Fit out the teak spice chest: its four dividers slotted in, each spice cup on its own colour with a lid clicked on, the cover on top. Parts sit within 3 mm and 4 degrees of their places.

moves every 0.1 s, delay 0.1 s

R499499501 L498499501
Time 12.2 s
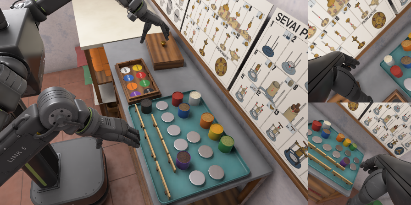C548 R474629329500600500597500523081t513490603i518589604m503589605r489590602l476588586e393617290 L501617437500600500403500477081t513510603i518411604m503410605r489410602l476412586e432579493

hold
Ri501500500r500491501l500498501
Rm501500500r500464495l502480506
Ri502500500m502500500r502447472l505455497
Rr502458456l506449473
Rr502482464l503469461
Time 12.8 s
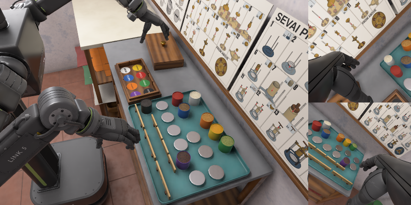C548 R474629329500600500597500523081t513490603i519589604m504589605r489551595l478564591e393617290 L501617437500600500403500477081t513510603i518411604m503410605r489410602l476412586e432579493

Rl502491469
Rl500500489
Rr500500496l501500496
Rr500500498 B501495506
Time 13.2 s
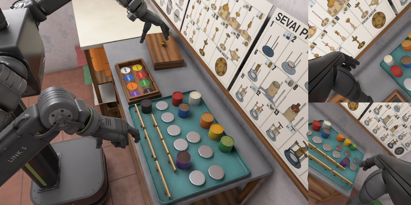C548 R474629329500600500597500523081t513489603i520589604m505589605r491533559l482532552e393617290 L501617437500600500403500477081t513510603i518411604m503410605r489410602l476412586e432579493

Rr500500498 B505484521
Rr500500499 L500500499 B509471538
B512463548
B512463547
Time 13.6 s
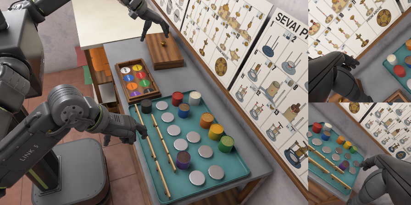C548 R482628331500600500596500528081t513489603i520589604m505589605r492533556l482532551e404617287 L502617440500600499404500472081t513510603i518411604m503410605r489410602l476412586e431579491

B509472535
Rl500501500 B504487517
hold
hold
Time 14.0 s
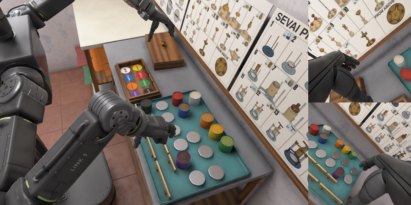C548 R498630331499600501592501538081t513489603i520589604m505589605r492533556l482532550e423617281 L507618442499600500408499462081t513510603i518411604m503410605r489410602l476412586e429579488

hold
hold
hold
hold
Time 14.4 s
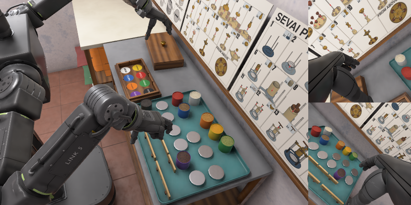C548 R497628333500600500593500538081t513489603i520589604m505589605r492533556l482533550e423617281 L505617444500600500408500462081t513510603i518411604m503410605r489410602l476412586e429579488

hold
hold
hold
hold
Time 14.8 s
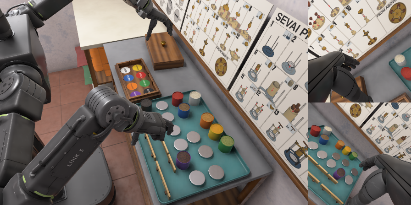C548 R497628333500600500593500538081t513489603i520589604m505589605r492533556l482533550e423617281 L506617444500600500408500462081t513510603i518411604m503410605r489410602l476412586e429579488

R501507503t500502501i500495501m500498500 L494501507e494495505
R503515507t500507501i500490501m500492500e503505501 L487502516e486489513
R507527513t500511501i500486501m500488500e506510503 L477504529e474482522
R510537518t500513501i500488500m500488500e509513504 L470506539e465477527
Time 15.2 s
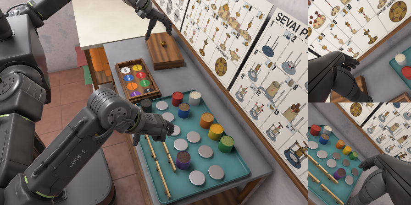C548 R498631333499600500593500538080t513492604i520583605m505586605r492533556l482533550e423618281 L504618445500600500408500462081t513510603i518411604m503410605r489410602l476412586e427578490

R513547522t500512500i500489500m500488500e512513505 L464509547e457476530
R515551524t500511500i500490500m500488500e514510505 L462510551e455485534
R515553526t500511500i500489500m500488500e517506506 L460511552e455498537
R514552529500501499500t500511500i500488500m500488500e521499507 L460512551e456508539
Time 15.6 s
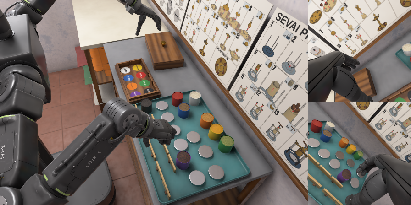C548 R503646340499600500593501538049t513508605i520568606m505570605r492533556l482533550e427622283 L494621461501600500407501462081t513510603i518411604m503410605r489410602l476412586e413570501

R512551532500502499500t500510500i500488500m500488500e527488508 L459512551e454513538
R510548536500503499500t500510500i500494500m500489500 L459512551e452517536
R506546540500504499500t500509500i500495500m500495500 L458512550500501501500e449521533
R503541544501504499500t500505500m500497500e553451529 L457512550500503501500
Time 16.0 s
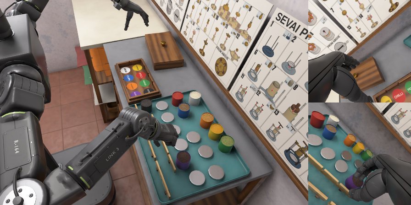C548 R508665351499600500593501536022t513520605i520554606m505555606r492533556l482533550e436618286 L480625479501600499407500462081t513510603i518411604m503410605r489410602l476412586e396574515

R497534546501504499500t500501499i500498499e557449540 L456512549500509501500
R493526545t500502500e554454547 L456512549501516501500
R489517539501502500500e543466545 L454511548501520501500
R490509530501502500500i500501500e530477535 L453511546500522501500
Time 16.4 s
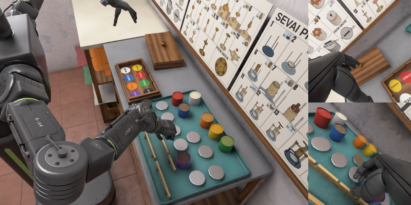C548 R509678366500600500595500531015t513525604i520551605m505552606r492533556l482533550e455601297 L465630496500600499404500471081t513510603i518411604m503410605r489410602l476412586e375584526

R493504517e517487522 L452510544500522500500
R496501507 L451509542500522500500
L450508541500522501500
L449507540501522501500
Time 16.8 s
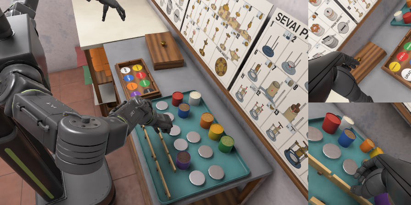C548 R506680374500600500595500530013t513527605i520552605m505552606r492533556l482533550e463595306 L449634513501600499400501498081t513510603i518411604m503410605r489410602l476412586e353601529

L447506538501522501500
L446505536500522501500
L446503533500521501500
L448501529500520501500e477511489
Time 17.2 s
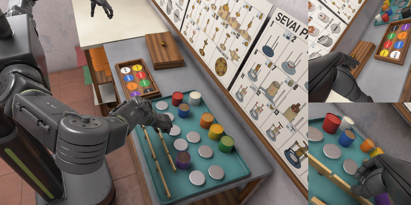C548 R506680374500600500595500530013t513527605i520552605m505552606r492533556l482533550e463595306 L431636527501600500403501524081t513510603i518411604m503410605r489410602l476412586e339615525

L456500522500516501500e481497491
L467499515500512501500e484486493
L481498507500507501500e490486496
L492498503
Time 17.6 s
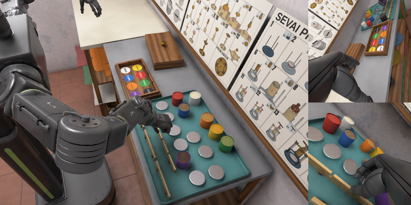C548 R506680374500600500595500530013t513527605i520552605m505552606r492533556l482533550e463595307 L416637536501600499410501544081t513510603i518411604m503410605r489410602l476412586e331616521

hold
hold
hold
hold
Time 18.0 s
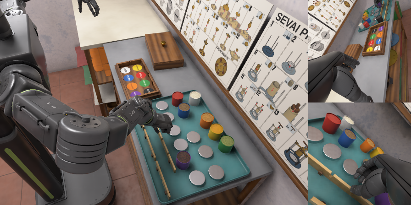C548 R506680374500600500595500530013t513527605i520552605m505552606r492533556l482533550e463595307 L414636537501600499411501546081t513510603i518411604m503410605r489410602l476412586e330614521

hold
R499499499 L499499498
R499499498
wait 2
L499499499
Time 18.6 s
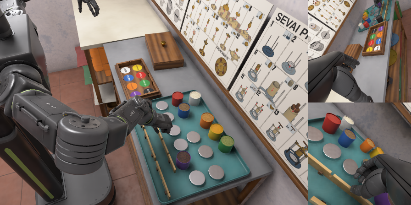C548 R506680374500600500595500530013t513527605i520552605m505552606r492533556l482533550e463595306 L414636536500600500411500546081t513510603i518411604m503410605r489410602l476412586e330614521

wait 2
R499505500e504498505
R500511500e508496511
R500516499e510497514
R500517499e509500512
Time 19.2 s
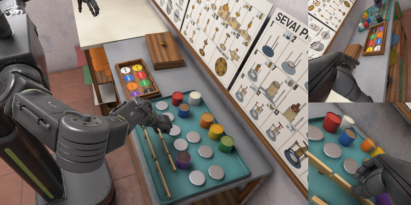C548 R506682374500600500595500530013t513527605i520552605m505552606r492533556l482533550e464595308 L414636536500600500411501546081t513510603i518411604m503410605r489410602l476412586e330614521

R499516499e508502510
R499514499t500504500i500499501m500497500e507503508
R499509500t500506500i500496501m500494500e506500508
R500505499t500506500i500495500e505498508
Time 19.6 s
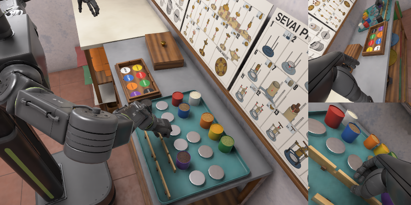C548 R506688374500600500595500530012t513527605i520552605m505552606r492533556l482533550e467595311 L414636536500600500411500546081t513510603i518411604m503410605r489410602l476412586e330614521

Rt500506500i500493500m500494500
Rt500501499i500493499m500499499
R499500499499500500500t500503499m500498499
Rt500509497i499498498m500496498r500500499l500500499
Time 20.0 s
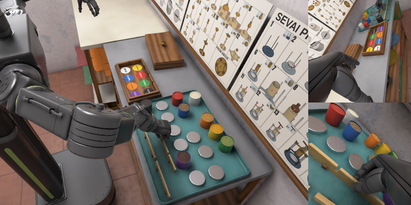C548 R506689374500600500595500530003t513531606i520546606m505547606r492533556l482533550e468594313 L414636536500600499411501546081t513510603i518411604m503410605r489410602l476412586e330614521

Rt501515495i498497498m500495498r500500497l500500498 L499499499
Rt501518494i498495498m499494497
Rt501516495i499493498m499493497r500500497l501500498
R499498499l501500498
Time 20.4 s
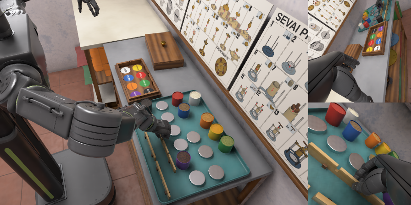C548 R506689374500600499595500530002t513533605i520547606m505547606r492533554l482533549e469594313 L413636536500600499411500546081t513510603i518411604m503410605r489410602l476412586e330614521

R499493499t502514495r500500498
R499486500i498492497m500492496r500500498l500500498
R500481500
R500481499r500500498l500500498
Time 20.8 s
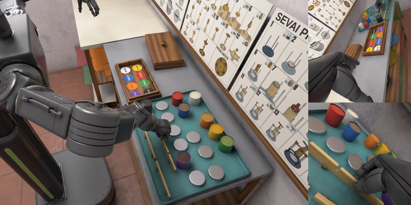C548 R506687374500600499595500530001t513533605i521547606m505547606r492533551l482533546e468593313 L414636536500600499411500546081t513510603i518411604m503410605r489410602l476412586e330614521

R499487499
hold
Ri498493497r500501498l500501498
hold
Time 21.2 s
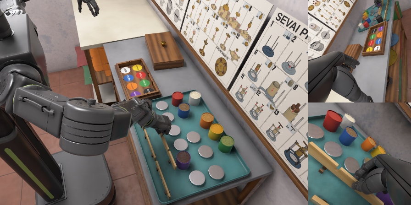C548 R506682374500600499595500530001t513533605i520547606m506547606r492533550l482533545e466589312 L413636536500600499411501546081t513510603i518411604m503410605r489410602l476412586e330614521

hold
R496490500
R493479500
R493463503r500501499l500501500
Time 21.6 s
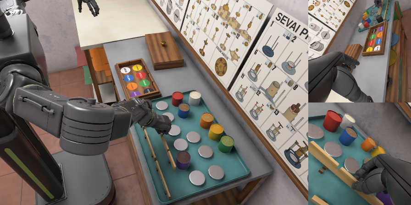C548 R506681374500600499595500530001t513533605i520547606m506547606r492534548l482534543e466589312 L414636536500600499411500546081t513510603i518411604m503410605r489410602l476412586e330614521

R496451504
R500442504e477458501
R503441501e474457502
R503450496r499501500e475464501
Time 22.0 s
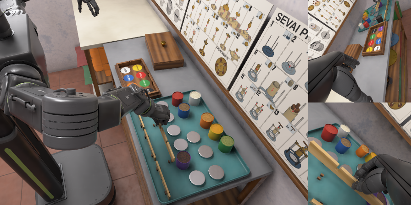C548 R505666375500600500595500530001t513533605i520547606m506547606r492535547l482535543e460579310 L413636536500600499411500546081t513510603i518411604m503410605r489410602l476412586e330614521

R501463493e478475498
R500479493500500500500e486486498
hold
hold
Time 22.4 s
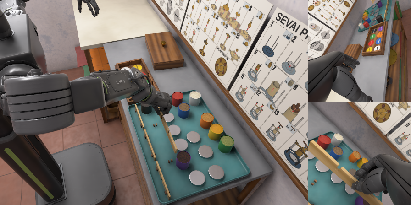C548 R505652374500600500595500530001t513533605i520547606m506547606r491536547l482535543e452569310 L413636536500600499411501546081t513510603i518411604m503410605r489410602l476412586e330614521

hold
hold
hold
R500499497
R501497493500501500500
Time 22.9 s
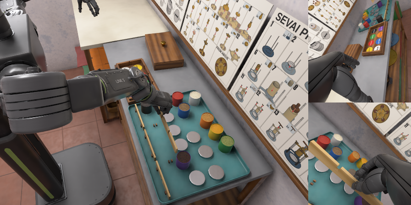C548 R505651374500600500595500530001t513533605i520547606m506547606r491536547l482535543e451569310 L413636536500600499411500546081t513510603i518411604m503410605r489410602l476412586e330614521

R503494486500503500500
R505491477500505500500
R507488469500506500500e482504481
R506488463500508500500e478509476
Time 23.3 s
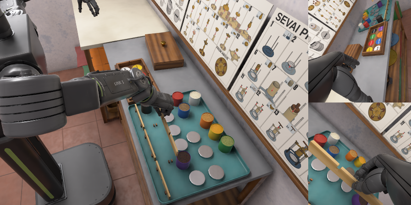C548 R507650370500600500596500527001t513533605i520547606m506547606r491536547l482535543e449569307 L414636536500600499411501546081t513510603i518411604m503410605r489410602l476412586e330614521

R504489459500508500500e476517471
R501493458500508500500e476527467
R498498464499506500500e479540464
R496503474499503500500e486552468
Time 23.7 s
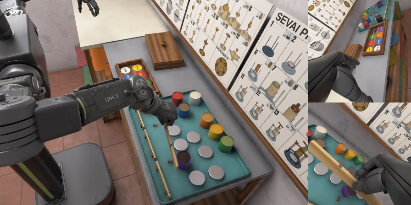C548 R508646356500600500598500518001t513533605i520547606m506547606r491536547l482535543e440574297 L413636536500600499411501546081t513510603i518411604m503410605r489410602l476412586e330614521

R494507486499500500500e493558474
R494509497499497500500e500559482
R493510508499494500500e505553489
R493509516499490500500e510546496
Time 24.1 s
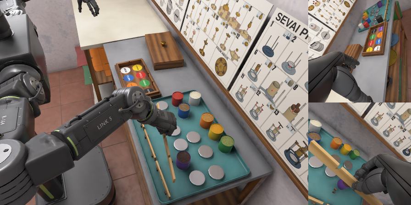C548 R507648350500600501599500516001t513533605i520547606m506547606r491536547l482535543e436593287 L414636536500600499411501546081t513510603i518411604m503410605r489410602l476412586e330614521

R493508524500487500500e515539501
R493505531500485500500e518532506
R492503536500483500500e522526510
R492500539500481500500
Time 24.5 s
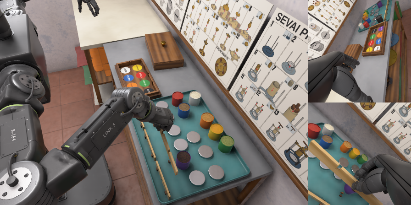C548 R505651357500600500595500530001t513533605i520547606m506547606r491536547l482535543e440607287 L414636536500600500411500546081t513510603i518411604m503410605r489410602l476412586e330614521

R491497540500479500500
R491494538500479500500
R491492535500480500500
R492491530500481500500e519503513
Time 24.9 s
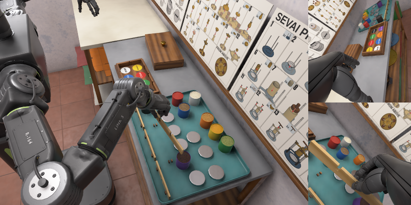C548 R502650371500600499585500552001t513533605i520547606m506547606r491536547l482535543e449616292 L414636536500600500411500546081t513510603i518411604m503410605r489410602l476412586e330614521

R492491525501483500500e515486510
R494492519501486500500
R495493514501490500500
R496495509501493500500
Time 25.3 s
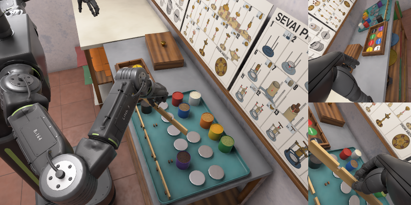C548 R500647381500600499572500569001t513533605i520547606m506547606r491536547l482535543e455615296 L414636536500600500411500546081t513510603i518411604m503410605r489410602l476412586e330614521

Re503488502
Re501488500
Re500488500
Re500488500
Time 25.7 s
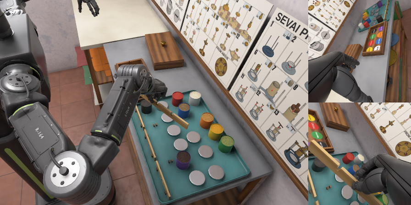C548 R499646384500600500568500574001t513533605i520547606m506547606r491536547l482535543e456615297 L413636536500600500411500546081t513510603i518411604m503410605r489410602l476412586e330614521

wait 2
R497502508500501500500
R495504518500503500500
R491507533500505500500
R488509545500508499500t502515494i499494498
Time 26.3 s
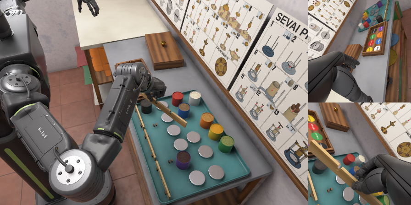C548 R498647388500600500569500572001t513533605i520547606m506547606r491536547l482535543e458616299 L413636536500600500411500546081t513510603i518411604m503410605r489410602l476412586e330614521

R485511554500509499500e538507549
R483511559500510498500e539498555
R481511560500510498500e537488561
R480511561500510498500e533483567
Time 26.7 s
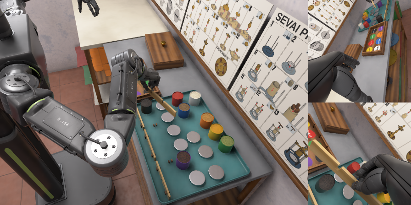C548 R494651407501600499577500564001t513533605i520547606m506547606r491536547l482535543e471619314 L414636536500600500411500546081t513510603i518411604m503410605r489410602l476412586e330614521

R480512560500509499500e528478570 Le500500500
R481513560500509499500e522474574 Le501501501
R481515559500510498500e514471578
R481514559500510498500e506471580
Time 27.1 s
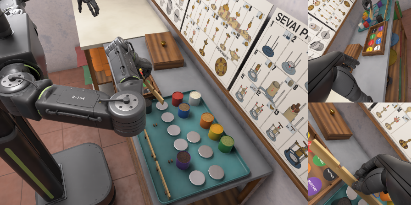C548 R488656429502600498584499555001t513533605i520547606m506547606r491536547l482535543e482612338 L413636536500600500411500546081t513510603i518411604m503410605r489410602l476412586e329614521

R480516558500510499500e498474580
R480519557500510499500e490476580
R481523556500510499500e482479580
R482526554500510499500e475485578
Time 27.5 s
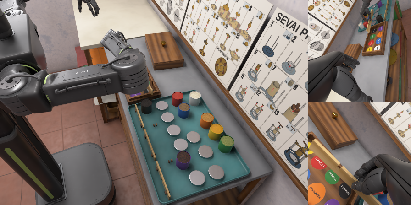C548 R482663450504600497590498544001t514533605i520547606m506547606r491536547l482535543e483602367 L413636536500600500411500546081t513510603i518411604m503410605r489410602l476412586e330614521

R485529548500509499500e475500566
R488530540501508499500e479521552
R491529526501506500500e488532530
R495525513501504500500e494534516
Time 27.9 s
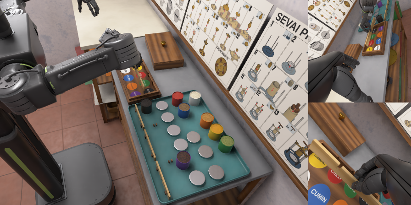C548 R477673467505600496594497533001t514533605i520547606m506547606r491536547l482535543e475601391 L413636537500600499411501546081t513510603i518411604m503410605r489410602l476412586e330614521

R498516503e499526505
Re500515501
hold
hold
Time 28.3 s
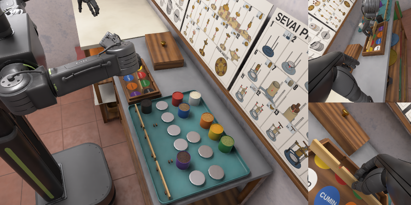C548 R476678469505600496595497531001t514533605i520547606m506547606r491536547l482535543e474610395 L414636536500600500411501546081t513510603i518411604m503410605r489410602l476412586e329614521

hold
R499500499500499500500
R500501499499498499500
R500501498499498498500
R500501498499497498500
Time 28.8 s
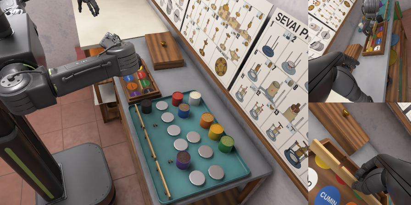C548 R476679469505600496595497532001t514533605i520547606m506547606r491536547l482535543e474610395 L413636536500600499411501546081t513510603i518411604m503410605r489410602l476412586e329614521

R499501498499497498500
R499501499t500514495
R499502499499498499500
hold
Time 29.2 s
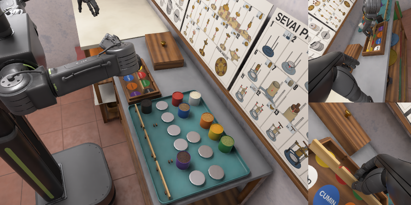C548 R477679469508600494593495535001t513533605i520547606m506547606r491536547l482535543e474610395 L413636536500600499411501546081t513510603i518411604m503410605r489410602l476412586e329614521

R500502499
R500502499
R499502499
Re500506500
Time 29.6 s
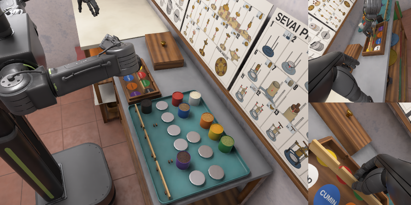C548 R477680469508599494593495536002t513533605i520547606m506547606r491536547l482535543e474611395 L413636536500600499411501546081t513510603i518411604m503410605r489410602l476412586e329614521

R498500498500499500500
hold
R499500499
R500501500
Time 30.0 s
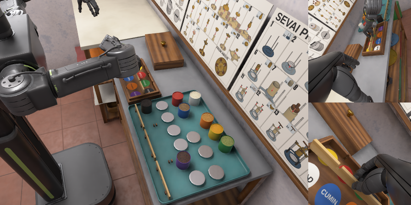C548 R476681469508599494593495537001t513533605i520547606m506547606r491536547l482535543e474612395 L413636536500600499411501546081t513510603i518411604m503410605r489410602l476412586e330614521

R500502501501500500500e500506499
Re500508499
R499501499
R498501498501500500500
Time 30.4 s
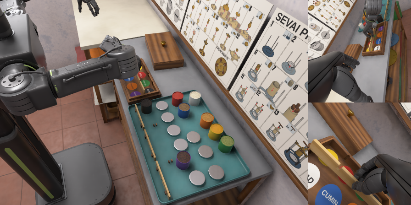C548 R476681469508600494593495537001t513533605i520547606m506547606r491536547l482535543e474614394 L413636536500600499411501546081t513510603i518411604m503410605r489410602l476412586e330614521

R498501498501501500500
hold
hold
R500500498501500500500
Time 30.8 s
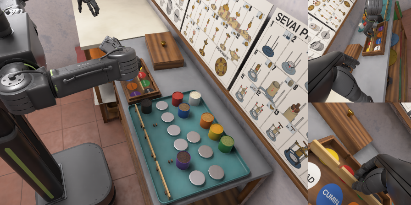C548 R476682469508600495593495536001t513533605i520547606m506547606r491536547l482535543e474615394 L413636536500600499411501546081t513510603i518411604m503410605r489410602l476412586e329613521

hold
hold
hold
R500501499500500501500
R500503499
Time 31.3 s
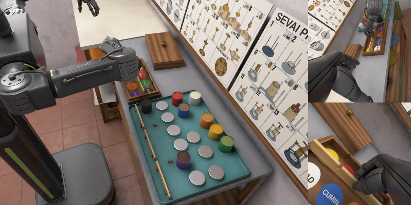C548 R476682469508600496593494536001t513533605i520547606m506547606r491536547l482535543e474615394 L413636536500600499411501546081t513510603i518411604m503410605r489410602l476412586e329613521

R500505499
R500506499
hold
R499502499
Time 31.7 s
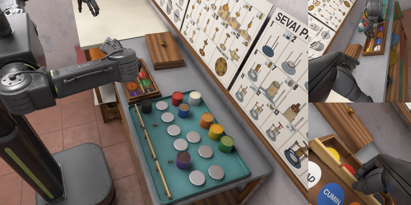C548 R476684469507600496593495536001t513533605i520547606m506546606r491536547l482535543e474616394 L413636536500600499411501546081t513510603i518411604m503410605r489410602l476412586e329613521

hold
hold
hold
R500500499t501507498i500496499m499496499
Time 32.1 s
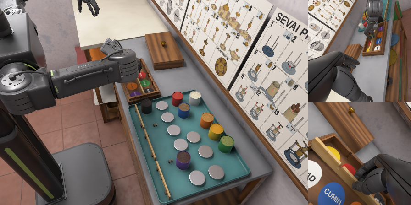C548 R476685469507600496593495536001t513533605i520547606m506546606r491536547l482535543e474616394 L413636536500600499411501546081t513510603i518411604m503410605r489410602l476412586e329613521

Rt501500500i500499500m500499500
Rt500499500i500501500m500501500
R499500499t500499500i499502500m500502500
Rt500499500i500503500m500503500
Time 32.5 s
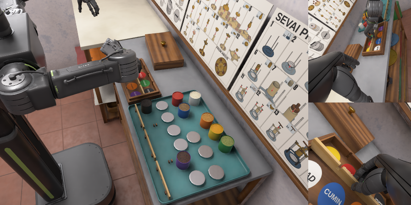C548 R476685469507600496593495536005t513531605i520548606m506547606r491536547l482535543e474617394 L413636536500600499411501546081t513510603i518411604m503410605r489410602l476412586e329613521

Rt500498500i500503500m500503500
Rt500493499i500506499m500506499r500500502l500499502
Rt500494499i500504499r500499503
Rr501498504l501498504
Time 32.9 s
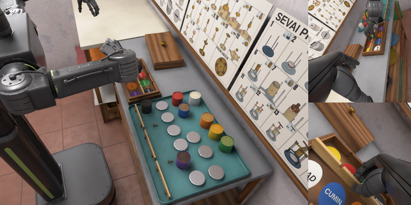C548 R476685469507600496593495536013t513527605i520553605m506552605r491535548l481535544e474617394 L413636536500600499411501546081t513510603i518411604m503410605r489410602l476412586e329613521

R500498499t500499500m500501500r500499505l500500503
R500493499l500500503
R499487499t500504500i500498500m500497500r500500504l501499503e500489502
R498484502501500501500t500506500i500496500m500495500e500491502
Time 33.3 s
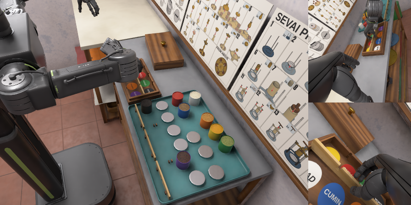C548 R476684469507600496593495536017t513525605i520554605m506554605r491534554l481534548e474616394 L413636536500600499411501546081t513510603i518411604m503410605r489410602l476412586e329613521

R497484507m500495500
R495489514501501502500t500505500i500496500m500495500
R493494520501502502500t500505500i500496500m500495500
R490498524502502503500t500505500i500496500m500495500
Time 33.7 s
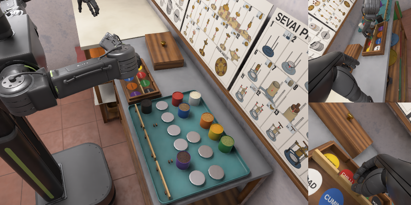C548 R475679473505600496593496536005t513531605i520549605m506548605r492534556l482533550e474614395 L413636536500600499411500546081t513510603i518411604m503410605r489410602l476412586e330615521

R490499525502502503500t500505500i500495500m500495500
R490499525502502502500i500495500m500496500
R491499524502502502500m500499500e484512518
R491499523502501502500t500510497i499497499m499495498r500500499
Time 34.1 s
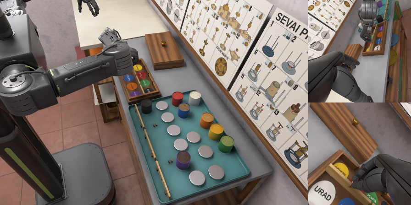C548 R472679482502600498594499533000t513535605i520544606m506543606r492534556l482533550e469616402 L413636536500600500411500546081t513510603i518411604m503410605r489410602l476412586e330615521

R493500520502501502500t501515494i498494497m499492496r500500498l500500498
R495500513502501501500t502522490i497491496m499489494r500500497
R497500505t503523488i497489495m499488493l500500498
R499503500t503525486i497488494m500488492r500500498l501500498
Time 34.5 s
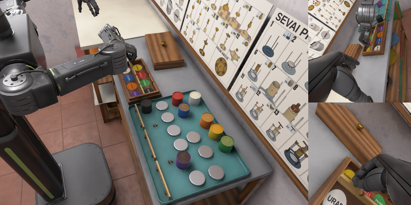C548 R470679489499600500595501532000t512541603i519544605m503539604r492534553l482533548e464619408 L413636537500600499411501546081t513510603i518411604m503410605r489410602l476412586e330614521

R499507498t504523486i497486493m501491494r500500498e498509500
R500508499r500500498l501500498e497513501
R499508499r500500498l500500498e497513500
R499508499r500500498l500500498
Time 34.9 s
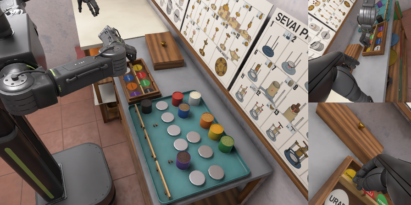C548 R470682489500600500595500531000t512544602i518544605m504534600r492534551l483533546e464622408 L413636536500600499411501546081t513510603i518411604m503410605r489410602l476412586e330614521

R499508499r500500498l500501498
R500508499r500501498
R500507499l500501499
hold
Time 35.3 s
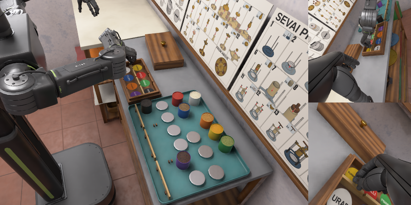C548 R470685489500600500595500531000t512544602i518544605m504534600r492534549l482534544e463625408 L413636536500600499411501546081t513510603i518411604m503410605r489410602l476412586e329614521

R499500499r499501499l500501499
R499493499
R499486499t504517491i499488495m500497499r500501499l500501500
R500482498t504518490i499487494m500497498e503488499
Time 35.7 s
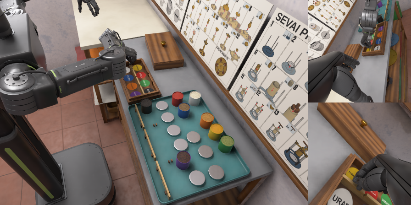C548 R470684489500600500595500532000t512545602i518544605m504534600r491535548l482535543e463625408 L413636536500600499411501546081t513510603i518411604m503410605r489410602l476412586e329614521

R500481498t504518489m500496498r500501500e502484502
R499486498t502512493i496493497m500497498
Rt502510494m500496498
Rt502510493i496494497
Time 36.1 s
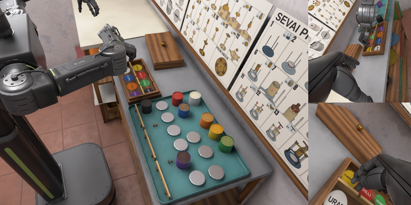C548 R470679489500600500595500531000t513552598i520539603m504533600r492536548l482535543e464620408 L413636536500600499411501546081t513510603i518411604m503410605r489410602l476412586e329614521

R500499499t503510494i497492496
Ri498491495
R500499498t504510493m500497498
R502497490t503502498i501496498m500502500r500500501l500500501e506495494
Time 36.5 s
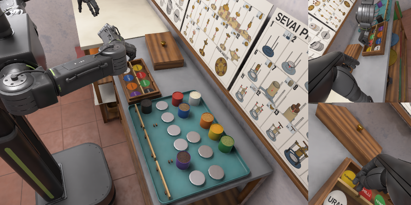C548 R470679489500600500595500531000t511553598i517539603m504532600r492536548l482535543e464620408 L413636536500600499411501546081t513510603i518411604m503410605r489410602l476412586e329614521

R505494480t502486504i502505501m500512504r500498503l501498503e514488485
R510491465t501475507i502512503m500518506r500498507l501497505e523480474
R513488452t500474507i502512502m500518506l500499505e529474463
R515487442m500518506l500500503e529464457 Le500500500
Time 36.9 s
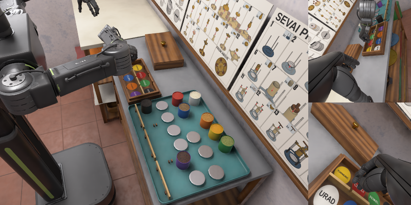C548 R472677482500600501595500532000t513550597i519541603m504535599r492534553l483533547e468616403 L413636537500600499411501546081t513510603i518411604m503410605r489410602l476412586e329614521

R515488436r500500502e525454454
R515489434l500500501e518449455
R516491433e515457451
R516492432e512465448
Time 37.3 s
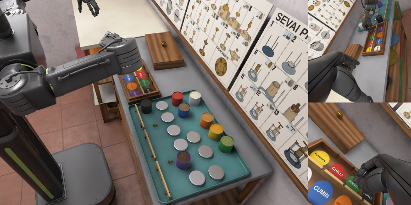C548 R477673460500600501595499532000t513548596i519541601m504537598r492534555l482533549e477602387 L413636536500600499411501546081t513510603i518411604m503410605r489410602l476412586e329614521

R515493432e509471446
R515495432e506477444
R514496432e504485440
R514498433499501500500
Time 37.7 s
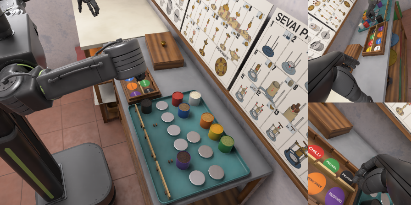C548 R482671436500600501595500532000t513548597i519541601m504537598r492534556l482533550e481591368 L413636536500600499411501546081t513510603i518411604m503410605r489410602l476412586e329614521

R514499432
R514501432
R514502432
R513504433e481521420
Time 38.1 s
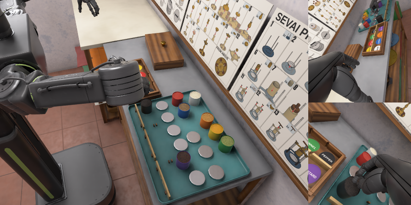C548 R487671413500600501595500531000t513548597i519541601m504537598r492534556l482533550e480590343 L413636536500600499411501546081t513510603i518411604m503410605r489410602l476412586e330614521

R513505433e472533417
R513507433e462542417
R514508433e452543423
R514509433e445540432
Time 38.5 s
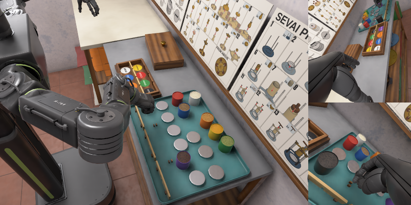C548 R491672390500600501595500531000t513548597i519541601m504537598r492534556l482533550e470599314 L413636536500600499411501546081t513510603i518411604m503410605r489410602l476412586e329614521

R514511434e441531443
R513512436
R512513440
R510512452499501500500
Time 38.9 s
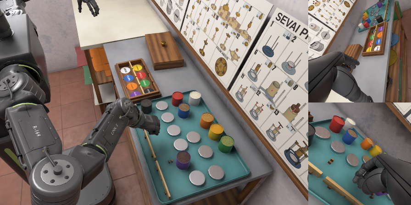C548 R496676367500600501595500531000t513548597i519541601m504537598r492534556l482533550e450611292 L413636536500600499411501546081t513510603i518411604m503410605r489410602l476412586e330614521

R507511465
R504507481
R502503491
hold
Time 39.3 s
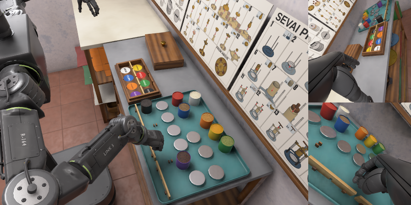C548 R498680355499600500595501530000t513548597i519541601m504537597r492534556l482533550e438614286 L414636536500600500411500546081t513510603i518411604m503410605r489410602l476412586e330614521

hold
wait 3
R499499501
hold
hold
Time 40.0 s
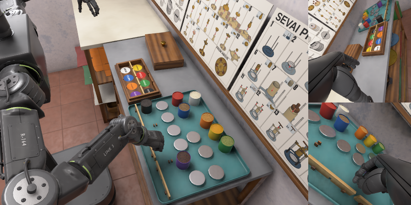C548 R499680355499600500595501530000t513548597i519541601m504537597r492534556l482533550e438614286 L414636536500600500411500546081t513510603i518411604m503410605r489410602l476412586e330614521

hold
R498506499501500499500
R498512499
R498517499
R498516499
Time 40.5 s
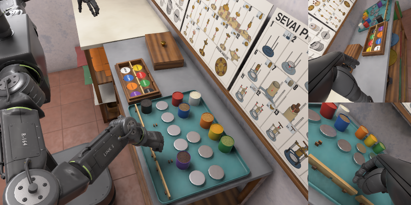C548 R498682355500600500595500530000t513548597i519541601m504537597r492534556l482533550e439615286 L413636536500600500411500546081t513510603i518411604m503410605r489410602l476412586e330614521

R498516499
R499514499t500484508i501507504m501510508
R499510499t500487508i501505504m501508508
Ri501506505m501507508
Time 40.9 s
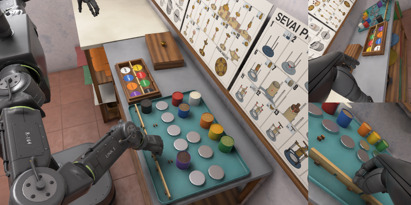C548 R498687355501600501595499530000t513547597i519539601m504537598r492534556l482533550e441615287 L413636536500600500411501546081t513510603i518411604m503410605r489410602l476412586e330614521

R499508498t500490506i502506505m501505507
Ri502504504m501506505
Rt500492503i501507503
Rt501498501i501504502m501504503r500500498l500500498
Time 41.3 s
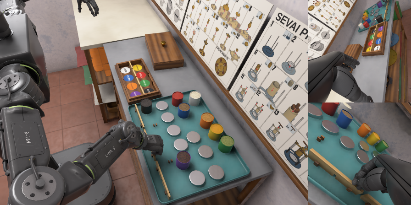C548 R498687356501600501595499530000t513546601i518536602m504535601r492534556l482533550e441614287 L413636536501600499411501546081t513510603i518411604m503410605r489410602l476412586e330614521

Rt501499500l501500498
Ri501503502r500500497
Rl501501498
Rr500500498l500500499
Rt500495502i501507503m501508504r500500499
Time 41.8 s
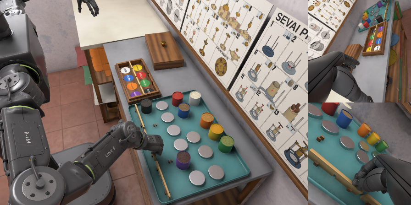C548 R498687356501600501595499530000t513546600i518536602m504534600r492534552l483534547e441614287 L413636536500600499411501546081t513510603i518411604m503410605r489410602l476412586e330614521

Rt500487503i502512503m501514504r500500502l500500501
Rt500481504i502515503m501518505r500501503l500499502
Ri502517504
Ri502519506r500500502
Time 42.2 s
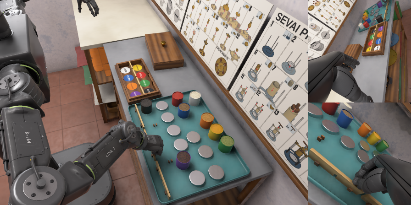C548 R498687356501600501595499530000t513546598i518538600m504536598r492534554l482533548e441615287 L413636536500600499411501546081t513510603i518411604m503410605r489410602l476412586e330614521

Ri503521507l500500501
Ri503524508m501516508
Ri503527508
Ri503530508
Ri503533508
Ri503536507
Ri503539507
Ri503526507
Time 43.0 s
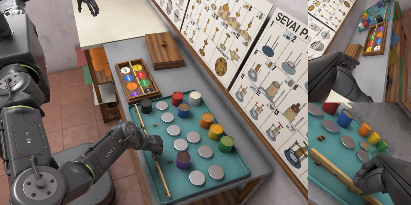C548 R498687356501600501595499530000t512547598i518539600m504536597r492534556l482532549e441615287 L413636536500600499411501546081t513510603i518411604m503410605r489410602l476412586e330614521

Ri502516506
Ri502514506
Ri502514506
Ri502515506
Ri503518507
Ri503521508
Ri503524508
Ri503527508
Ri503530508
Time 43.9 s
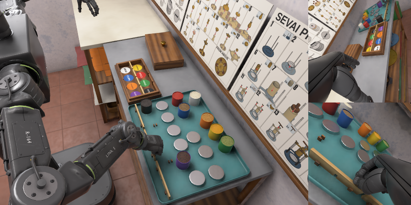C548 R498687356501600501595499530000t512546598i518539600m504536597r492534556l482532549e441615287 L413636536500600499411501546081t513510603i518411604m503410605r489410602l476412586e330614521

Ri504533508
Ri504536508
Ri504538507
Ri504540507
Ri504542506
Ri504544505
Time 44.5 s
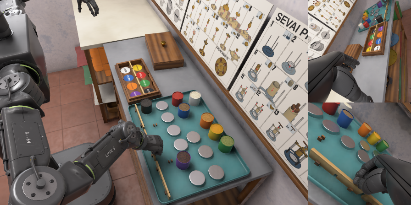C548 R498687356501600501595499530000t512546598i518539600m504536597r492534556l482532549e441615287 L413636536500600499411501546081t513510603i518411604m503410605r489410602l476412586e330614521

Ri503525505
Ri502514504
Ri502510504
hold
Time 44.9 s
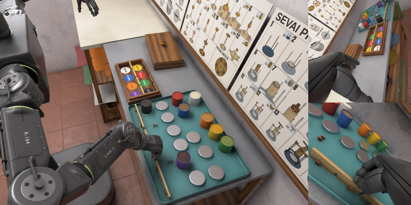C548 R498687356501600501595499530000t512546598i518541601m504537597r492534556l482532549e441615287 L413636536501600499411501546081t513510603i518411604m503410605r489410602l476412586e330614521

Ri502515506
Ri502518506
Ri502521507
Ri502524507
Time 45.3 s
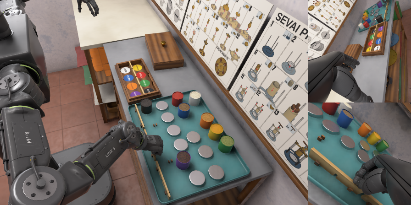C548 R498687356501600501595499530000t512546598i518540600m504537597r492534556l482532549e441615287 L413636536500600499411501546081t513510603i518411604m503410605r489410602l476412586e330614521

Ri503526507
Ri503524507
Ri502515506
Ri502512505
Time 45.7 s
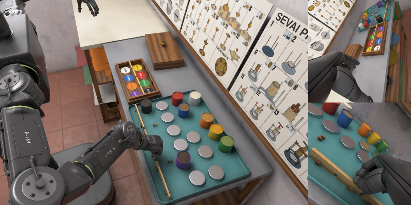C548 R498687356501600501595499530000t512546598i518541600m504537597r492534556l482532549e441615287 L413636536501600499411501546081t513510603i518411604m503410605r489410602l476412586e330614521

hold
Ri502516506
Ri502519507
Ri502522507
Ri503524507
Ri503527507
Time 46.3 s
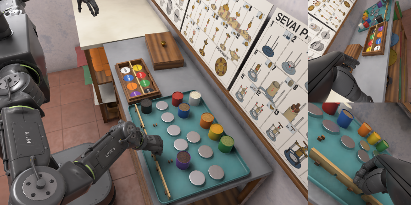C548 R498687356501600501595499530000t512546598i518540600m504537597r492534556l482532549e441615287 L413636536500600499411501546081t513510603i518411604m503410605r489410602l476412586e330614521

Ri502518506
Ri503521506
Ri502515505
Ri502513505
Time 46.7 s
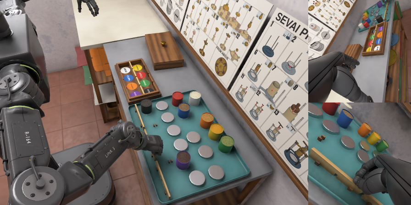C548 R498687356501600501595499530000t512546598i518541600m504537597r492534556l482532549e441615287 L413636536500600499411501546081t513510603i518411604m503410605r489410602l476412586e330614521

R499502498
R499496498
R500490498
R500484499i501511504
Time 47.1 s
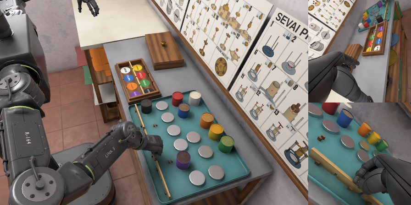C548 R498687355500600501595499530000t512546598i519542601m504537597r492534556l482532549e440615287 L413636536500600499411500546081t513510603i518411604m503410605r489410602l476412586e330614521

R499481499
R499483499
R499489499
hold
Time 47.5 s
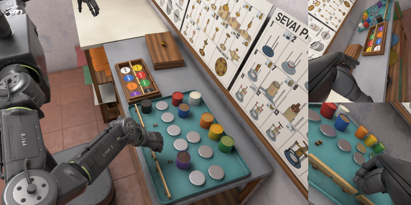C548 R498681355500600501595499530000t512546598i519542601m504537597r492534556l482532550e438615286 L413636536500600500411501546081t513510603i518411604m503410605r489410602l476412586e330614521

hold
hold
hold
R499506500499501500500
R499512500
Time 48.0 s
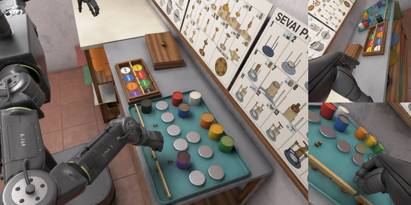C548 R498680355500600501595500530000t512546598i519542601m504537597r492534556l482532550e437614286 L414636536500600500411500546081t513510603i518411604m503410605r489410602l476412586e330614521

R500516500
R500516500
R499516499
R499514499t500487506i501507504m501510508
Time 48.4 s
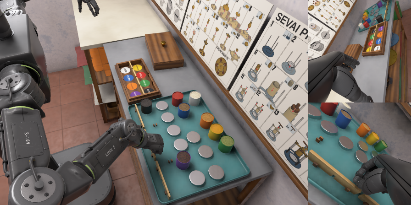C548 R498686355500600500596500529000t512546598i519542601m504537597r492534556l482532550e440614287 L414636536500600500411500546081t513510603i518411604m503410605r489410602l476412586e330614521

R499509499t500489506i501505504m501508508
R498508499t500490506m501507508
Rt500491505i502505504m501506507
Rt500492504i502504504
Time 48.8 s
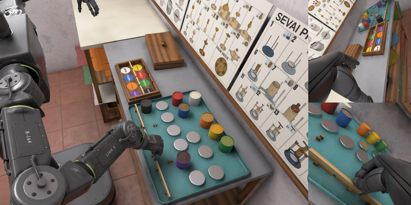C548 R498687355501600500596499529000t512545600i518539602m504535599r492534556l482532550e441614288 L413636536501600499411501546081t513510603i518411604m503410605r489410602l476412586e330614521

hold
Rt500492503i501506503m501508505
Rt501497501i501506502m501506504r500500499
Rt501500500i501504501m501504503r500500497l501500498
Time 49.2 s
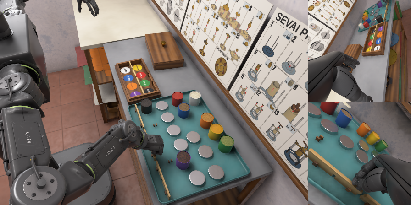C548 R499687355501600500596499529000t512544601i518537602m504534600r492534556l482532550e441614288 L413636536500600499411501546081t513510603i518411604m503410605r489410602l476412586e330614521

Rt501500500
hold
Rt501496501i501506503m501508504
Rt500488503i502511504m502514505r500500502l500500501
Rt500483504i502514504m502518506l500500502
Rt500482504i503515504m501518506
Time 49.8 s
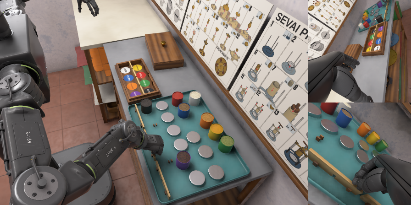C548 R499687356501600500596499529000t512545600i518538601m504534599r492534553l483532548e441614288 L413636536500600499411501546081t513510603i518411604m503410605r489410602l476412586e330614521

Ri503517505r500500501
Ri502519506
Ri503522507
Ri502524507
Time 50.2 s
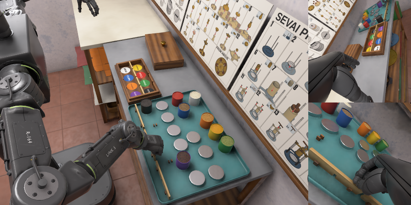C548 R498687356501600500596499529000t512545599i518540600m504537597r492534555l482532549e441614288 L413636536500600499411501546081t513510603i518411604m503410605r489410602l476412586e330614521

Ri502527507
Ri502525507
Ri502515505
Ri502512505
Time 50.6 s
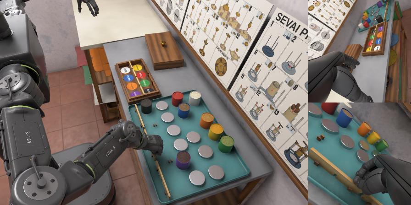C548 R498687356501600500596499530000t512545599i518541601m504537597r492534555l482532549e441614288 L413636536501600499411501546081t513510603i518411604m503410605r489410602l476412586e330614521

Ri502511505
hold
Ri502513505
Ri502516506
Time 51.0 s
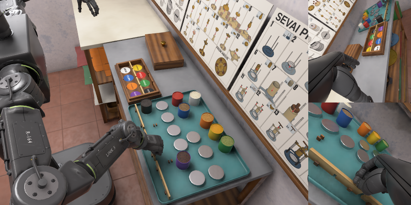C548 R498687356501600500596499529000t512544599i518540600m504537597r492534555l482532549e441614288 L413636536500600499411501546081t513510603i518411604m503410605r489410602l476412586e330614521

Ri502519507
Ri502521507
Ri502518507
Ri502513505
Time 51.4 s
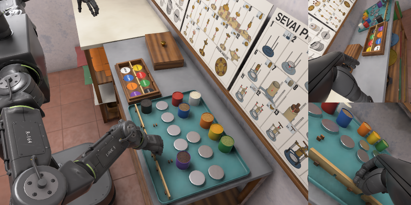C548 R498687356501600500596499529000t512544599i518541601m504537597r492534555l482532549e441614288 L413636536500600499411501546081t513510603i518411604m503410605r489410602l476412586e330614521

Ri502512505
hold
hold
Ri502516506
Ri502518506
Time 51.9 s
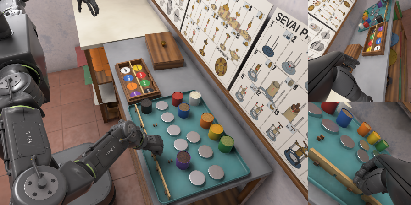C548 R498687356501600500596499529000t512544599i518540600m504537597r492534555l482532549e441614288 L413636536500600499411501546081t513510603i518411604m503410605r489410602l476412586e330614521

Ri503521507
Ri502518506
Ri502513505
Ri502512505
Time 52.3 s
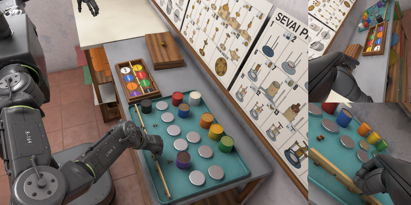C548 R498687356501600500596499529000t512544599i518541601m504537597r492534555l482532549e441614288 L413636536500600499411501546081t513510603i518411604m503410605r489410602l476412586e330614521

hold
Ri502513506
Ri502516506
Ri502519507
Ri503521507
Ri502520507
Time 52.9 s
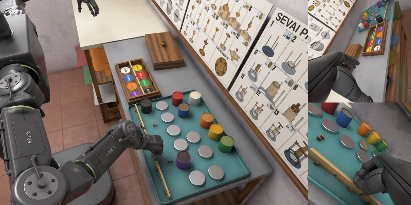C548 R498687356501600500596499529000t512544599i518540601m504537597r492534555l482532549e441614288 L413636536500600499411501546081t513510603i518411604m503410605r489410602l476412586e330614521

Ri502514505
Ri502512505
hold
Ri502513505
Ri502516506
Ri502518506
Ri503521507
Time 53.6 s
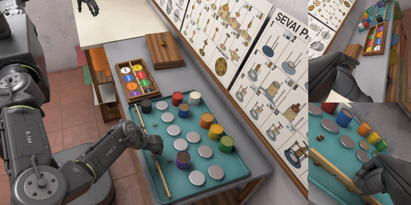C548 R498687356501600500596499529000t512544599i518540600m504537597r492534555l482532549e441614288 L413636536500600499411501546081t513510603i518411604m503410605r489410602l476412586e330614521

Ri502519506
Ri502514505
Ri502512505
hold
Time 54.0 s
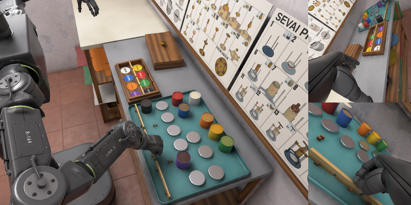C548 R498687356501600500596499529000t512544599i518540600m504537597r492534555l482532549e441614288 L413636536500600499411501546081t513510603i518411604m503410605r489410602l476412586e330614521

hold
Ri502515506
Ri502518507
R499507498i502521507
R499503498i503523507
R499498498i502516506
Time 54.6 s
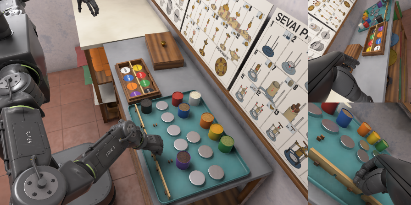C548 R498687356501600500596499529000t512544599i518540601m504537597r492534555l482532549e441614288 L413636536500600499411501546081t513510603i518411604m503410605r489410602l476412586e330614521

R500491498i502512504
R500485499i501509503
R499482500i500502500
R498483500
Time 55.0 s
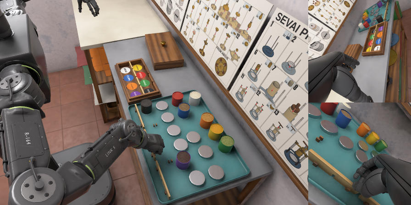C548 R498685355500600500596500529008t513531603i520552606m505549604r492534555l482532549e440614287 L414636536500600500411500546081t513510603i518411604m503410605r489410602l476412586e330614521

R498489499
hold
R500499499
hold
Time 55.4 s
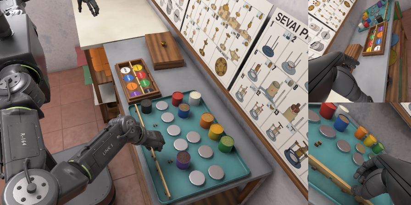C548 R498680355500600500596500529013t512527604i520552605m505552605r492534555l482532549e438614286 L413636536500600500411501546081t513510603i518411604m503410605r489410602l476412586e330614521

hold
R499506500
R499512499
R499516499
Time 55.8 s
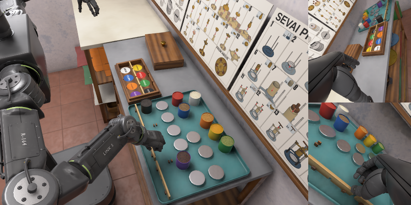C548 R498681355500600500596500529013t512527604i520552605m505552605r492534555l482532549e438614286 L414636536500600500411500546081t513510603i518411604m503410605r489410602l476412586e330614521

R499516499
R498516500
R499514500t500503500i500497500m500498500
R499510500t500505500i500495500m500496500
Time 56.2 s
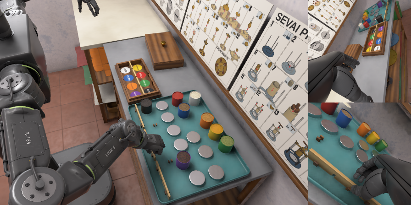C548 R498686355500600500596500529013t512527604i520552605m505552605r492534555l482532549e441614287 L414636536500600500411500546081t513510603i518411604m503410605r489410602l476412586e330614521

Ri500495500m500495500
R499502499t500504500i500495500m500495500
Rt500504500i500494500m500495500
Rt500501500i500497500m500499500
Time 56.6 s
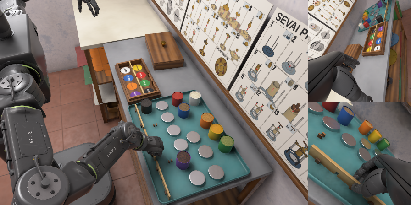C548 R498689355500600500596500529004t512531605i520547606m505548605r492534555l482532549e442615288 L413636536500600500411500546081t513510603i518411604m503410605r489410602l476412586e330614521

Rt501506498i499497499m500498499r500500499
Rt501510496i498496497m500497497r500500497l500500498
hold
Rt501510497i499494498m499495498l501500498
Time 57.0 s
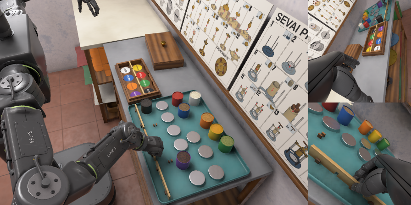C548 R498689355500600500596500529003t512531604i520546606m506547605r492534554l482532549e442615288 L414636536500600500411500546081t513510603i518411604m503410605r489410602l476412586e330614521

R499498499r500500498l501501498
R500493500r500500498
R500486500
R499482499r500500498l500500498
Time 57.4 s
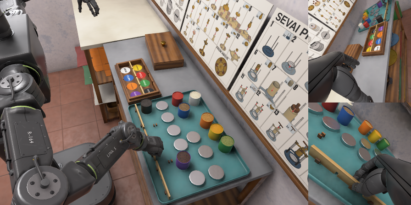C548 R498689355500600500596500529002t512532605i520546606m505546605r492534551l483533546e441614288 L414636536500600500411500546081t513510603i518411604m503410605r489410602l476412586e330614521

R499481499
R499487499
Rr499501498l500501499
hold
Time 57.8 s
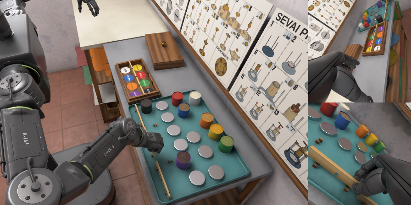C548 R498683355500600500596500529002t512532605i520546606m505546605r492534549l483533544e439614287 L413636536500600500411501546081t513510603i518411604m503410605r489410602l476412586e330614521

hold
R500491502501497500500
R502483507501493500500r500501499l500501499
R505475518501489500500
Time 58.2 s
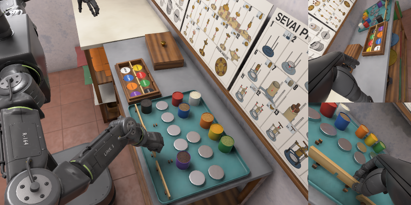C548 R498682355500600500595500530002t512532605i520546606m505546605r491535548l482534544e439614286 L414636536500600500411500546081t513510603i518411604m503410605r489410602l476412586e330614521

R508473531501486501500
R510474545501483501500
R510477554502481500500
R506481560502479500500
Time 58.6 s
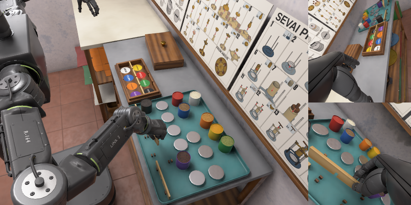C548 R501673365499600501589500545002t512532605i520546606m505546605r492535547l482535543e445612289 L413636536500600500411500546081t513510603i518411604m503410605r489410602l476412586e330614521

R502483563502479500500e543485536
R498485564502479501500
R496487564502479501500
R493490564502479501500
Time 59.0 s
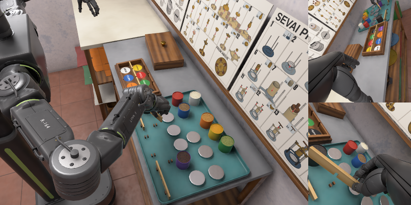C548 R503667387498600502575500566002t512532605i520546606m505546605r492535547l482535543e460608301 L414636536500600500411500546081t513510603i518411604m503410605r489410602l476412586e330614521

R491492564502479501500
R488493564502479501500
R486494564502479501500e527492552
R484496564502479501500e524494556
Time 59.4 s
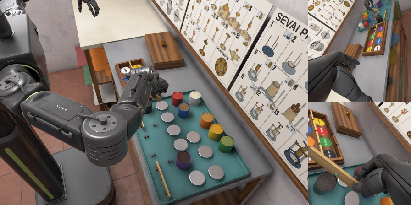C548 R501664410496600503556500583002t512532605i520546606m505546605r492535547l482535543e473605318 L414636536500600500411500546081t513510603i518411604m503410605r489410602l476412586e330614521

R483497563502479501500e520496556
R482499563502479501500
R481500562502479501500
R481502562501479501500
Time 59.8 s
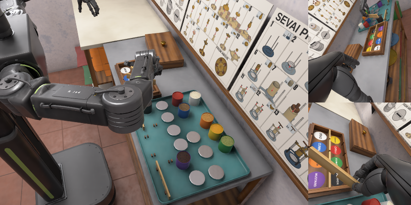C548 R496663433493600502532500595002t512532605i520546606m505546605r492535547l482535543e481603337 L413636536500600500411500546081t513510603i518411604m503410605r489410602l476412586e330614521

R481504562501479501500
R481507562501479501500e500517563
R481510562502479501500
R483514561502479501500
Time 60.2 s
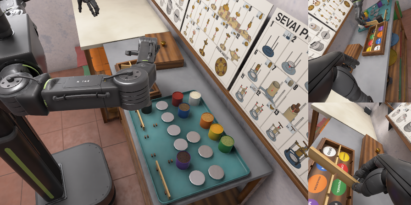C548 R489664456491600501507500600002t512532605i520546606m505546605r492535547l482535543e484608359 L413636536500600500411500546081t513510603i518411604m503410605r489410602l476412586e330614521

R485518559501480501500
R488523552501482501500
R491526542501484501500
R495527526501488500500
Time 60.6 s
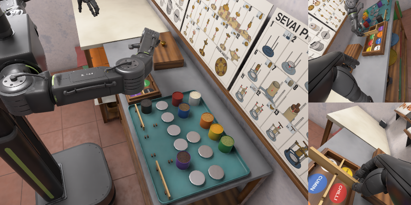C548 R484669477489599499481499598002t512532605i520546606m505546605r492535547l482535543e479618383 L413636536500600500411500546081t513510603i518411604m503410605r489410602l476412586e330614521

R497524513501492500500
R499516503
hold
hold
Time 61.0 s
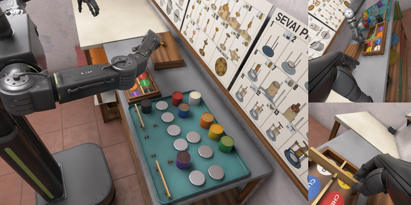C548 R483678485488599498470498595002t512532605i520546606m505546605r492535547l482535543e472625395 L413636536500600500411500546081t513510603i518411604m503410605r489410602l476412586e329614521

hold
R500500499
hold
hold
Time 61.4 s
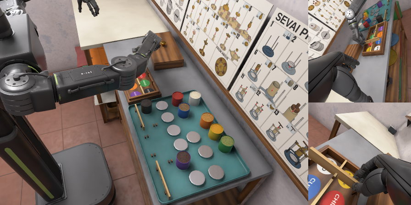C548 R483679485489599498470498595002t512532605i520546606m505546605r492535547l482535543e472625395 L413636536500600499411501546081t513510603i518411604m503410605r489410602l476412586e329614521

R499500498501500499500
R498502497501501498500
R498503496501501497500i498494498m500496499r500501499
R497503496501501497500e503498494
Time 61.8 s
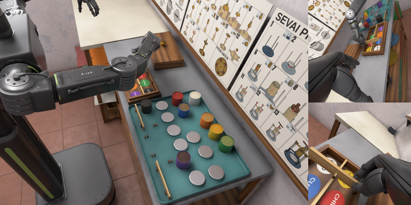C548 R483679485490600499470498595002t512532605i520546606m505546605r492535547l482535543e473625394 L413636536500600499411501546081t513510603i518411604m503410605r489410602l476412586e329614521

R498502497e502497499
R499502498
R500503499500501501500
R500503499
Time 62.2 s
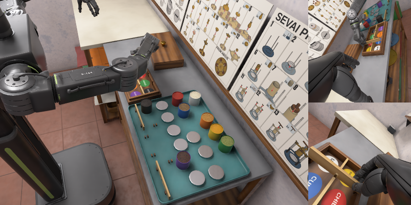C548 R483680484492600500471498596002t512531605i519546606m505546606r492536547l482535543e474625393 L413636536500600499411501546081t513510603i518411604m503410605r489410602l476412586e329614521

R500503499
R500502499
R500502499501501499500
R499501499501501498500
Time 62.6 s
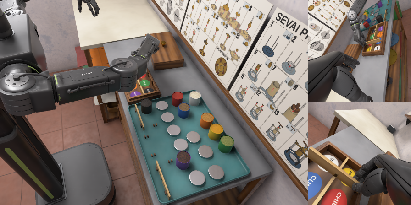C548 R483682484491600500472498596002t512531605i519546606m505546606r492536547l482535543e473626393 L413636536500600499411501546081t513510603i518411604m503410605r489410602l476412586e330614521

R499501498501500498500
R500500498500499498500
R500500498500498499500
R499500498500498499500
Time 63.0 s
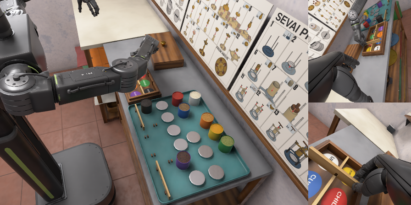C548 R483682484494600500472498596002t512532605i519546606m505546606r492536547l482535543e474626393 L413636536500600499411501546081t513510603i518411604m503410605r489410602l476412586e330614521

R499500498501499499500
hold
R499500499501501499500
hold
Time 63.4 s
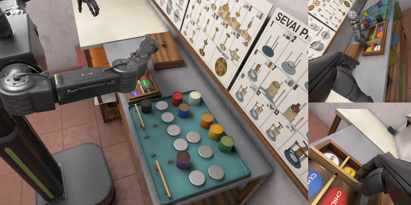C548 R483682484495600501470498596002t512532605i519546606m505546606r492536547l482535543e474626392 L413636536500600499411501546081t513510603i518411604m503410605r489410602l476412586e330614521

R499499499
hold
hold
hold
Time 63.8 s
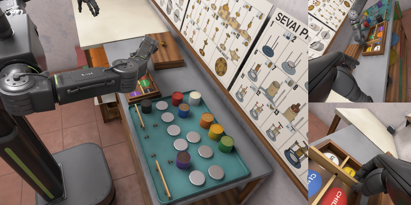C548 R483682484495600501471497596002t512532605i519546606m505546606r492536547l482535543e474626392 L413636536500600499411501546081t513510603i518411604m503410605r489410602l476412586e330614521

hold
hold
R500499497m500495497
hold
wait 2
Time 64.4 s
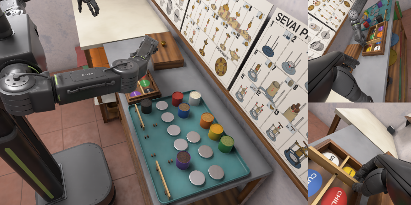C548 R483682484495600501471497596002t512531605i519545606m506546605r492536547l482535543e474626392 L413636536500600499411501546081t513510603i518411604m503410605r489410602l476412586e330614521

R499498500498503500500
R499498501497505499500
R499498501497505498500
R498499500499503497500
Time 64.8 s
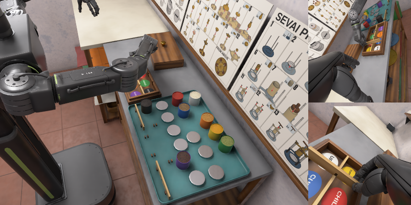C548 R483682484496600499475500597002t512531605i519545606m506546605r492536547l482535543e474625392 L413636536500600499411501546081t513510603i518411604m503410605r489410602l476412586e329614521

R499499498500500498500
R499500498501498498500
R499500498
R499500498500498499500
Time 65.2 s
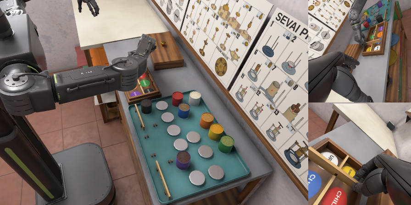C548 R483682484498600499475501597002t512531605i519545606m506546605r492536547l482535543e474624392 L413636536500600499411501546081t513510603i518411604m503410605r489410602l476412586e330614521

R499500498500499499500
R499500499500500499500
R499500499501501499500
hold
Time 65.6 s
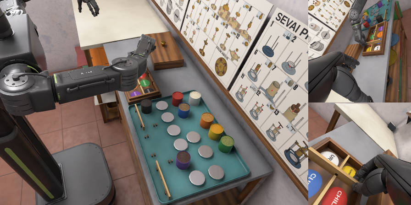C548 R483683484499600499474501597002t512531605i519545606m506546605r492536547l482535543e474624392 L413636536500600499411501546081t513510603i518411604m503410605r489410602l476412586e330614521

hold
hold
R500500498500500501500
R501501498501500501500
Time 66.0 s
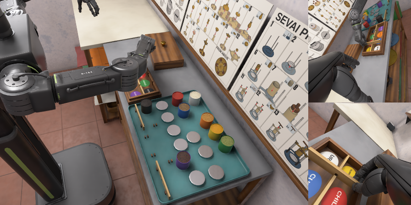C548 R483683484500600499475500597002t512531605i519545606m506546605r492536547l482535543e474624392 L413636536500600499411501546081t513510603i518411604m503410605r489410602l476412586e330614521

R501502498501500502500
R501504498
R500506499501500501500
R500509499
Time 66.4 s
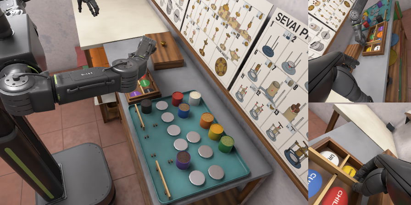C548 R483684484498600500474499597002t512531605i519545606m506546605r492536547l482535543e474625392 L413636536500600499411501546081t513510603i518411604m503410605r489410602l476412586e330614521

R500511499
R500511498
hold
hold
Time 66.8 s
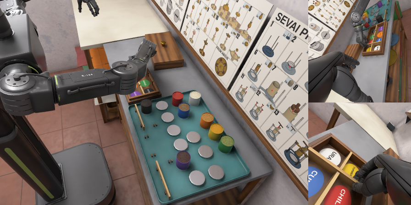C548 R483688484497600501474499597002t512531605i519545606m506546605r492536547l482535543e473628392 L413636536500600499411501546081t513510603i518411604m503410605r489410602l476412586e330614521

hold
R500500499
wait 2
R500500499t500507498i500496499m499496499
R500501499t500502499i500499499m500499499
Rt500499500i500501500m500501500
Rt500499500
Rt500498500i499502500m500502500
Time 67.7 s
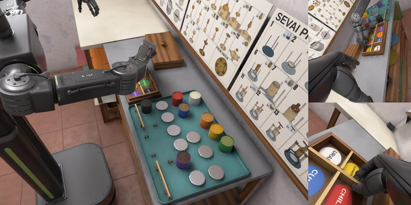C548 R483688484498600501474499597004t512530605i520546606m506547605r492536547l482535543e473629392 L413636536500600499411501546081t513510603i518411604m503410605r489410602l476412586e330614521

R499499498t500498500i500503500m500503500
Rt500495500i500507500m500506500r500499501l500499501
Ri500507500
Rr500500504l500498504
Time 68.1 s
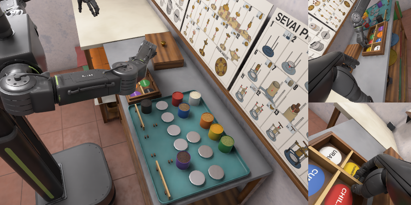C548 R483689484498600501475499597010t512528605i519550606m506551605r492536547l482535543e473629392 L413636536500600499411501546081t513510603i518411604m503410605r489410602l476412586e330614521

R499499499i500502500r500499503
R499498499r500499506
R499491499
R499483497t500502499i501498499m500499499r500499504l501500503
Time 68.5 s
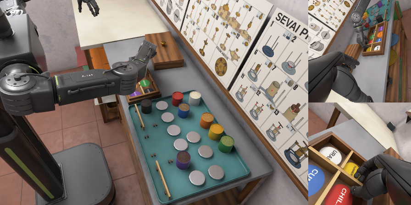C548 R483689484498600501475499597017t512525605i519555606m506554606r492534551l482533547e473629392 L413636536500600499411501546081t513510603i518411604m503410605r489410602l476412586e330614521

R500478490t500502500m500498500r500500502l501500501e509484491
R502477481i500498500r500500501l500500501
R506477466l500500502
R508477453500502500500
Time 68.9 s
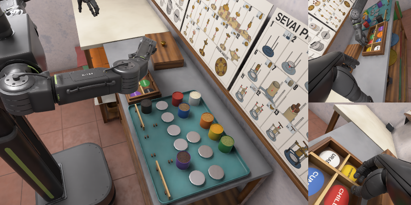C548 R483682482498600501475499597014t512526605i520553605m506552605r492534555l482533548e476624388 L413636537500600499411501546081t513510603i518411604m503410605r489410602l476412586e329614521

R510479443500507500500
R510482438500513500500e517477438
R510485436499517501500e512473436
R510488435499518501500 Le502500501
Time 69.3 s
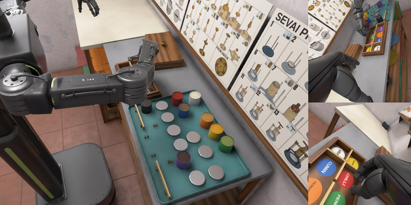C548 R487675464499600502482498598013t512527605i520552606m505552605r492534555l482533550e483617369 L414636536500600499411501546081t513510603i518411604m503410605r489410602l476412586e329614521

R510491435499518501500
R510492434499518500500
R510494434499519500500
R510495434499519501500
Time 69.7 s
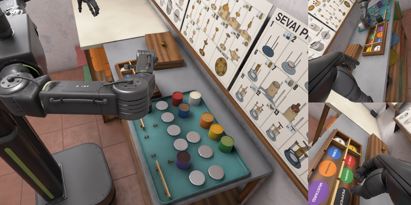C548 R490671442499600501504499600013t512527605i520552606m505552605r492534555l482533550e483608346 L413636536500600499411501546081t513510603i518411604m503410605r489410602l476412586e330614521

R510497434499519501500
R510498434499518500500
R511500434499518500500
R511501434499518500500
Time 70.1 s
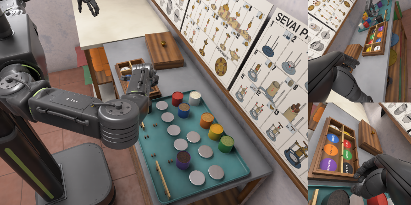C548 R493670419499600501527499596013t512527605i520552606m505552605r492534555l482533550e477607324 L413636536500600499411501546081t513510603i518411604m503410605r489410602l476412586e330614521

R511502433499519500500
R510503433499519500500
R510503434499519500500
R511504434499519500500
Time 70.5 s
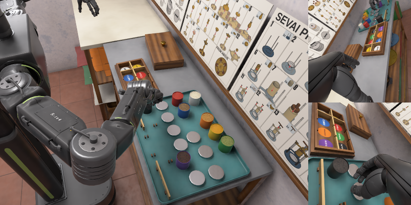C548 R497670396500600502548499588013t512527605i520552606m505552605r492534555l482533550e464609305 L413636536500600499411501546081t513510603i518411604m503410605r489410602l476412586e330614521

R511505434499519500500
R511506434499519500500
R511506434499518500500
R511506434499518500500
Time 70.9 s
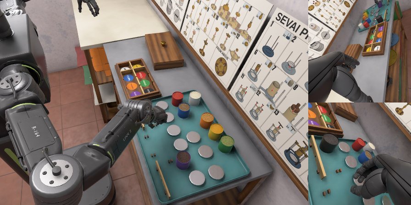C548 R500672373500600501566499575013t512527605i520552606m505552605r492534555l482533550e448612291 L413636536500600499411501546081t513510603i518411604m503410605r489410602l476412586e330614521

R511507435499518500500
R511508435499519500500e463507485 Le500500499
R512508435499519500500e466508488
R512508436499519500500
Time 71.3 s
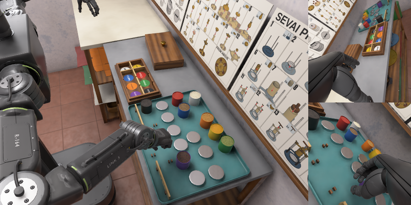C548 R504675350500600501581499558013t512527605i520552606m505552605r492534555l482533550e433614284 L413636536500600499411501546081t513510603i518411604m503410605r489410602l476412586e330614521

R511508438499518500500
R511509443499517500500
R509508454499513500500
R506508467499510500500
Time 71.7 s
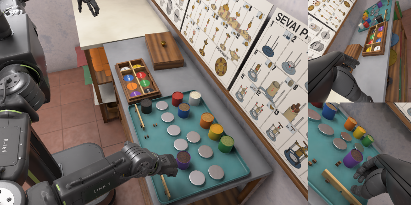C548 R508678328500600500592500539013t512527605i520552606m505552605r492534555l482533550e424615282 L413636536500600500411501546081t513510603i518411604m503410605r489410602l476412586e330614521

R503505481
hold
R500500498
hold
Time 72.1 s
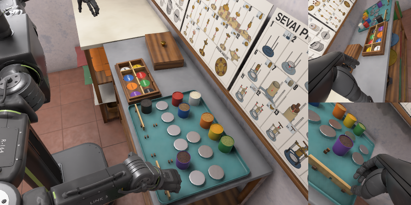C548 R509680319500600500595500531013t512527605i520552606m505552605r492534555l482533550e422615281 L414636536500600500411500546081t513510603i518411604m503410605r489410602l476412586e330614521

hold
hold
hold
R499500501
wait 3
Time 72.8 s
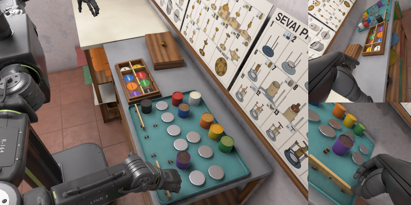C548 R509680319500600500595500531013t512527605i520552606m505552605r492534555l482533550e423615281 L413636536500600500411500546081t513510603i518411604m503410605r489410602l476412586e330614521

R500506500500501500500
R500512500
R499516499
R499516499e503503501
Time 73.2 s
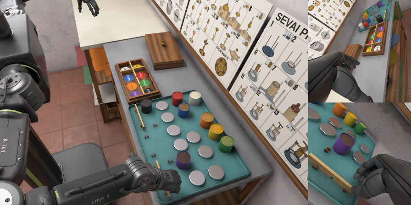C548 R510683320500600500595500530013t512527605i520552606m505552605r492534555l482533550e424615281 L413636536500600500411500546081t513510603i518411604m503410605r489410602l476412586e330614521

R499516499
R499514500t500504500i500497500m500497500
R499510500t500506500i500494500m500494500
Rt500506500i500494500
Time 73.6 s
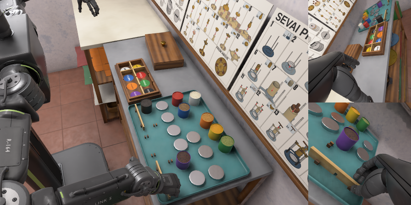C548 R509688320500600500595500530010t512528605i520551606m506550606r492534555l482533550e425616282 L413636536500600500411500546081t513510603i518411604m503410605r489410602l476412586e330614521

Rt500506500i500494500m500494500
Rt500503499i500497499m500498499
Rt501507497i499497498m499497498r500500499l500500499
Rt501511495i499496497m499496497r500500497l501500498
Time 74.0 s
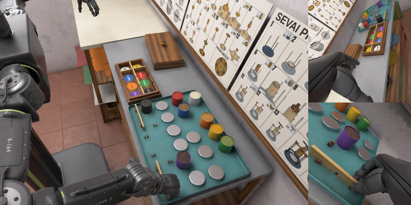C548 R509689320500600499595500530003t512531605i520546606m506546606r492534555l482533550e426616282 L413636536500600500411500546081t513510603i518411604m503410605r489410602l476412586e330614521

Rt501511496i499496498
Ri499495499l501500498
Rr500500498l500500498
Rm500495498r500500498l500500498
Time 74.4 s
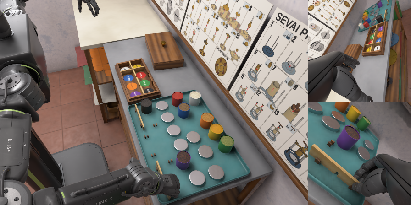C548 R509689320500600499595500530002t512532604i520547606m505547605r492534553l483533548e426616282 L414636536500600500411500546081t513510603i518411604m503410605r489410602l476412586e330614521

R500493500
R499486500i499495498r500500498l500500498
R499481499
R499481499
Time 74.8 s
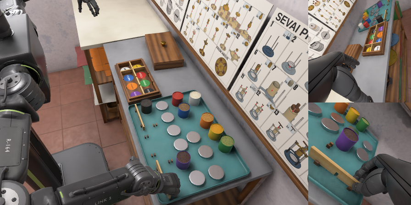C548 R509686320500600500596500530002t512532604i520546606m505546605r492534550l482533546e425616282 L414636536500600500411500546081t513510603i518411604m503410605r489410602l476412586e330614521

R499487500501500500500r500501498l500501498
hold
hold
hold
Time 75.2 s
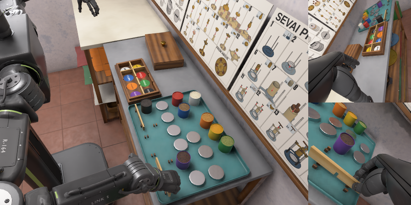C548 R509682320500600500596500530002t512532604i520546606m505546605r492535548l482534543e423616281 L413636536500600500411500546081t513510603i518411604m503410605r489410602l476412586e330614521

R499494505500498500500r499501499l500501499
R497488513500495500500
R495483528501490500500
R492481542501486500500
R491482554502483500500
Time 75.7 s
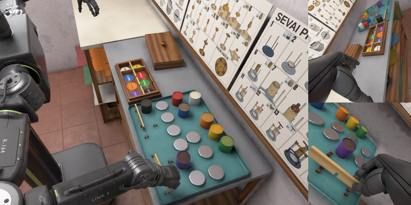C548 R509679324500600500594500535002t512532604i520546606m505546605r491535547l482535543e424615281 L413636536500600500411500546081t513510603i518411604m503410605r489410602l476412586e330614521

R490483560502481500500
R489486563502480500500
R489487564502480500500
R489488564502480500500
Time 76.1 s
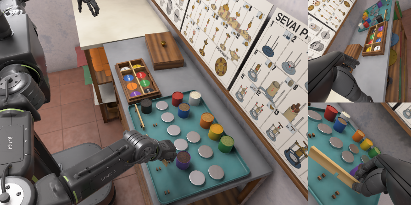C548 R506673344500600502584499554002t512532604i520546606m505546605r491535547l482535543e431614283 L414636536500600500411500546081t513510603i518411604m503410605r489410602l476412586e330614521

R489489564502480501500
R489491564502480501500
R489492565503480501500e543492527 Le500500501
R489493565503481501500e543491531
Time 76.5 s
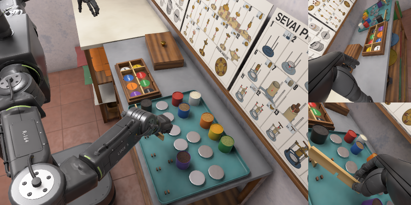C548 R503669367498600503568499573002t512532604i520546606m505546605r491535547l482535543e445612289 L414636536500600500411500546081t513510603i518411604m503410605r489410602l476412586e330614521

R489493565502481500500e544489536
R489494565502481500500e544490542
R489495565502480501500
R489497564502480501500
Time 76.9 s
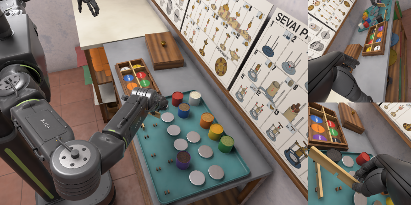C548 R500667391497600504549498587002t512532604i520546606m505546605r491535547l482535543e461609301 L413636536500600500411500546081t513510603i518411604m503410605r489410602l476412586e330614521

R489499564502480501500
R490500565502481501500
R490501565502481501500e529502558
R489502565502481501500e525504562
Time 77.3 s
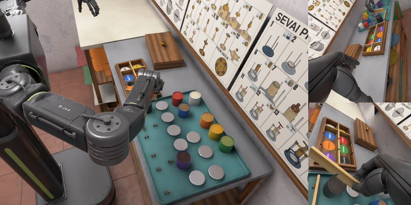C548 R496667414494600505526497596002t512532604i520546606m505546605r491535547l482535543e474607319 L414636536500600500411500546081t513510603i518411604m503410605r489410602l476412586e330615521

R489503565502481501500e520509562
R489506565502481501500e515515565
R490508565502480501500e510521568
R490510564502480501500e504523568
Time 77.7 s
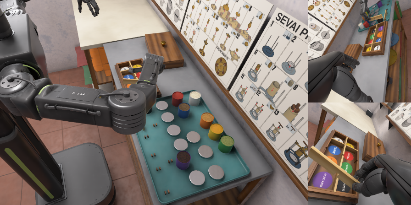C548 R493668437491600504503497600002t512532604i520546606m505546605r491535547l482535543e483610341 L413636536500600500411500546081t513510603i518411604m503410605r489410602l476412586e330614521

R490513562502481501500e498526570
R491515555502483501500e493524566
R492517546502486501500
R495517530502490500500
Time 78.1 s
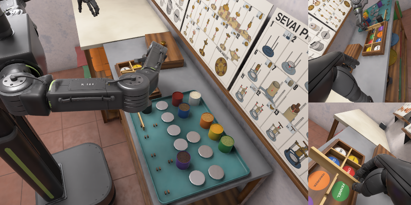C548 R490673459488599502479495598002t512532604i520546606m505546605r491535547l482535543e483618366 L413636537500600500411500546081t513510603i518411604m503410605r489410602l476412586e330614521

R497516516501494500500
R500511505
R500505501
hold
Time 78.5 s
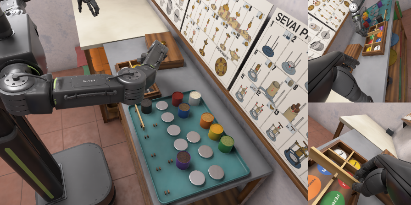C548 R489678468487599502469494595002t512532604i520546606m505546605r491535547l482535543e480624376 L413636536500600500411501546081t513510603i518411604m503410605r489410602l476412586e330614521

hold
hold
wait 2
R500499497
hold
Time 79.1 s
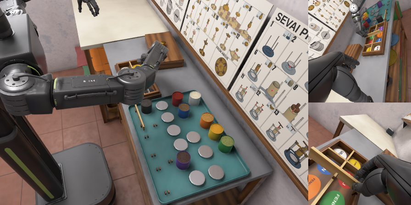C548 R489679468487599502469494595002t512532604i520546606m505546605r491535547l482535543e480624377 L413636536500600499411501546081t513510603i518411604m503410605r489410602l476412586e330614521

hold
Rt501509497i499494497m500496498r500501500
hold
hold
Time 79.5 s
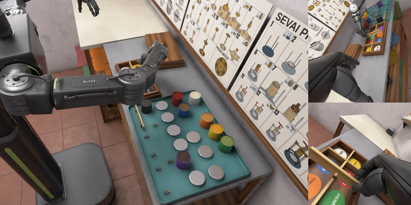C548 R489679468487599502470494595002t512532604i520546605m506546605r491536547l482535543e480624376 L413636536500600499411501546081t513510603i518411604m503410605r489410602l476412586e330614521

R499500499500500499500
R498501499501500498500
R497502499501500497500
R497503499
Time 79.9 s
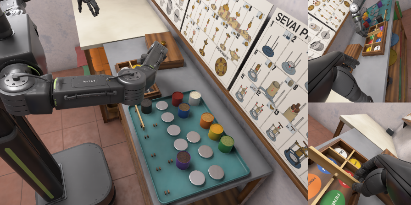C548 R489679468489599502469494595002t512532604i520546605m506547605r491536547l482535543e480624376 L413636536500600499411501546081t513510603i518411604m503410605r489410602l476412586e330614521

R498503499
R499503499500501500500
R500503499
R500503499
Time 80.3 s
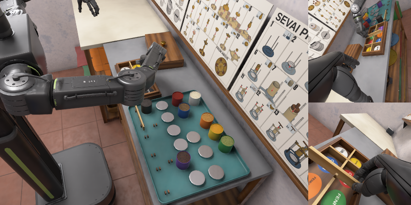C548 R488680468490599503470494595002t512532604i520546605m506547605r491536547l482535543e480624376 L413636536500600499411501546081t513510603i518411604m503410605r489410602l476412586e330614521

R500503499500501500500
R500502499
R500502499500501499500
R499501499501501498500
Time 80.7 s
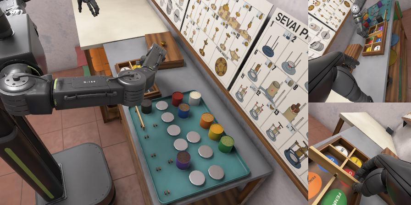C548 R489682468490599503471494595002t512532604i520546605m506547605r491536547l482535543e480625376 L413636536500600499411501546081t513510603i518411604m503410605r489410602l476412586e330614521

R499500499501500498500
R499500498501498499500
hold
R499500498500498499500t502509497i499495499m499495498
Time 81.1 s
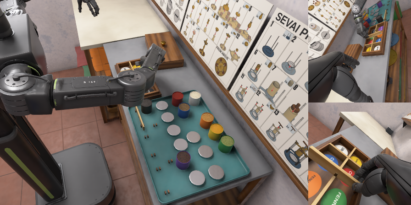C548 R489682468492600503470494595002t512532604i520546605m506547605r491536547l482535543e480625376 L413636536500600499411501546081t513510603i518411604m503410605r489410602l476412586e330614521

hold
R499500499501500499500
R499500499501501499500
hold
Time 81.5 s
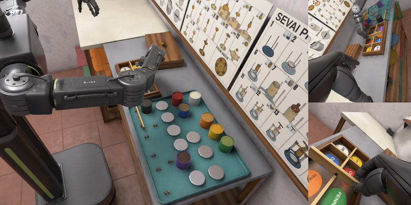C548 R488682468493600504469494595002t513532604i520546606m505546605r491536547l482535543e480625376 L413636536500600499411501546081t513510603i518411604m503410605r489410602l476412586e330614521

hold
hold
R500499499499502500500
R500499499499504500500
hold
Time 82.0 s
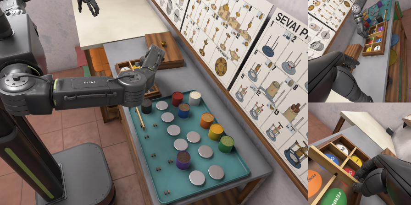C548 R488682468493600504470494595002t513532604i520546606m505546605r491536547l482535543e481625375 L413636536500600499411501546081t513510603i518411604m503410605r489410602l476412586e330614521

R499499499501502498500
R500499498501500498500
R500499498501499498500
R500499498500497499500
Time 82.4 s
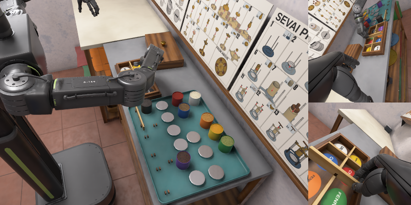C548 R489682468495600504473495596002t513532604i520546606m505546605r491536547l482535543e481624375 L413636536500600499411501546081t513510603i518411604m503410605r489410602l476412586e330614521

R499500498
R499500499501499499500
R499500499501501499500
hold
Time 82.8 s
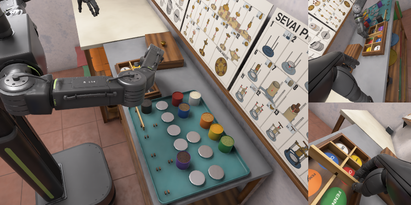C548 R489683468496600504471495595002t513532604i520546606m505546605r491536547l482535543e481624375 L413636536500600499411501546081t513510603i518411604m503410605r489410602l476412586e330614521

hold
hold
R499500499500500499500
R499500499499500498500i498494497
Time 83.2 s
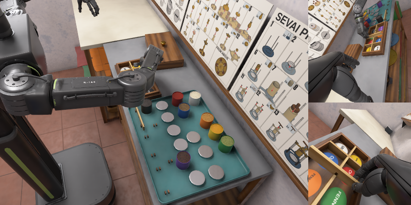C548 R489683468496600504472495596002t513532604i520546606m505546605r491536547l482535543e481624374 L413636536500600499411501546081t513510603i518411604m503410605r489410602l476412586e330614521

R499501499499500497500
R499502499499500497500
R499506499e499498503
R499510499
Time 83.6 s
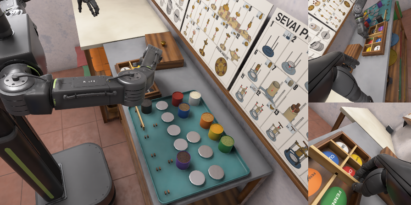C548 R488683468499600503471497596002t513532604i520546605m505546605r491536547l482535543e481623375 L413636536500600499411501546081t513510603i518411604m503410605r489410602l476412586e330614521

R500512499
R500512499
R500508499
hold
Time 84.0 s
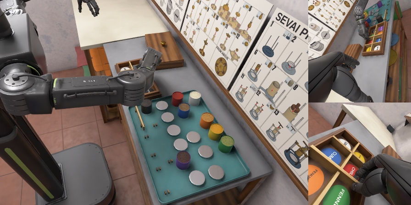C548 R488687468500600503471497596002t513531604i520546605m505546605r491536547l482535543e480625376 L413636536500600499411501546081t513510603i518411604m503410605r489410602l476412586e330614521

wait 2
R500500499t500507498i499496499m500497498
R500501499t500502500i500499500m500499500
Rt500499500i500501500m500501500
Rt500499500m500501500
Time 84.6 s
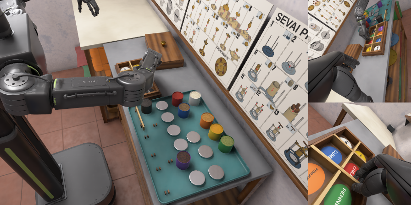C548 R488688468500600503471497596003t513531605i520546605m505547606r491536547l482535543e480626376 L413636536500600499411501546081t513510603i518411604m503410605r489410602l476412586e330614521

Rt500498500i500502500m500502500
Rt500498500i500503500m500503500
Rt500495500i500506500m500506500r500499501l500500501
Rr500500503
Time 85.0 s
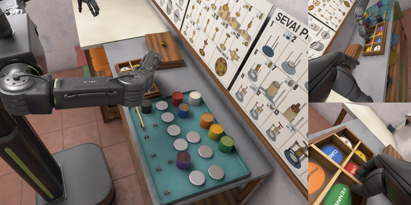C548 R489689468500600503471497596009t513528605i520549605m505550605r491536547l482535543e480626376 L413636536500600499411501546081t513510603i518411604m503410605r489410602l476412586e330614521

Ri500504500r500498505l500499503
Rr500499503l501498505
R499498499r500498503
R498491498500501500500r500499503l500500503
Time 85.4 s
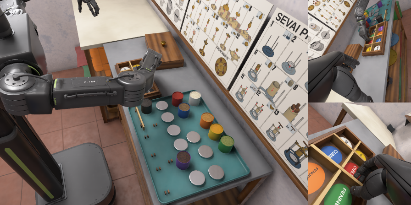C548 R489689468500600503471497596017t513525605i520554605m505554605r491534552l482533547e480626376 L413636536500600499411501546081t513510603i518411604m503410605r489410602l476412586e329614521

R498482497500502500500t500502500i500498500m500498500r500500504l500500503
R499473494500508500500r500500502l500500501
R500468489500514500500m500499500r500500501l501500501
R500468481500519500500e508460477 Le501500501
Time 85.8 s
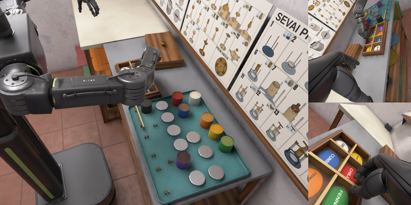C548 R488682467500600503477497597014t513526605i520552605m505552605r491534555l482533550e481622374 L413636536500600499411501546081t513510603i518411604m503410605r489410602l476412586e329614521

R500471473500521500500
R501476465500521500500
R502482461500521501500
R503486459499522501500
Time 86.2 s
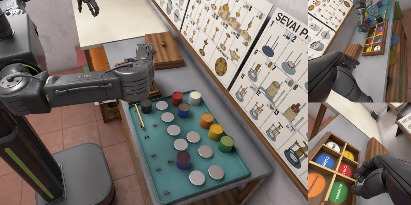C548 R489673458502600503502497600013t513527605i520552605m505552606r492534555l482533550e484608364 L413636536500600499411501546081t513510603i518411604m503410605r489410602l476412586e329614521

R503490458499522501500
R503492458499522501500
R504495457499522500500
R504497457499522500500e496499464
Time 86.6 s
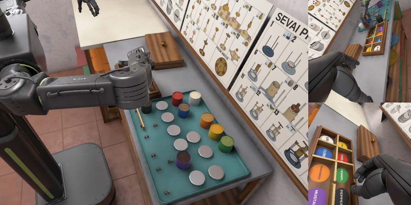C548 R490669443501600502528497596013t513527605i520552605m505552606r492534555l482533550e483601351 L413636536500600499411501546081t513510603i518411604m503410605r489410602l476412586e330614521

R504498457499522500500e494499465
R503499457499522501500
R503501457499522501500
R503502456499522501500
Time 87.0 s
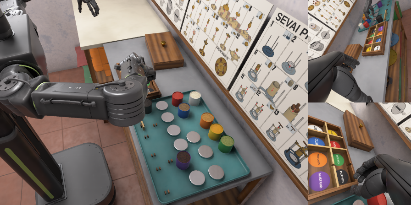C548 R491669429501600502553498585013t513527605i520552605m505552606r492534555l482533550e481600338 L413636536500600499411501546081t513510603i518411604m503410605r489410602l476412586e330615521

R503504456499522500500
R501505456499522500500
R500507457499522500500
R499509457498522501500e489506475
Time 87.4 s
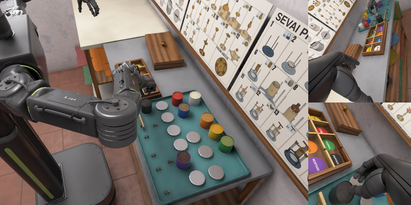C548 R491670414501600502573498568013t513527605i520552605m505552606r492534555l482533550e477604325 L413636536500600499411501546081t513510603i518411604m503410605r489410602l476412586e330615521

R497511457498522501500
R495513458499522501500
R493515460499522500500
R492515466499520500500
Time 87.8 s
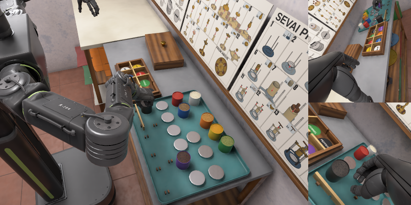C548 R489673399501600501589499546013t513527605i520552605m505552606r492534555l482533550e472606316 L413636536500600499411501546081t513510603i518411604m503410605r489410602l476412586e330614521

R492513473499516500500
R494509484499510501500
hold
hold
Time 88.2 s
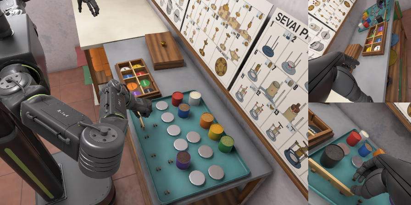C548 R487677391500600501595499530013t513527605i520552605m505552606r492534555l482533550e469610311 L413636536500600499411501546081t513510603i518411604m503410605r489410602l476412586e330614521

R499500499499500500500
hold
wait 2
R500500499
R500504499
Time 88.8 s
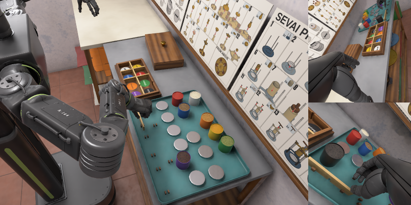C548 R487678391500600500596500530013t513527605i520552605m505552606r492534555l482533550e470610311 L413636536500600499411501546081t513510603i518411604m503410605r489410602l476412586e330614521

R500511499
R500517499
R500521499
R500521498e503508505
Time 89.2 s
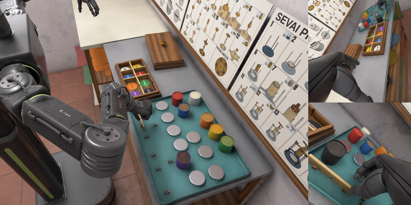C548 R487682391500600500595500530013t513527605i520552605m505552606r492534555l482533550e470612312 L413636536500600499411501546081t513510603i518411604m503410605r489410602l476412586e330614521

R499519498e503506505
R500514499
R500508499
R500504499t500506500i500496500m500494500
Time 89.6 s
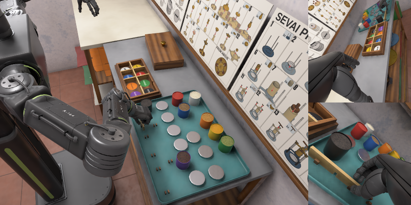C548 R487688391500600500595500530013t513527605i520552605m505552606r492534555l482533550e471614314 L413636536500600500411501546081t513510603i518411604m503410605r489410602l476412586e330614521

R499502499
Rt500506500i500495500m500494500
Rt500506499i500495500m500494499
Rt500501499i500495500m500499499
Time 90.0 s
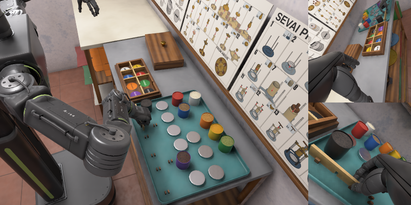C548 R487689391500600500596500530004t513531605i520548605m506547606r492534555l482533550e471615314 L413636536500600499411501546081t513510603i518411604m503410605r489410602l476412586e330614521

Rt500505498i500499499m499497498
Rt501511497i499498499m499496498r500500499l500500499
Rt501513496i499497498m500495498r500500497l500500498
Ri499496498
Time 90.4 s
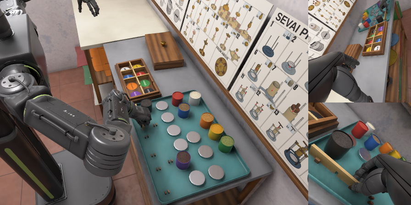C548 R487689391500600500596500530002t513532605i520547606m505547606r492534555l482533549e471615314 L413636536500600499411501546081t513510603i518411604m503410605r489410602l476412586e330614521

Rt501510496i499495498m500494497l501500498
Rr500500498l501500498
Rt501510497r500500498
R499500500
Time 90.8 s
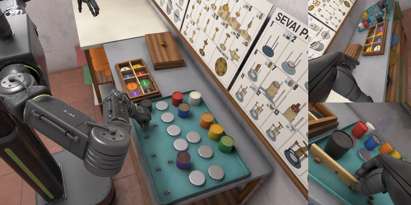C548 R487689391500600500595500530002t513532605i520547605m506547606r492533552l483533547e471615314 L413636536500600499411501546081t513510603i518411604m503410605r489410602l476412586e330614521

Rr500500498l500500498
hold
hold
R500493499r500501498l500501498
R500487499
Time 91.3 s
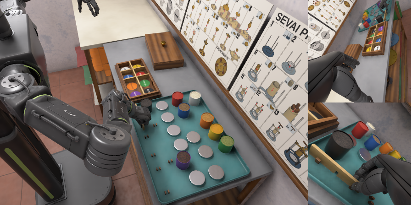C548 R487689391500600500595500530002t513532605i520547605m506547605r492533550l482533545e471615314 L413636536500600499411501546081t513510603i518411604m503410605r489410602l476412586e330614521

R500481499
R499481499
R499486499
Rr500501499l500501500
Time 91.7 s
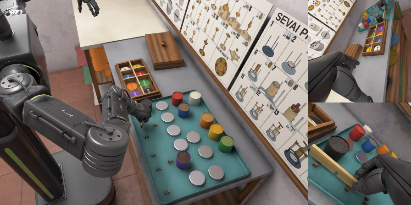C548 R487684391500600500596500530002t513532605i520547605m506546605r492534548l482534543e470613313 L413636536500600499411501546081t513510603i518411604m503410605r489410602l476412586e330614521

hold
hold
R501491502501494500500
R502483506501488500500
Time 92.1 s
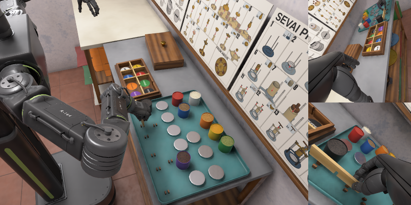C548 R487682391500600500595500530002t513532605i520547605m506546605r492535547l482535543e470612312 L413636536500600499411501546081t513510603i518411604m503410605r489410602l476412586e330614521

R504476513502482500500e496485496
R505475519502479501500
R507476525502477501500
R506479528502476501500
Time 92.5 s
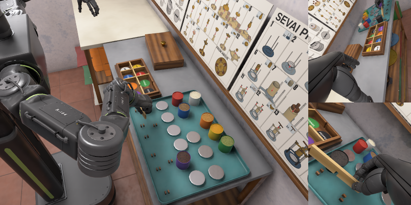C548 R489674396499600501587500550002t513532605i520547605m506546605r492535547l482535543e469608311 L413636536500600500411501546081t513510603i518411604m503410605r489410602l476412586e330614521

R506482530502477500500
R505484532502477500500
R504487533502477501500
R504490534502477501500e512485525
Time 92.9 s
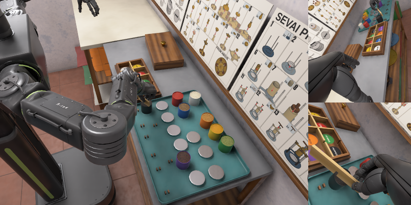C548 R491668407498600502569500572002t513532605i520547605m506546605r492535547l482535543e472604315 L413636536500600500411500546081t513510603i518411604m503410605r489410602l476412586e330614521

R503493535502477501500
R502495535502477501500
R502498536502476501500
R501499535502477501500
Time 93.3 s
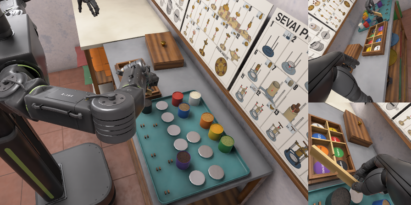C548 R492666420496600503546499589002t513532605i520547605m506546605r492535547l482535543e476599325 L413636536500600500411500546081t513510603i518411604m503410605r489410602l476412586e330615521

R501501535502477501500
R501503535501477501500
R501505535501477501500
R501506535501477501500
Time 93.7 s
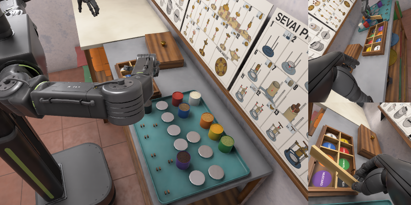C548 R493667433493600502519499598002t513532605i520547605m506546605r492535547l482535543e481599337 L413636536500600500411500546081t513510603i518411604m503410605r489410602l476412586e330615521

R501508534501476502500
R501511533501476502500
R500516530501477501500
R500520527501478501500
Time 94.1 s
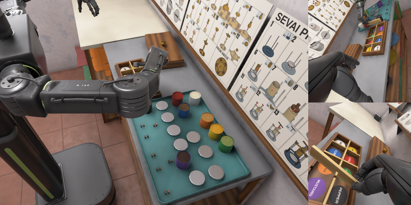C548 R494670445490600500490499599002t513532605i520547605m506546605r492535547l482535543e484609351 L413636536500600500411500546081t513510603i518411604m503410605r489410602l476412586e330615521

R500522518501481501500
R500522510501486501500m499495498r499501500e496520523
R499515503501492500500
hold
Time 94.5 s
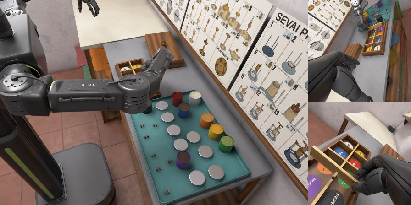C548 R494678452489599499469498595002t513532605i520547605m506546605r491536547l482535543e484619363 L413636537500600499411501546081t513510603i518411604m503410605r489410602l476412586e330615521

hold
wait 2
R500501499500500499500
R499502498500499498500
R499502498
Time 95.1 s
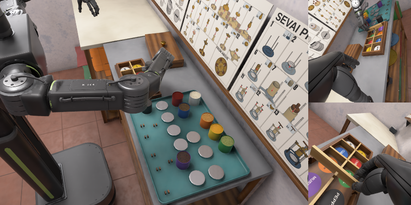C548 R494679452489599499467498594002t513532605i520547605m506546606r491536547l482535543e483619364 L413636536500600499411501546081t513510603i518411604m503410605r489410602l476412586e330614521

R498502498501499498500
R499502499
R499503499500500500500
R500503499
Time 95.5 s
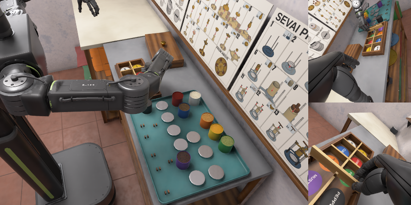C548 R494680452492600499466498594002t513532605i520547605m506546606r491536547l482535543e483620364 L413636536500600499411501546081t513510603i518411604m503410605r489410602l476412586e330614521

R500503499
R500502499500501500500
R500502499
R500502499500501499500
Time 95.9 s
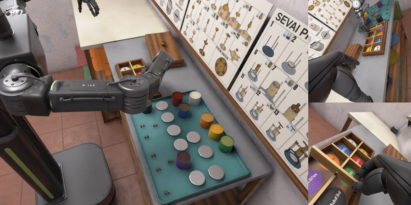C548 R494681452491600499466498594002t513532605i520547605m506546606r491536547l482535543e483620364 L413636536500600499411501546081t513510603i518411604m503410605r489410602l476412586e330614521

R500502499501501498500
R499501499501500498500
R499500499501499498500
R500500499500498499500
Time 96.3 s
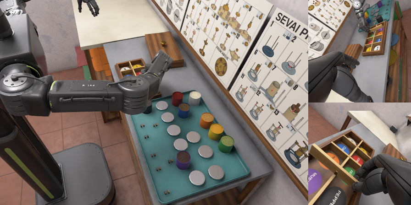C548 R494682452493600499467498594002t513532605i520547605m506547606r491536547l482535543e483621364 L413636536500600499411501546081t513510603i518411604m503410605r489410602l476412586e330614521

R500500498500498499500
hold
R499500499501500499500
R499500499501501499500
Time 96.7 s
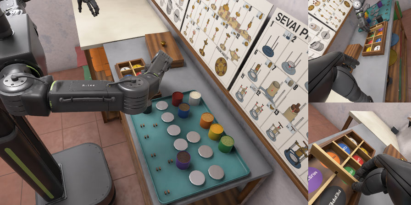C548 R494682452494600499465499594002t513532605i520547605m506547606r491536547l482535543e483621364 L413636536500600499411501546081t513510603i518411604m503410605r489410602l476412586e330614521

hold
hold
hold
R499500498501499498500
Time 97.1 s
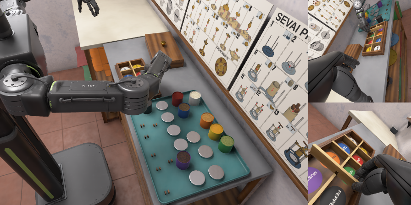C548 R494682452495600500466498594002t513532605i520547605m506546606r491536547l482535543e483621363 L413636536500600499411501546081t513510603i518411604m503410605r489410602l476412586e330614521

R499500498502499497500
R499500498502500496500
R499500499502501497500
R499500499
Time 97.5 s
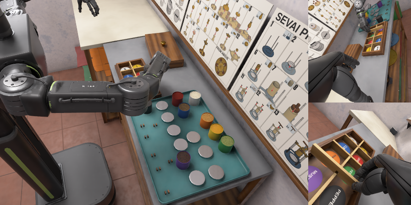C548 R494683452498600502465498594002t513532605i520547605m506546606r491536547l482535543e483620362 L413636536500600499411501546081t513510603i518411604m503410605r489410602l476412586e330614521

R499501499
R499500499500500499500
hold
Ri499494498m499496499
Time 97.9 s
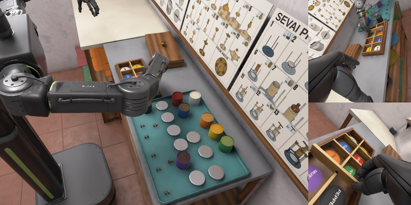C548 R494683452500600502466498594002t513532605i520547605m506546606r491536547l482535543e483620362 L413636536500600499411501546081t513510603i518411604m503410605r489410602l476412586e330614521

hold
hold
R500502498
R500505498501500501500
R500508499
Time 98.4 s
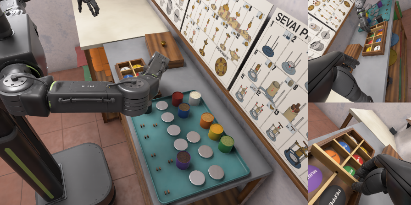C548 R494683452500600502466498594002t513532605i521547605m505547606r491536547l482535543e483620362 L413636536500600499411501546081t513510603i518411604m503410605r489410602l476412586e330614521

R500509499
R500510499
R500510499
hold
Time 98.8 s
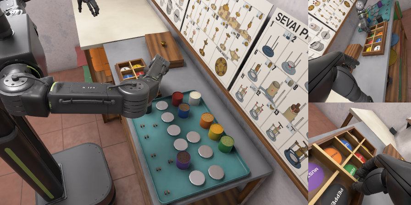C548 R494686452499600503466497594002t513532605i521547605m505547606r491536547l482535543e483623362 L413636536500600499411501546081t513510603i518411604m503410605r489410602l476412586e330614521

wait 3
R499500499t500505498i499497499m500498499
R500501499t501500500i500499500m500499500
Rt500499500i500501500m500501500
Rt500499500i500502500m500502500
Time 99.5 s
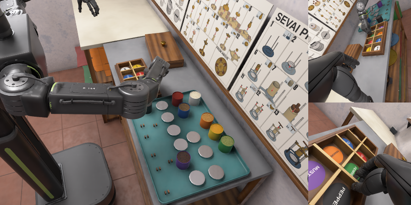C548 R494688452499600503466497594003t513531605i521547606m505547606r491536547l482535543e483624362 L413636536500600499411501546081t513510603i518411604m503410605r489410602l476412586e330614521

Rt500498500i500503500m500503500
Rt500497500i500503500m500503500
Rt499493500i500506500m500507500r500500501l500499502
Rt499495500i499504500m500505499r500498505
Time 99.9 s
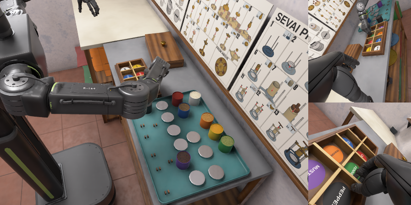C548 R494689452499600503466497594008t514529605i521550606m505550607r491536547l482535543e483624362 L413636536500600499411501546081t513510603i518411604m503410605r489410602l476412586e330614521

Rt499497499r500499504l501498505
Rl500500503
R499498498r500500502l500500503
R499490498500501500500
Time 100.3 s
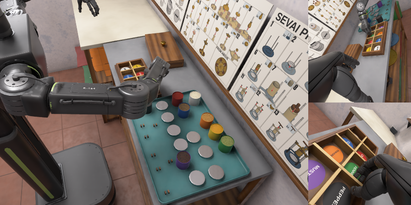C548 R494688452499600503466497594017t513524604i520554606m505555606r491535552l482533547e483624362 L413636536500600499411501546081t513510603i518411604m503410605r489410602l476412586e330614521

R499481497500502500500t500497500i500503500m500502500r500500502e502486495
R501473492500506500500t500492500i500508500m500508500e504477490
R504469485500511500500t500487500i500513500m500513500r500500502l501500501
R508468472499516500500t500484500i500516500m500516500
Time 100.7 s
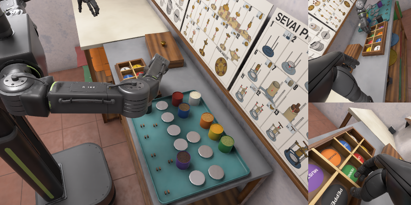C548 R494683451499600503468497595024t512521604i520557606m505558606r491534554l482534549e484620360 L413636536500600499411501546081t513510603i518411604m503410605r489410602l476412586e330614521

R512470462499519500500t500483500i500517500m500516500
R515477452499521500500l500499500
R518485447499522500500e493479451
R520492445499522500500l500499500e490482452
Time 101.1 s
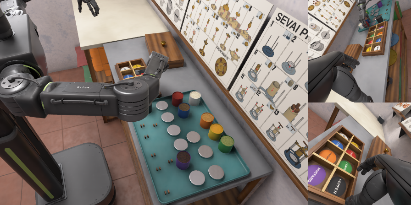C548 R498673439500600502490498599062t512502605i520577606m505577606r491534555l482533550e483609347 L413636536500600499411501546081t513510603i518411604m503410605r489410602l476412586e330615521

R521499445499522501500e488487455
R521505446499522501500e487493459
R522509447499522501500e486497462
R523512449499521500500
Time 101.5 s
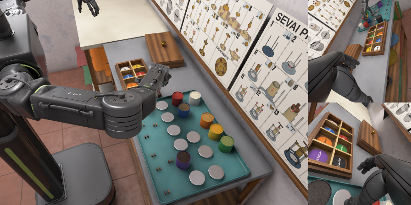C548 R505672420500600501517499598066t512500604i520579606m505578606r491534555l482532550e479604330 L413636536500600499411501546081t513510603i518411604m503410605r489410602l476412586e330614521

R523514454499520500500
R519515464499517500500
R513515476499512500500
R507510487499507500500
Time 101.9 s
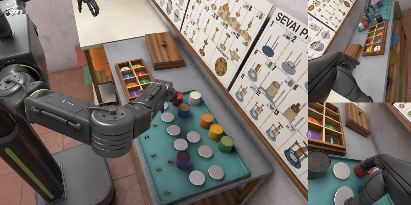C548 R513677404500600501541500591066t512500604i520579606m505578606r491534555l482532550e474605320 L413636536500600499411501546081t513510603i518411604m503410605r489410602l476412586e330614521

hold
hold
hold
hold
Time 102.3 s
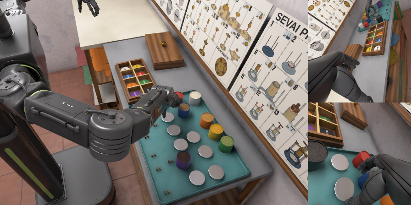C548 R515680401500600500546500589066t512500604i520579606m505578606r491534555l482532550e474606318 L413636536500600499411501546081t513510603i518411604m503410605r489410602l476412586e330614521

R499508499
R500516499
R500523499501500499500
R500525500e504509507
R499524500e504508507
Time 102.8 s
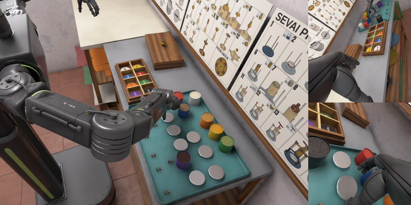C548 R515684401500600500547500589066t512500604i520579606m505578606r491534555l482532550e475608319 L413636536500600499411501546081t513510603i518411604m503410605r489410602l476412586e330614521

R499521499500500500500e504507508
R499515499
Rt500503500i500499500m500498500
R499503499t500506500i500497500m500495500
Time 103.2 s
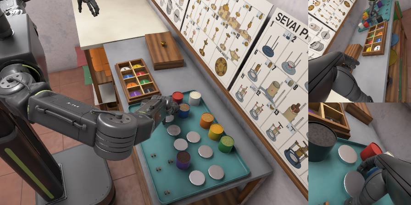C548 R515692401500600500546500589066t512500604i520579606m505578606r491534555l482532550e476611322 L413636536500600499411500546081t513510603i518411604m503410605r489410602l476412586e330614521

R499501499
Rt500505500i500497500m500495500
Rt500505500i500497500m500495500
Rt500505500i500497500m500495500
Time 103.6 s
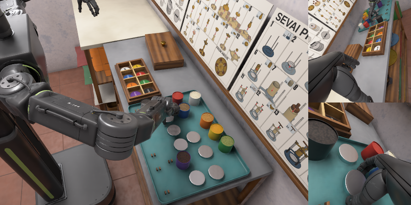C548 R515693401500600500546500589055t512506604i520575606m505573606r491534555l482532550e476611322 L413636536500600499411501546081t513510603i518411604m503410605r489410602l476412586e330614521

Rt501500500i500497500m501500500
Rt500499500i500496500
R499499499
R499493500t500502500i500501500m500499500
R498485501t501510500i500499500m499496499r500500499
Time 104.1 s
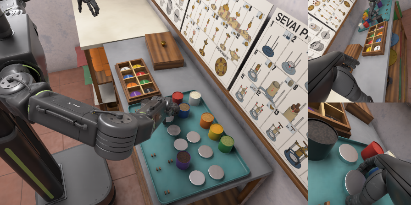C548 R515693401500600500546500589054t513506604i520571606m506572606r491534555l482532550e476611322 L413636536500600499411501546081t513510603i518411604m503410605r489410602l476412586e330614521

R498474505t501517499i500495500m499492499r500500498l501500498
R499465511t501519497i499491499m500491498
R502463519t501517497m500490498r500500498
R507464526t500518497i499490499m500489498r500500498l501500498
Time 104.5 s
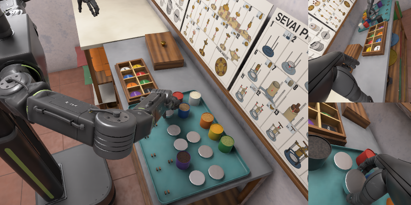C548 R515683403500600500547500589050t513510604i520572605m505571605r491534553l482533548e475609321 L413636536500600500411500546081t513510603i518411604m503410605r489410602l476412586e330614521

R514472533r500500498e512486531
R521480536r500500498l500500498e513492536
R525491537r500500498l500500498e513499540
R524500534
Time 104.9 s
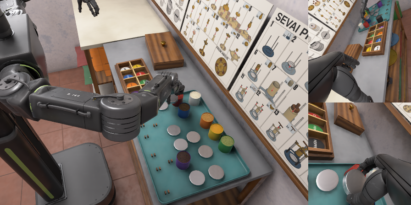C548 R520674415500600500546500589049t512509604i520571605m505571605r491534551l482533546e479604330 L413636536500600500411500546081t513510603i518411604m503410605r489410602l476412586e330614521

R519507526r500501498l500501498
R512510516
R506508507
Rt501519498r500501498l500501499
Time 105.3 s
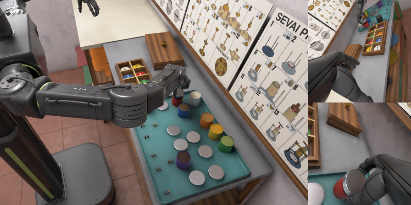C548 R527676424500600500546500589049t512509604i520571605m505571605r492535549l482533544e482607341 L414636536500600499411500546081t513510603i518411604m503410605r489410602l476412586e330614521

hold
hold
R499504498501500499500
R500508498501500498500
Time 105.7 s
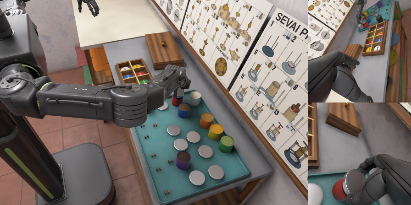C548 R527677424500600500546500589049t512509604i520571605m505571605r492536547l482534543e483608342 L413636536500600499411501546081t513510603i518411604m503410605r489410602l476412586e329614521

R500511498
R500511498
R499510498
R499509499
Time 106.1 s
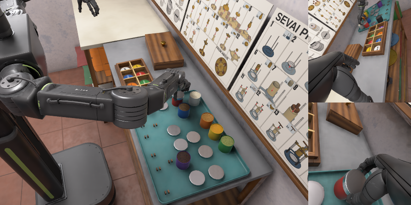C548 R528681424502600501546499589049t512509605i520571605m505571605r492536547l482534543e483609342 L413636536500600499411501546081t513510603i518411604m503410605r489410602l476412586e330614521

R499506499
R499502499
R500496499
R500489499
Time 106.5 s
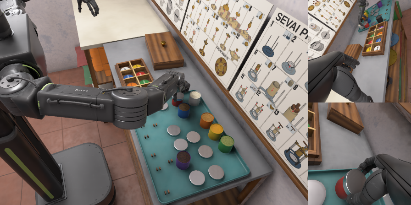C548 R527682424502600501546498589049t512509604i520571605m505570605r492536547l482534543e483610343 L413636536500600499411501546081t513510603i518411604m503410605r489410602l476412586e330614521

R500483499
R499480498e499488497
R498485498 L498499498501500500500
hold
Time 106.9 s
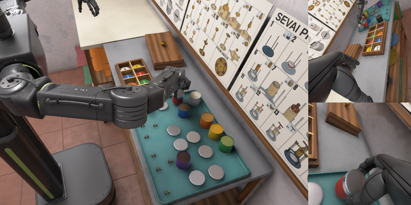C548 R528677424502600501546498589049t512509604i520571605m505570605r492536547l482534543e483608342 L413636536500600499411500546081t513510603i518411604m503410605r489410602l476412586e330614521

R500497499
L500499499
hold
hold
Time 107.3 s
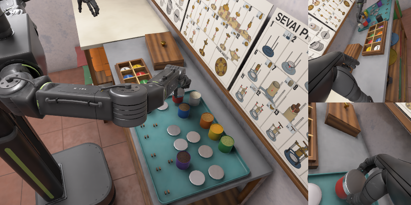C548 R528676424502600501546498589049t512509604i520571605m505570605r492536547l482534543e483607341 L413636536500600500411500546081t513510603i518411604m503410605r489410602l476412586e329614521

R496492502
R492486507
R484480518
R475478529
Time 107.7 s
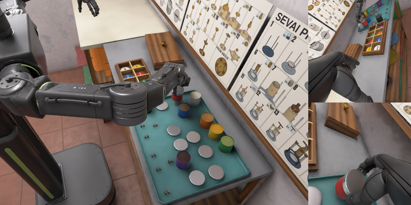C548 R526673426502600501547498589049t512509604i520571605m505570605r492536547l482534543e482605342 L413636536500600500411500546081t513510603i518411604m503410605r489410602l476412586e329614521

R467478538e501481525
R461482542500500501500e501483531
R458486544e500485535
R457490545e499489538
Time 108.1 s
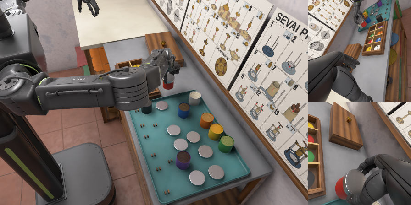C548 R515666439502600501547499588049t512509604i520571605m505570605r492536547l482534543e483599349 L413636536500600500411500546081t513510603i518411604m503410605r489410602l476412586e329614521

R457493545t503519497i498491500m501491499l500501500e497490539
R456497545
R456501545
R456504545
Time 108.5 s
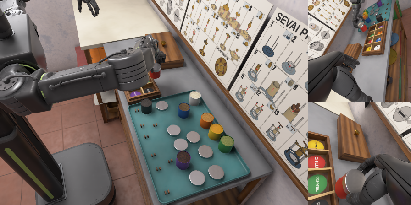C548 R500665456501600500547499588049t514509604i519572605m505571605r492536547l481535543e482596362 L413636536500600500411500546081t513510603i518411604m503410605r489410602l476412586e330614521

R459508542t500518497i499490499m500490498e491506546
R463512537500500500500e490508542
R471515527e491509534
R481514517
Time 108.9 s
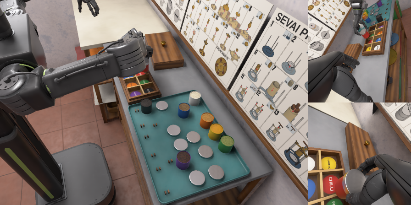C548 R487668471501600500547500588049t514509604i519571605m505571605r492536547l481535543e480597378 L413636537500600500411500546081t513510603i518411604m503410605r489410602l476412586e330614521

R490509508
hold
hold
hold
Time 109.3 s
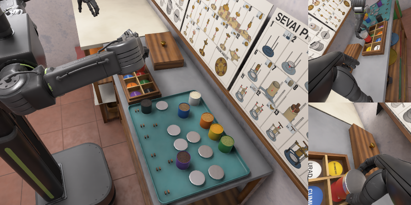C548 R483671475501600500547499588049t514509604i519571605m505571605r492536547l481535543e478600384 L413636536500600500411500546081t513510603i518411604m503410605r489410602l476412586e329614521

R500506499t499519498
R501513498
R501519498
R501520498
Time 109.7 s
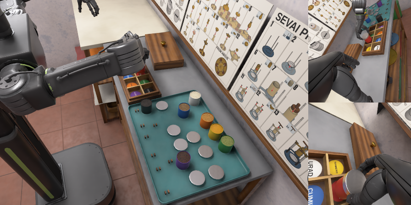C548 R484674475501600500547499588049t512509605i519571605m505571605r492536547l481535543e478601384 L413636536500600500411500546081t513510603i518411604m503410605r489410602l476412586e329614521

R500518499
R499514499
hold
R499503499
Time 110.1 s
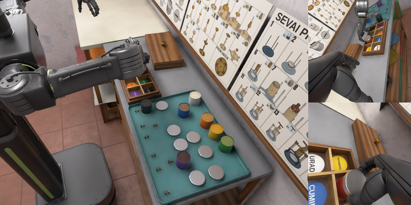C548 R484681475501600500547499589049t512509605i519571605m505571605r492536547l481535543e479606385 L413636536500600500411500546081t513510603i518411604m503410605r489410602l476412586e329614521

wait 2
Rt501514498i500493500m500493499
R500501498t500505500i500498500m500498500
Rt500499500i500501500m500501500
Rt500499500i499501500m500501500
Rt500498500i499502500m500502500
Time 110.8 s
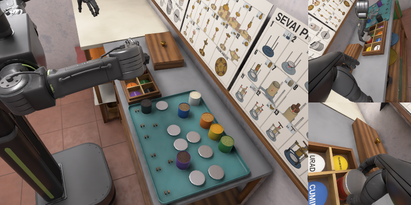C548 R484681475501600500547499589052t512508605i520572605m505572605r492536547l481535543e479607385 L413636536500600500411500546081t513510603i518411604m503410605r489410602l476412586e329614521

R499500499t500498500i500502500m500502500
Rt500494500i500505500m500505500r500500501l500499501
Rt501493500i501505500m500505500r500499504l500500502
Rt501495500m500504500r500499503l500499503
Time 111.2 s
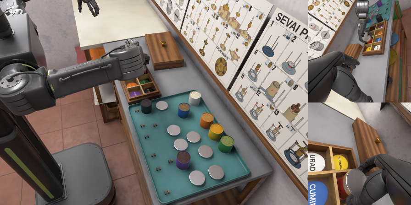C548 R484682475501600500547499588058t512505605i519575605m505575605r492536547l481535543e479607385 L413636536500600500411500546081t513510603i518411604m503410605r489410602l476412586e329614521

Rr500499505l501498503
R500495499500500499500r500499504l501498504
R500487499r500499504
R501479495r500500502l500500503e500484497
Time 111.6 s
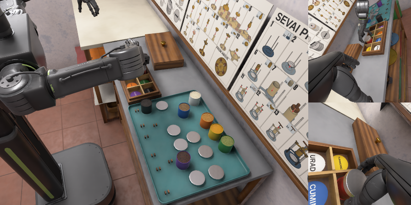C548 R484681475501600500547499588066t512500605i520579605m505578605r492534553l482533547e479607385 L413636536500600500411500546081t513510603i518411604m503410605r489410602l476412586e329614521

R504475488
R512475476500502500500r500500501
R520477462500505500500
R526483451500508500500e510486456
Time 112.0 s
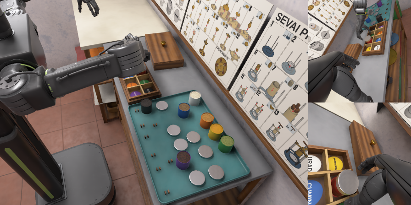C548 R485674472502600500547499588067t513500605i520579605m505579605r492534555l482533550e479601381 L413636537500600500411500546081t513510603i518411604m503410605r489410602l476412586e329614521

R529490444500509501500e508487452
R530497441500510501500
R529503440499511501500
R528507440499512501500
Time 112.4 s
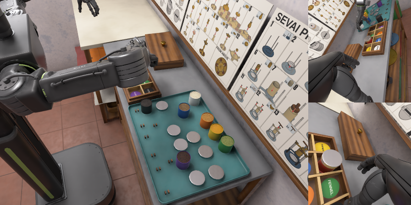C548 R495669453502600501556498583067t513500605i520579605m505579605r492534556l482533550e482596364 L413636536500600500411500546081t513510603i518411604m503410605r489410602l476412586e330615521

R527511439499512501500e500505451
R525515440500511501500e498508455
R522516444500510500500e496509459
R517517453500509500500e495509465
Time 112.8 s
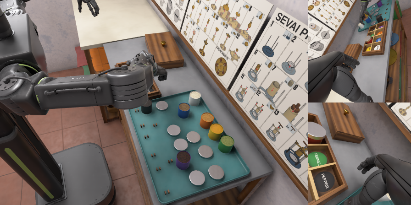C548 R504673433501600500567499574067t513500605i520579605m505579605r492534556l482533550e482598346 L413636536500600500411500546081t513510603i518411604m503410605r489410602l476412586e329614521

R512517466499507500500e496509477
R506513480
R503508491499502500500
hold
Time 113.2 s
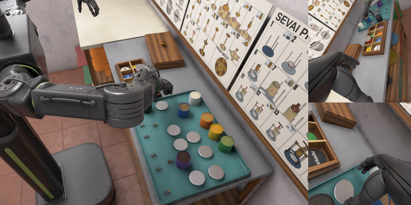C548 R509679419501600500573499568067t513500605i520579605m505579605r492534556l482533550e481601336 L413636536500600500411500546081t513510603i518411604m503410605r489410602l476412586e330615521

R500500498
hold
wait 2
R499508499
R499517499501500501500
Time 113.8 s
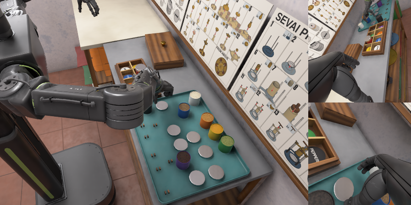C548 R509679418501600500574500568067t513500605i520579605m505579605r492534556l482533550e481602336 L413636536500600500411500546081t513510603i518411604m503410605r489410602l476412586e330615521

R499524499
R499525499
R499524499
R499521499
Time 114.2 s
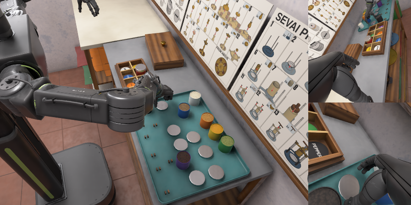C548 R509686419500600500574500567067t513500605i520579605m505579605r492534556l482533550e481606337 L413636536500600500411500546081t513510603i518411604m503410605r489410602l476412586e330615521

R499514499
R500507499t500503500i500497500m500497500
R500503499t500505500i500495500m500495500
Ri500495500m500495500
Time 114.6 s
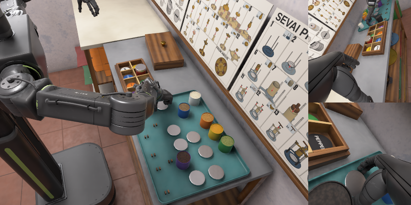C548 R509692419500600500574500568065t513500605i520578605m505578605r492534556l482533550e482611338 L413636536500600500411500546081t513510603i518411604m503410605r489410602l476412586e330615521

Rt500505500i500495500m500495500
R499500499t500504500i500495500m500495500
Rt500504500i500495500m500495500
Rt500499500i500499500m500495500
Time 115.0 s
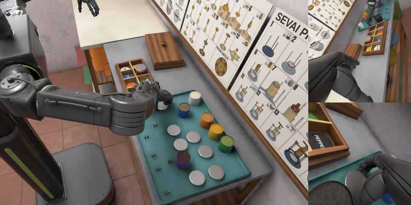C548 R509693419500600500574500568054t513506605i520572605m505572605r492534556l482533550e482611338 L413636536500600500411500546081t513510603i518411604m503410605r489410602l476412586e330615521

Rt500504500i500498500m500499500
R500499499t500512500i500495500m500496500r500500498l501500498
R500493499t501520499i499492500m500494499
R500486498500501500500t501519498i499491499m500492498r500500497e500488501
R502476496t501519498i499489499m500490498l500500498
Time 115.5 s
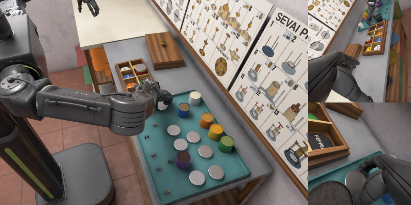C548 R509692419500600500574500568051t512507605i520570605m505571605r492534554l482533549e482611338 L413636536500600500411500546081t513510603i518411604m503410605r489410602l476412586e330615521

R503469494r500500498
R500468492r500500498l500500498
R494471490r500500498l501501498
R484477490
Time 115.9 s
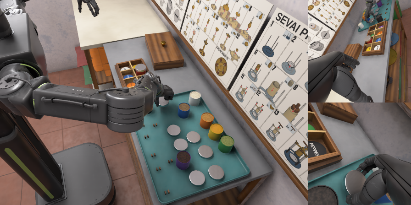C548 R510683417500600500574500567050t512508605i520570605m505570605r492534552l482533547e481604335 L413636536500600500411500546081t513510603i518411604m503410605r489410602l476412586e329614521

R475482491r500500498l500500498
R465490493e496495491
R460496495
R464502496r500501498l500501499
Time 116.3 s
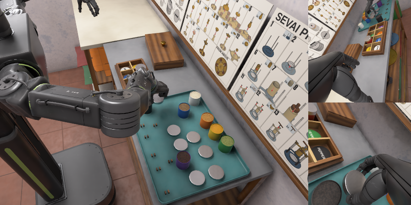C548 R502676414500600500574500567050t512508605i520570605m505570605r492533549l482533544e479601330 L413636536500600500411500546081t513510603i518411604m503410605r489410602l476412586e329614521

R472505497
R484505498
hold
hold
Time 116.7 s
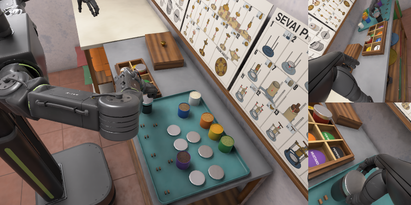C548 R492677414500600500574500567050t512508605i520570605m505570605r492534548l482534543e478602329 L413636536500600500411500546081t513510603i518411604m503410605r489410602l476412586e329614521

Rt502518497m500491498r499501499l500501499
hold
hold
R500503499
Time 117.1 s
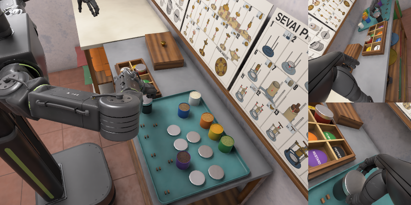C548 R491678414500600500574500567050t513508604i520570605m505570605r491535547l482535543e478603329 L413636536500600500411500546081t513510603i518411604m503410605r489410602l476412586e329614521

R500507499501500500500
R500510499
R500510499
R500510499501500500500
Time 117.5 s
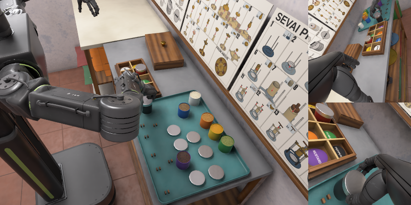C548 R492680414500600501574500567050t513507604i520570605m505570605r491535547l482535542e479604329 L413636536500600500411500546081t513510603i518411604m503410605r489410602l476412586e329614521

R500509499
R499506498
R499502498
R499496498
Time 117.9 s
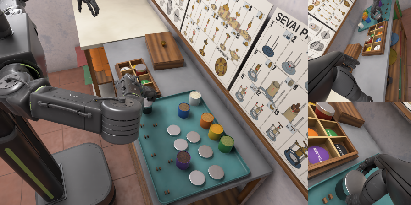C548 R492682414500600502574499567050t513507604i520570605m505569605r491535547l482535542e479606329 L413636536500600500411500546081t513510603i518411604m503410605r489410602l476412586e329614521

R500489499
R500482499e498487497
R499480499e498484498
R499485499e498489499
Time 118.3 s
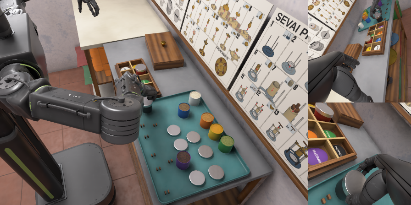C548 R492680414500600502574499567050t513507604i520570605m505569605r491535547l482535542e478604328 L414636536500600500411500546081t513510603i518411604m503410605r489410602l476412586e329614521

R499492499
hold
hold
hold
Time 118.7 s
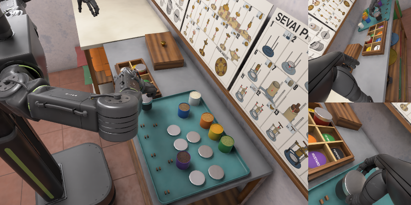C548 R492676414500600502574499567050t513507604i520570605m505569605r491535547l482535542e478602328 L413636536500600500411500546081t513510603i518411604m503410605r489410602l476412586e330615521

R500493502
R500487506
R501481516
R502479526501499501500
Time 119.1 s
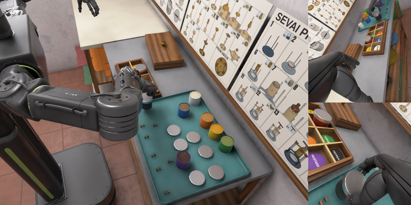C548 R492674415500600502574499567050t513507604i520570605m505569605r491535547l482535542e478601328 L413636536500600500411500546081t513510603i518411604m503410605r489410602l476412586e330615521

R503479538
R503481546t500519498m500493499r500501500e509487543
R502486549502500500500e508490547
R502491546502500500500
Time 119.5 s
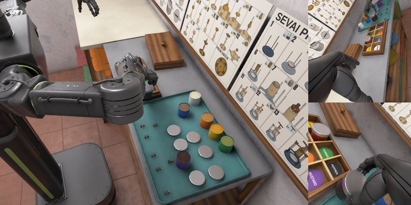C548 R493667427499600502574500568050t513507604i520570605m505569605r491535547l482535542e481596339 L413636536500600500411500546081t513510603i518411604m503410605r489410602l476412586e330615521

R501495537
R501498526
R501499514
hold
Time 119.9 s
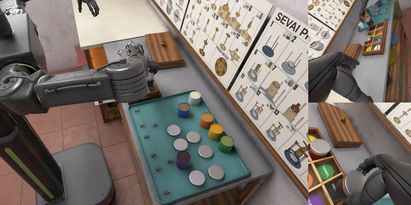C548 R494665441498600503574499568050t512507604i520570605m505570605r491536547l482535542e482595352 L413636537500600500411500546081t513510603i518411604m503410605r489410602l476412586e329614521

R499499500501500500500t502519498i498490499m500492499
R499499499
hold
hold
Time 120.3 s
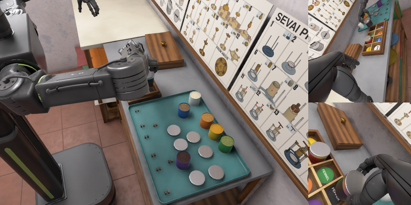C548 R494665443498600504574499568050t512507604i520570605m505570605r491536547l482535542e483596354 L413636536500600500411500546081t513510603i518411604m503410605r489410602l476412586e329614521

R500507499500500499500
R499515499
R499523499499500498500
R499527499e502515509
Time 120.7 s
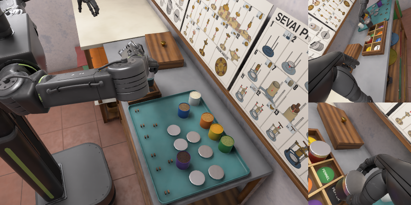C548 R494668443499600504574498568050t512507604i519570605m505570605r491536547l482535542e483597354 L413636536500600500411500546081t513510603i518411604m503410605r489410602l476412586e329614521

R500528499e502516508
R500525499500500499500e502516506
R499520499e501512506
R499515499e501511503
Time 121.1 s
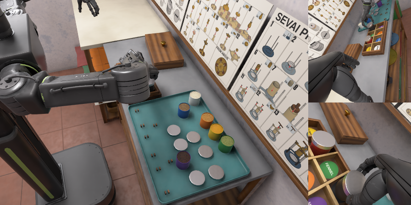C548 R495677443500600503574498568050t512507604i519570605m505570605r491536547l482535542e484603357 L413636536500600500411500546081t513510603i518411604m503410605r489410602l476412586e329614521

Re500505503
R500503498
hold
hold
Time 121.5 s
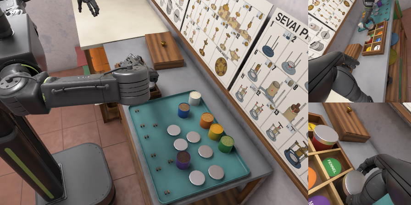C548 R494681443501600503574498568050t512507604i519570605m505570605r491536547l482535542e484605358 L413636536500600500411500546081t513510603i518411604m503410605r489410602l476412586e330615521

hold
Rt501509500i500495500m500496500
R499501499t499500500i500499500m500499500
Rt500499500i500501500m500501500
Rt500499500i500501500m500502500
Rt500498500i500502500m500502500
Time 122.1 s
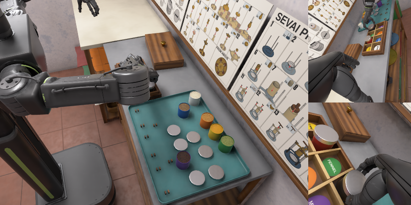C548 R494681443501600503574498568053t512506604i520571605m505571605r491536547l482535542e484605358 L413636536500600500411500546081t513510603i518411604m503410605r489410602l476412586e330615521

Rt500497500i500503500m500502500
Rt500493500i500507500m500507500r500499503l500499503
Rt500495500m500506500
Ri500503500r500498504l501498505
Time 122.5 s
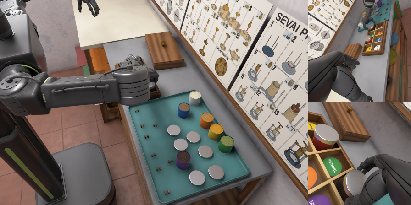C548 R494682443501600503574498568063t512501604i520577605m505577605r491535549l482535544e484605358 L413636536500600500411500546081t513510603i518411604m503410605r489410602l476412586e330615521

R500498499r500499504l500500503
R500492498r500500503l500500502
R501484497r500501503l500500501
R503478491r500500502l500500501
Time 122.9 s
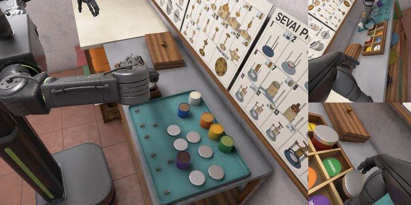C548 R494680443501600503574498568067t512499604i520579605m505579605r491534553l482534548e484605358 L413636536500600500411500546081t513510603i518411604m503410605r489410602l476412586e330615521

R507477483t500501500l500500501
R513479468r500500501
R519483454500500501500r500500501e494486455
R522489443l501500501e490488447
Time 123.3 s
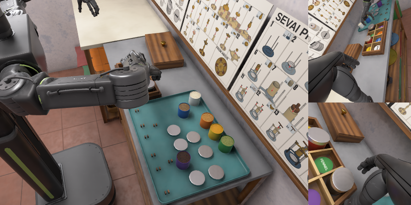C548 R498673436501600503574497568066t512500604i520579605m505579605r491534555l481534549e483600351 L413636537500600500411500546081t513510603i518411604m503410605r489410602l476412586e330615521

R523495438
R523501437499500500500
R524505437l500499501e482512445
R524509438498500500500e480517448
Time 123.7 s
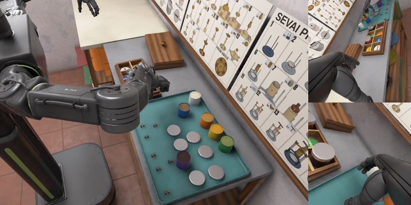C548 R505671415500600503574498568066t512500604i520579605m505579605r492534555l482534550e478598331 L413636536500600500411500546081t513510603i518411604m503410605r489410602l476412586e330615521

R525513438e478520452
R527515441
R527515446499501500500
R524514458e487513480
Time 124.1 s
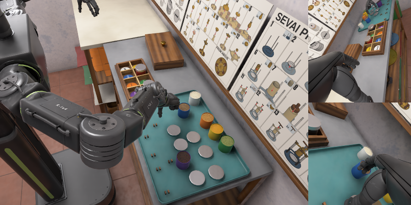C548 R514676393500600501574499568066t512500604i520579605m505579605r492534555l482533550e471604313 L413636536500600500411500546081t513510603i518411604m503410605r489410602l476412586e330614521

R518511470499500500500e492510488
R511507483499500500500e496507494
hold
hold
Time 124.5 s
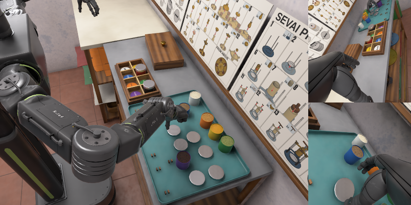C548 R520680383500600500574500568066t512500604i520579605m505579605r492534555l482533550e467607308 L413636536500600500411500546081t513510603i518411604m503410605r489410602l476412586e330614521

hold
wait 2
R499507500
R499516501
R498523500
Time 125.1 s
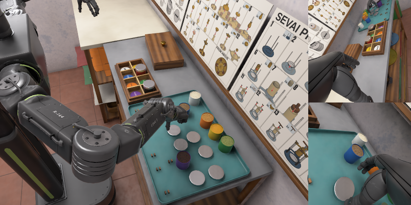C548 R520681383500600500574500567066t512500604i520579605m505579605r492534555l482533550e467608308 L413636536500600500411500546081t513510603i518411604m503410605r489410602l476412586e330614521

R498525500
R499523499
R499520500
R499514500
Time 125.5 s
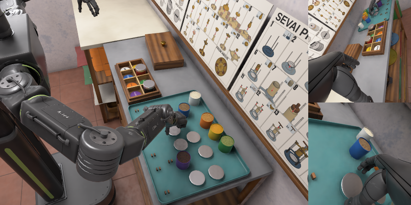C548 R520690383500600500574500567066t512500604i520579605m505579605r492534555l482533550e468611310 L413636536500600500411500546081t513510603i518411604m503410605r489410602l476412586e330614521

R499508499t500504500i500497500m500497500
R500503499t500506500i500495500m500495500
Rt500506500i500495500
R499501499t500506500i500495500m501495500
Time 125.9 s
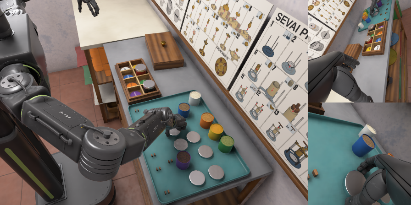C548 R520693383500600500574500567058t512504604i520575605m505575605r492534555l482533550e469613311 L413636536500600500411500546081t513510603i518411604m503410605r489410602l476412586e330614521

Rt500505500i500495500m501495500
Rt500501500i500495500m500495500
Rt500504500i500498500m500498500
Rt501512499i499496500m500496499r500500498l500500498
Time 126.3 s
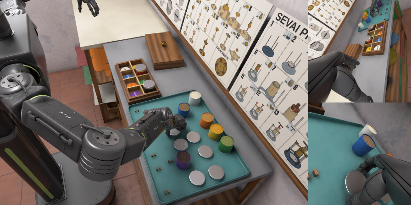C548 R520693383500600500574500567053t512506604i520571605m505572605r492534555l482533550e469613311 L413636536500600500411500546081t513510603i518411604m503410605r489410602l476412586e330614521

R499498499t501520498i499493500m500493499l501500498
R500491499t501520498i499492500m500492499r500500497
R501481501499500500500t501520497i499489499m500490498l501501498
R504468505r500500498l501500498
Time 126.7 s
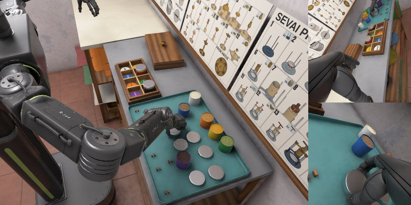C548 R520691383500600500574500567050t512509604i520572605m505572605r492534553l482533548e469613311 L413636536500600500411500546081t513510603i518411604m503410605r489410602l476412586e330614521

R508459512r500500498l500500498e503481505
R514456522r500500498l500500498e510479516
R521459532
R527468542r500500498l500500498
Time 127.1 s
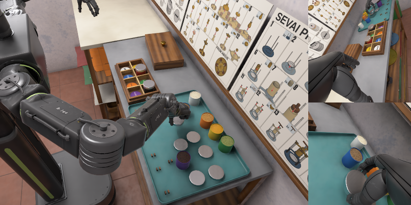C548 R524678388500600499574501567050t512509604i520571605m505571605r492534551l482533546e470607312 L413636536500600500411500546081t513510603i518411604m503410605r489410602l476412586e330614521

R531477549
R533489554
R533499556r500501498l500501499
R531509554e518512564
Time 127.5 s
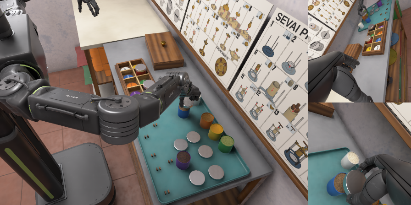C548 R535671406499600499574502568050t512509604i520571605m505571605r492534549l482533544e478604328 L413636536500600500411500546081t513510603i518411604m503410605r489410602l476412586e330614521

R529515550e513515564
R523516539e508519552
R517514528e503517539
R509509514
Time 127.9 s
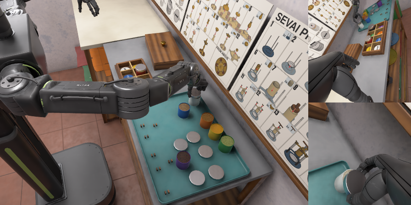C548 R546675422499600499574502568050t512509604i520571605m505571605r492535548l482534543e484608349 L413636537500600500411500546081t513510603i518411604m503410605r489410602l476412586e329614521

R504505505
hold
hold
hold
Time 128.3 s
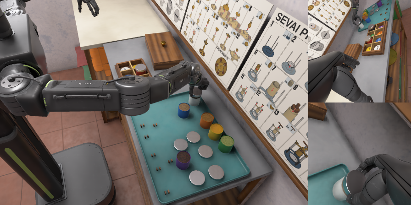C548 R547677425500600499574501567050t512509604i520571605m505571605r492535548l482534543e484611354 L413636536500600500411500546081t513510603i518411604m503410605r489410602l476412586e329614521

R499502499502500500500
R499504498503500500500
R499506497504500500500
R500507497503500500500
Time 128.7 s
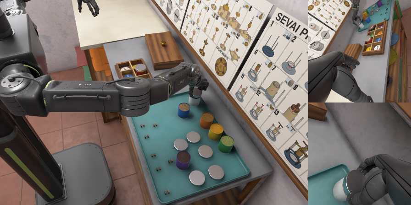C548 R547678425500600501574499567050t512509604i520571605m505571605r492535548l482534543e484612354 L413636536500600500411500546081t513510603i518411604m503410605r489410602l476412586e329614521

R500508498
R499509499
R499509499
R499508499
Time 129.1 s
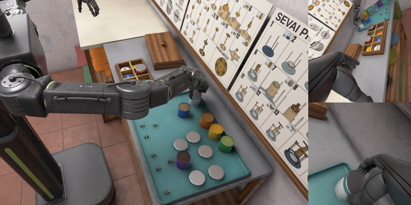C548 R547681425500600503574498567050t512509604i520571605m505571605r492535548l482534543e484614353 L413636536500600500411500546081t513510603i518411604m503410605r489410602l476412586e329614521

R499505499
R499503498
R499496498
R499489498
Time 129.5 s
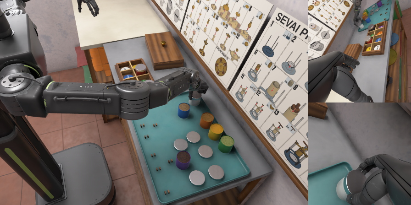C548 R547682425500600503574498567050t512509604i520571605m505571605r492535548l482534543e484615354 L413636536500600500411500546081t513510603i518411604m503410605r489410602l476412586e329614521

R499483499
R499480499
R499485499
R499491499
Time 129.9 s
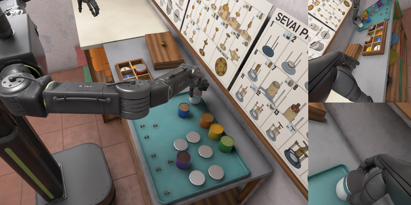C548 R547677425500600503574498567050t512509604i520571605m505571605r492535548l482534543e484613353 L413636536500600500411500546081t513510603i518411604m503410605r489410602l476412586e329614521

hold
hold
hold
R492496503
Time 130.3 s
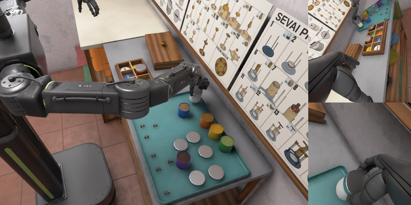C548 R547676425500600503574498567050t512509604i520571605m505571605r492535548l482534543e484612352 L413636536500600500411500546081t513510603i518411604m503410605r489410602l476412586e329614521

R484493509e500490502
R472487518e500483503
R462483525e499479504
R454480530500499500500e499477508
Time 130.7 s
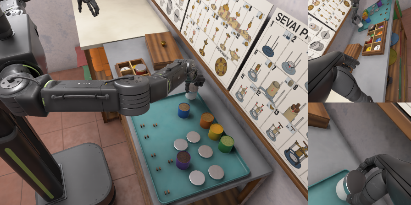C548 R541673429500600503574498567050t512509604i520571605m505571605r492535548l482534543e484609352 L413636536500600500411500546081t513510603i518411604m503410605r489410602l476412586e329615521

R451479533500498501500
R449479534
R449480535500498501500
R449481536
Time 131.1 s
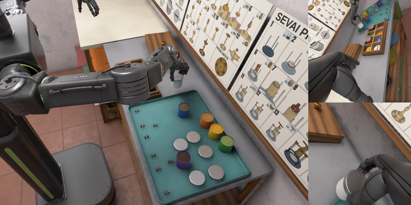C548 R525666442499600503573498568050t512509604i520571605m505571605r492535548l482534543e483601355 L413636536500600500411500546081t513510603i518411604m503410605r489410602l476412586e329614521

R449483536500498500500e496486526
R448484536e495487529
R448487536500498500500e493487532
R447489536e492490534
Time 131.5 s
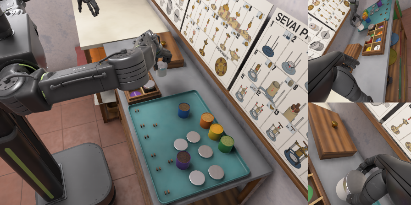C548 R507661455500600503572498570050t512509604i520571605m505571605r492535548l482534543e482596363 L413636536500600500411500546081t513510603i518411604m503410605r489410602l476412586e329614521

R447491536500498501500e490492537
R446494536501498501500e489495538
R446496535501498501500e487497540
R445501534500498500500e485500541
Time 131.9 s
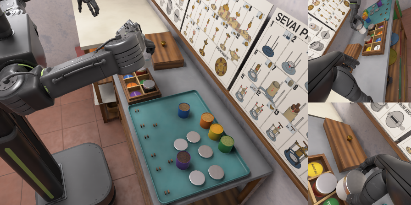C548 R489658469499600503570498571050t512509604i520571605m505571605r492535548l482534543e479593376 L413636536500600500411500546081t513510603i518411604m503410605r489410602l476412586e329614521

R445504533500498500500e483503541
R447509531e484514540
R452513527501498500500e488529534
R463516519e492535526
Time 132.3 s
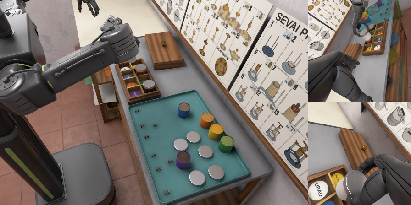C548 R470660481499600503569499573050t512509604i520571605m505571605r492535548l482534543e474594390 L413636537500600500411500546081t513510603i518411604m503410605r489410602l476412586e329614521

R475515511e495532517
R487510505e497523510
hold
hold
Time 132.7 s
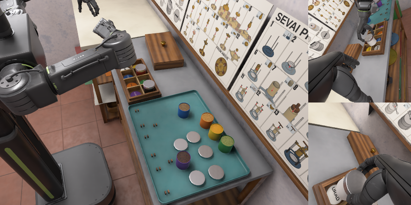C548 R462665486499600503568498573050t512509604i520571605m505571605r492535548l482534543e472604397 L413636536500600500411500546081t513510603i518411604m503410605r489410602l476412586e330614521

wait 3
R500499498
hold
hold
R500499498
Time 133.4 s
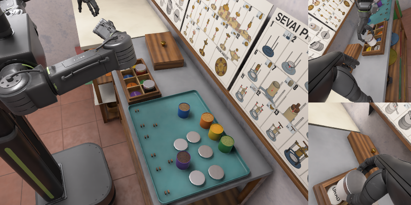C548 R462665486499600504568498573050t512509604i520571605m505571605r492535548l482534543e472605397 L413636536500600500411500546081t513510603i518411604m503410605r489410602l476412586e329614521

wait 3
R499506498499500500500e500511501
R499514499e501522501
R500522499e500531500
R500527499e499534500
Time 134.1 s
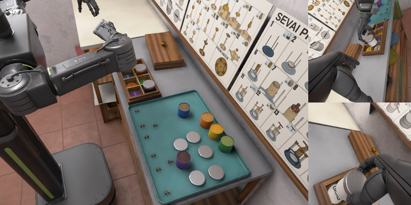C548 R462667486499600503568499574050t512509604i520571605m505571605r492535548l482534543e473608397 L413636536500600500411500546081t513510603i518411604m503410605r489410602l476412586e329614521

R500527498500500499500e498535499
R499526498e497533499
R499520499e496527500
R499515499e496522500
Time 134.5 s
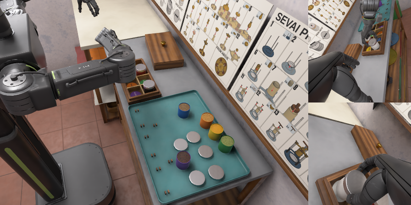C548 R462677486499600502568499573050t512509604i520571605m505571605r492535548l482534543e472620397 L413636536500600500411500546081t513510603i518411604m503410605r489410602l476412586e329614521

R499508499
hold
hold
hold
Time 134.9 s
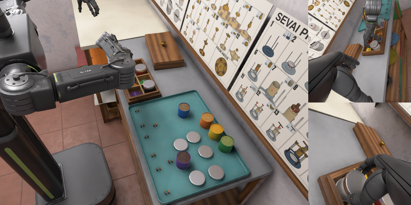C548 R462681486500600502568499574050t512509604i520571605m505571605r492535548l482534543e471626396 L413636536500600500411500546081t513510603i518411604m503410605r489410602l476412586e330614521

R500500498t501510500i500495500m500495500
Rt500499500i500499500m500499500e499507499
Ri500501500m500501500
Rt500499500i500502500m500502500
R499500499t500499500i500502500m500502500
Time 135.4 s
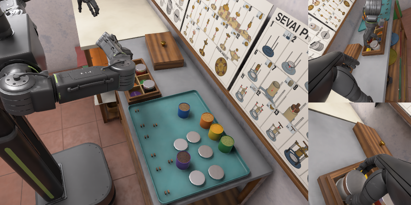C548 R462681486500600502568499574053t513507604i520572605m505573605r492535548l482534543e471627396 L413636536500600500411500546081t513510603i518411604m503410605r489410602l476412586e330614521

R499500499t500498500i500503500m500503500
Rt500492500i499507500m500507500r500500502l500499502
Rt500493500i499505500m500505500r500499503l500499504
Rt500496500m500502500
Rr500499505
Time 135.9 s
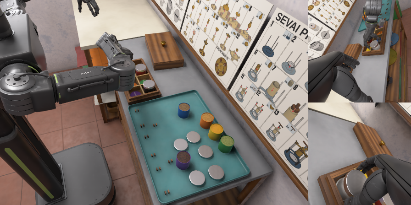C548 R462681486500600502568499574066t513501604i520579605m505579605r492534549l482533545e471627396 L413636536500600500411500546081t513510603i518411604m503410605r489410602l476412586e330614521

R500495499l500500501
R500487499l500500501
R503480495501500500500l501499502
R507476490r500500501l501500502e509485490
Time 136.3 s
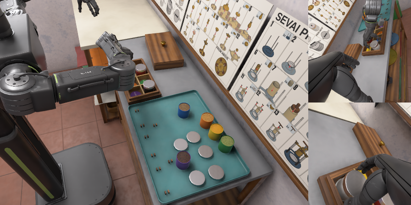C548 R462680486500600502568499573067t512500604i519579605m505579605r492533554l482533548e471627396 L413636536500600500411500546081t513510603i518411604m503410605r489410602l476412586e330614521

R515477479e515477481
R524478468e520474469
R531481457e522479458
R534483450499501501500e521486450
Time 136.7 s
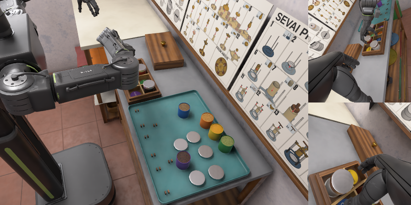C548 R466672480500600503568498573067t513500604i519579605m505579605r492533555l482533550e476620389 L413636536500600500411500546081t513510603i518411604m503410605r489410602l476412586e330614521

R535487446e518490446
R535491444499502500500e515490442
R535494443
R535497443
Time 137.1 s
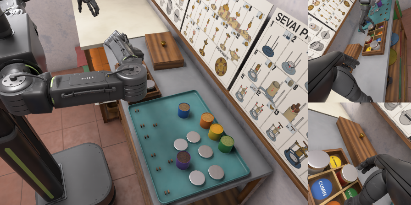C548 R478667462499600503569498573067t513500604i519579605m505579605r492533555l482533550e483615370 L413636536500600500411500546081t513510603i518411604m503410605r489410602l476412586e329614521

R535498443499501500500
R534499442
R534500442499501500500
R534501442499501500500
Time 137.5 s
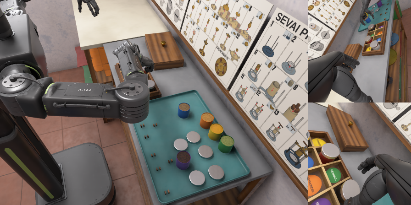C548 R490666442500600503570498572067t513500604i519579605m505579605r492533555l482533550e484615349 L413636536500600500411500546081t513510603i518411604m503410605r489410602l476412586e330615521

R534503443499502500500
R534504443
R534504444
R534505444499501500500e481497457
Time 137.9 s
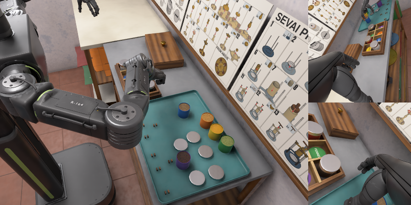C548 R502667422500600502571499571067t513500604i519579605m505579605r492533555l482533550e479615329 L413636536500600500411500546081t513510603i518411604m503410605r489410602l476412586e330615521

R534506444e481497463
R535507444499502500500e481496466
R536507444
R536507445
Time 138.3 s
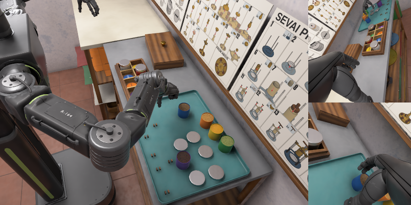C548 R514670402499600502571499570067t513500604i519579605m505579605r492533555l482533550e472614315 L413636536500600500411500546081t513510603i518411604m503410605r489410602l476412586e329614521

R537508446
R538509447499501500500
R539510448499502499500
R540510449
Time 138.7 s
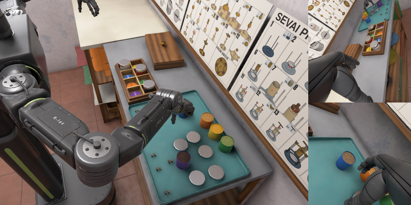C548 R527673383499600501572500569067t513500604i519579605m505579605r492533555l482533550e466615307 L413636536500600500411500546081t513510603i518411604m503410605r489410602l476412586e330615521

R540511451
R540512454500501500500e504504506
R535511461
R528509471499501499500
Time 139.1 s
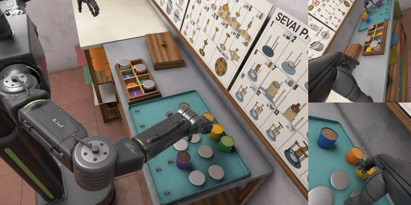C548 R541677365499600501573500568067t513500604i519579605m505579605r492533555l482533550e466616307 L413636536500600500411500546081t513510603i518411604m503410605r489410602l476412586e330615521

R518507482
hold
R503501497
hold
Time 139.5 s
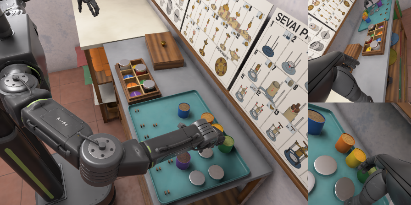C548 R549680357500600500574500568067t513500604i519579605m505579605r492533555l482533550e468618310 L414636536500600500411500546081t513510603i518411604m503410605r489410602l476412586e330614521

hold
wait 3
R498499501
hold
hold
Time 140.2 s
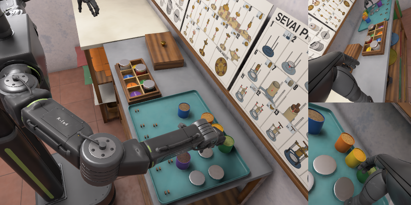C548 R549680357500600500574500568067t513500604i519579605m505579605r492533555l482533550e468618310 L413636536500600500411500546081t513510603i518411604m503410605r489410602l476412586e330614521

hold
R499508500
R499516500
R499523500500501500500
R499524499
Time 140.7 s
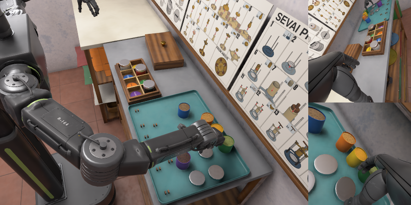C548 R549682358500600500574500568067t513500604i519579605m505579605r492533555l482533550e468619310 L413636536500600500411500546081t513510603i518411604m503410605r489410602l476412586e330614521

R499524499
R499521499
R499514499
R499507500t500503500i500497500m500497500
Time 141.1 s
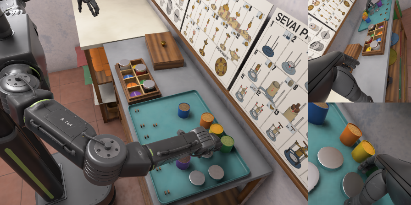C548 R549691357500600500574500567067t513500604i519579605m505579605r492533555l482533550e469623312 L413636536500600500411500546081t513510603i518411604m503410605r489410602l476412586e330614521

Rt500506500i500495500m500495500
R500501500i500495500m500495500
Rt500505500i500495500m500495500
Rt500505500i500495500m500495500
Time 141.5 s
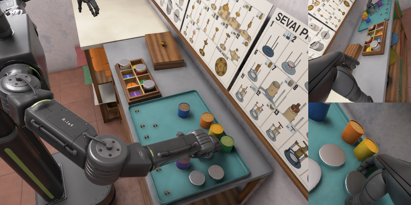C548 R549693358500600500574500567058t513504604i519574605m505574605r492533555l482533550e469624313 L413636536500600500411500546081t513510603i518411604m503410605r489410602l476412586e330614521

R499500499t500505500i500495500m500495500
Rt500501500i501500500m500499500
Rt500508500i500497500m500497500
R499499499t501515499i500494500m500494499r500500498l500500498
R499492499500499500500t501520498i499490500m500491499
R498484499t501518498r500500497
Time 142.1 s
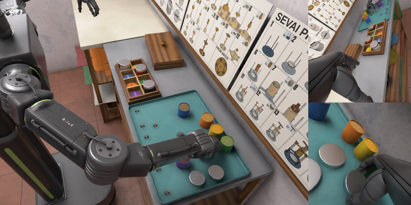C548 R549693357500600500574500567051t513508604i520571605m505572605r492533555l482533549e469624313 L413636536500600500411500546081t513510603i518411604m503410605r489410602l476412586e330614521

R497472501t501519498i499489499m500489498l501500498
R496464504m500490498r500500498e498482493
R499463510r500500498l500500498
R505467515
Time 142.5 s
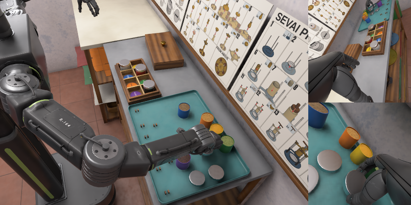C548 R548685358500600500574500568050t512508605i520570605m505571605r492533552l483533547e468620310 L413636536500600500411500546081t513510603i518411604m503410605r489410602l476412586e330614521

R514474524t502520497r500500498l500500498
R523481531
R527490536
R527499536r500501499l500501499
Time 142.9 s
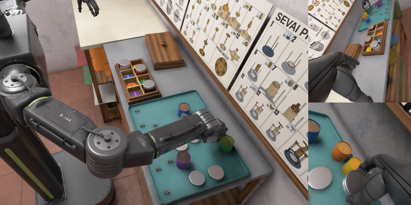C548 R553675365500600500574500568050t513508605i520570605m505571605r492533549l482533545e472617315 L413636536500600500411500546081t513510603i518411604m503410605r489410602l476412586e330614521

R521506529
R514510520
R507508510r499501499l500501499
R502504503
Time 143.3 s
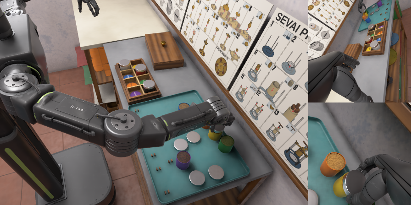C548 R561676376499600500574501568050t513508604i520570605m505571605r492534548l482534544e479619329 L414636536500600500411500546081t513510603i518411604m503410605r489410602l476412586e330614521

hold
hold
Rr500501499
hold
R499502499501500500500
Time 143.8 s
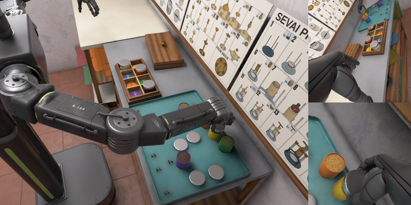C548 R562677377500600500574500568050t513508604i520570605m505571605r491535547l482535543e479620331 L413636536500600500411500546081t513510603i518411604m503410605r489410602l476412586e329614521

R499506499502500501500
R499509499502500501500
R499510499
R499510499501500500500
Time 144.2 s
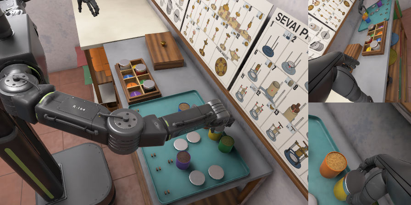C548 R562679377499600502574500568050t513508604i520570605m505571605r491535547l482535543e479621331 L413636536500600500411500546081t513510603i518411604m503410605r489410602l476412586e329614521

R499510500
R499508500
hold
R499499499
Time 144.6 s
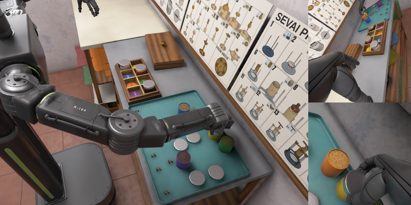C548 R562682377499600502574499568050t513508604i520570605m505570605r491535547l482535543e479623332 L413636536500600500411500546081t513510603i518411604m503410605r489410602l476412586e329614521

R499492499
R500486499
R500480499e500488497
R499481499
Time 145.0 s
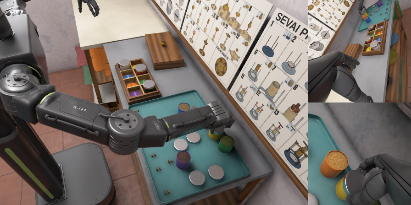C548 R562680377499600502574499568050t513508604i520570605m505570605r491535547l482535543e479622332 L414636536500600500411500546081t513510603i518411604m503410605r489410602l476412586e330614521

hold
hold
hold
hold
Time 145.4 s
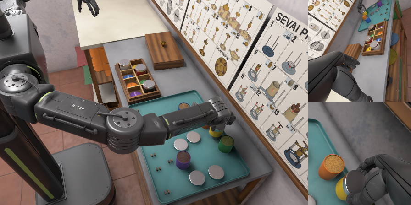C548 R562676377499600502574499568050t513508604i520570605m505570605r491535547l482535543e479620331 L413636536500600500411500546081t513510603i518411604m503410605r489410602l476412586e329615521

hold
hold
R491495495
R482491492500499500500
R469485491500498500500
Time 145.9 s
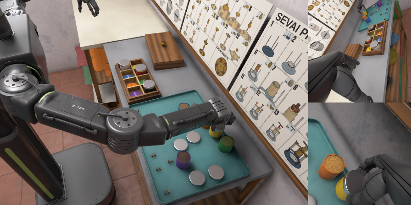C548 R562676377499600502574499568050t513508604i520570605m505570605r491535547l482535543e479619330 L413636536500600500411500546081t513510603i518411604m503410605r489410602l476412586e329614521

R459480495500497500500
R451477505500497500500
R447476516500497500500t503520497i498490499r500501500
R448477529501496501500e490485482
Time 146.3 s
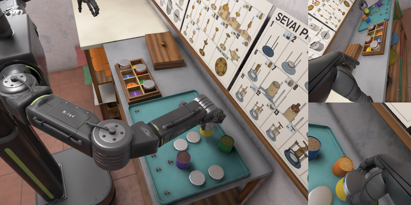C548 R549670375500600502572499569050t513508604i520570605m505570605r491535547l482535543e473615316 L413636536500600500411500546081t513510603i518411604m503410605r489410602l476412586e329614521

R450479538501496501500
R454481546500496501500
R457483550500496501500t500519497
R460485553500496501500
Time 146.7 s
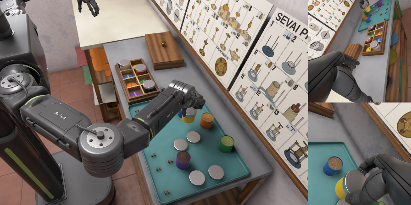C548 R532663388500600502569499572050t515508604i519571605m505570605r492536547l482535543e470610312 L413636536500600500411500546081t513510603i518411604m503410605r489410602l476412586e330614521

R463487555501496501500
R464489556e517493532
R466491557500496500500e518491538
R467492557500496500500
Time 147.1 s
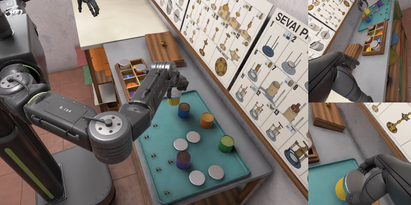C548 R519658407499600502566499575050t514508604i519571605m505570605r492536547l482535543e475609320 L413636536500600500411500546081t513510603i518411604m503410605r489410602l476412586e330614521

R468493558500496500500
R468494558501497500500t499519498m500492499
R469495558501496500500e512496551
R469496559501496500500e509495553
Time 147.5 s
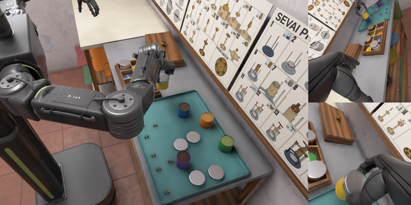C548 R508656428499600501563500578050t513508604i519571605m505570605r492536547l482535543e481606335 L413636536500600500411500546081t513510603i518411604m503410605r489410602l476412586e330614521

R470497559501496500500
R470499559500497500500
R470501558501497500500
R470502558501497500500e495502558
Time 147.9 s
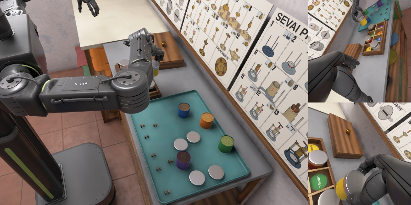C548 R498655450499600501559500581050t512508604i519570605m505571605r492536547l482535543e484605355 L413636536500600500411500546081t513510603i518411604m503410605r489410602l476412586e330615521

R469503558501496500500e491503558
R469505558e486503561
R469508557501497499500e482506559
R471512553501498499500 Le501499501
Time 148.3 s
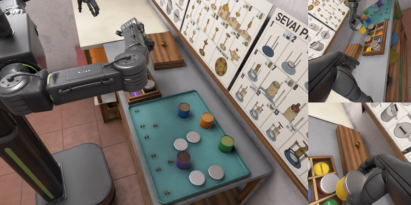C548 R488657471498600501556500583050t512508604i519570605m505571605r492536547l482535543e482606376 L413636536500600500411500546081t513510603i518411604m503410605r489410602l476412586e329614521

R474515546
R480517533e483519535 Le500495500
R487517520t502519497e488524521
R494511509501500500500e493521511
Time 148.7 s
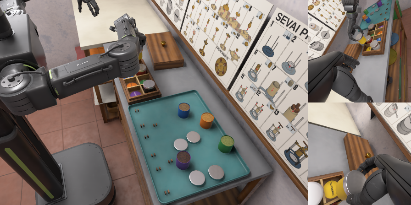C548 R479662489499600501554500584050t512508604i519570605m505571605r492536547l482535543e475610393 L413636537500600500411500546081t513510603i518411604m503410605r489410602l476412586e329614521

Re497511504 Le502500501
hold
hold
hold
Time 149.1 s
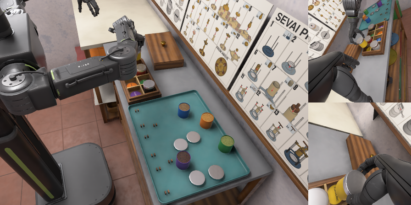C548 R478665492498600501554500584050t512508604i519570605m505571605r492536547l482535543e473615396 L413636536500600500411500546081t513510603i518411604m503410605r489410602l476412586e329614521

hold
hold
R500499497
hold
R500499497
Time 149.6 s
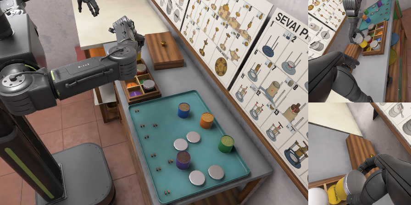C548 R478665492499600502554499584050t512508604i519570605m505571605r492536547l482535543e474614395 L413636536500600500411500546081t513510603i518411604m503410605r489410602l476412586e329614521

hold
hold
hold
R499506499500500499500e498509502
R499514499e497519502
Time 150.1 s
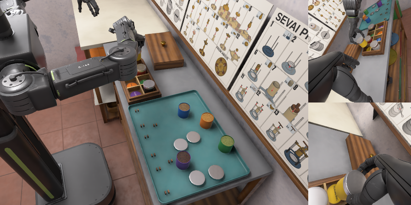C548 R478665491499600502554499584050t512508604i519570605m505571605r492536547l482535543e474614395 L413636536500600500411500546081t513510603i518411604m503410605r489410602l476412586e329614521

R499523499500500498500
R500528499
R500528499e495523501
R499526498501500499500e495525500
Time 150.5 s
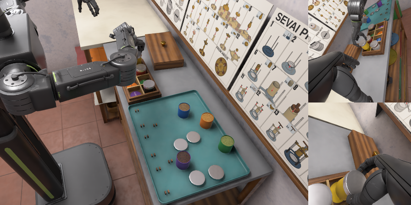C548 R478673491500600501554499584050t512508604i519570605m505571605r492536547l482535543e473621395 L413636536500600500411500546081t513510603i518411604m503410605r489410602l476412586e329614521

R499521498e495522501
R499515498
R499508499
R499503499
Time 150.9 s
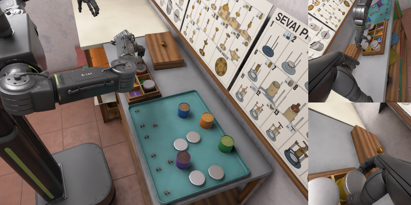C548 R478681491501600502554498584050t512508604i519570605m505571605r492536547l482535543e471628395 L413636536500600500411500546081t513510603i518411604m503410605r489410602l476412586e329614521

hold
hold
R500500498t501514499i499492500m500493499
Rt500505500i500497500m500498500
Rt500499500i500501500m500501500
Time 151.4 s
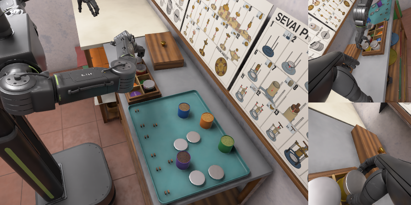C548 R478681491501600502554498584050t512508604i519571605m505571605r492536547l482535543e471629395 L413636536500600500411500546081t513510603i518411604m503410605r489410602l476412586e329614521

Rt500499500i500501500m500501500
Rt500498500i500502500m500502500
R500500499t500498500i500502500m500502500
Rt500494500i500505500m500505500r500499501l500500501
Rt500493500i500506500m500505500r500500503l501498502
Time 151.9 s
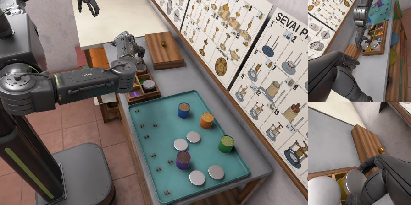C548 R478681491501600502554498584056t512505604i519574605m505574605r492536547l482535543e471629395 L413636536500600500411500546081t513510603i518411604m503410605r489410602l476412586e329614521

Rt500495500i500504500r500498505l500498504
Rt500498500r500499503l500499503
R499495498r500498503
R499487498r500499503l500500501
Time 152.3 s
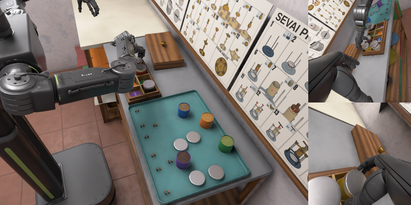C548 R478681491501600502554498584067t512499604i519579605m505578605r492534551l482533547e471629395 L413636536500600500411500546081t513510603i518411604m503410605r489410602l476412586e329614521

R501479495t500501500l500500501
R505475489r500500502l500500501
R512475478500499501500l501500501
R520476465500498501500r500500501l501500501e520485466
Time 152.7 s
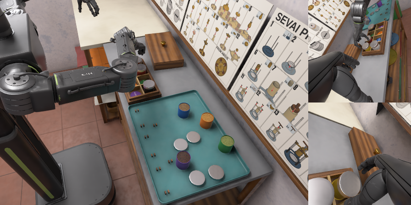C548 R479675489501600502554498584066t512500604i519579605m505578605r492533554l482533548e473626394 L413636537500600500411500546081t513510603i518411604m503410605r489410602l476412586e329614521

R526478453499497500500l500500501
R529482445499496500500l500500502
R530486442499496500500
R530490440499496501500
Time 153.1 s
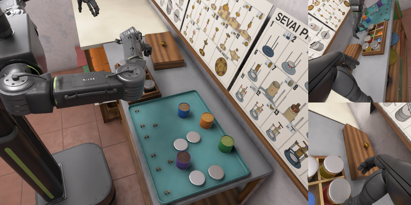C548 R488668473501600502551498586066t512500604i519579605m505578605r492533555l482533549e480622379 L413636536500600500411500546081t513510603i518411604m503410605r489410602l476412586e329614521

R530494440499496501500
R530496439499496501500e505496442
R531498439499496500500e501495442
R531499439499496500500e498493446
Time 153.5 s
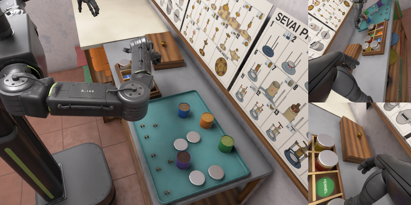C548 R498665452500600502547498588066t512500604i519579605m505578605r492533555l482533550e483621358 L413636536500600500411500546081t513510603i518411604m503410605r489410602l476412586e329614521

R530501439499496500500
R530502439499496501500
R530504439500496501500
R530505439500496500500
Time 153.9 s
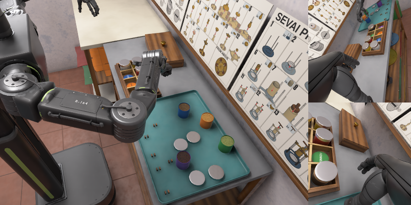C548 R509666431500600501542499591066t512500604i519579605m505578605r492533555l482533550e482619339 L413636536500600500411500546081t513510603i518411604m503410605r489410602l476412586e329614521

R530506439500497500500
R531507440499497500500
R531509441499497500500e486499470
R531510442499496500500
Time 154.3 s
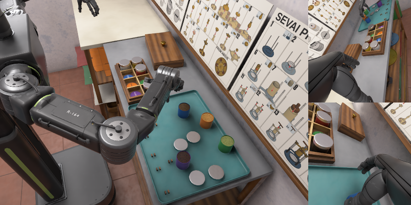C548 R519668410500600501538499592066t512500604i519579605m505578605r492533555l482533550e476620324 L413636536500600500411500546081t513510603i518411604m503410605r489410602l476412586e329614521

R532510442499496500500
R532512442499496500500
R531514445500496500500
R530516449500497500500
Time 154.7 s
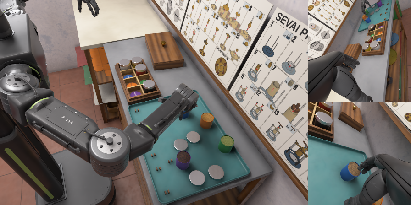C548 R530672389500600500534500594066t512500604i519579605m505578605r492533555l482533550e472621316 L413636536500600500411500546081t513510603i518411604m503410605r489410602l476412586e329614521

R526517458499497500500
R519516469499498499500
R511513482
hold
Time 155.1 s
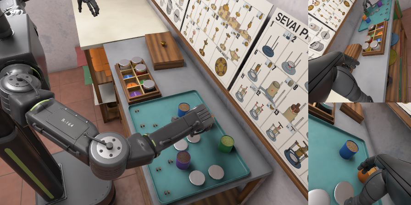C548 R539678375500600500531500595066t512500604i519579605m505578605r492533555l482533550e471624315 L414636536500600500411500546081t513510603i518411604m503410605r489410602l476412586e329614521

R501503497
R500500499
R499499499500500500500
R499499500
R499504500
R500512500
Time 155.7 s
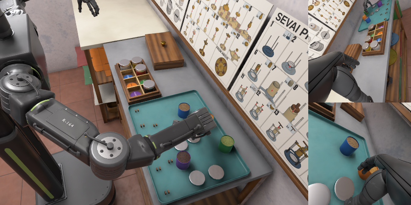C548 R539680374500600500530500595066t512500604i519579605m505578605r492533555l482533550e471625316 L413636536500600500411500546081t513510603i518411604m503410605r489410602l476412586e329614521

R500519500e503505506
R499523500
R499524500
R499523500
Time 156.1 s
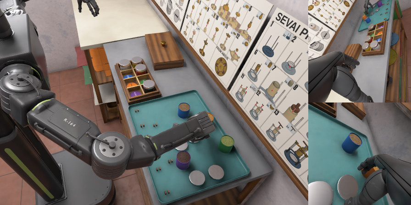C548 R540685374500600500530500595066t512500604i519579605m505578605r492533555l482533550e471626317 L413636536500600500411500546081t513510603i518411604m503410605r489410602l476412586e329614521

R499518500
R499511499
Rt500506500i500495500m500495500
R499501499
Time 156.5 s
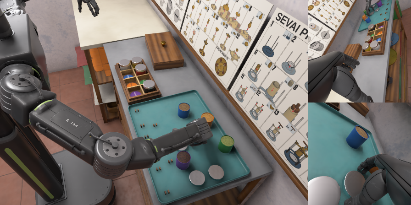C548 R540692374500600500530500595066t512500604i519579605m505578605r492533555l482533550e471630319 L413636536500600500411500546081t513510603i518411604m503410605r489410602l476412586e329614521

Rt500505500i500495500m500495500
Rt500505500i500495500m500495500
R500500500t500505500i500495500m500495500
Rt501500500i500495500m500495500
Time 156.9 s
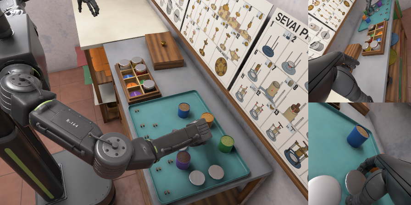C548 R539693374500600500530500595053t512506604i519572605m505572605r492533555l482533550e471630319 L413636536500600500411500546081t513510603i518411604m503410605r489410602l476412586e329614521

Rt500505500i500499500m500498500
R499500499t500513499i500496500m500496499r500501498l500500498
Rt501521498i500494500m500493499r500500497
Ri500492500l501500498
R498500500t501520497i499490499m500490498r500500498l501501498
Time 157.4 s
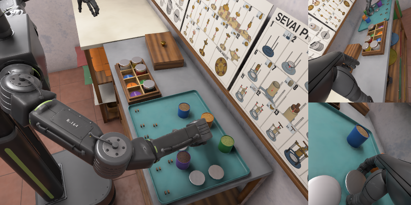C548 R540693374500600500530500595050t513508604i520571605m505571605r492534554l482533549e471630319 L413636536500600500411500546081t513510603i518411604m503410605r489410602l476412586e329614521

Rt501519498m500489498r500500498
Rr500500498l500500498
Rr500500498l500500498
hold
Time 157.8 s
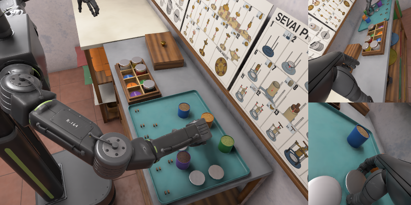C548 R539693374500600500530500595050t513508605i520570605m505570605r492534551l482534546e471630318 L413636536500600500411500546081t513510603i518411604m503410605r489410602l476412586e329614521

Rt501520497r500500498l500500498
R499499499
R500493499
R500485498r500501499l500501499
R501473499500501500500
R502465501500502500500
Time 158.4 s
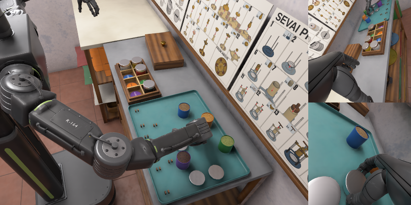C548 R539691374500600500530500595050t513508604i520570605m505570605r492534548l482534544e471629318 L413636536500600500411500546081t513510603i518411604m503410605r489410602l476412586e329614521

R505463507500506500500
R509466513500510500500r499501499
R516473521500513500500e511487515
R523481527500515500500
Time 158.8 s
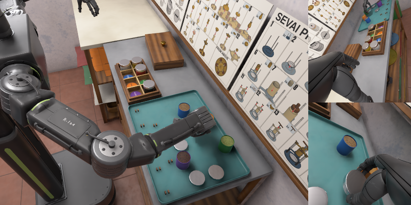C548 R541679376500600500536500593050t513508604i520570605m505570605r492535548l482535543e472624317 L413636536500600500411500546081t513510603i518411604m503410605r489410602l476412586e329614521

R529490532500516500500
R530498533500516500500
R524506527500514499500
R516508519500510499500
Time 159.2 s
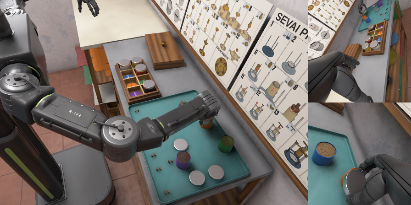C548 R551675387499600500553501585050t513508604i520570605m505570605r491535547l482535543e478622328 L413636536500600500411500546081t513510603i518411604m503410605r489410602l476412586e329614521

R508507510500506499500
hold
hold
hold
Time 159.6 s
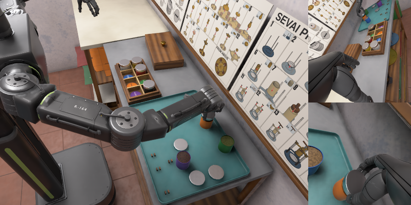C548 R555677392499600500561501579050t513508604i520570605m505570605r491535547l482535543e480623335 L413636536500600500411500546081t513510603i518411604m503410605r489410602l476412586e329614521

R499500499500500499500
hold
hold
R500504498501500500500
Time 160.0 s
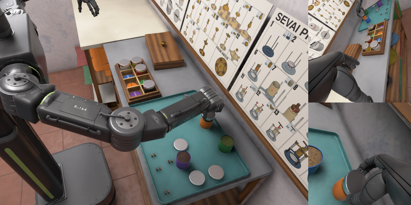C548 R555677392500600500561500579050t513508604i520570605m505570605r491535547l482535543e480623334 L413636536500600500411500546081t513510603i518411604m503410605r489410602l476412586e329614521

R500508498502500499500
R500511498
R499511499
R499510499
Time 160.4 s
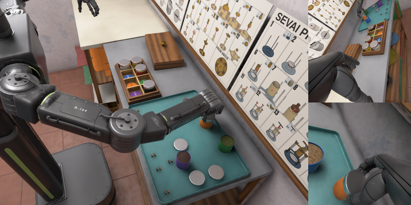C548 R556680392501600501561499579050t513508604i520570605m505570605r491535547l482535543e479625334 L413636536500600500411500546081t513510603i518411604m503410605r489410602l476412586e329614521

R499509499
R499506499
R499503499
R499496499
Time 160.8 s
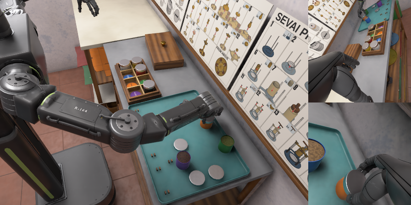C548 R555682392501600501561498579049t513509604i520570605m505571605r491535547l482535543e479626335 L413636536500600500411500546081t513510603i518411604m503410605r489410602l476412586e329614521

R499489499
R499483499
R499480499
R499485499
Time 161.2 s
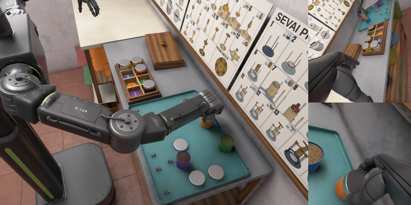C548 R556679391501600501561499579050t513509604i520570605m505571605r491535547l482535543e479625334 L414636536500600500411500546081t513510603i518411604m503410605r489410602l476412586e329614521

R499492500
hold
hold
R499499499
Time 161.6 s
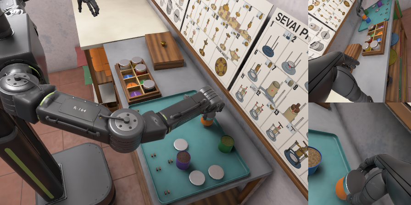C548 R556676392501600501561498579050t513509604i520570605m505571605r491535547l482535543e479624333 L413636536500600500411500546081t513510603i518411604m503410605r489410602l476412586e329614521

hold
hold
R499498499
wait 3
R493492501e501493496
R486484503
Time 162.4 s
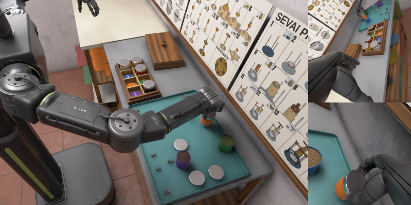C548 R555676392501600501561498579050t513509604i520570605m505571605r491535547l482535543e479624333 L413636536500600500411500546081t513510603i518411604m503410605r489410602l476412586e329614521

R474474508
R463469513 L499499499
R454468520
R449470525
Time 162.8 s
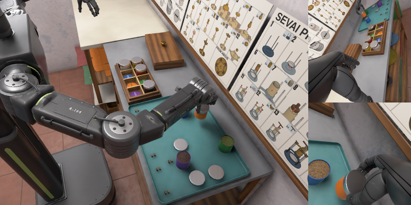C548 R546667395502600501561498579049t513509604i520570605m505570605r491535547l482535543e478619327 L413636536500600500411500546081t513510603i518411604m503410605r489410602l476412586e329614521

R447475530500500501500
R446479534e501488500
R446484537e503490506
R446487539e506491513
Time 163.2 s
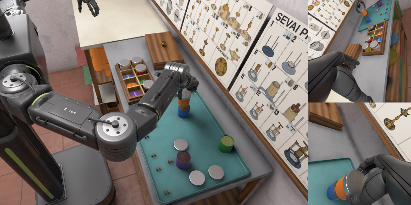C548 R528659407501600501561498579049t513509604i520570605m505571605r491535547l482535543e476614322 L413636536500600500411500546081t513510603i518411604m503410605r489410602l476412586e329614521

R446491540
R447494540
R447497541
R448499542
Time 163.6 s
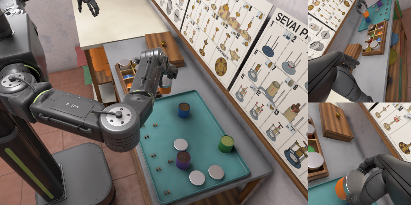C548 R510656421501600501561499579049t513509604i520570605m505571605r491535547l482535543e478612327 L413636536500600500411500546081t513510603i518411604m503410605r489410602l476412586e329614521

R448502542e511498539
R448504542e509500544
R449506541500500500500e508502547
R450507541e506504549
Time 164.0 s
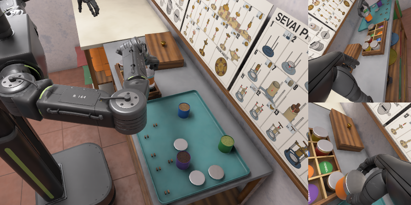C548 R492657437501600501561499579049t513509604i520570605m505571605r491535547l482535543e482612340 L413636536500600500411500546081t513510603i518411604m503410605r489410602l476412586e329614521

R452511538e503506549
R457513534e500497549
R467515525e499497536
R479515515
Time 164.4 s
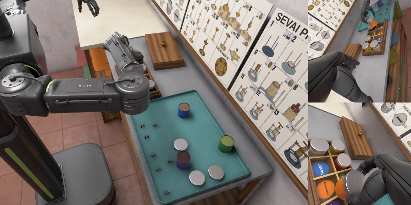C548 R476662451501600500561499579049t513509604i520570605m505571605r491535547l482535543e484613357 L413636537500600500411500546081t513510603i518411604m503410605r489410602l476412586e329614521

R489510507
hold
hold
hold
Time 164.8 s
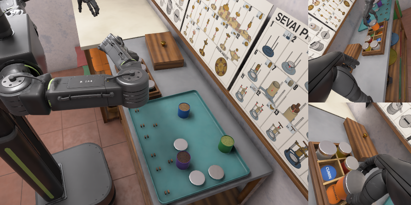C548 R472665454501600501561499579049t513509604i520570605m505571605r491535547l482535543e484613364 L413636536500600500411500546081t513510603i518411604m503410605r489410602l476412586e329614521

hold
R500506498499500500500
R500515498
R500523498
R500527498
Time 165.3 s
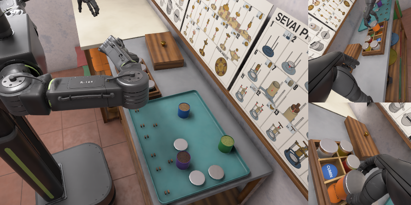C548 R472668454501600500561500579049t513509604i520570605m505571605r491535547l482535543e484614364 L413636536500600500411500546081t513510603i518411604m503410605r489410602l476412586e329614521

R500528498
R500526498
R499521498
R499515499e499506502
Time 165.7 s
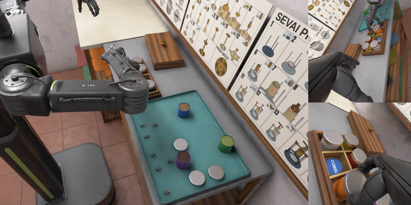C548 R473678454501600499561500579049t513509604i520570605m505571605r491535547l482535543e483621364 L413636536500600500411500546081t513510603i518411604m503410605r489410602l476412586e329614521

R499508499
hold
hold
hold
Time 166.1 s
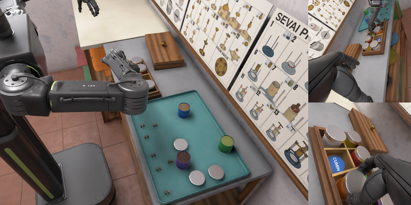C548 R473681454501600500561500579050t513508604i520570605m505571605r491535547l482535543e483622365 L413636536500600500411500546081t513510603i518411604m503410605r489410602l476412586e329614521

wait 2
R500500499t500510500i499495500m501495500
R500501499t500501500i500499500m500499500
Rt500499500i500501500m500501500
Rt500499500i500502500m500502500
Rt500499500i500502500m500502500
Rt500498500i500503500m500503500
Rt500492500i500507500m500507500r500500502l500500501
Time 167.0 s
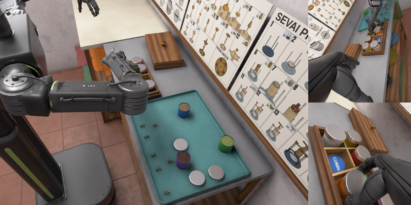C548 R473682454501600500561500579054t513506604i520573605m505573605r491535547l482535543e483622365 L413636536500600500411500546081t513510603i518411604m503410605r489410602l476412586e329614521

Rt500494500i500505500m500505500r500499503l500498504
Rr500499506
R499498499l500499502
R499491499500500499500r500500504l501500501
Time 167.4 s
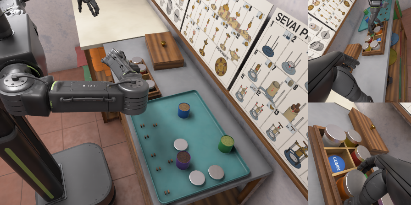C548 R473682454501600500561500579066t513500605i520578605m505578605r491534551l482533546e483622365 L413636536500600500411500546081t513510603i518411604m503410605r489410602l476412586e329614521

R500483497l501500501
R505476491t500501500r500500502
R511475483l500500501
R520475470l500500501
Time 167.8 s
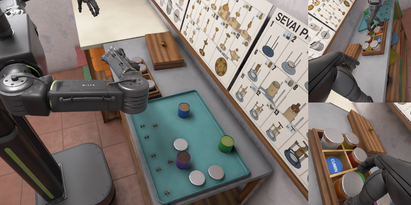C548 R473677453502600499561499579066t513500605i520578605m505578605r491534555l482533548e483620363 L413636537500600500411500546081t513510603i518411604m503410605r489410602l476412586e329614521

R527479458l500500501e501484453
R533484449l500500501e498483442
R535490444l500500501
R536496442
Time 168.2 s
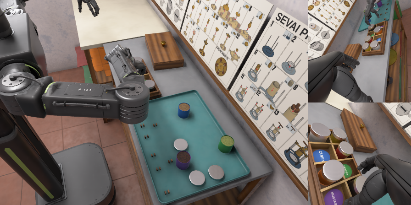C548 R481669440502600500561499579066t513500605i520578605m505578605r491534555l482533549e484614348 L413636536500600500411500546081t513510603i518411604m503410605r489410602l476412586e329613521

R536501441
R536504441
R536507441500500501500e478497449
R535509442
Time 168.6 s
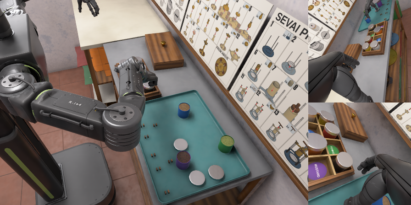C548 R494669420502600500561499579066t513500605i520578605m505578605r491534555l482533550e478613326 L413636536500600500411500546081t513510603i518411604m503410605r489410602l476412586e329614521

R535510442
R534512442
R534513442
R534513442
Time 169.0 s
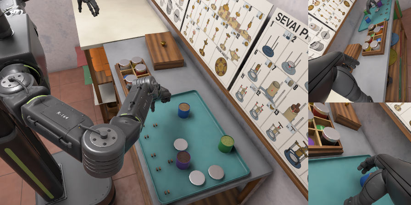C548 R506673399501600500561499579066t513500605i520578605m505578605r491534555l482533550e469613311 L413636536500600500411500546081t513510603i518411604m503410605r489410602l476412586e329614521

R534512442
R534511443
R532510447
R526507457
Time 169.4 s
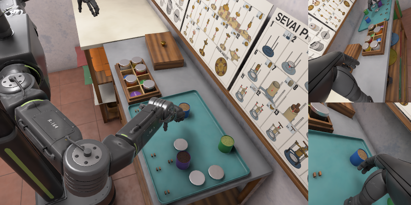C548 R518677379500600500561500579066t513500605i520578605m505578605r491534555l482533550e461614302 L413636536500600500411500546081t513510603i518411604m503410605r489410602l476412586e329614521

R519504468e497497496
R510502481e499497499
hold
hold
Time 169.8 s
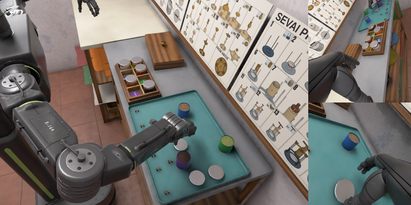C548 R526679366501600500561499579066t513500605i520578605m505578605r491534555l482533550e459613300 L414636536500600500411500546081t513510603i518411604m503410605r489410602l476412586e329614521

hold
hold
R500499500
R500500500
R499507500
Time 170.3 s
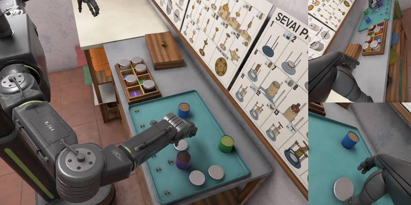C548 R526679365501600500561500579066t513500605i520578605m505578605r491534555l482533550e459613300 L413636536500600500411500546081t513510603i518411604m503410605r489410602l476412586e329614521

R499516500500500501500
R499523500
R499525500
R499524499
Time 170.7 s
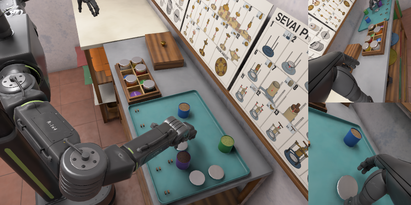C548 R526685366500600500561500579066t513500605i520578605m505578605r491534555l482533550e460615301 L413636536500600500411500546081t513510603i518411604m503410605r489410602l476412586e329614521

R499521499
R499514499
R499508500t500503500i500497500m500497500
Rt500505500i500495500m500495500
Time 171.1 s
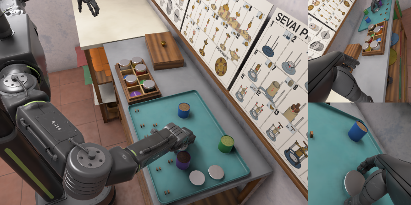C548 R526692366500600500561500579065t513500605i520578605m505578605r491534555l482533550e462617302 L414636536500600500411500546081t513510603i518411604m503410605r489410602l476412586e329614521

R500501500t500505500i500495500m500495500
Rt500505500i500495500m500495500
Rt500505500i500495500m500495500
R499500499i500495500m500495500
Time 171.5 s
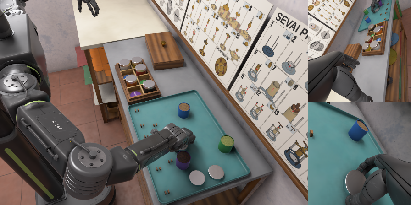C548 R526693366500600500561500579053t513506605i520572605m505572605r491534555l482533550e462617303 L413636536500600500411500546081t513510603i518411604m503410605r489410602l476412586e329614521

Rt499500500i500499500m501500500
Rt500507500i500497500m500497499r500500499l501500500
Rt501515499i499494500m500494499r500500497l501501498
Rt502520498i499491500m500491499
Rl501500498
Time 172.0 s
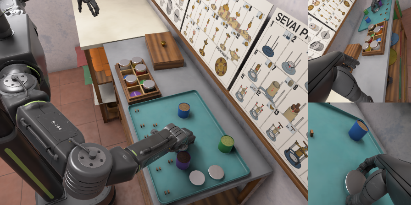C548 R526693366500600500561500579051t513507605i520570605m505571605r491534554l482533549e462617303 L413636536500600500411500546081t513510603i518411604m503410605r489410602l476412586e329614521

R500500500t501519497i499490499m500490498r500500498l500500498
Rr500500498
Rt501519498r500500498l500500498
hold
Rr500500498l500501498
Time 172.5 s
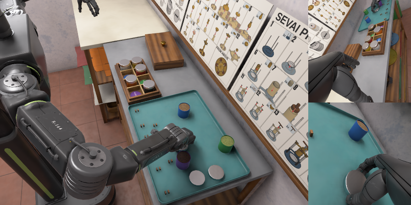C548 R526693366500600500561500579050t513508604i520570605m505570605r492534551l482533545e462617303 L413636536500600500411500546081t513510603i518411604m503410605r489410602l476412586e329614521

hold
R499496500
R499488500r500501498l500501499
R500477507
R501468517
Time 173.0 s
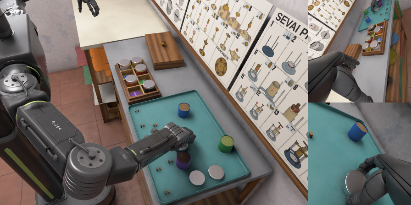C548 R526691366500600500561500579050t513508605i520570605m505570605r492534548l482535543e462617303 L414636536500600500411500546081t513510603i518411604m503410605r489410602l476412586e329614521

R504464531
R507464544
R509468554e525488530
R510475560
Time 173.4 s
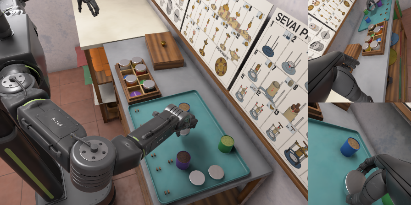C548 R528679378500600500561500579050t513508605i520570605m505570605r492535548l481535543e465614306 L413636536500600500411500546081t513510603i518411604m503410605r489410602l476412586e329614521

R509484561
R508495559
R506504550
R503510536
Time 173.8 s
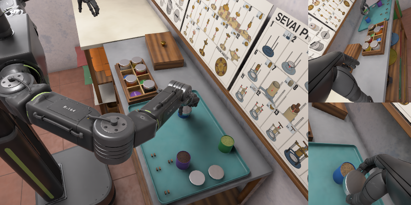C548 R532674399499600499561501579050t513508605i520570605m505570605r492535548l481535543e475612320 L414636536500600500411500546081t513510603i518411604m503410605r489410602l476412586e329614521

R501511521
R500507509
hold
hold
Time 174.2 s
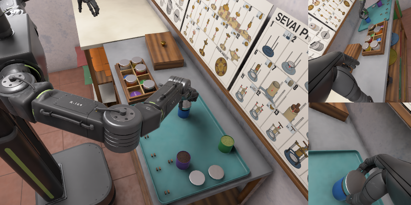C548 R533677407500600500561501579050t513508605i520570605m505570605r492535548l481535543e479614328 L413636536500600500411500546081t513510603i518411604m503410605r489410602l476412586e329614521

hold
R499504499502500500500
R499508498503500500500
R499511498
R500511498
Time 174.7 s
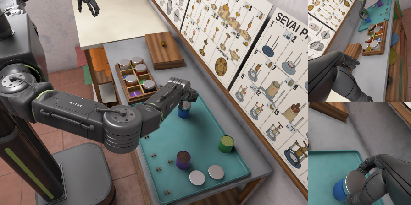C548 R533679407500600501561499579050t513508605i520570605m505570605r492535548l481535543e479615328 L413636536500600500411500546081t513510603i518411604m503410605r489410602l476412586e329614521

R500511499e502502505
R499510499
R499506499
R499503499
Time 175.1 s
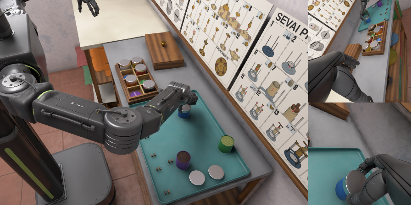C548 R533682407500600502561498579050t513508605i520569605m505570605r492535548l481535543e479616329 L413636536500600500411500546081t513510603i518411604m503410605r489410602l476412586e329614521

R500497499
R500490499
R500483499
R499480499
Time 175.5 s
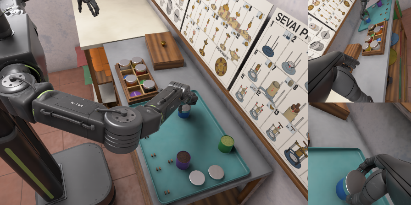C548 R533682407500600502561499579050t513508605i520569605m505570605r492535548l481535543e479615329 L414636536500600500411500546081t513510603i518411604m503410605r489410602l476412586e329614521

R498485499
R498492499
hold
hold
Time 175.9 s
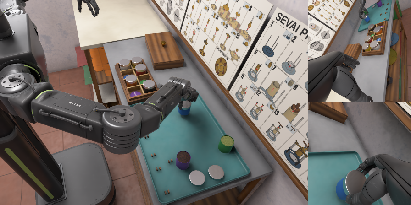C548 R533676407500600502561498579050t513508605i520569605m505570605r492535548l481535543e478613327 L413636536500600500411500546081t513510603i518411604m503410605r489410602l476412586e329614521

hold
R494494504500499500500
R488489510
R478481520500498501500
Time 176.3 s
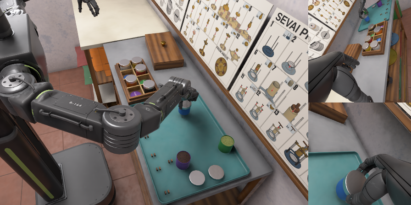C548 R532676407500600502561498579050t513508605i520569605m505570605r492535548l481535543e478613327 L414636536500600500411500546081t513510603i518411604m503410605r489410602l476412586e329614521

R469476528500497501500
R462474535500497501500e504486512
R458473538500497500500t502520497m499492499r500501499e505484516
R456475540500497500500e506485521
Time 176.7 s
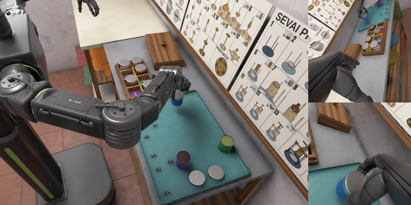C548 R523669416499600502559499581050t513508605i520569605m505570605r492535548l481535543e479610330 L413636536500600500411500546081t513510603i518411604m503410605r489410602l476412586e329614521

R455478541500496501500e506486524
R454481541500496501500
R453484542500496501500
R452487542
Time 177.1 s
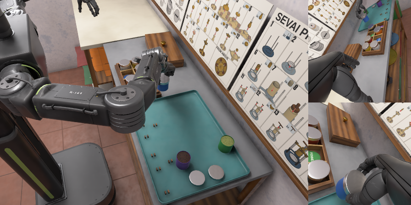C548 R508661431499600502555499583049t514508605i520570605m504570605r492536547l481535543e482604338 L413636536500600500411500546081t513510603i518411604m503410605r489410602l476412586e329614521

R452490542501497501500
R452494542501496501500t500519498m501491499e503495541
R452497542e501495545
R452501542500496500500
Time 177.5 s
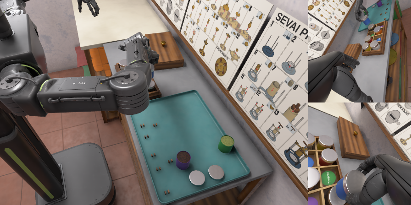C548 R492657447498600502552500585049t514508605i520570605m504570605r492536547l481535543e483603351 L413636536500600500411500546081t513510603i518411604m503410605r489410602l476412586e329614521

R452505541500496500500
R455510538
R460515534501497501500
R470517525e493511534
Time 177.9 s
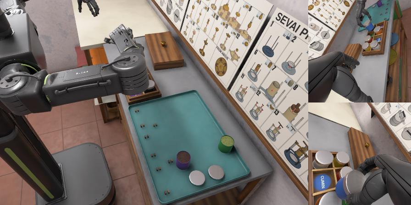C548 R475659462498600501548500588049t513508605i520570605m505570605r492536547l481535543e483603368 L413636537500600500411500546081t513510603i518411604m503410605r489410602l476412586e329614521

R481516515501498500500
R490511506
hold
hold
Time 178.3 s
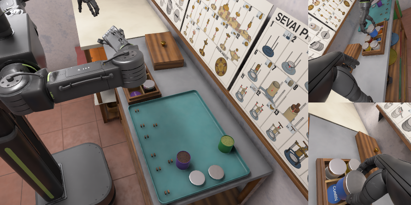C548 R467665470497600501546500589049t513508605i520570605m505570605r492536547l481535543e481606377 L413636537500600500411500546081t513510603i518411604m503410605r489410602l476412586e329614521

hold
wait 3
R500498498
hold
hold
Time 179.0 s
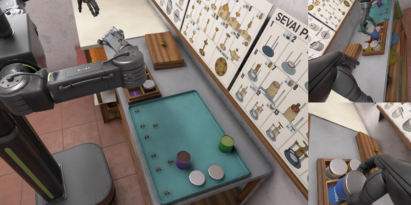C548 R467665470497600502546500589049t513508605i520570605m505570605r492536547l481535543e481606377 L413636536500600500411500546081t513510603i518411604m503410605r489410602l476412586e329614521

hold
R499506499499500499500
R499515499499500498500
R499523499498500497500
R499528499
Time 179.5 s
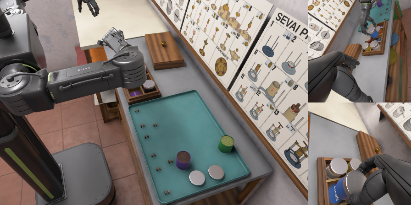C548 R467667470498600501546500589049t513508605i520570605m505570605r492536547l481535543e481607378 L413636536500600500411500546081t513510603i518411604m503410605r489410602l476412586e329614521

R499528499499500498500
R498526499e498515505
R499520498e498510505
R499514498
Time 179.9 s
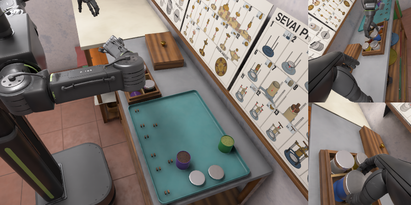C548 R467677470501600499546500589049t513508605i520570605m505570605r492536547l481535543e480613380 L413636536500600500411500546081t513510603i518411604m503410605r489410602l476412586e329614521

R500508498
hold
hold
hold
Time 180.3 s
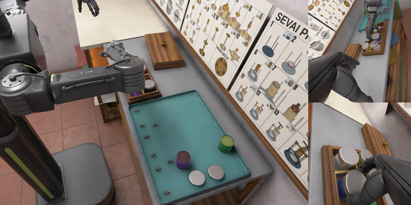C548 R467681470501600499546500589049t513508605i520570605m505570605r492536547l481535543e480615380 L413636536500600500411500546081t513510603i518411604m503410605r489410602l476412586e329614521

R499500499t500510500i500495500m500495500
R499501499t500499500i500499500m500499500
Ri500501500m500501500
Rt500499500i500502500m500502500
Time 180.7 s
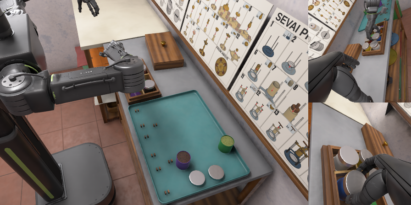C548 R467681470501600499546500589052t513506605i520570605m505571606r492536547l481535543e480615380 L413636536500600500411500546081t513510603i518411604m503410605r489410602l476412586e329614521

Rt500499500i500503500m500502500
Rt500498500i500503500m500503500
Rt500494500i500506500m500506500r500500502l500499502
Rr500499503l500499503
Rr500499506l501498504
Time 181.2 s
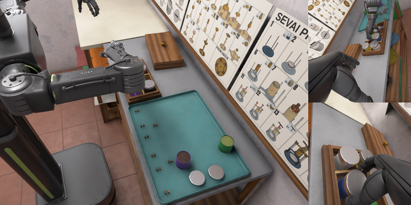C548 R467682470501600499546500589059t513504605i520575605m505575606r492536547l481535543e480615380 L413636536500600500411500546081t513510603i518411604m503410605r489410602l476412586e329614521

R500498499r500499505l500499502
R500491499r500500503l501499503
R501483497r500500502
R505477491500501500500
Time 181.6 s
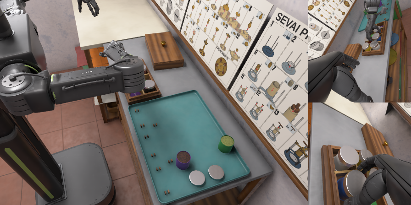C548 R467681470501600499546500589066t513500605i520578605m505578606r492534553l482533547e480615380 L413636536500600500411500546081t513510603i518411604m503410605r489410602l476412586e329614521

R511475483r500500501l500500502
R520475471500503500500r500500501l500500501
R528478459500503500500r500499501e509482457
R534483451500504500500e508484448
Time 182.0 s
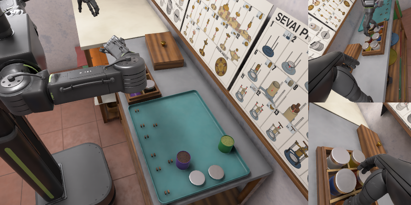C548 R471673465501600499547500588066t513500605i520578605m505578606r492534555l482533550e482610374 L413636537500600500411500546081t513510603i518411604m503410605r489410602l476412586e329614521

R537487446500504500500e505487443
R539490445500504500500e501490442
R539493445499504501500
R539495444499504501500
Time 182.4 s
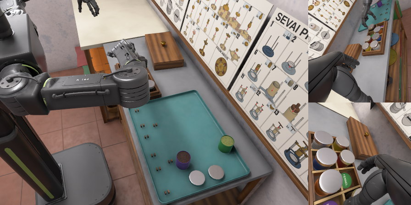C548 R483667447501600500552499586066t513500605i520578605m505578606r492533555l482533550e484605354 L413636536500600500411500546081t513510603i518411604m503410605r489410602l476412586e329614521

R539497444499504500500
R539498444500505500500e488498449
R539499444500505500500e486498454
R539500445500504500500
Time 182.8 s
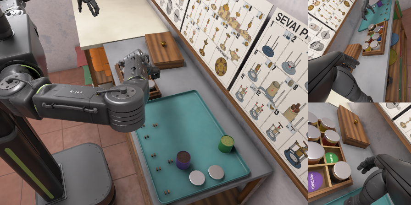C548 R497666428500600500556500583066t513500605i520578605m505578606r492533555l482533550e481604335 L413636536500600500411500546081t513510603i518411604m503410605r489410602l476412586e329614521

R539502445500504500500
R539503444499504500500
R539503444499505500500
R538504444500504500500e484504473
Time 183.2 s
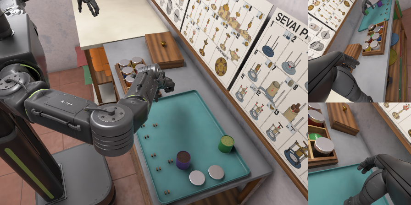C548 R510667408500600500560500580066t513500605i520578605m505578606r492533555l482533550e474605319 L413636536500600500411500546081t513510603i518411604m503410605r489410602l476412586e329614521

R538505444500504500500e484503475
R538505444500504500500e487504481
R537506444500505500500e488506483
R537507445500505499500e490506487
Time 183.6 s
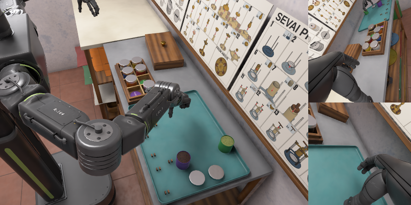C548 R524668388499600500564500577066t513500605i520578605m505578606r492533555l482533550e468607310 L413636536500600500411500546081t513510603i518411604m503410605r489410602l476412586e329614521

R536508444499504499500
R536509444499504499500
R536509444500504500500
R535510444500505500500
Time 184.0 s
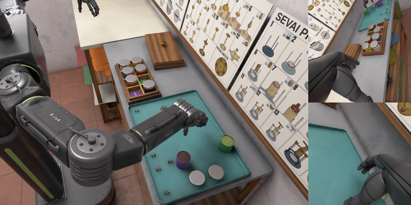C548 R536671368500600500568500573066t513500605i520578605m505578606r492533555l482533550e465609306 L413636536500600500411500546081t513510603i518411604m503410605r489410602l476412586e329614521

R534511444500505500500
R532512445499504499500
R529513448499504499500
R523513458
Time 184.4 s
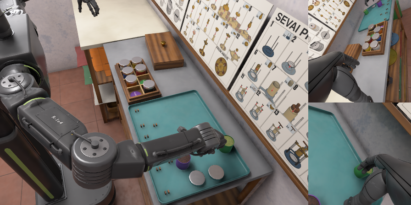C548 R548675349499600501572500570066t513500605i520578605m505578606r492533555l482533550e466613307 L414636536500600500411500546081t513510603i518411604m503410605r489410602l476412586e329614521

R516511470e509507513
R508507484499501499500
R503502493
hold
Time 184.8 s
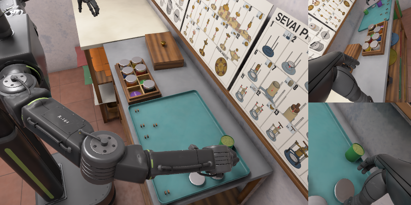C548 R555679336499600500573500568066t513500605i520578605m505578606r492533555l482533550e469616311 L414636536500600500411500546081t513510603i518411604m503410605r489410602l476412586e329614521

R499500499500501500500
R499500500
hold
R499500500
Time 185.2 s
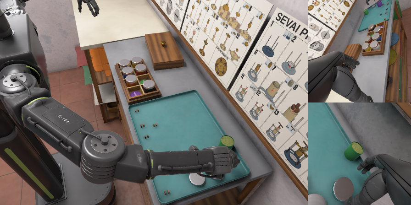C548 R555680336500600500574500567066t513500605i520578605m505578606r492533555l482533550e469616311 L413636536500600500411500546081t513510603i518411604m503410605r489410602l476412586e329614521

R498507500
R498516500
R498523500
R498525500
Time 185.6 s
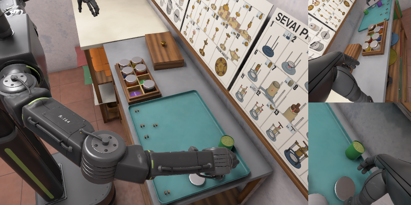C548 R555682336500600500574500567066t513500605i520578605m505578606r492533555l482533550e469617311 L413636536500600500411500546081t513510603i518411604m503410605r489410602l476412586e329614521

R498524501
R499521500
R499514500
R499507500t500502500i500497500m500498500
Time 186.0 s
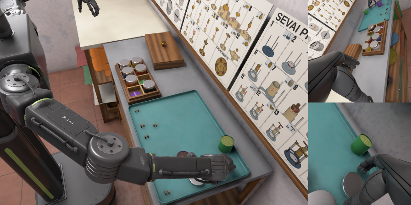C548 R555691336500600500574500567066t513500605i520578605m505578606r492533555l482533550e470622313 L414636536500600500411500546081t513510603i518411604m503410605r489410602l476412586e329614521

R499503500t500504500i500495500m500495500
hold
Rt500504500i500495500m500495500
Rt500504500i500495500m500495500
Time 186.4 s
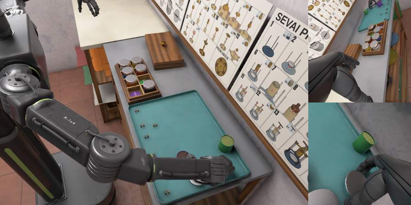C548 R555693336500600500574500567059t513503605i520574605m505575605r492533555l482533550e470623314 L413636536500600500411500546081t513510603i518411604m503410605r489410602l476412586e329614521

Rt500504500i500495500m500495500
Rt500504500i500495500m500495500
R499500499t500499500i499500500m500495500
R499499499t499500500i499500500m500499500
R499494499t500508500i499497500m500497499r500500499
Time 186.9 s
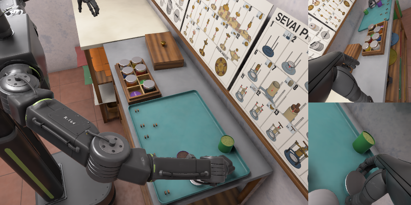C548 R555693336500600500574500567053t513505605i520570605m505570605r492533555l482533550e470623314 L413636536500600500411500546081t513510603i518411604m503410605r489410602l476412586e329614521

R500486499500501500500t501517499i500493500m500495499r500500498l500500498
R502476504500504500500t501520498i499490499m500492498r500500497l501500498
R505469510500507500500l501500498
R511465519500510500500t501519498i499489499m500490498r500500498l501500498
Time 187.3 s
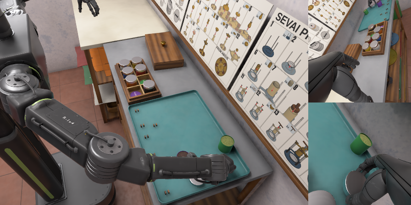C548 R555689336500600500575500566050t513507605i520569606m505570605r492533554l482533548e470621313 L414636536500600500411500546081t513510603i518411604m503410605r489410602l476412586e329614521

R515465528500512500500r500500498l500500498e510479512
R519470538500513500500r500500498l500500498e515481522
R521478544500513500500e518484531
R521489544500510500500r500500498l500500498
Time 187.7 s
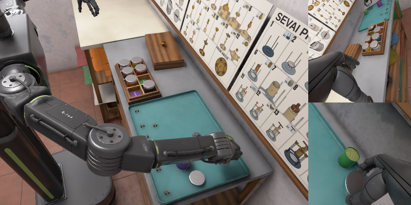C548 R560677345499600500583501555050t513507605i520569605m505570605r492533551l482533546e472614316 L413636536500600500411500546081t513510603i518411604m503410605r489410602l476412586e329614521

R519498541500507499500
R514505531
R509508521r500501499l500501499
R504507510
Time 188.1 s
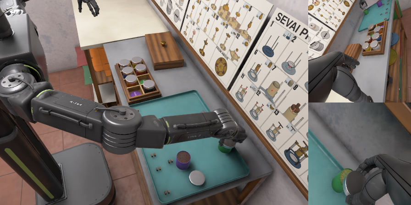C548 R568675359500600500589500547050t513507605i520569605m505570605r492533549l482533544e479613328 L414636536500600500411500546081t513510603i518411604m503410605r489410602l476412586e329614521

hold
Rr499501499l500501499
hold
hold
hold
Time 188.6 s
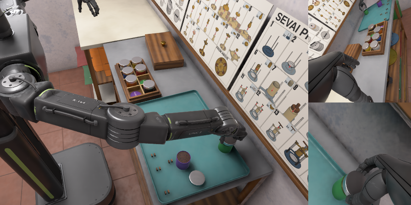C548 R569677362500600500589500546050t513507605i520569605m505570605r491535548l482535543e480615331 L413636536500600500411500546081t513510603i518411604m503410605r489410602l476412586e329614521

Rr500501499
R498500500
hold
hold
R499499500
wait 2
R499500500502500501500
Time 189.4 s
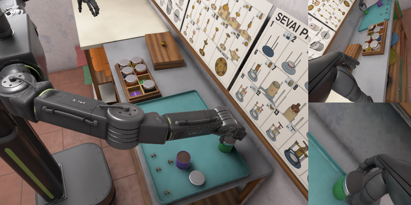C548 R569677362500600500589500546050t513507605i520569605m505570605r491536547l482535543e480615331 L413636536500600500411500546081t513510603i518411604m503410605r489410602l476412586e329614521

R499502500503500502500
R500505500
R500506500502500501500
R499507500
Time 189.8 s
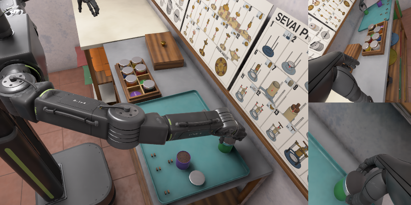C548 R569678363498600502589500546050t513507605i520569605m505570605r491536547l482535543e480616332 L413636536500600500411500546081t513510603i518411604m503410605r489410602l476412586e329614521

R499508500
R499508500
R499508500
R499505499
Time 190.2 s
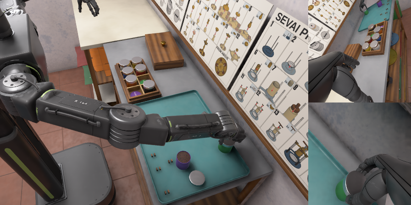C548 R569681363498600503589500547050t513507605i520569605m505570605r491536547l482535543e480618334 L413636536500600500411500546081t513510603i518411604m503410605r489410602l476412586e329614521

R499501499
R499495499
R499488499
R499482499
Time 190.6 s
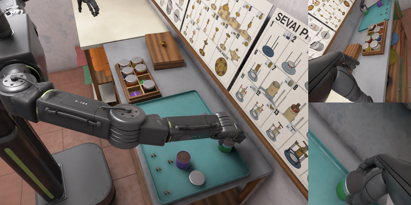C548 R569682363498600503589500546050t513507605i520568605m505569605r491536547l482535543e480619334 L413636536500600500411500546081t513510603i518411604m503410605r489410602l476412586e329614521

R498480499
R498485500
hold
hold
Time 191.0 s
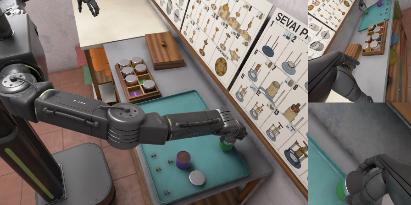C548 R569676363498600503589500546050t513507605i520568605m505569605r491536547l482535543e480616332 L413636536500600500411500546081t513510603i518411604m503410605r489410602l476412586e329614521

hold
R499498499
hold
hold
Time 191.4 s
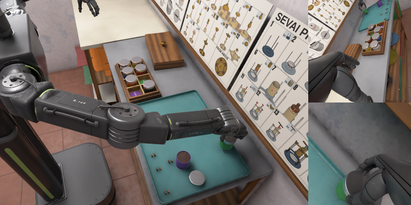C548 R569676363498600503589500546050t513507605i520568605m505569605r491536547l482535543e480615332 L414636536500600500411500546081t513510603i518411604m503410605r489410602l476412586e329614521

hold
R499498499
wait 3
R492498505
R484497511e496486487
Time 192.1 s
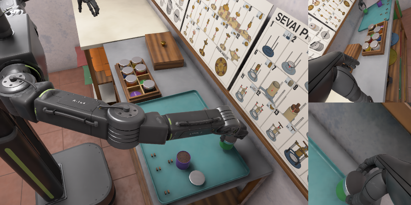C548 R569675363498600503589500546050t513507605i520568605m505569605r491536547l482535543e480615332 L414636536500600500411500546081t513510603i518411604m503410605r489410602l476412586e329614521

R473495521
R463492529
R457490537
R454488542
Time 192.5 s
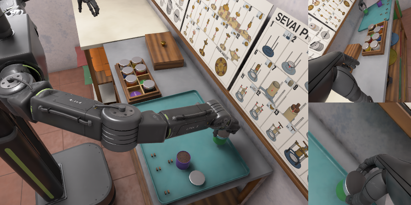C548 R562674369498600503589500546050t513507605i520568605m505569605r491536547l482535543e478609326 L414636536500600500411500546081t513510603i518411604m503410605r489410602l476412586e329614521

R455487544e496485494
R456486546e499486501
R457485547
R458485547
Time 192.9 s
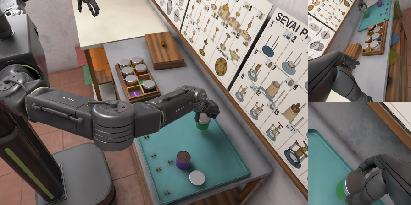C548 R547670385499600503589500546050t513507605i520568605m505569605r491536547l482535543e476602323 L413636536500600500411500546081t513510603i518411604m503410605r489410602l476412586e329614521

R459485548500496500500i498490499m500491499r500501500
R460486548500492500500e505489517
R460486549501489500500e506488521
R460487548501488501500
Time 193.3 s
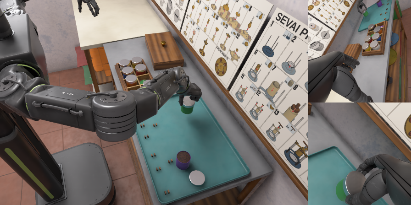C548 R533665402499600503587500550050t513507605i520569605m505569605r491536547l482535543e477598327 L413636536500600500411500546081t513510603i518411604m503410605r489410602l476412586e329614521

R460487548501488501500
R461488549500488501500
R461489549500488500500e506491533
R461491549501488500500e505491536
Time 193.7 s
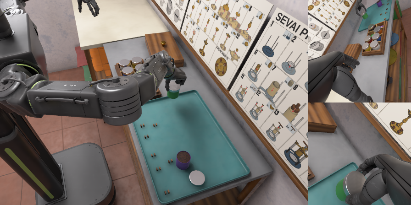C548 R519661420498600503579500561050t513507605i519569605m505569605r491536547l482535543e479594335 L413636536500600500411500546081t513510603i518411604m503410605r489410602l476412586e329614521

R460493549501488500500
R459495549501488500500
R459498549501489501500
R460501547501489500500e501500542
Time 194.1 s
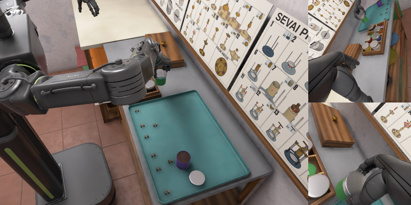C548 R506658438498600503569500572050t513507605i519569605m505569605r491536547l482535543e481592348 L413636536500600500411500546081t513510603i518411604m503410605r489410602l476412586e329614521

R461507544501489500500e500503540
R465512538501490500500e499506538
R473515527501492500500
R483515516501494500500
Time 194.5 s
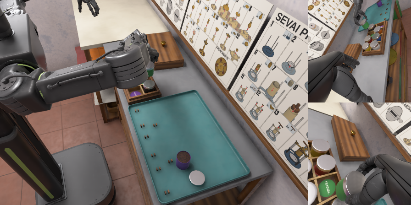C548 R493661455497600503559500581050t513507605i519569605m505569605r491536547l482535543e482592363 L413636537500600500411500546081t513510603i518411604m503410605r489410602l476412586e329614521

R491510507
R497504502500498500500
hold
hold
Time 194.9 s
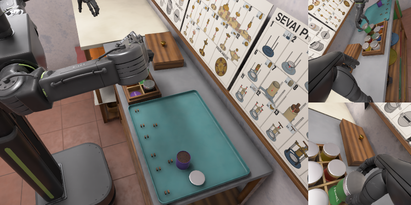C548 R488665460497600503554499584050t513507605i519569605m505569605r491536547l482535543e482595367 L413636536500600500411500546081t513510603i518411604m503410605r489410602l476412586e329614521

hold
hold
R499499498
R499503498
R499511498
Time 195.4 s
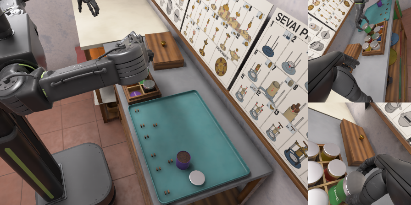C548 R488665460497600503554500584050t513507605i519569605m505569605r491536547l482535543e482595367 L413636536500600500411500546081t513510603i518411604m503410605r489410602l476412586e329614521

R500519498500500499500
R500526499500500498500
R500528499
R499527499e501517506
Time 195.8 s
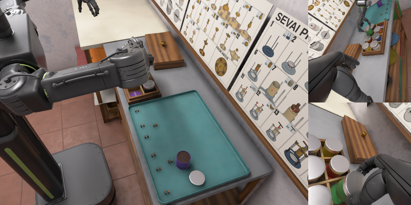C548 R489672460498600502554499584050t513507605i519569605m505569605r491536547l482535543e482599368 L413636536500600500411500546081t513510603i518411604m503410605r489410602l476412586e329614521

R499523498e501515504
R499518498e500511505
R499512498
R499506499
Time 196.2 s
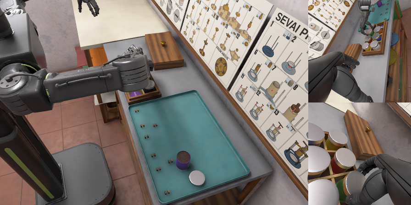C548 R489680459499600502554499584050t513507605i519569605m505569605r491536547l482535543e483604370 L413636536500600500411500546081t513510603i518411604m503410605r489410602l476412586e329614521

hold
hold
R500501499t500514499i500492499m501494499
Rt500505500i500497500m500498500
Rt500499500i500501500m500501500
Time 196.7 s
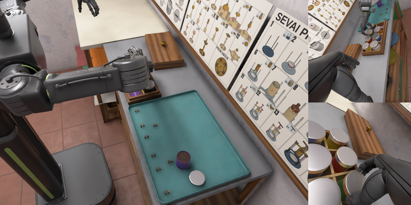C548 R488681459499600502554499584050t513507605i520568605m505569605r491536547l482535543e483605370 L413636536500600500411500546081t513510603i518411604m503410605r489410602l476412586e329614521

Rt500499500i499502500
Rt500499500i499502500m500502500
Rt500498500i500503500m500503500
Rt500495500i500507500m500507500r500499501l500500501
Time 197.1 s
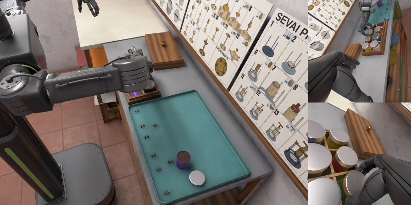C548 R489682460499600502554499584054t513504605i519570605m505571605r491536547l482535543e483606370 L413636536500600500411500546081t513510603i518411604m503410605r489410602l476412586e329614521

Rt500494500i500507500m500507500r500500503l501498502
Rt500497500i500505500r500499504l500499504
Rl500499503
R500500498t500501500r500498504
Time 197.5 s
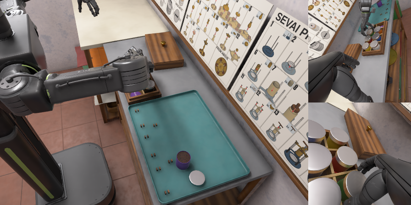C548 R489682460499600502554499584067t513499605i519578606m505578605r492536550l482533545e483606370 L413636536500600500411500546081t513510603i518411604m503410605r489410602l476412586e329614521

Rr500499504l500500503
Rr500499503
Rr500500502
Ri501500500l501500501
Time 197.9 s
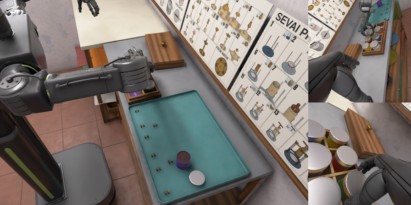C548 R489682459499600502554499584067t513500605i519578606m505579605r492534555l482533549e483606370 L413636536500600500411500546081t513510603i518411604m503410605r489410602l476412586e329614521

hold
R499495499
R499487500l500500501
R501480496500500499500
R504476488500501499500
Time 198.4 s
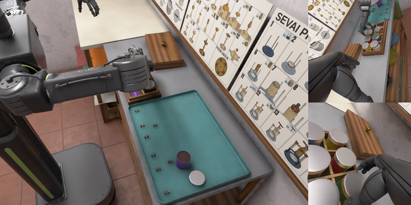C548 R489679460499600502554499584066t513500605i520578606m505579605r492534555l482533550e483605370 L413636536500600500411500546081t513510603i518411604m503410605r489410602l476412586e329614521

R509475475
R515477460500502500500e502482461
R520479447500502500500e500482449
R523483439500502500500e497485444
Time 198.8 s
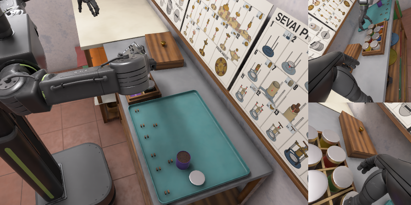C548 R492671450500600503555498583066t513500605i520578606m505579605r492534555l482533550e483599362 L413636537500600500411500546081t513510603i518411604m503410605r489410602l476412586e329614521

R523488436499502500500e493488441
R524491435499503500500e490493443
R524494435e486495443
R524496435499503501500e483503441
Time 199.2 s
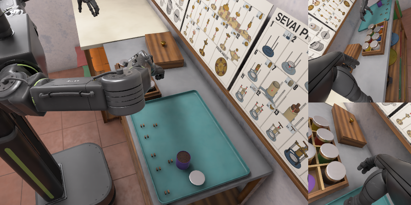C548 R501667428500600502558498581066t513500605i520578606m505579605r492534555l482533550e481595341 L413636536500600500411500546081t513510603i518411604m503410605r489410602l476412586e329614521

R525498434e480510442
R525499434499503500500e478518445
R525500434e475519448
R525502434499503500500
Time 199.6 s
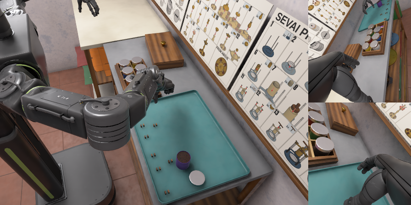C548 R509666405500600502560498580066t513500605i520578606m505579605r492534555l482533550e474597320 L413636536500600500411500546081t513510603i518411604m503410605r489410602l476412586e329614521

R525503435
R525504435499503500500
R525505435
R525506435499503500500
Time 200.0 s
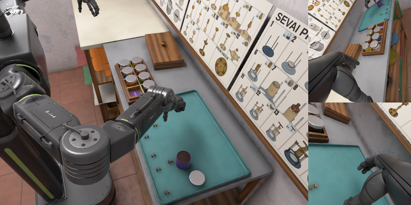C548 R518667382500600502563499578066t513500605i520578606m505579605r492534555l482533550e464603305 L413636536500600500411500546081t513510603i518411604m503410605r489410602l476412586e329614521

R525507436
R524508436499502500500
R524510437499502499500
R525511437499503499500
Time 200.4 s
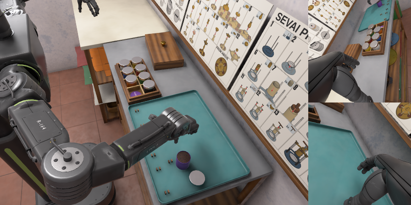C548 R526670359500600501565499576066t513500605i520578606m505579605r492534555l482533550e456608297 L413636536500600500411500546081t513510603i518411604m503410605r489410602l476412586e329614521

R524514439
R523516442499503500500e501503500
R519518452e505502503
R514518465e506503505
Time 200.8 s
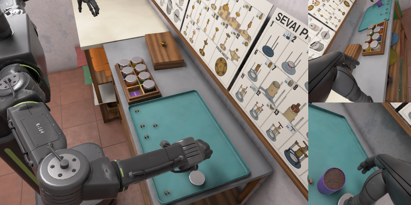C548 R534675338500600501567499574066t513500605i520578606m505579605r492534555l482533550e453610295 L414636536500600500411500546081t513510603i518411604m503410605r489410602l476412586e329614521

R508515479499501499500e505503503
Re503501502
hold
hold
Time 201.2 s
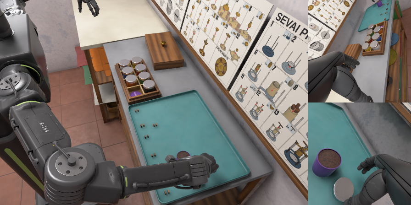C548 R537680331500600501568499573066t513500605i520578606m505579605r492534555l482533550e455611296 L414636536500600500411500546081t513510603i518411604m503410605r489410602l476412586e329614521

hold
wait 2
R499500501
hold
hold
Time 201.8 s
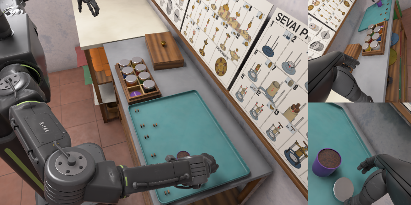C548 R537680331500600500568500573066t513500605i520578606m505579605r492534555l482533550e455611296 L414636536500600500411500546081t513510603i518411604m503410605r489410602l476412586e329614521

hold
R498507499
R498516499
R498523499
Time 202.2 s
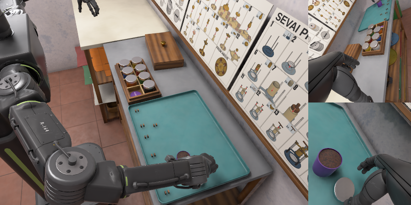C548 R537681331500600500568500573066t513500605i520578606m505579605r492534555l482533550e455611296 L413636536500600500411500546081t513510603i518411604m503410605r489410602l476412586e329614521

R498524499
R498523499
R499520499
R499514500500500500500
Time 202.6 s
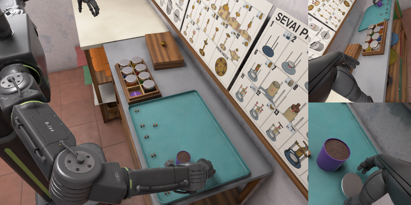C548 R537690331500600500568500574066t513500605i520578606m505579605r492534555l482533550e457613298 L414636536500600500411500546081t513510603i518411604m503410605r489410602l476412586e329614521

R499508500t500502500i500498500m500497500
R499503500t500505500i500496500m500495500
R499501500
Rt500505500i500496500m500495500
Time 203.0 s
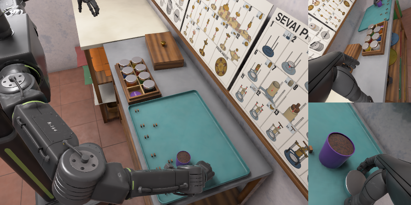C548 R537693331500600500568500573060t513503605i520575606m505575605r492534555l482533550e458615299 L414636536500600500411500546081t513510603i518411604m503410605r489410602l476412586e329614521

Rt500504500i500496500m500495500
Rt500504500i500496500m500495500
Rt500501500i500496500m500498500
Rt500499500i500496500m501500500
R499498499t500504500i500499500m500498500
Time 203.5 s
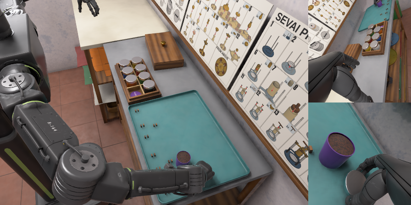C548 R537693331500600500568500573053t513505605i520571606m505571605r492534555l482533550e458615299 L413636536500600500411500546081t513510603i518411604m503410605r489410602l476412586e329614521

R499491499t500512500i499497500m500495499r500500498l500500498
R500481499t501520498i499494499m500491498
R499468501t501519498i499492499m500491498r500500497l501500498
R497459503t501519497i499491499m500490498l501500498
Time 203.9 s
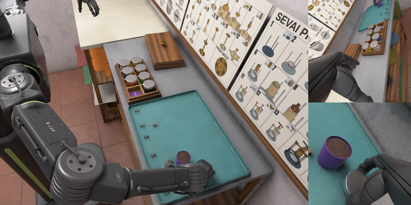C548 R537689331500600500568500574050t513508605i520570605m505571605r492534554l482533549e457614298 L414636536500600500411500546081t513510603i518411604m503410605r489410602l476412586e329614521

R491461510m500489498r500500498
R486468517r500500498l500500498
R478480527r500500498l500500498
R474491533
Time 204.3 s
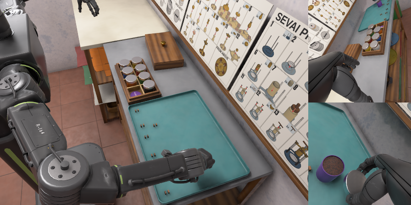C548 R534676335500600500568500573050t513508604i520570605m505570605r492534551l482533546e453611295 L413636536500600500411500546081t513510603i518411604m503410605r489410602l476412586e329614521

R475501530r500500498l500501498
R480506523
R488506513
Rr500501498l500501499
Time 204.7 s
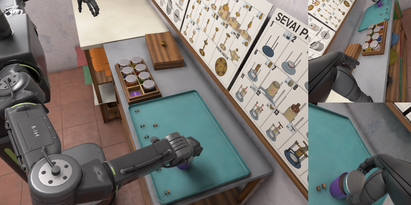C548 R526677345500600500568500573050t513508604i520570605m505570605r492534549l482534544e450611292 L413636536500600500411500546081t513510603i518411604m503410605r489410602l476412586e329614521

hold
R499500500
hold
R499500500r500501499l500500499
R499504500
R499508500
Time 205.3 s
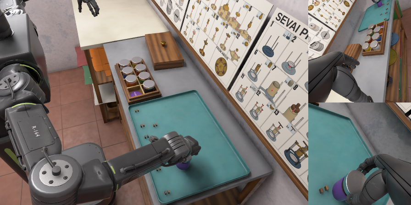C548 R525677346500600500568500573050t513508604i520570605m505570605r492535547l482535543e450611292 L414636536500600500411500546081t513510603i518411604m503410605r489410602l476412586e329614521

R499511500
R499511499
R499511499
R499510500
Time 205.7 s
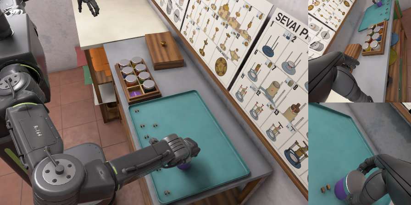C548 R525681346500600500568500573050t513508604i520570605m505570605r492536547l482535542e451612293 L414636536500600500411500546081t513510603i518411604m503410605r489410602l476412586e329614521

hold
R499503500
R499496499
R499489499
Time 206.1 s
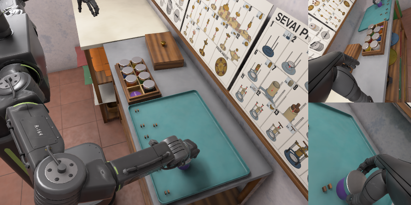C548 R525682346500600500568499573050t513508604i520570605m505570605r492536547l482535542e451612293 L413636536500600500411500546081t513510603i518411604m503410605r489410602l476412586e329614521

R499483499
R499480500
R499485500
hold
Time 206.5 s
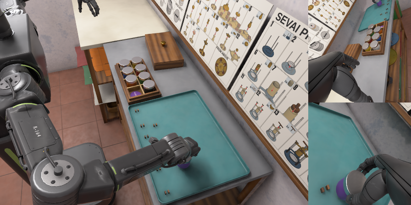C548 R525678346500600500568500573050t513508604i520570605m505570605r492536547l482535542e450612292 L414636536500600500411500546081t513510603i518411604m503410605r489410602l476412586e329614521

hold
hold
hold
R496495505500499500500
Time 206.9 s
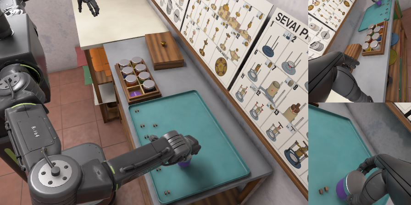C548 R525676346500600500568500573050t513508604i520570605m505570605r492536547l482535542e449611292 L414636536500600500411500546081t513510603i518411604m503410605r489410602l476412586e329614521

R493491512500498500500
R487487524500496500500
R481486536501495500500e505494504 Le500500501
R475486545501494501500
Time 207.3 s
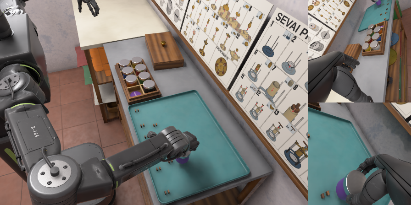C548 R524674350500600500566500575050t513508604i520570605m505570605r492536547l482535542e450611292 L414636536500600500411500546081t513510603i518411604m503410605r489410602l476412586e329614521

R471487551501493501500
R468490552500493501500
R466491553500493500500e515492513
R466492553501493500500e519490517
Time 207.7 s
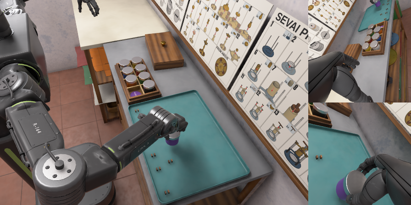C548 R515670367499600500560500580050t513508604i520570605m505570605r492536547l482535542e453609295 L413636536500600500411500546081t513510603i518411604m503410605r489410602l476412586e329614521

R465492553501493500500
R465493552501493501500
R465494552501493501500
R466494552501493501500
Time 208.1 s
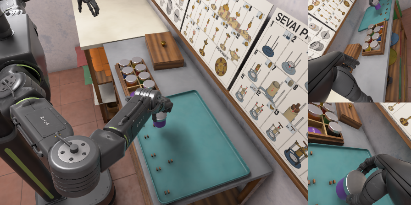C548 R503667386499600501553500585050t513508604i520570605m505570605r492536547l482535542e460605301 L413636536500600500411500546081t513510603i518411604m503410605r489410602l476412586e330614521

R466494553501493500500e528489537
R467495553e528489541
R467496553e528491548
R468497554t500519498r499501500e526493551
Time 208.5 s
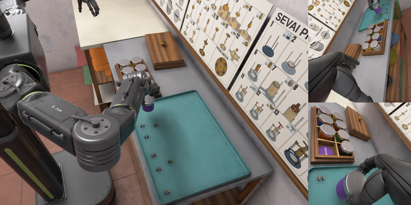C548 R492666406499600501547500588050t513508604i520570605m505570605r492536547l482535542e470602313 L414636536500600500411500546081t513510603i518411604m503410605r489410602l476412586e330614521

R469497554e524496555
R473497553
R477498550
R483500540
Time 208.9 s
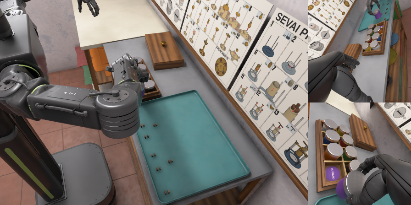C548 R482665425499600501546500589050t512508604i520570605m505570605r491536547l481535542e479600332 L413636536500600500411500546081t513510603i518411604m503410605r489410602l476412586e330614521

R489501529
R494500515
hold
R499500500
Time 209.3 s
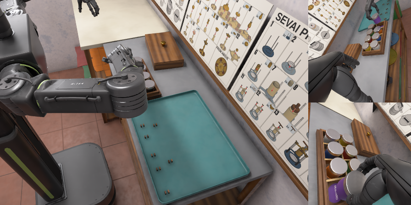C548 R477665438499600501546500589050t512508604i520570605m505570605r491536547l481535542e483601345 L413636537500600500411500546081t513510603i518411604m503410605r489410602l476412586e330614521

hold
hold
hold
hold
R500499497
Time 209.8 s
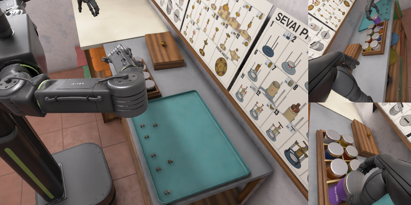C548 R477665438499600501546499589050t512508604i520569605m505570605r491536547l481535542e483601345 L413636536500600500411500546081t513510603i518411604m503410605r489410602l476412586e330614521

hold
hold
hold
hold
R500507499
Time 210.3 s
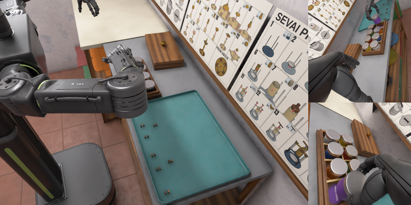C548 R477665438499600501546499589050t512508604i520569605m505570605r491536547l481535542e483601345 L413636536500600500411500546081t513510603i518411604m503410605r489410602l476412586e330614521

R500515499
R500523499t502519498e502512505
R500527499
R500527499500500500500
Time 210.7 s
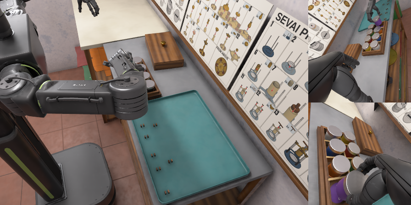C548 R478671438499600501546500589050t512508604i520570605m505570605r491536547l481535542e483604345 L413636536500600500411500546081t513510603i518411604m503410605r489410602l476412586e330614521

R500525498
R500520498
R500515499
R499509499
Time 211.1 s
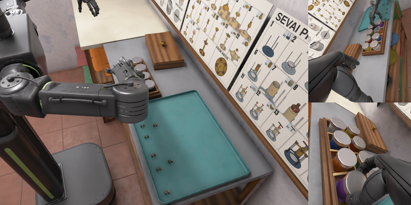C548 R478680438499600501546500589050t513508604i520570605m505570605r491536547l481535542e483609347 L413636536500600500411500546081t513510603i518411604m503410605r489410602l476412586e330614521

R499503499
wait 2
Rt500510500i500496500m500495500
R500501499t500499500i500499500m500499500
Ri500501500m500501500
Rt500499500i500502500m500502500
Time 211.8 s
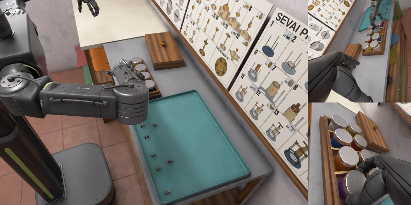C548 R478681438499600501546500589051t513507605i520570605m505571605r491536547l481535542e484611347 L413636536500600500411500546081t513510603i518411604m503410605r489410602l476412586e330614521

Rt500499500i500502500m500502500
Rt500498500i500503500m500503500
Rt500494500i500507500m500506500r500499503l500499503
hold
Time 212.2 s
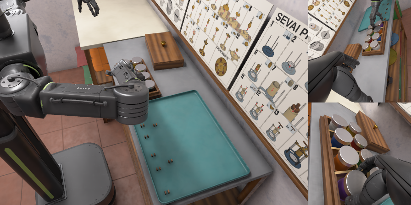C548 R478682438499600501546500589057t513504604i520573605m505574605r491536547l481535542e484612347 L413636536500600500411500546081t513510603i518411604m503410605r489410602l476412586e330614521

Rr500498506l501498505
Rt500499500r500500503l501500503
Rr500501503l500500503 Lr500501500
Rr500500502l500500501 Li501500500m501500500r500517501l501507503
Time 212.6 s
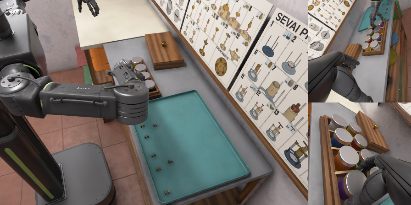C548 R478682438499600501546500589067t513500604i520579605m505578605r491535552l482533547e484612347 L413636536500600500411500546081t513510603i518411604m503410605r489410602l476412586e330614521

Rr500500502l500500501 Li502500500r501544490l503531505
Rl501500501 Lm502500500r502552464l506551488
Rr500499501 Lr502535457l505545464
Rr500499501 Ll504521461
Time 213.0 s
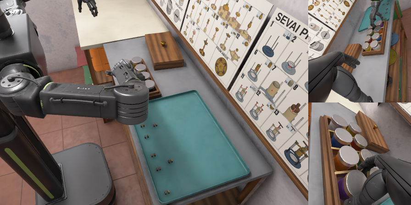C548 R478682438499600501546500589066t513500604i520579605m505578605r491535554l482533549e484611347 L413636536500600500411500546081t513510603i520411604m505410605r491463579l479458583e330614521

Rl500499501 Ll500502477
Ll500499495
R499498499 L501500498t500498501i500505501m500503500r500499496l500500498
R499492499 L507503498500497500500t500492501i500511501m500508500
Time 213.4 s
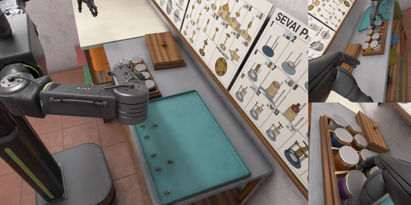C548 R478682438499600501546500589066t513500604i520579605m505578605r491534555l482532550e484611347 L413636536500600500411500546081t513511603i520411604m505411605r492467559l482467552e330614521

R499483498 L516507498500494500500t500489501i500514501m500512500r500500497
R502473493e498481493 L530512498500489500500t500488500i500512500m500512500
R506465487500499500500e496473484 L542516497500485500500t500488500i500511500m500512500e521491512
R512459478500498500500e493470471 L552519496501481500500t500488500i500505500m500512500
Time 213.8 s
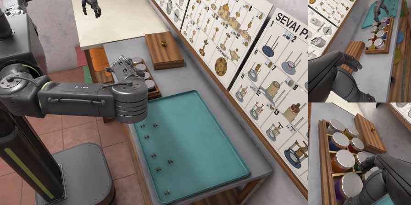C548 R478675437499600501546500589066t513500604i520579605m505578605r491534555l482532550e483608346 L421640536500600500408500538059t513498604i520428606m505424605r492466555l482468550e332613522

R516455470500497500500e489469462 L557520495501479499500t500493500i500504500m500505500
R520454464500496500500e484470457 L559519494501478499500t500499500i501500500m500502500
R522455461500496500500e481476455 L560518495501478499500t500490499i500506499m500504499r500500499l500500499
R523456459500496500500 L560519495501478499500t500499500i500502500m500502500r500500501l501500500
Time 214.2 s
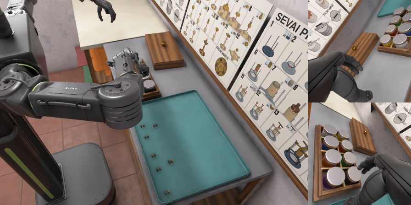C548 R484660426499600501543499590066t513500604i520579605m505578605r491534555l482532550e480598334 L440647535499600500401499514045t513490604i520432606m505432605r492466555l482468550e344610527

R523457458499496500500 L561518495501478498500t500492499i500504499m500504499r500499500
R524459457499496500500 L561518494501478498500t500502500i500499500m500500501r500500501
R525459457499496500500 L561518494501478499500
R525460457499496500500 L561518494501478499500
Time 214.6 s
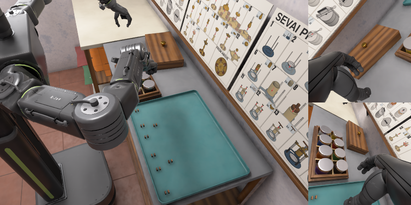C548 R492645412500600501539499592066t513500604i520579605m505578605r491534555l482532550e471593318 L462654533499600499401499488037t513484604i520435605m505435605r492466556l483468550e362609531

R525460456499496500500 L561518494502479499500
R525460456499496500500 L561518494502483498500
R524460457500496500500e485499482 L560518494502489499500
R523460459500496500500 L560519494501494499500
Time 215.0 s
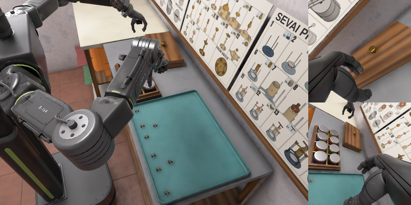C548 R501631397500600501534499594066t513500604i520579605m505578605r491534555l482532550e464594308 L484660531499600500406499466040t513487604i520434605m505434606r492466556l483468550e384609529

R521463462499496500500 L559519494
R516469470 L557520494
R511477478 L553519494e557511465
R506486487 L542516495e547511467
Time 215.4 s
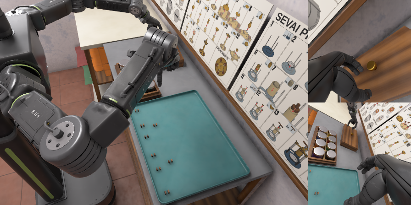C548 R508619384500600500530500595066t513500604i520579605m505578605r491534555l482532550e460594304 L504667529498600500407498463040t513487604i520434605m505434606r492466556l483468550e406613520

L530511497
L516506498
hold
hold
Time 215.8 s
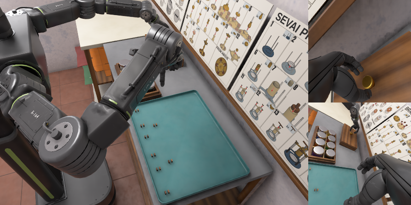C548 R509616382500600500530500595066t513500604i520579605m505578605r491534555l482532550e460593303 L515672527499600500407499463040t513487604i520434605m505434606r492466556l483468550e419616511

L499499501
hold
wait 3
R498499501
R497499502 L498499501
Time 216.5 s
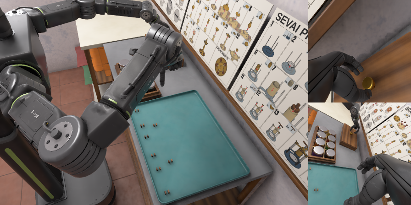C548 R509616382500600500530500595066t513500604i520579605m505578605r491534555l482532550e460593303 L515672527499600501407500462040t513487604i520434605m505434606r492466556l483468550e419617510

hold
hold
hold
hold
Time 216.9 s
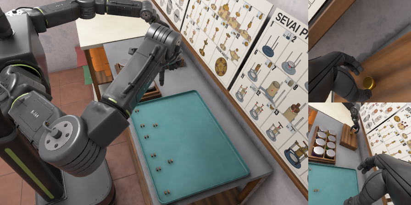C548 R509616383500600500530500595066t513500604i520579605m505578605r491534555l482532550e460593303 L515671528499600501407500462040t513487604i520434605m505434606r492466556l483468550e419617510

L498505500502500500500
L498511500503500501500
R499500500 L498515500503500501500
L498515500
L498514500
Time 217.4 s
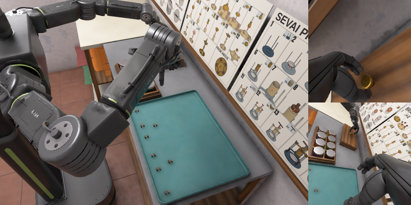C548 R509616383500600500530500595066t513500604i520579605m505578605r491534555l482532550e460593303 L515675528498600503407500462040t513487604i520434605m505434606r492466556l483468550e420618509

L498512500
L498508500
hold
hold
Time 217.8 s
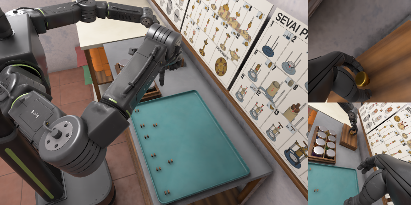C548 R509617383500600500530500595066t513500604i520579605m505578605r491534555l482532550e460593303 L515679528498600504407500462040t513487604i520434605m505434606r492466556l483468550e420620509

hold
Lt500495500i500505500m500506499
hold
Lm500506499
Lt500497500i500504500m500505500
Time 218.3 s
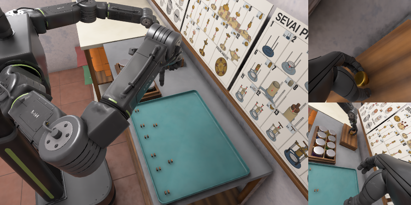C548 R509617383500600500530500595066t513500604i520579605m505578605r491534555l482532550e460593303 L515680528498600504407500462032t513483604i520438605m505439605r492466556l483468550e420621509

Lt500497500i500504500m500504500
Lt500497500i500504500m500504500
Lt500497500i500504500m500504500
Lt500496500i500504500m500504500
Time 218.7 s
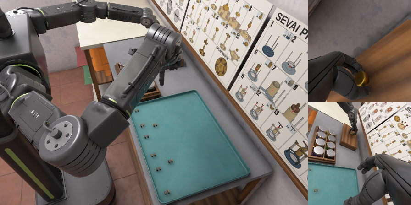C548 R509617383500600500530500595066t513500604i520579605m505578605r491534555l482532550e460593303 L515680528498600504407500462024t513480604i520443605m505444605r492466556l483468550e420620509

Li500504500m500504500
Lt500501500i500504500m500504500
Li500499500m500504500
Li500499500m500505500
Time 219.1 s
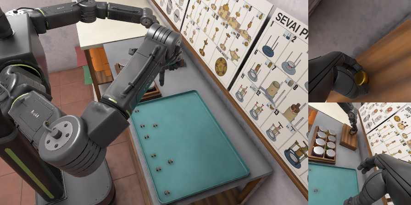C548 R509617383500600500530500595066t513500604i520579605m505578605r491534555l482532550e460593303 L515680528498600504407500462018t513478604i520446605m505449605r492466556l483468550e420620509

Lt500498500i500502500m500501500
Lt500493499i499505499m500502499r500500498l500499499
Ll500500498
Lt500495499r500500497l500500498
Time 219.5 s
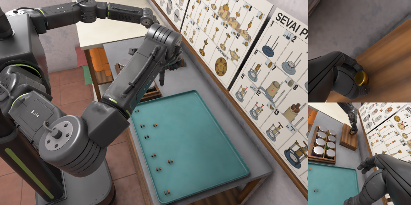C548 R509617383500600500530500595066t513500604i520579605m505578605r491534555l482532550e460593303 L515680528498600504407500462015t513477604i520447605m506451605r492466555l483467550e420621509

L499496499t500494499m499502499l500500498
L499491499r500500498l500500498
L499485500i500504499m500502498r500500498l500500498
L498481500t501493498r500500498
L498478499t501492498i499506498m500502499r500500498l501499498
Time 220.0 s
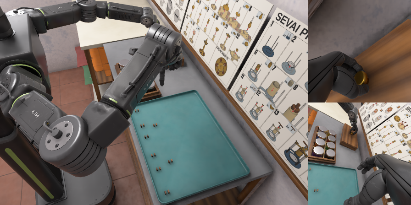C548 R509617383500600500530500595066t513500604i520579605m505578605r491534555l482532550e460593303 L515678528498600504407500462014t512476604i520447605m505453604r492467552l482467547e420620509

L498479499t501492498r500500498
L498483499t501491498i499507498m500503500r500500498l500499498
L498490500r500499498
Lm500502499
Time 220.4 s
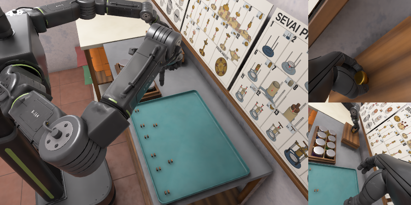C548 R509617383500600500530500595066t513500604i520579605m505578605r491534555l482532550e460593303 L515672528498600504407500462012t512476604i520447605m505454604r492467549l483466544e419617510

hold
hold
L492492498t502491498r499499499l500499499
L486486496500499499500e487489512
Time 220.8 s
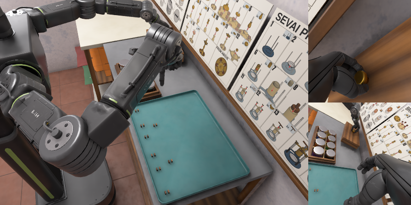C548 R509617383500600500530500595066t513500604i520579605m505578605r491534555l482532550e460593303 L515671528498600504407500462012t512475604i520447605m505454604r492466548l482466544e419616510

L480480494
L477477493500499500500
L475475492500499500500
L475475491500498500500
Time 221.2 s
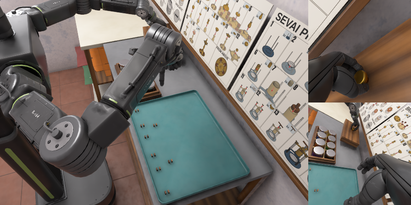C548 R509617383500600500530500595066t513500604i520579605m505578605r491534555l482532550e460594303 L510666527499600504408501461012t513475604i520447605m505454604r491465547l482465543e413612516

L476477487
L476480481499498500500
L477484472499497500500
L477489463500496500500
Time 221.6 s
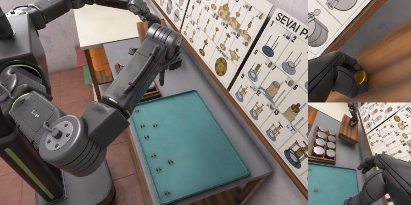C548 R509617383500600500530500595066t513500604i520579605m505578605r491534555l482532550e460594304 L501658523500600505409502460012t513475604i520447605m505453604r491465547l482465543e405608521

L479493456500496500500e495492502
L480495453500496500500e499492500
L480496452499496500500
L480496452499496500500
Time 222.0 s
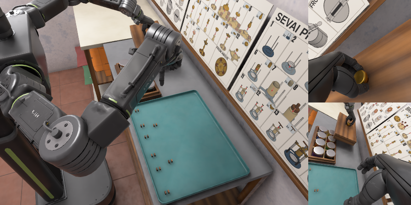C548 R509617383500600500530500595066t513500604i520579605m505578605r491534555l482532550e460593304 L494656509500600505411502455012t513475604i520448605m505453604r491465547l482465543e401605523

L481497452500496500500t500492498m500504498r500499499e510490494
L481497452500496500500e514480490
L481497452500496500500e516472487
L480497452499496500500e517468484
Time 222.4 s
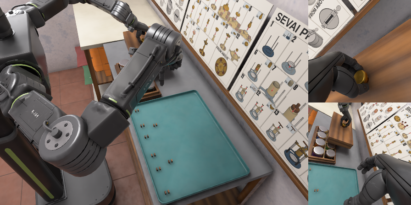C548 R509617383500600500530500595066t513500604i520579605m505578605r491534555l482532550e460593303 L487655492501600505413503451012t513475604i520448605m505454604r491464547l482465543e403602521

L481498454500496500500e520470481
L482500458500496501500e521470478
L485502465e520473477
L488503471e517476478
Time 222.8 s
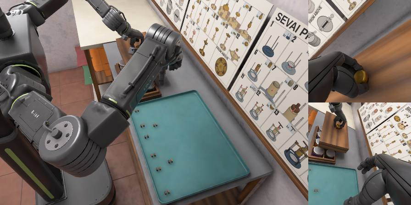C548 R509617383500600500530500595066t513500604i520579605m505578605r491534555l482532550e460593304 L481655476501600505415503447011t513475604i520448605m505454604r491464547l482465543e410591515

L489505476e514480481
L491505480e512483482
L493503487e508489488
Le504495494
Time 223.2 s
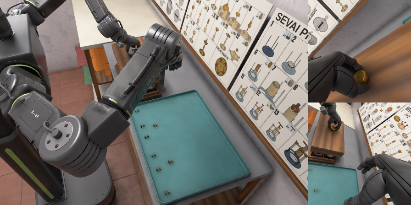C548 R509617383500600500530500595066t513500604i520579605m505578605r491534555l482532550e460593304 L477657467500600505416502446011t513475604i520448605m505454604r491464547l482465543e415584508

hold
hold
hold
L499504498
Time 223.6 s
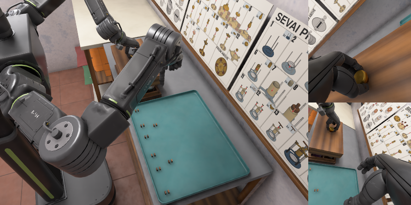C548 R509617383500600500530500595066t513500604i520579605m505578605r491534555l482532550e460593304 L476658465500600505416502446011t513475604i520448605m505454604r491464547l482465543e416582506

L500510497499501501500
L500516497
L500518498
L499519499
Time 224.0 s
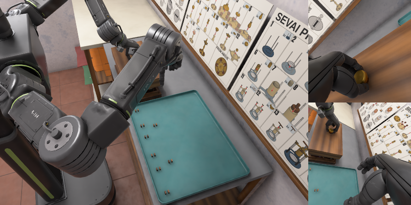C548 R509617382500600500530500595066t513500604i520579605m505578605r491534555l482532550e460593304 L477661464499600504416501446011t513475604i520448605m505454604r491464547l482465543e417584506

L498518499e508509496
L498513499
L498508499
L499503500
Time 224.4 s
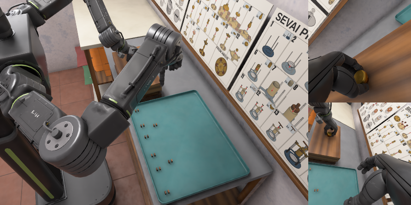C548 R509617383500600500530500595066t513500604i520579605m505578605r491534555l482532550e460593304 L477668464498600504416501446011t513475604i520448605m505454604r491464547l482465543e420588505

L500501501
L500500501
L500501501
L499502501
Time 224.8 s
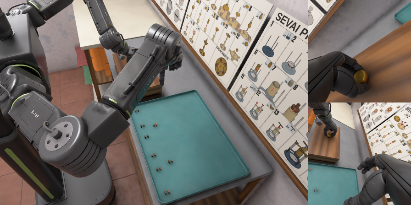C548 R509617383500600500530500595066t513500604i520579605m505578605r491534555l482532550e460593303 L477670464498600504415501447011t513475604i520448605m505454604r491464547l482465543e420589505

L498503502499500500500
L498504503498500500500
L499504503497500501500
L499504503496500501500
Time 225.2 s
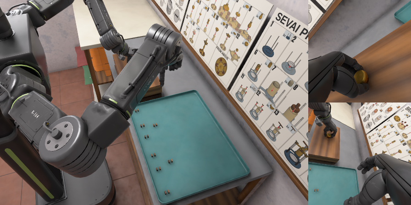C548 R509617382500600500530500595066t513500604i520579605m505578605r491534555l482532550e460593303 L477671464498600503415500447011t513475604i520448605m505454604r491464547l482465543e420590506

L499503503496500501500
hold
hold
hold
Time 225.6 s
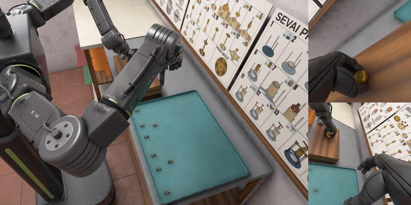C548 R509617383500600500530500595066t513500604i520579605m505578605r491534555l482532550e460593303 L477673465497600499415497447011t513475604i520448605m505454604r491464547l482465543e419592507

L499502500
L499505500
L498505501
hold
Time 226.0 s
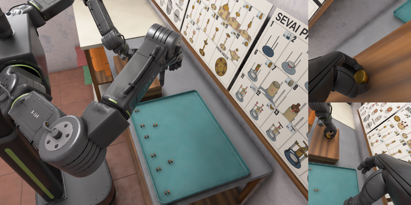C548 R509617382500600500530500595066t513500604i520579605m505578605r491534555l482532550e460593303 L477674465497600498416496447011t513475604i520448605m505454604r491464547l482465543e419592507

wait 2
L499500500t501494498i499504499
Lt500498500i500501500m500501500
Lt500501500i500499500m500499500
Lt500501500i500498500m500498500
Lt500502500i500498500m500498500
Lt500502500i500497500m500497500
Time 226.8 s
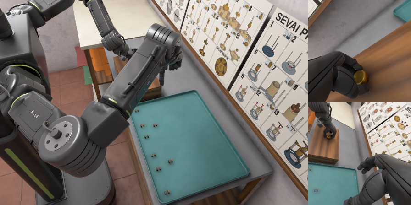C548 R509617383500600500530500595066t513500604i520579605m505578605r491534555l482532550e460593304 L477675465497600498415496447014t513477604i520447605m505453604r491464547l482465543e420593507

Lt500505500i500493500m500492500r500501501l500501501
Lt500510500i500486500m500483501
Li500485500r500501505l500502504
Li499487500r500501504
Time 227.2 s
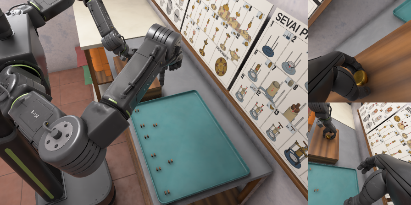C548 R509617382500600500530500595066t513500604i520579605m505578605r491534555l482532550e460593304 L477675465497600498415497447032t513484604i520438605m505440605r492465548l482466544e420593507

Lt500502500i499492500
Lr500500504l501500501
Li500498500r500500504l501500501
Li500500501l501500501
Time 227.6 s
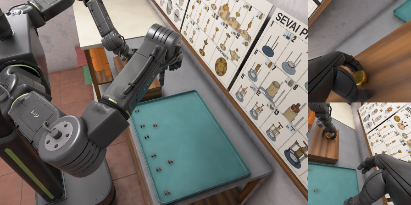C548 R509617382500600500530500595066t513500604i520579605m505578605r491534555l482532550e460593304 L477675465497600498415497447043t513487604i519428605m505435605r492466553l482467547e420593507

Li500502500l500500501
Li500503500l500500501
Li500503500l500500501
Li500504500l500500502
L498499500
L498493500i501505500
L498484500
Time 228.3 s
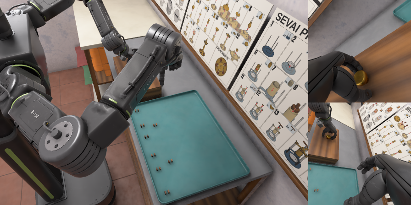C548 R509617382500600500530500595066t513500604i520579605m505578605r491534555l482532550e460593304 L477675465497600498416497447041t513487604i519432605m505435605r492466555l482467550e420593507

L497474501e492483501
L493467502
L485463504
L477463506i500499500
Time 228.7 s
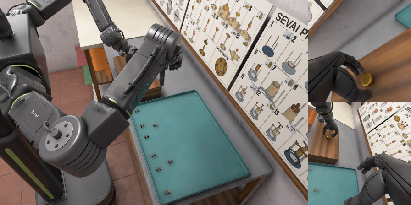C548 R509617382500600500530500595066t513500604i520579605m505578605r491534555l482532550e460593304 L476667465497600498415497447040t513487604i520435605m505435605r492466555l482467550e417588508

L470465509500500501500
L467468510e467482513
L470474508e471484510
L477481506e478484505
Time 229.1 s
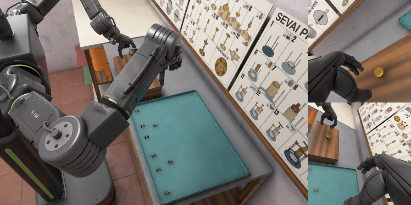C548 R509617382500600500530500595066t513500604i520579605m505578605r491534555l482532550e460593304 L467655468497600498415497447040t513487604i520434605m505435605r492466555l482467550e407581513

L487489503e488489501
L494495502
hold
hold
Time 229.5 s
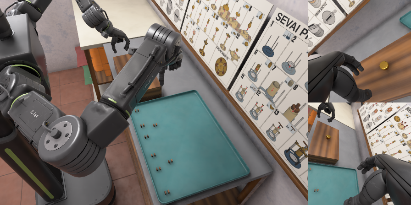C548 R509617382500600500530500595066t513500604i520579605m505578605r491534555l482532550e460593304 L462650470496600498415496447040t513487604i520434605m505435605r492466555l482467550e401577514

hold
hold
hold
hold
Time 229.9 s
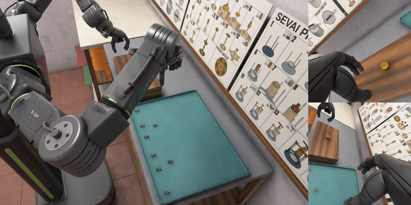C548 R509617383500600500530500595066t513500604i520579605m505578605r491534555l482532550e460593304 L462650470496600498416496447040t513487604i520434605m505435605r492466555l482467550e400577514

hold
hold
hold
hold
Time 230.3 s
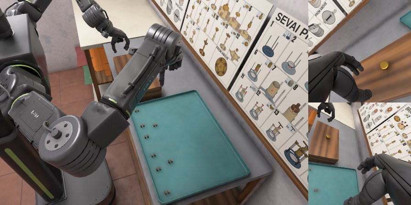C548 R509617383500600500530500595066t513500604i520579605m505578605r491534555l482532550e460593304 L462650470496600498416496447040t513487604i520434605m505435605r492466555l482467550e400577514

done
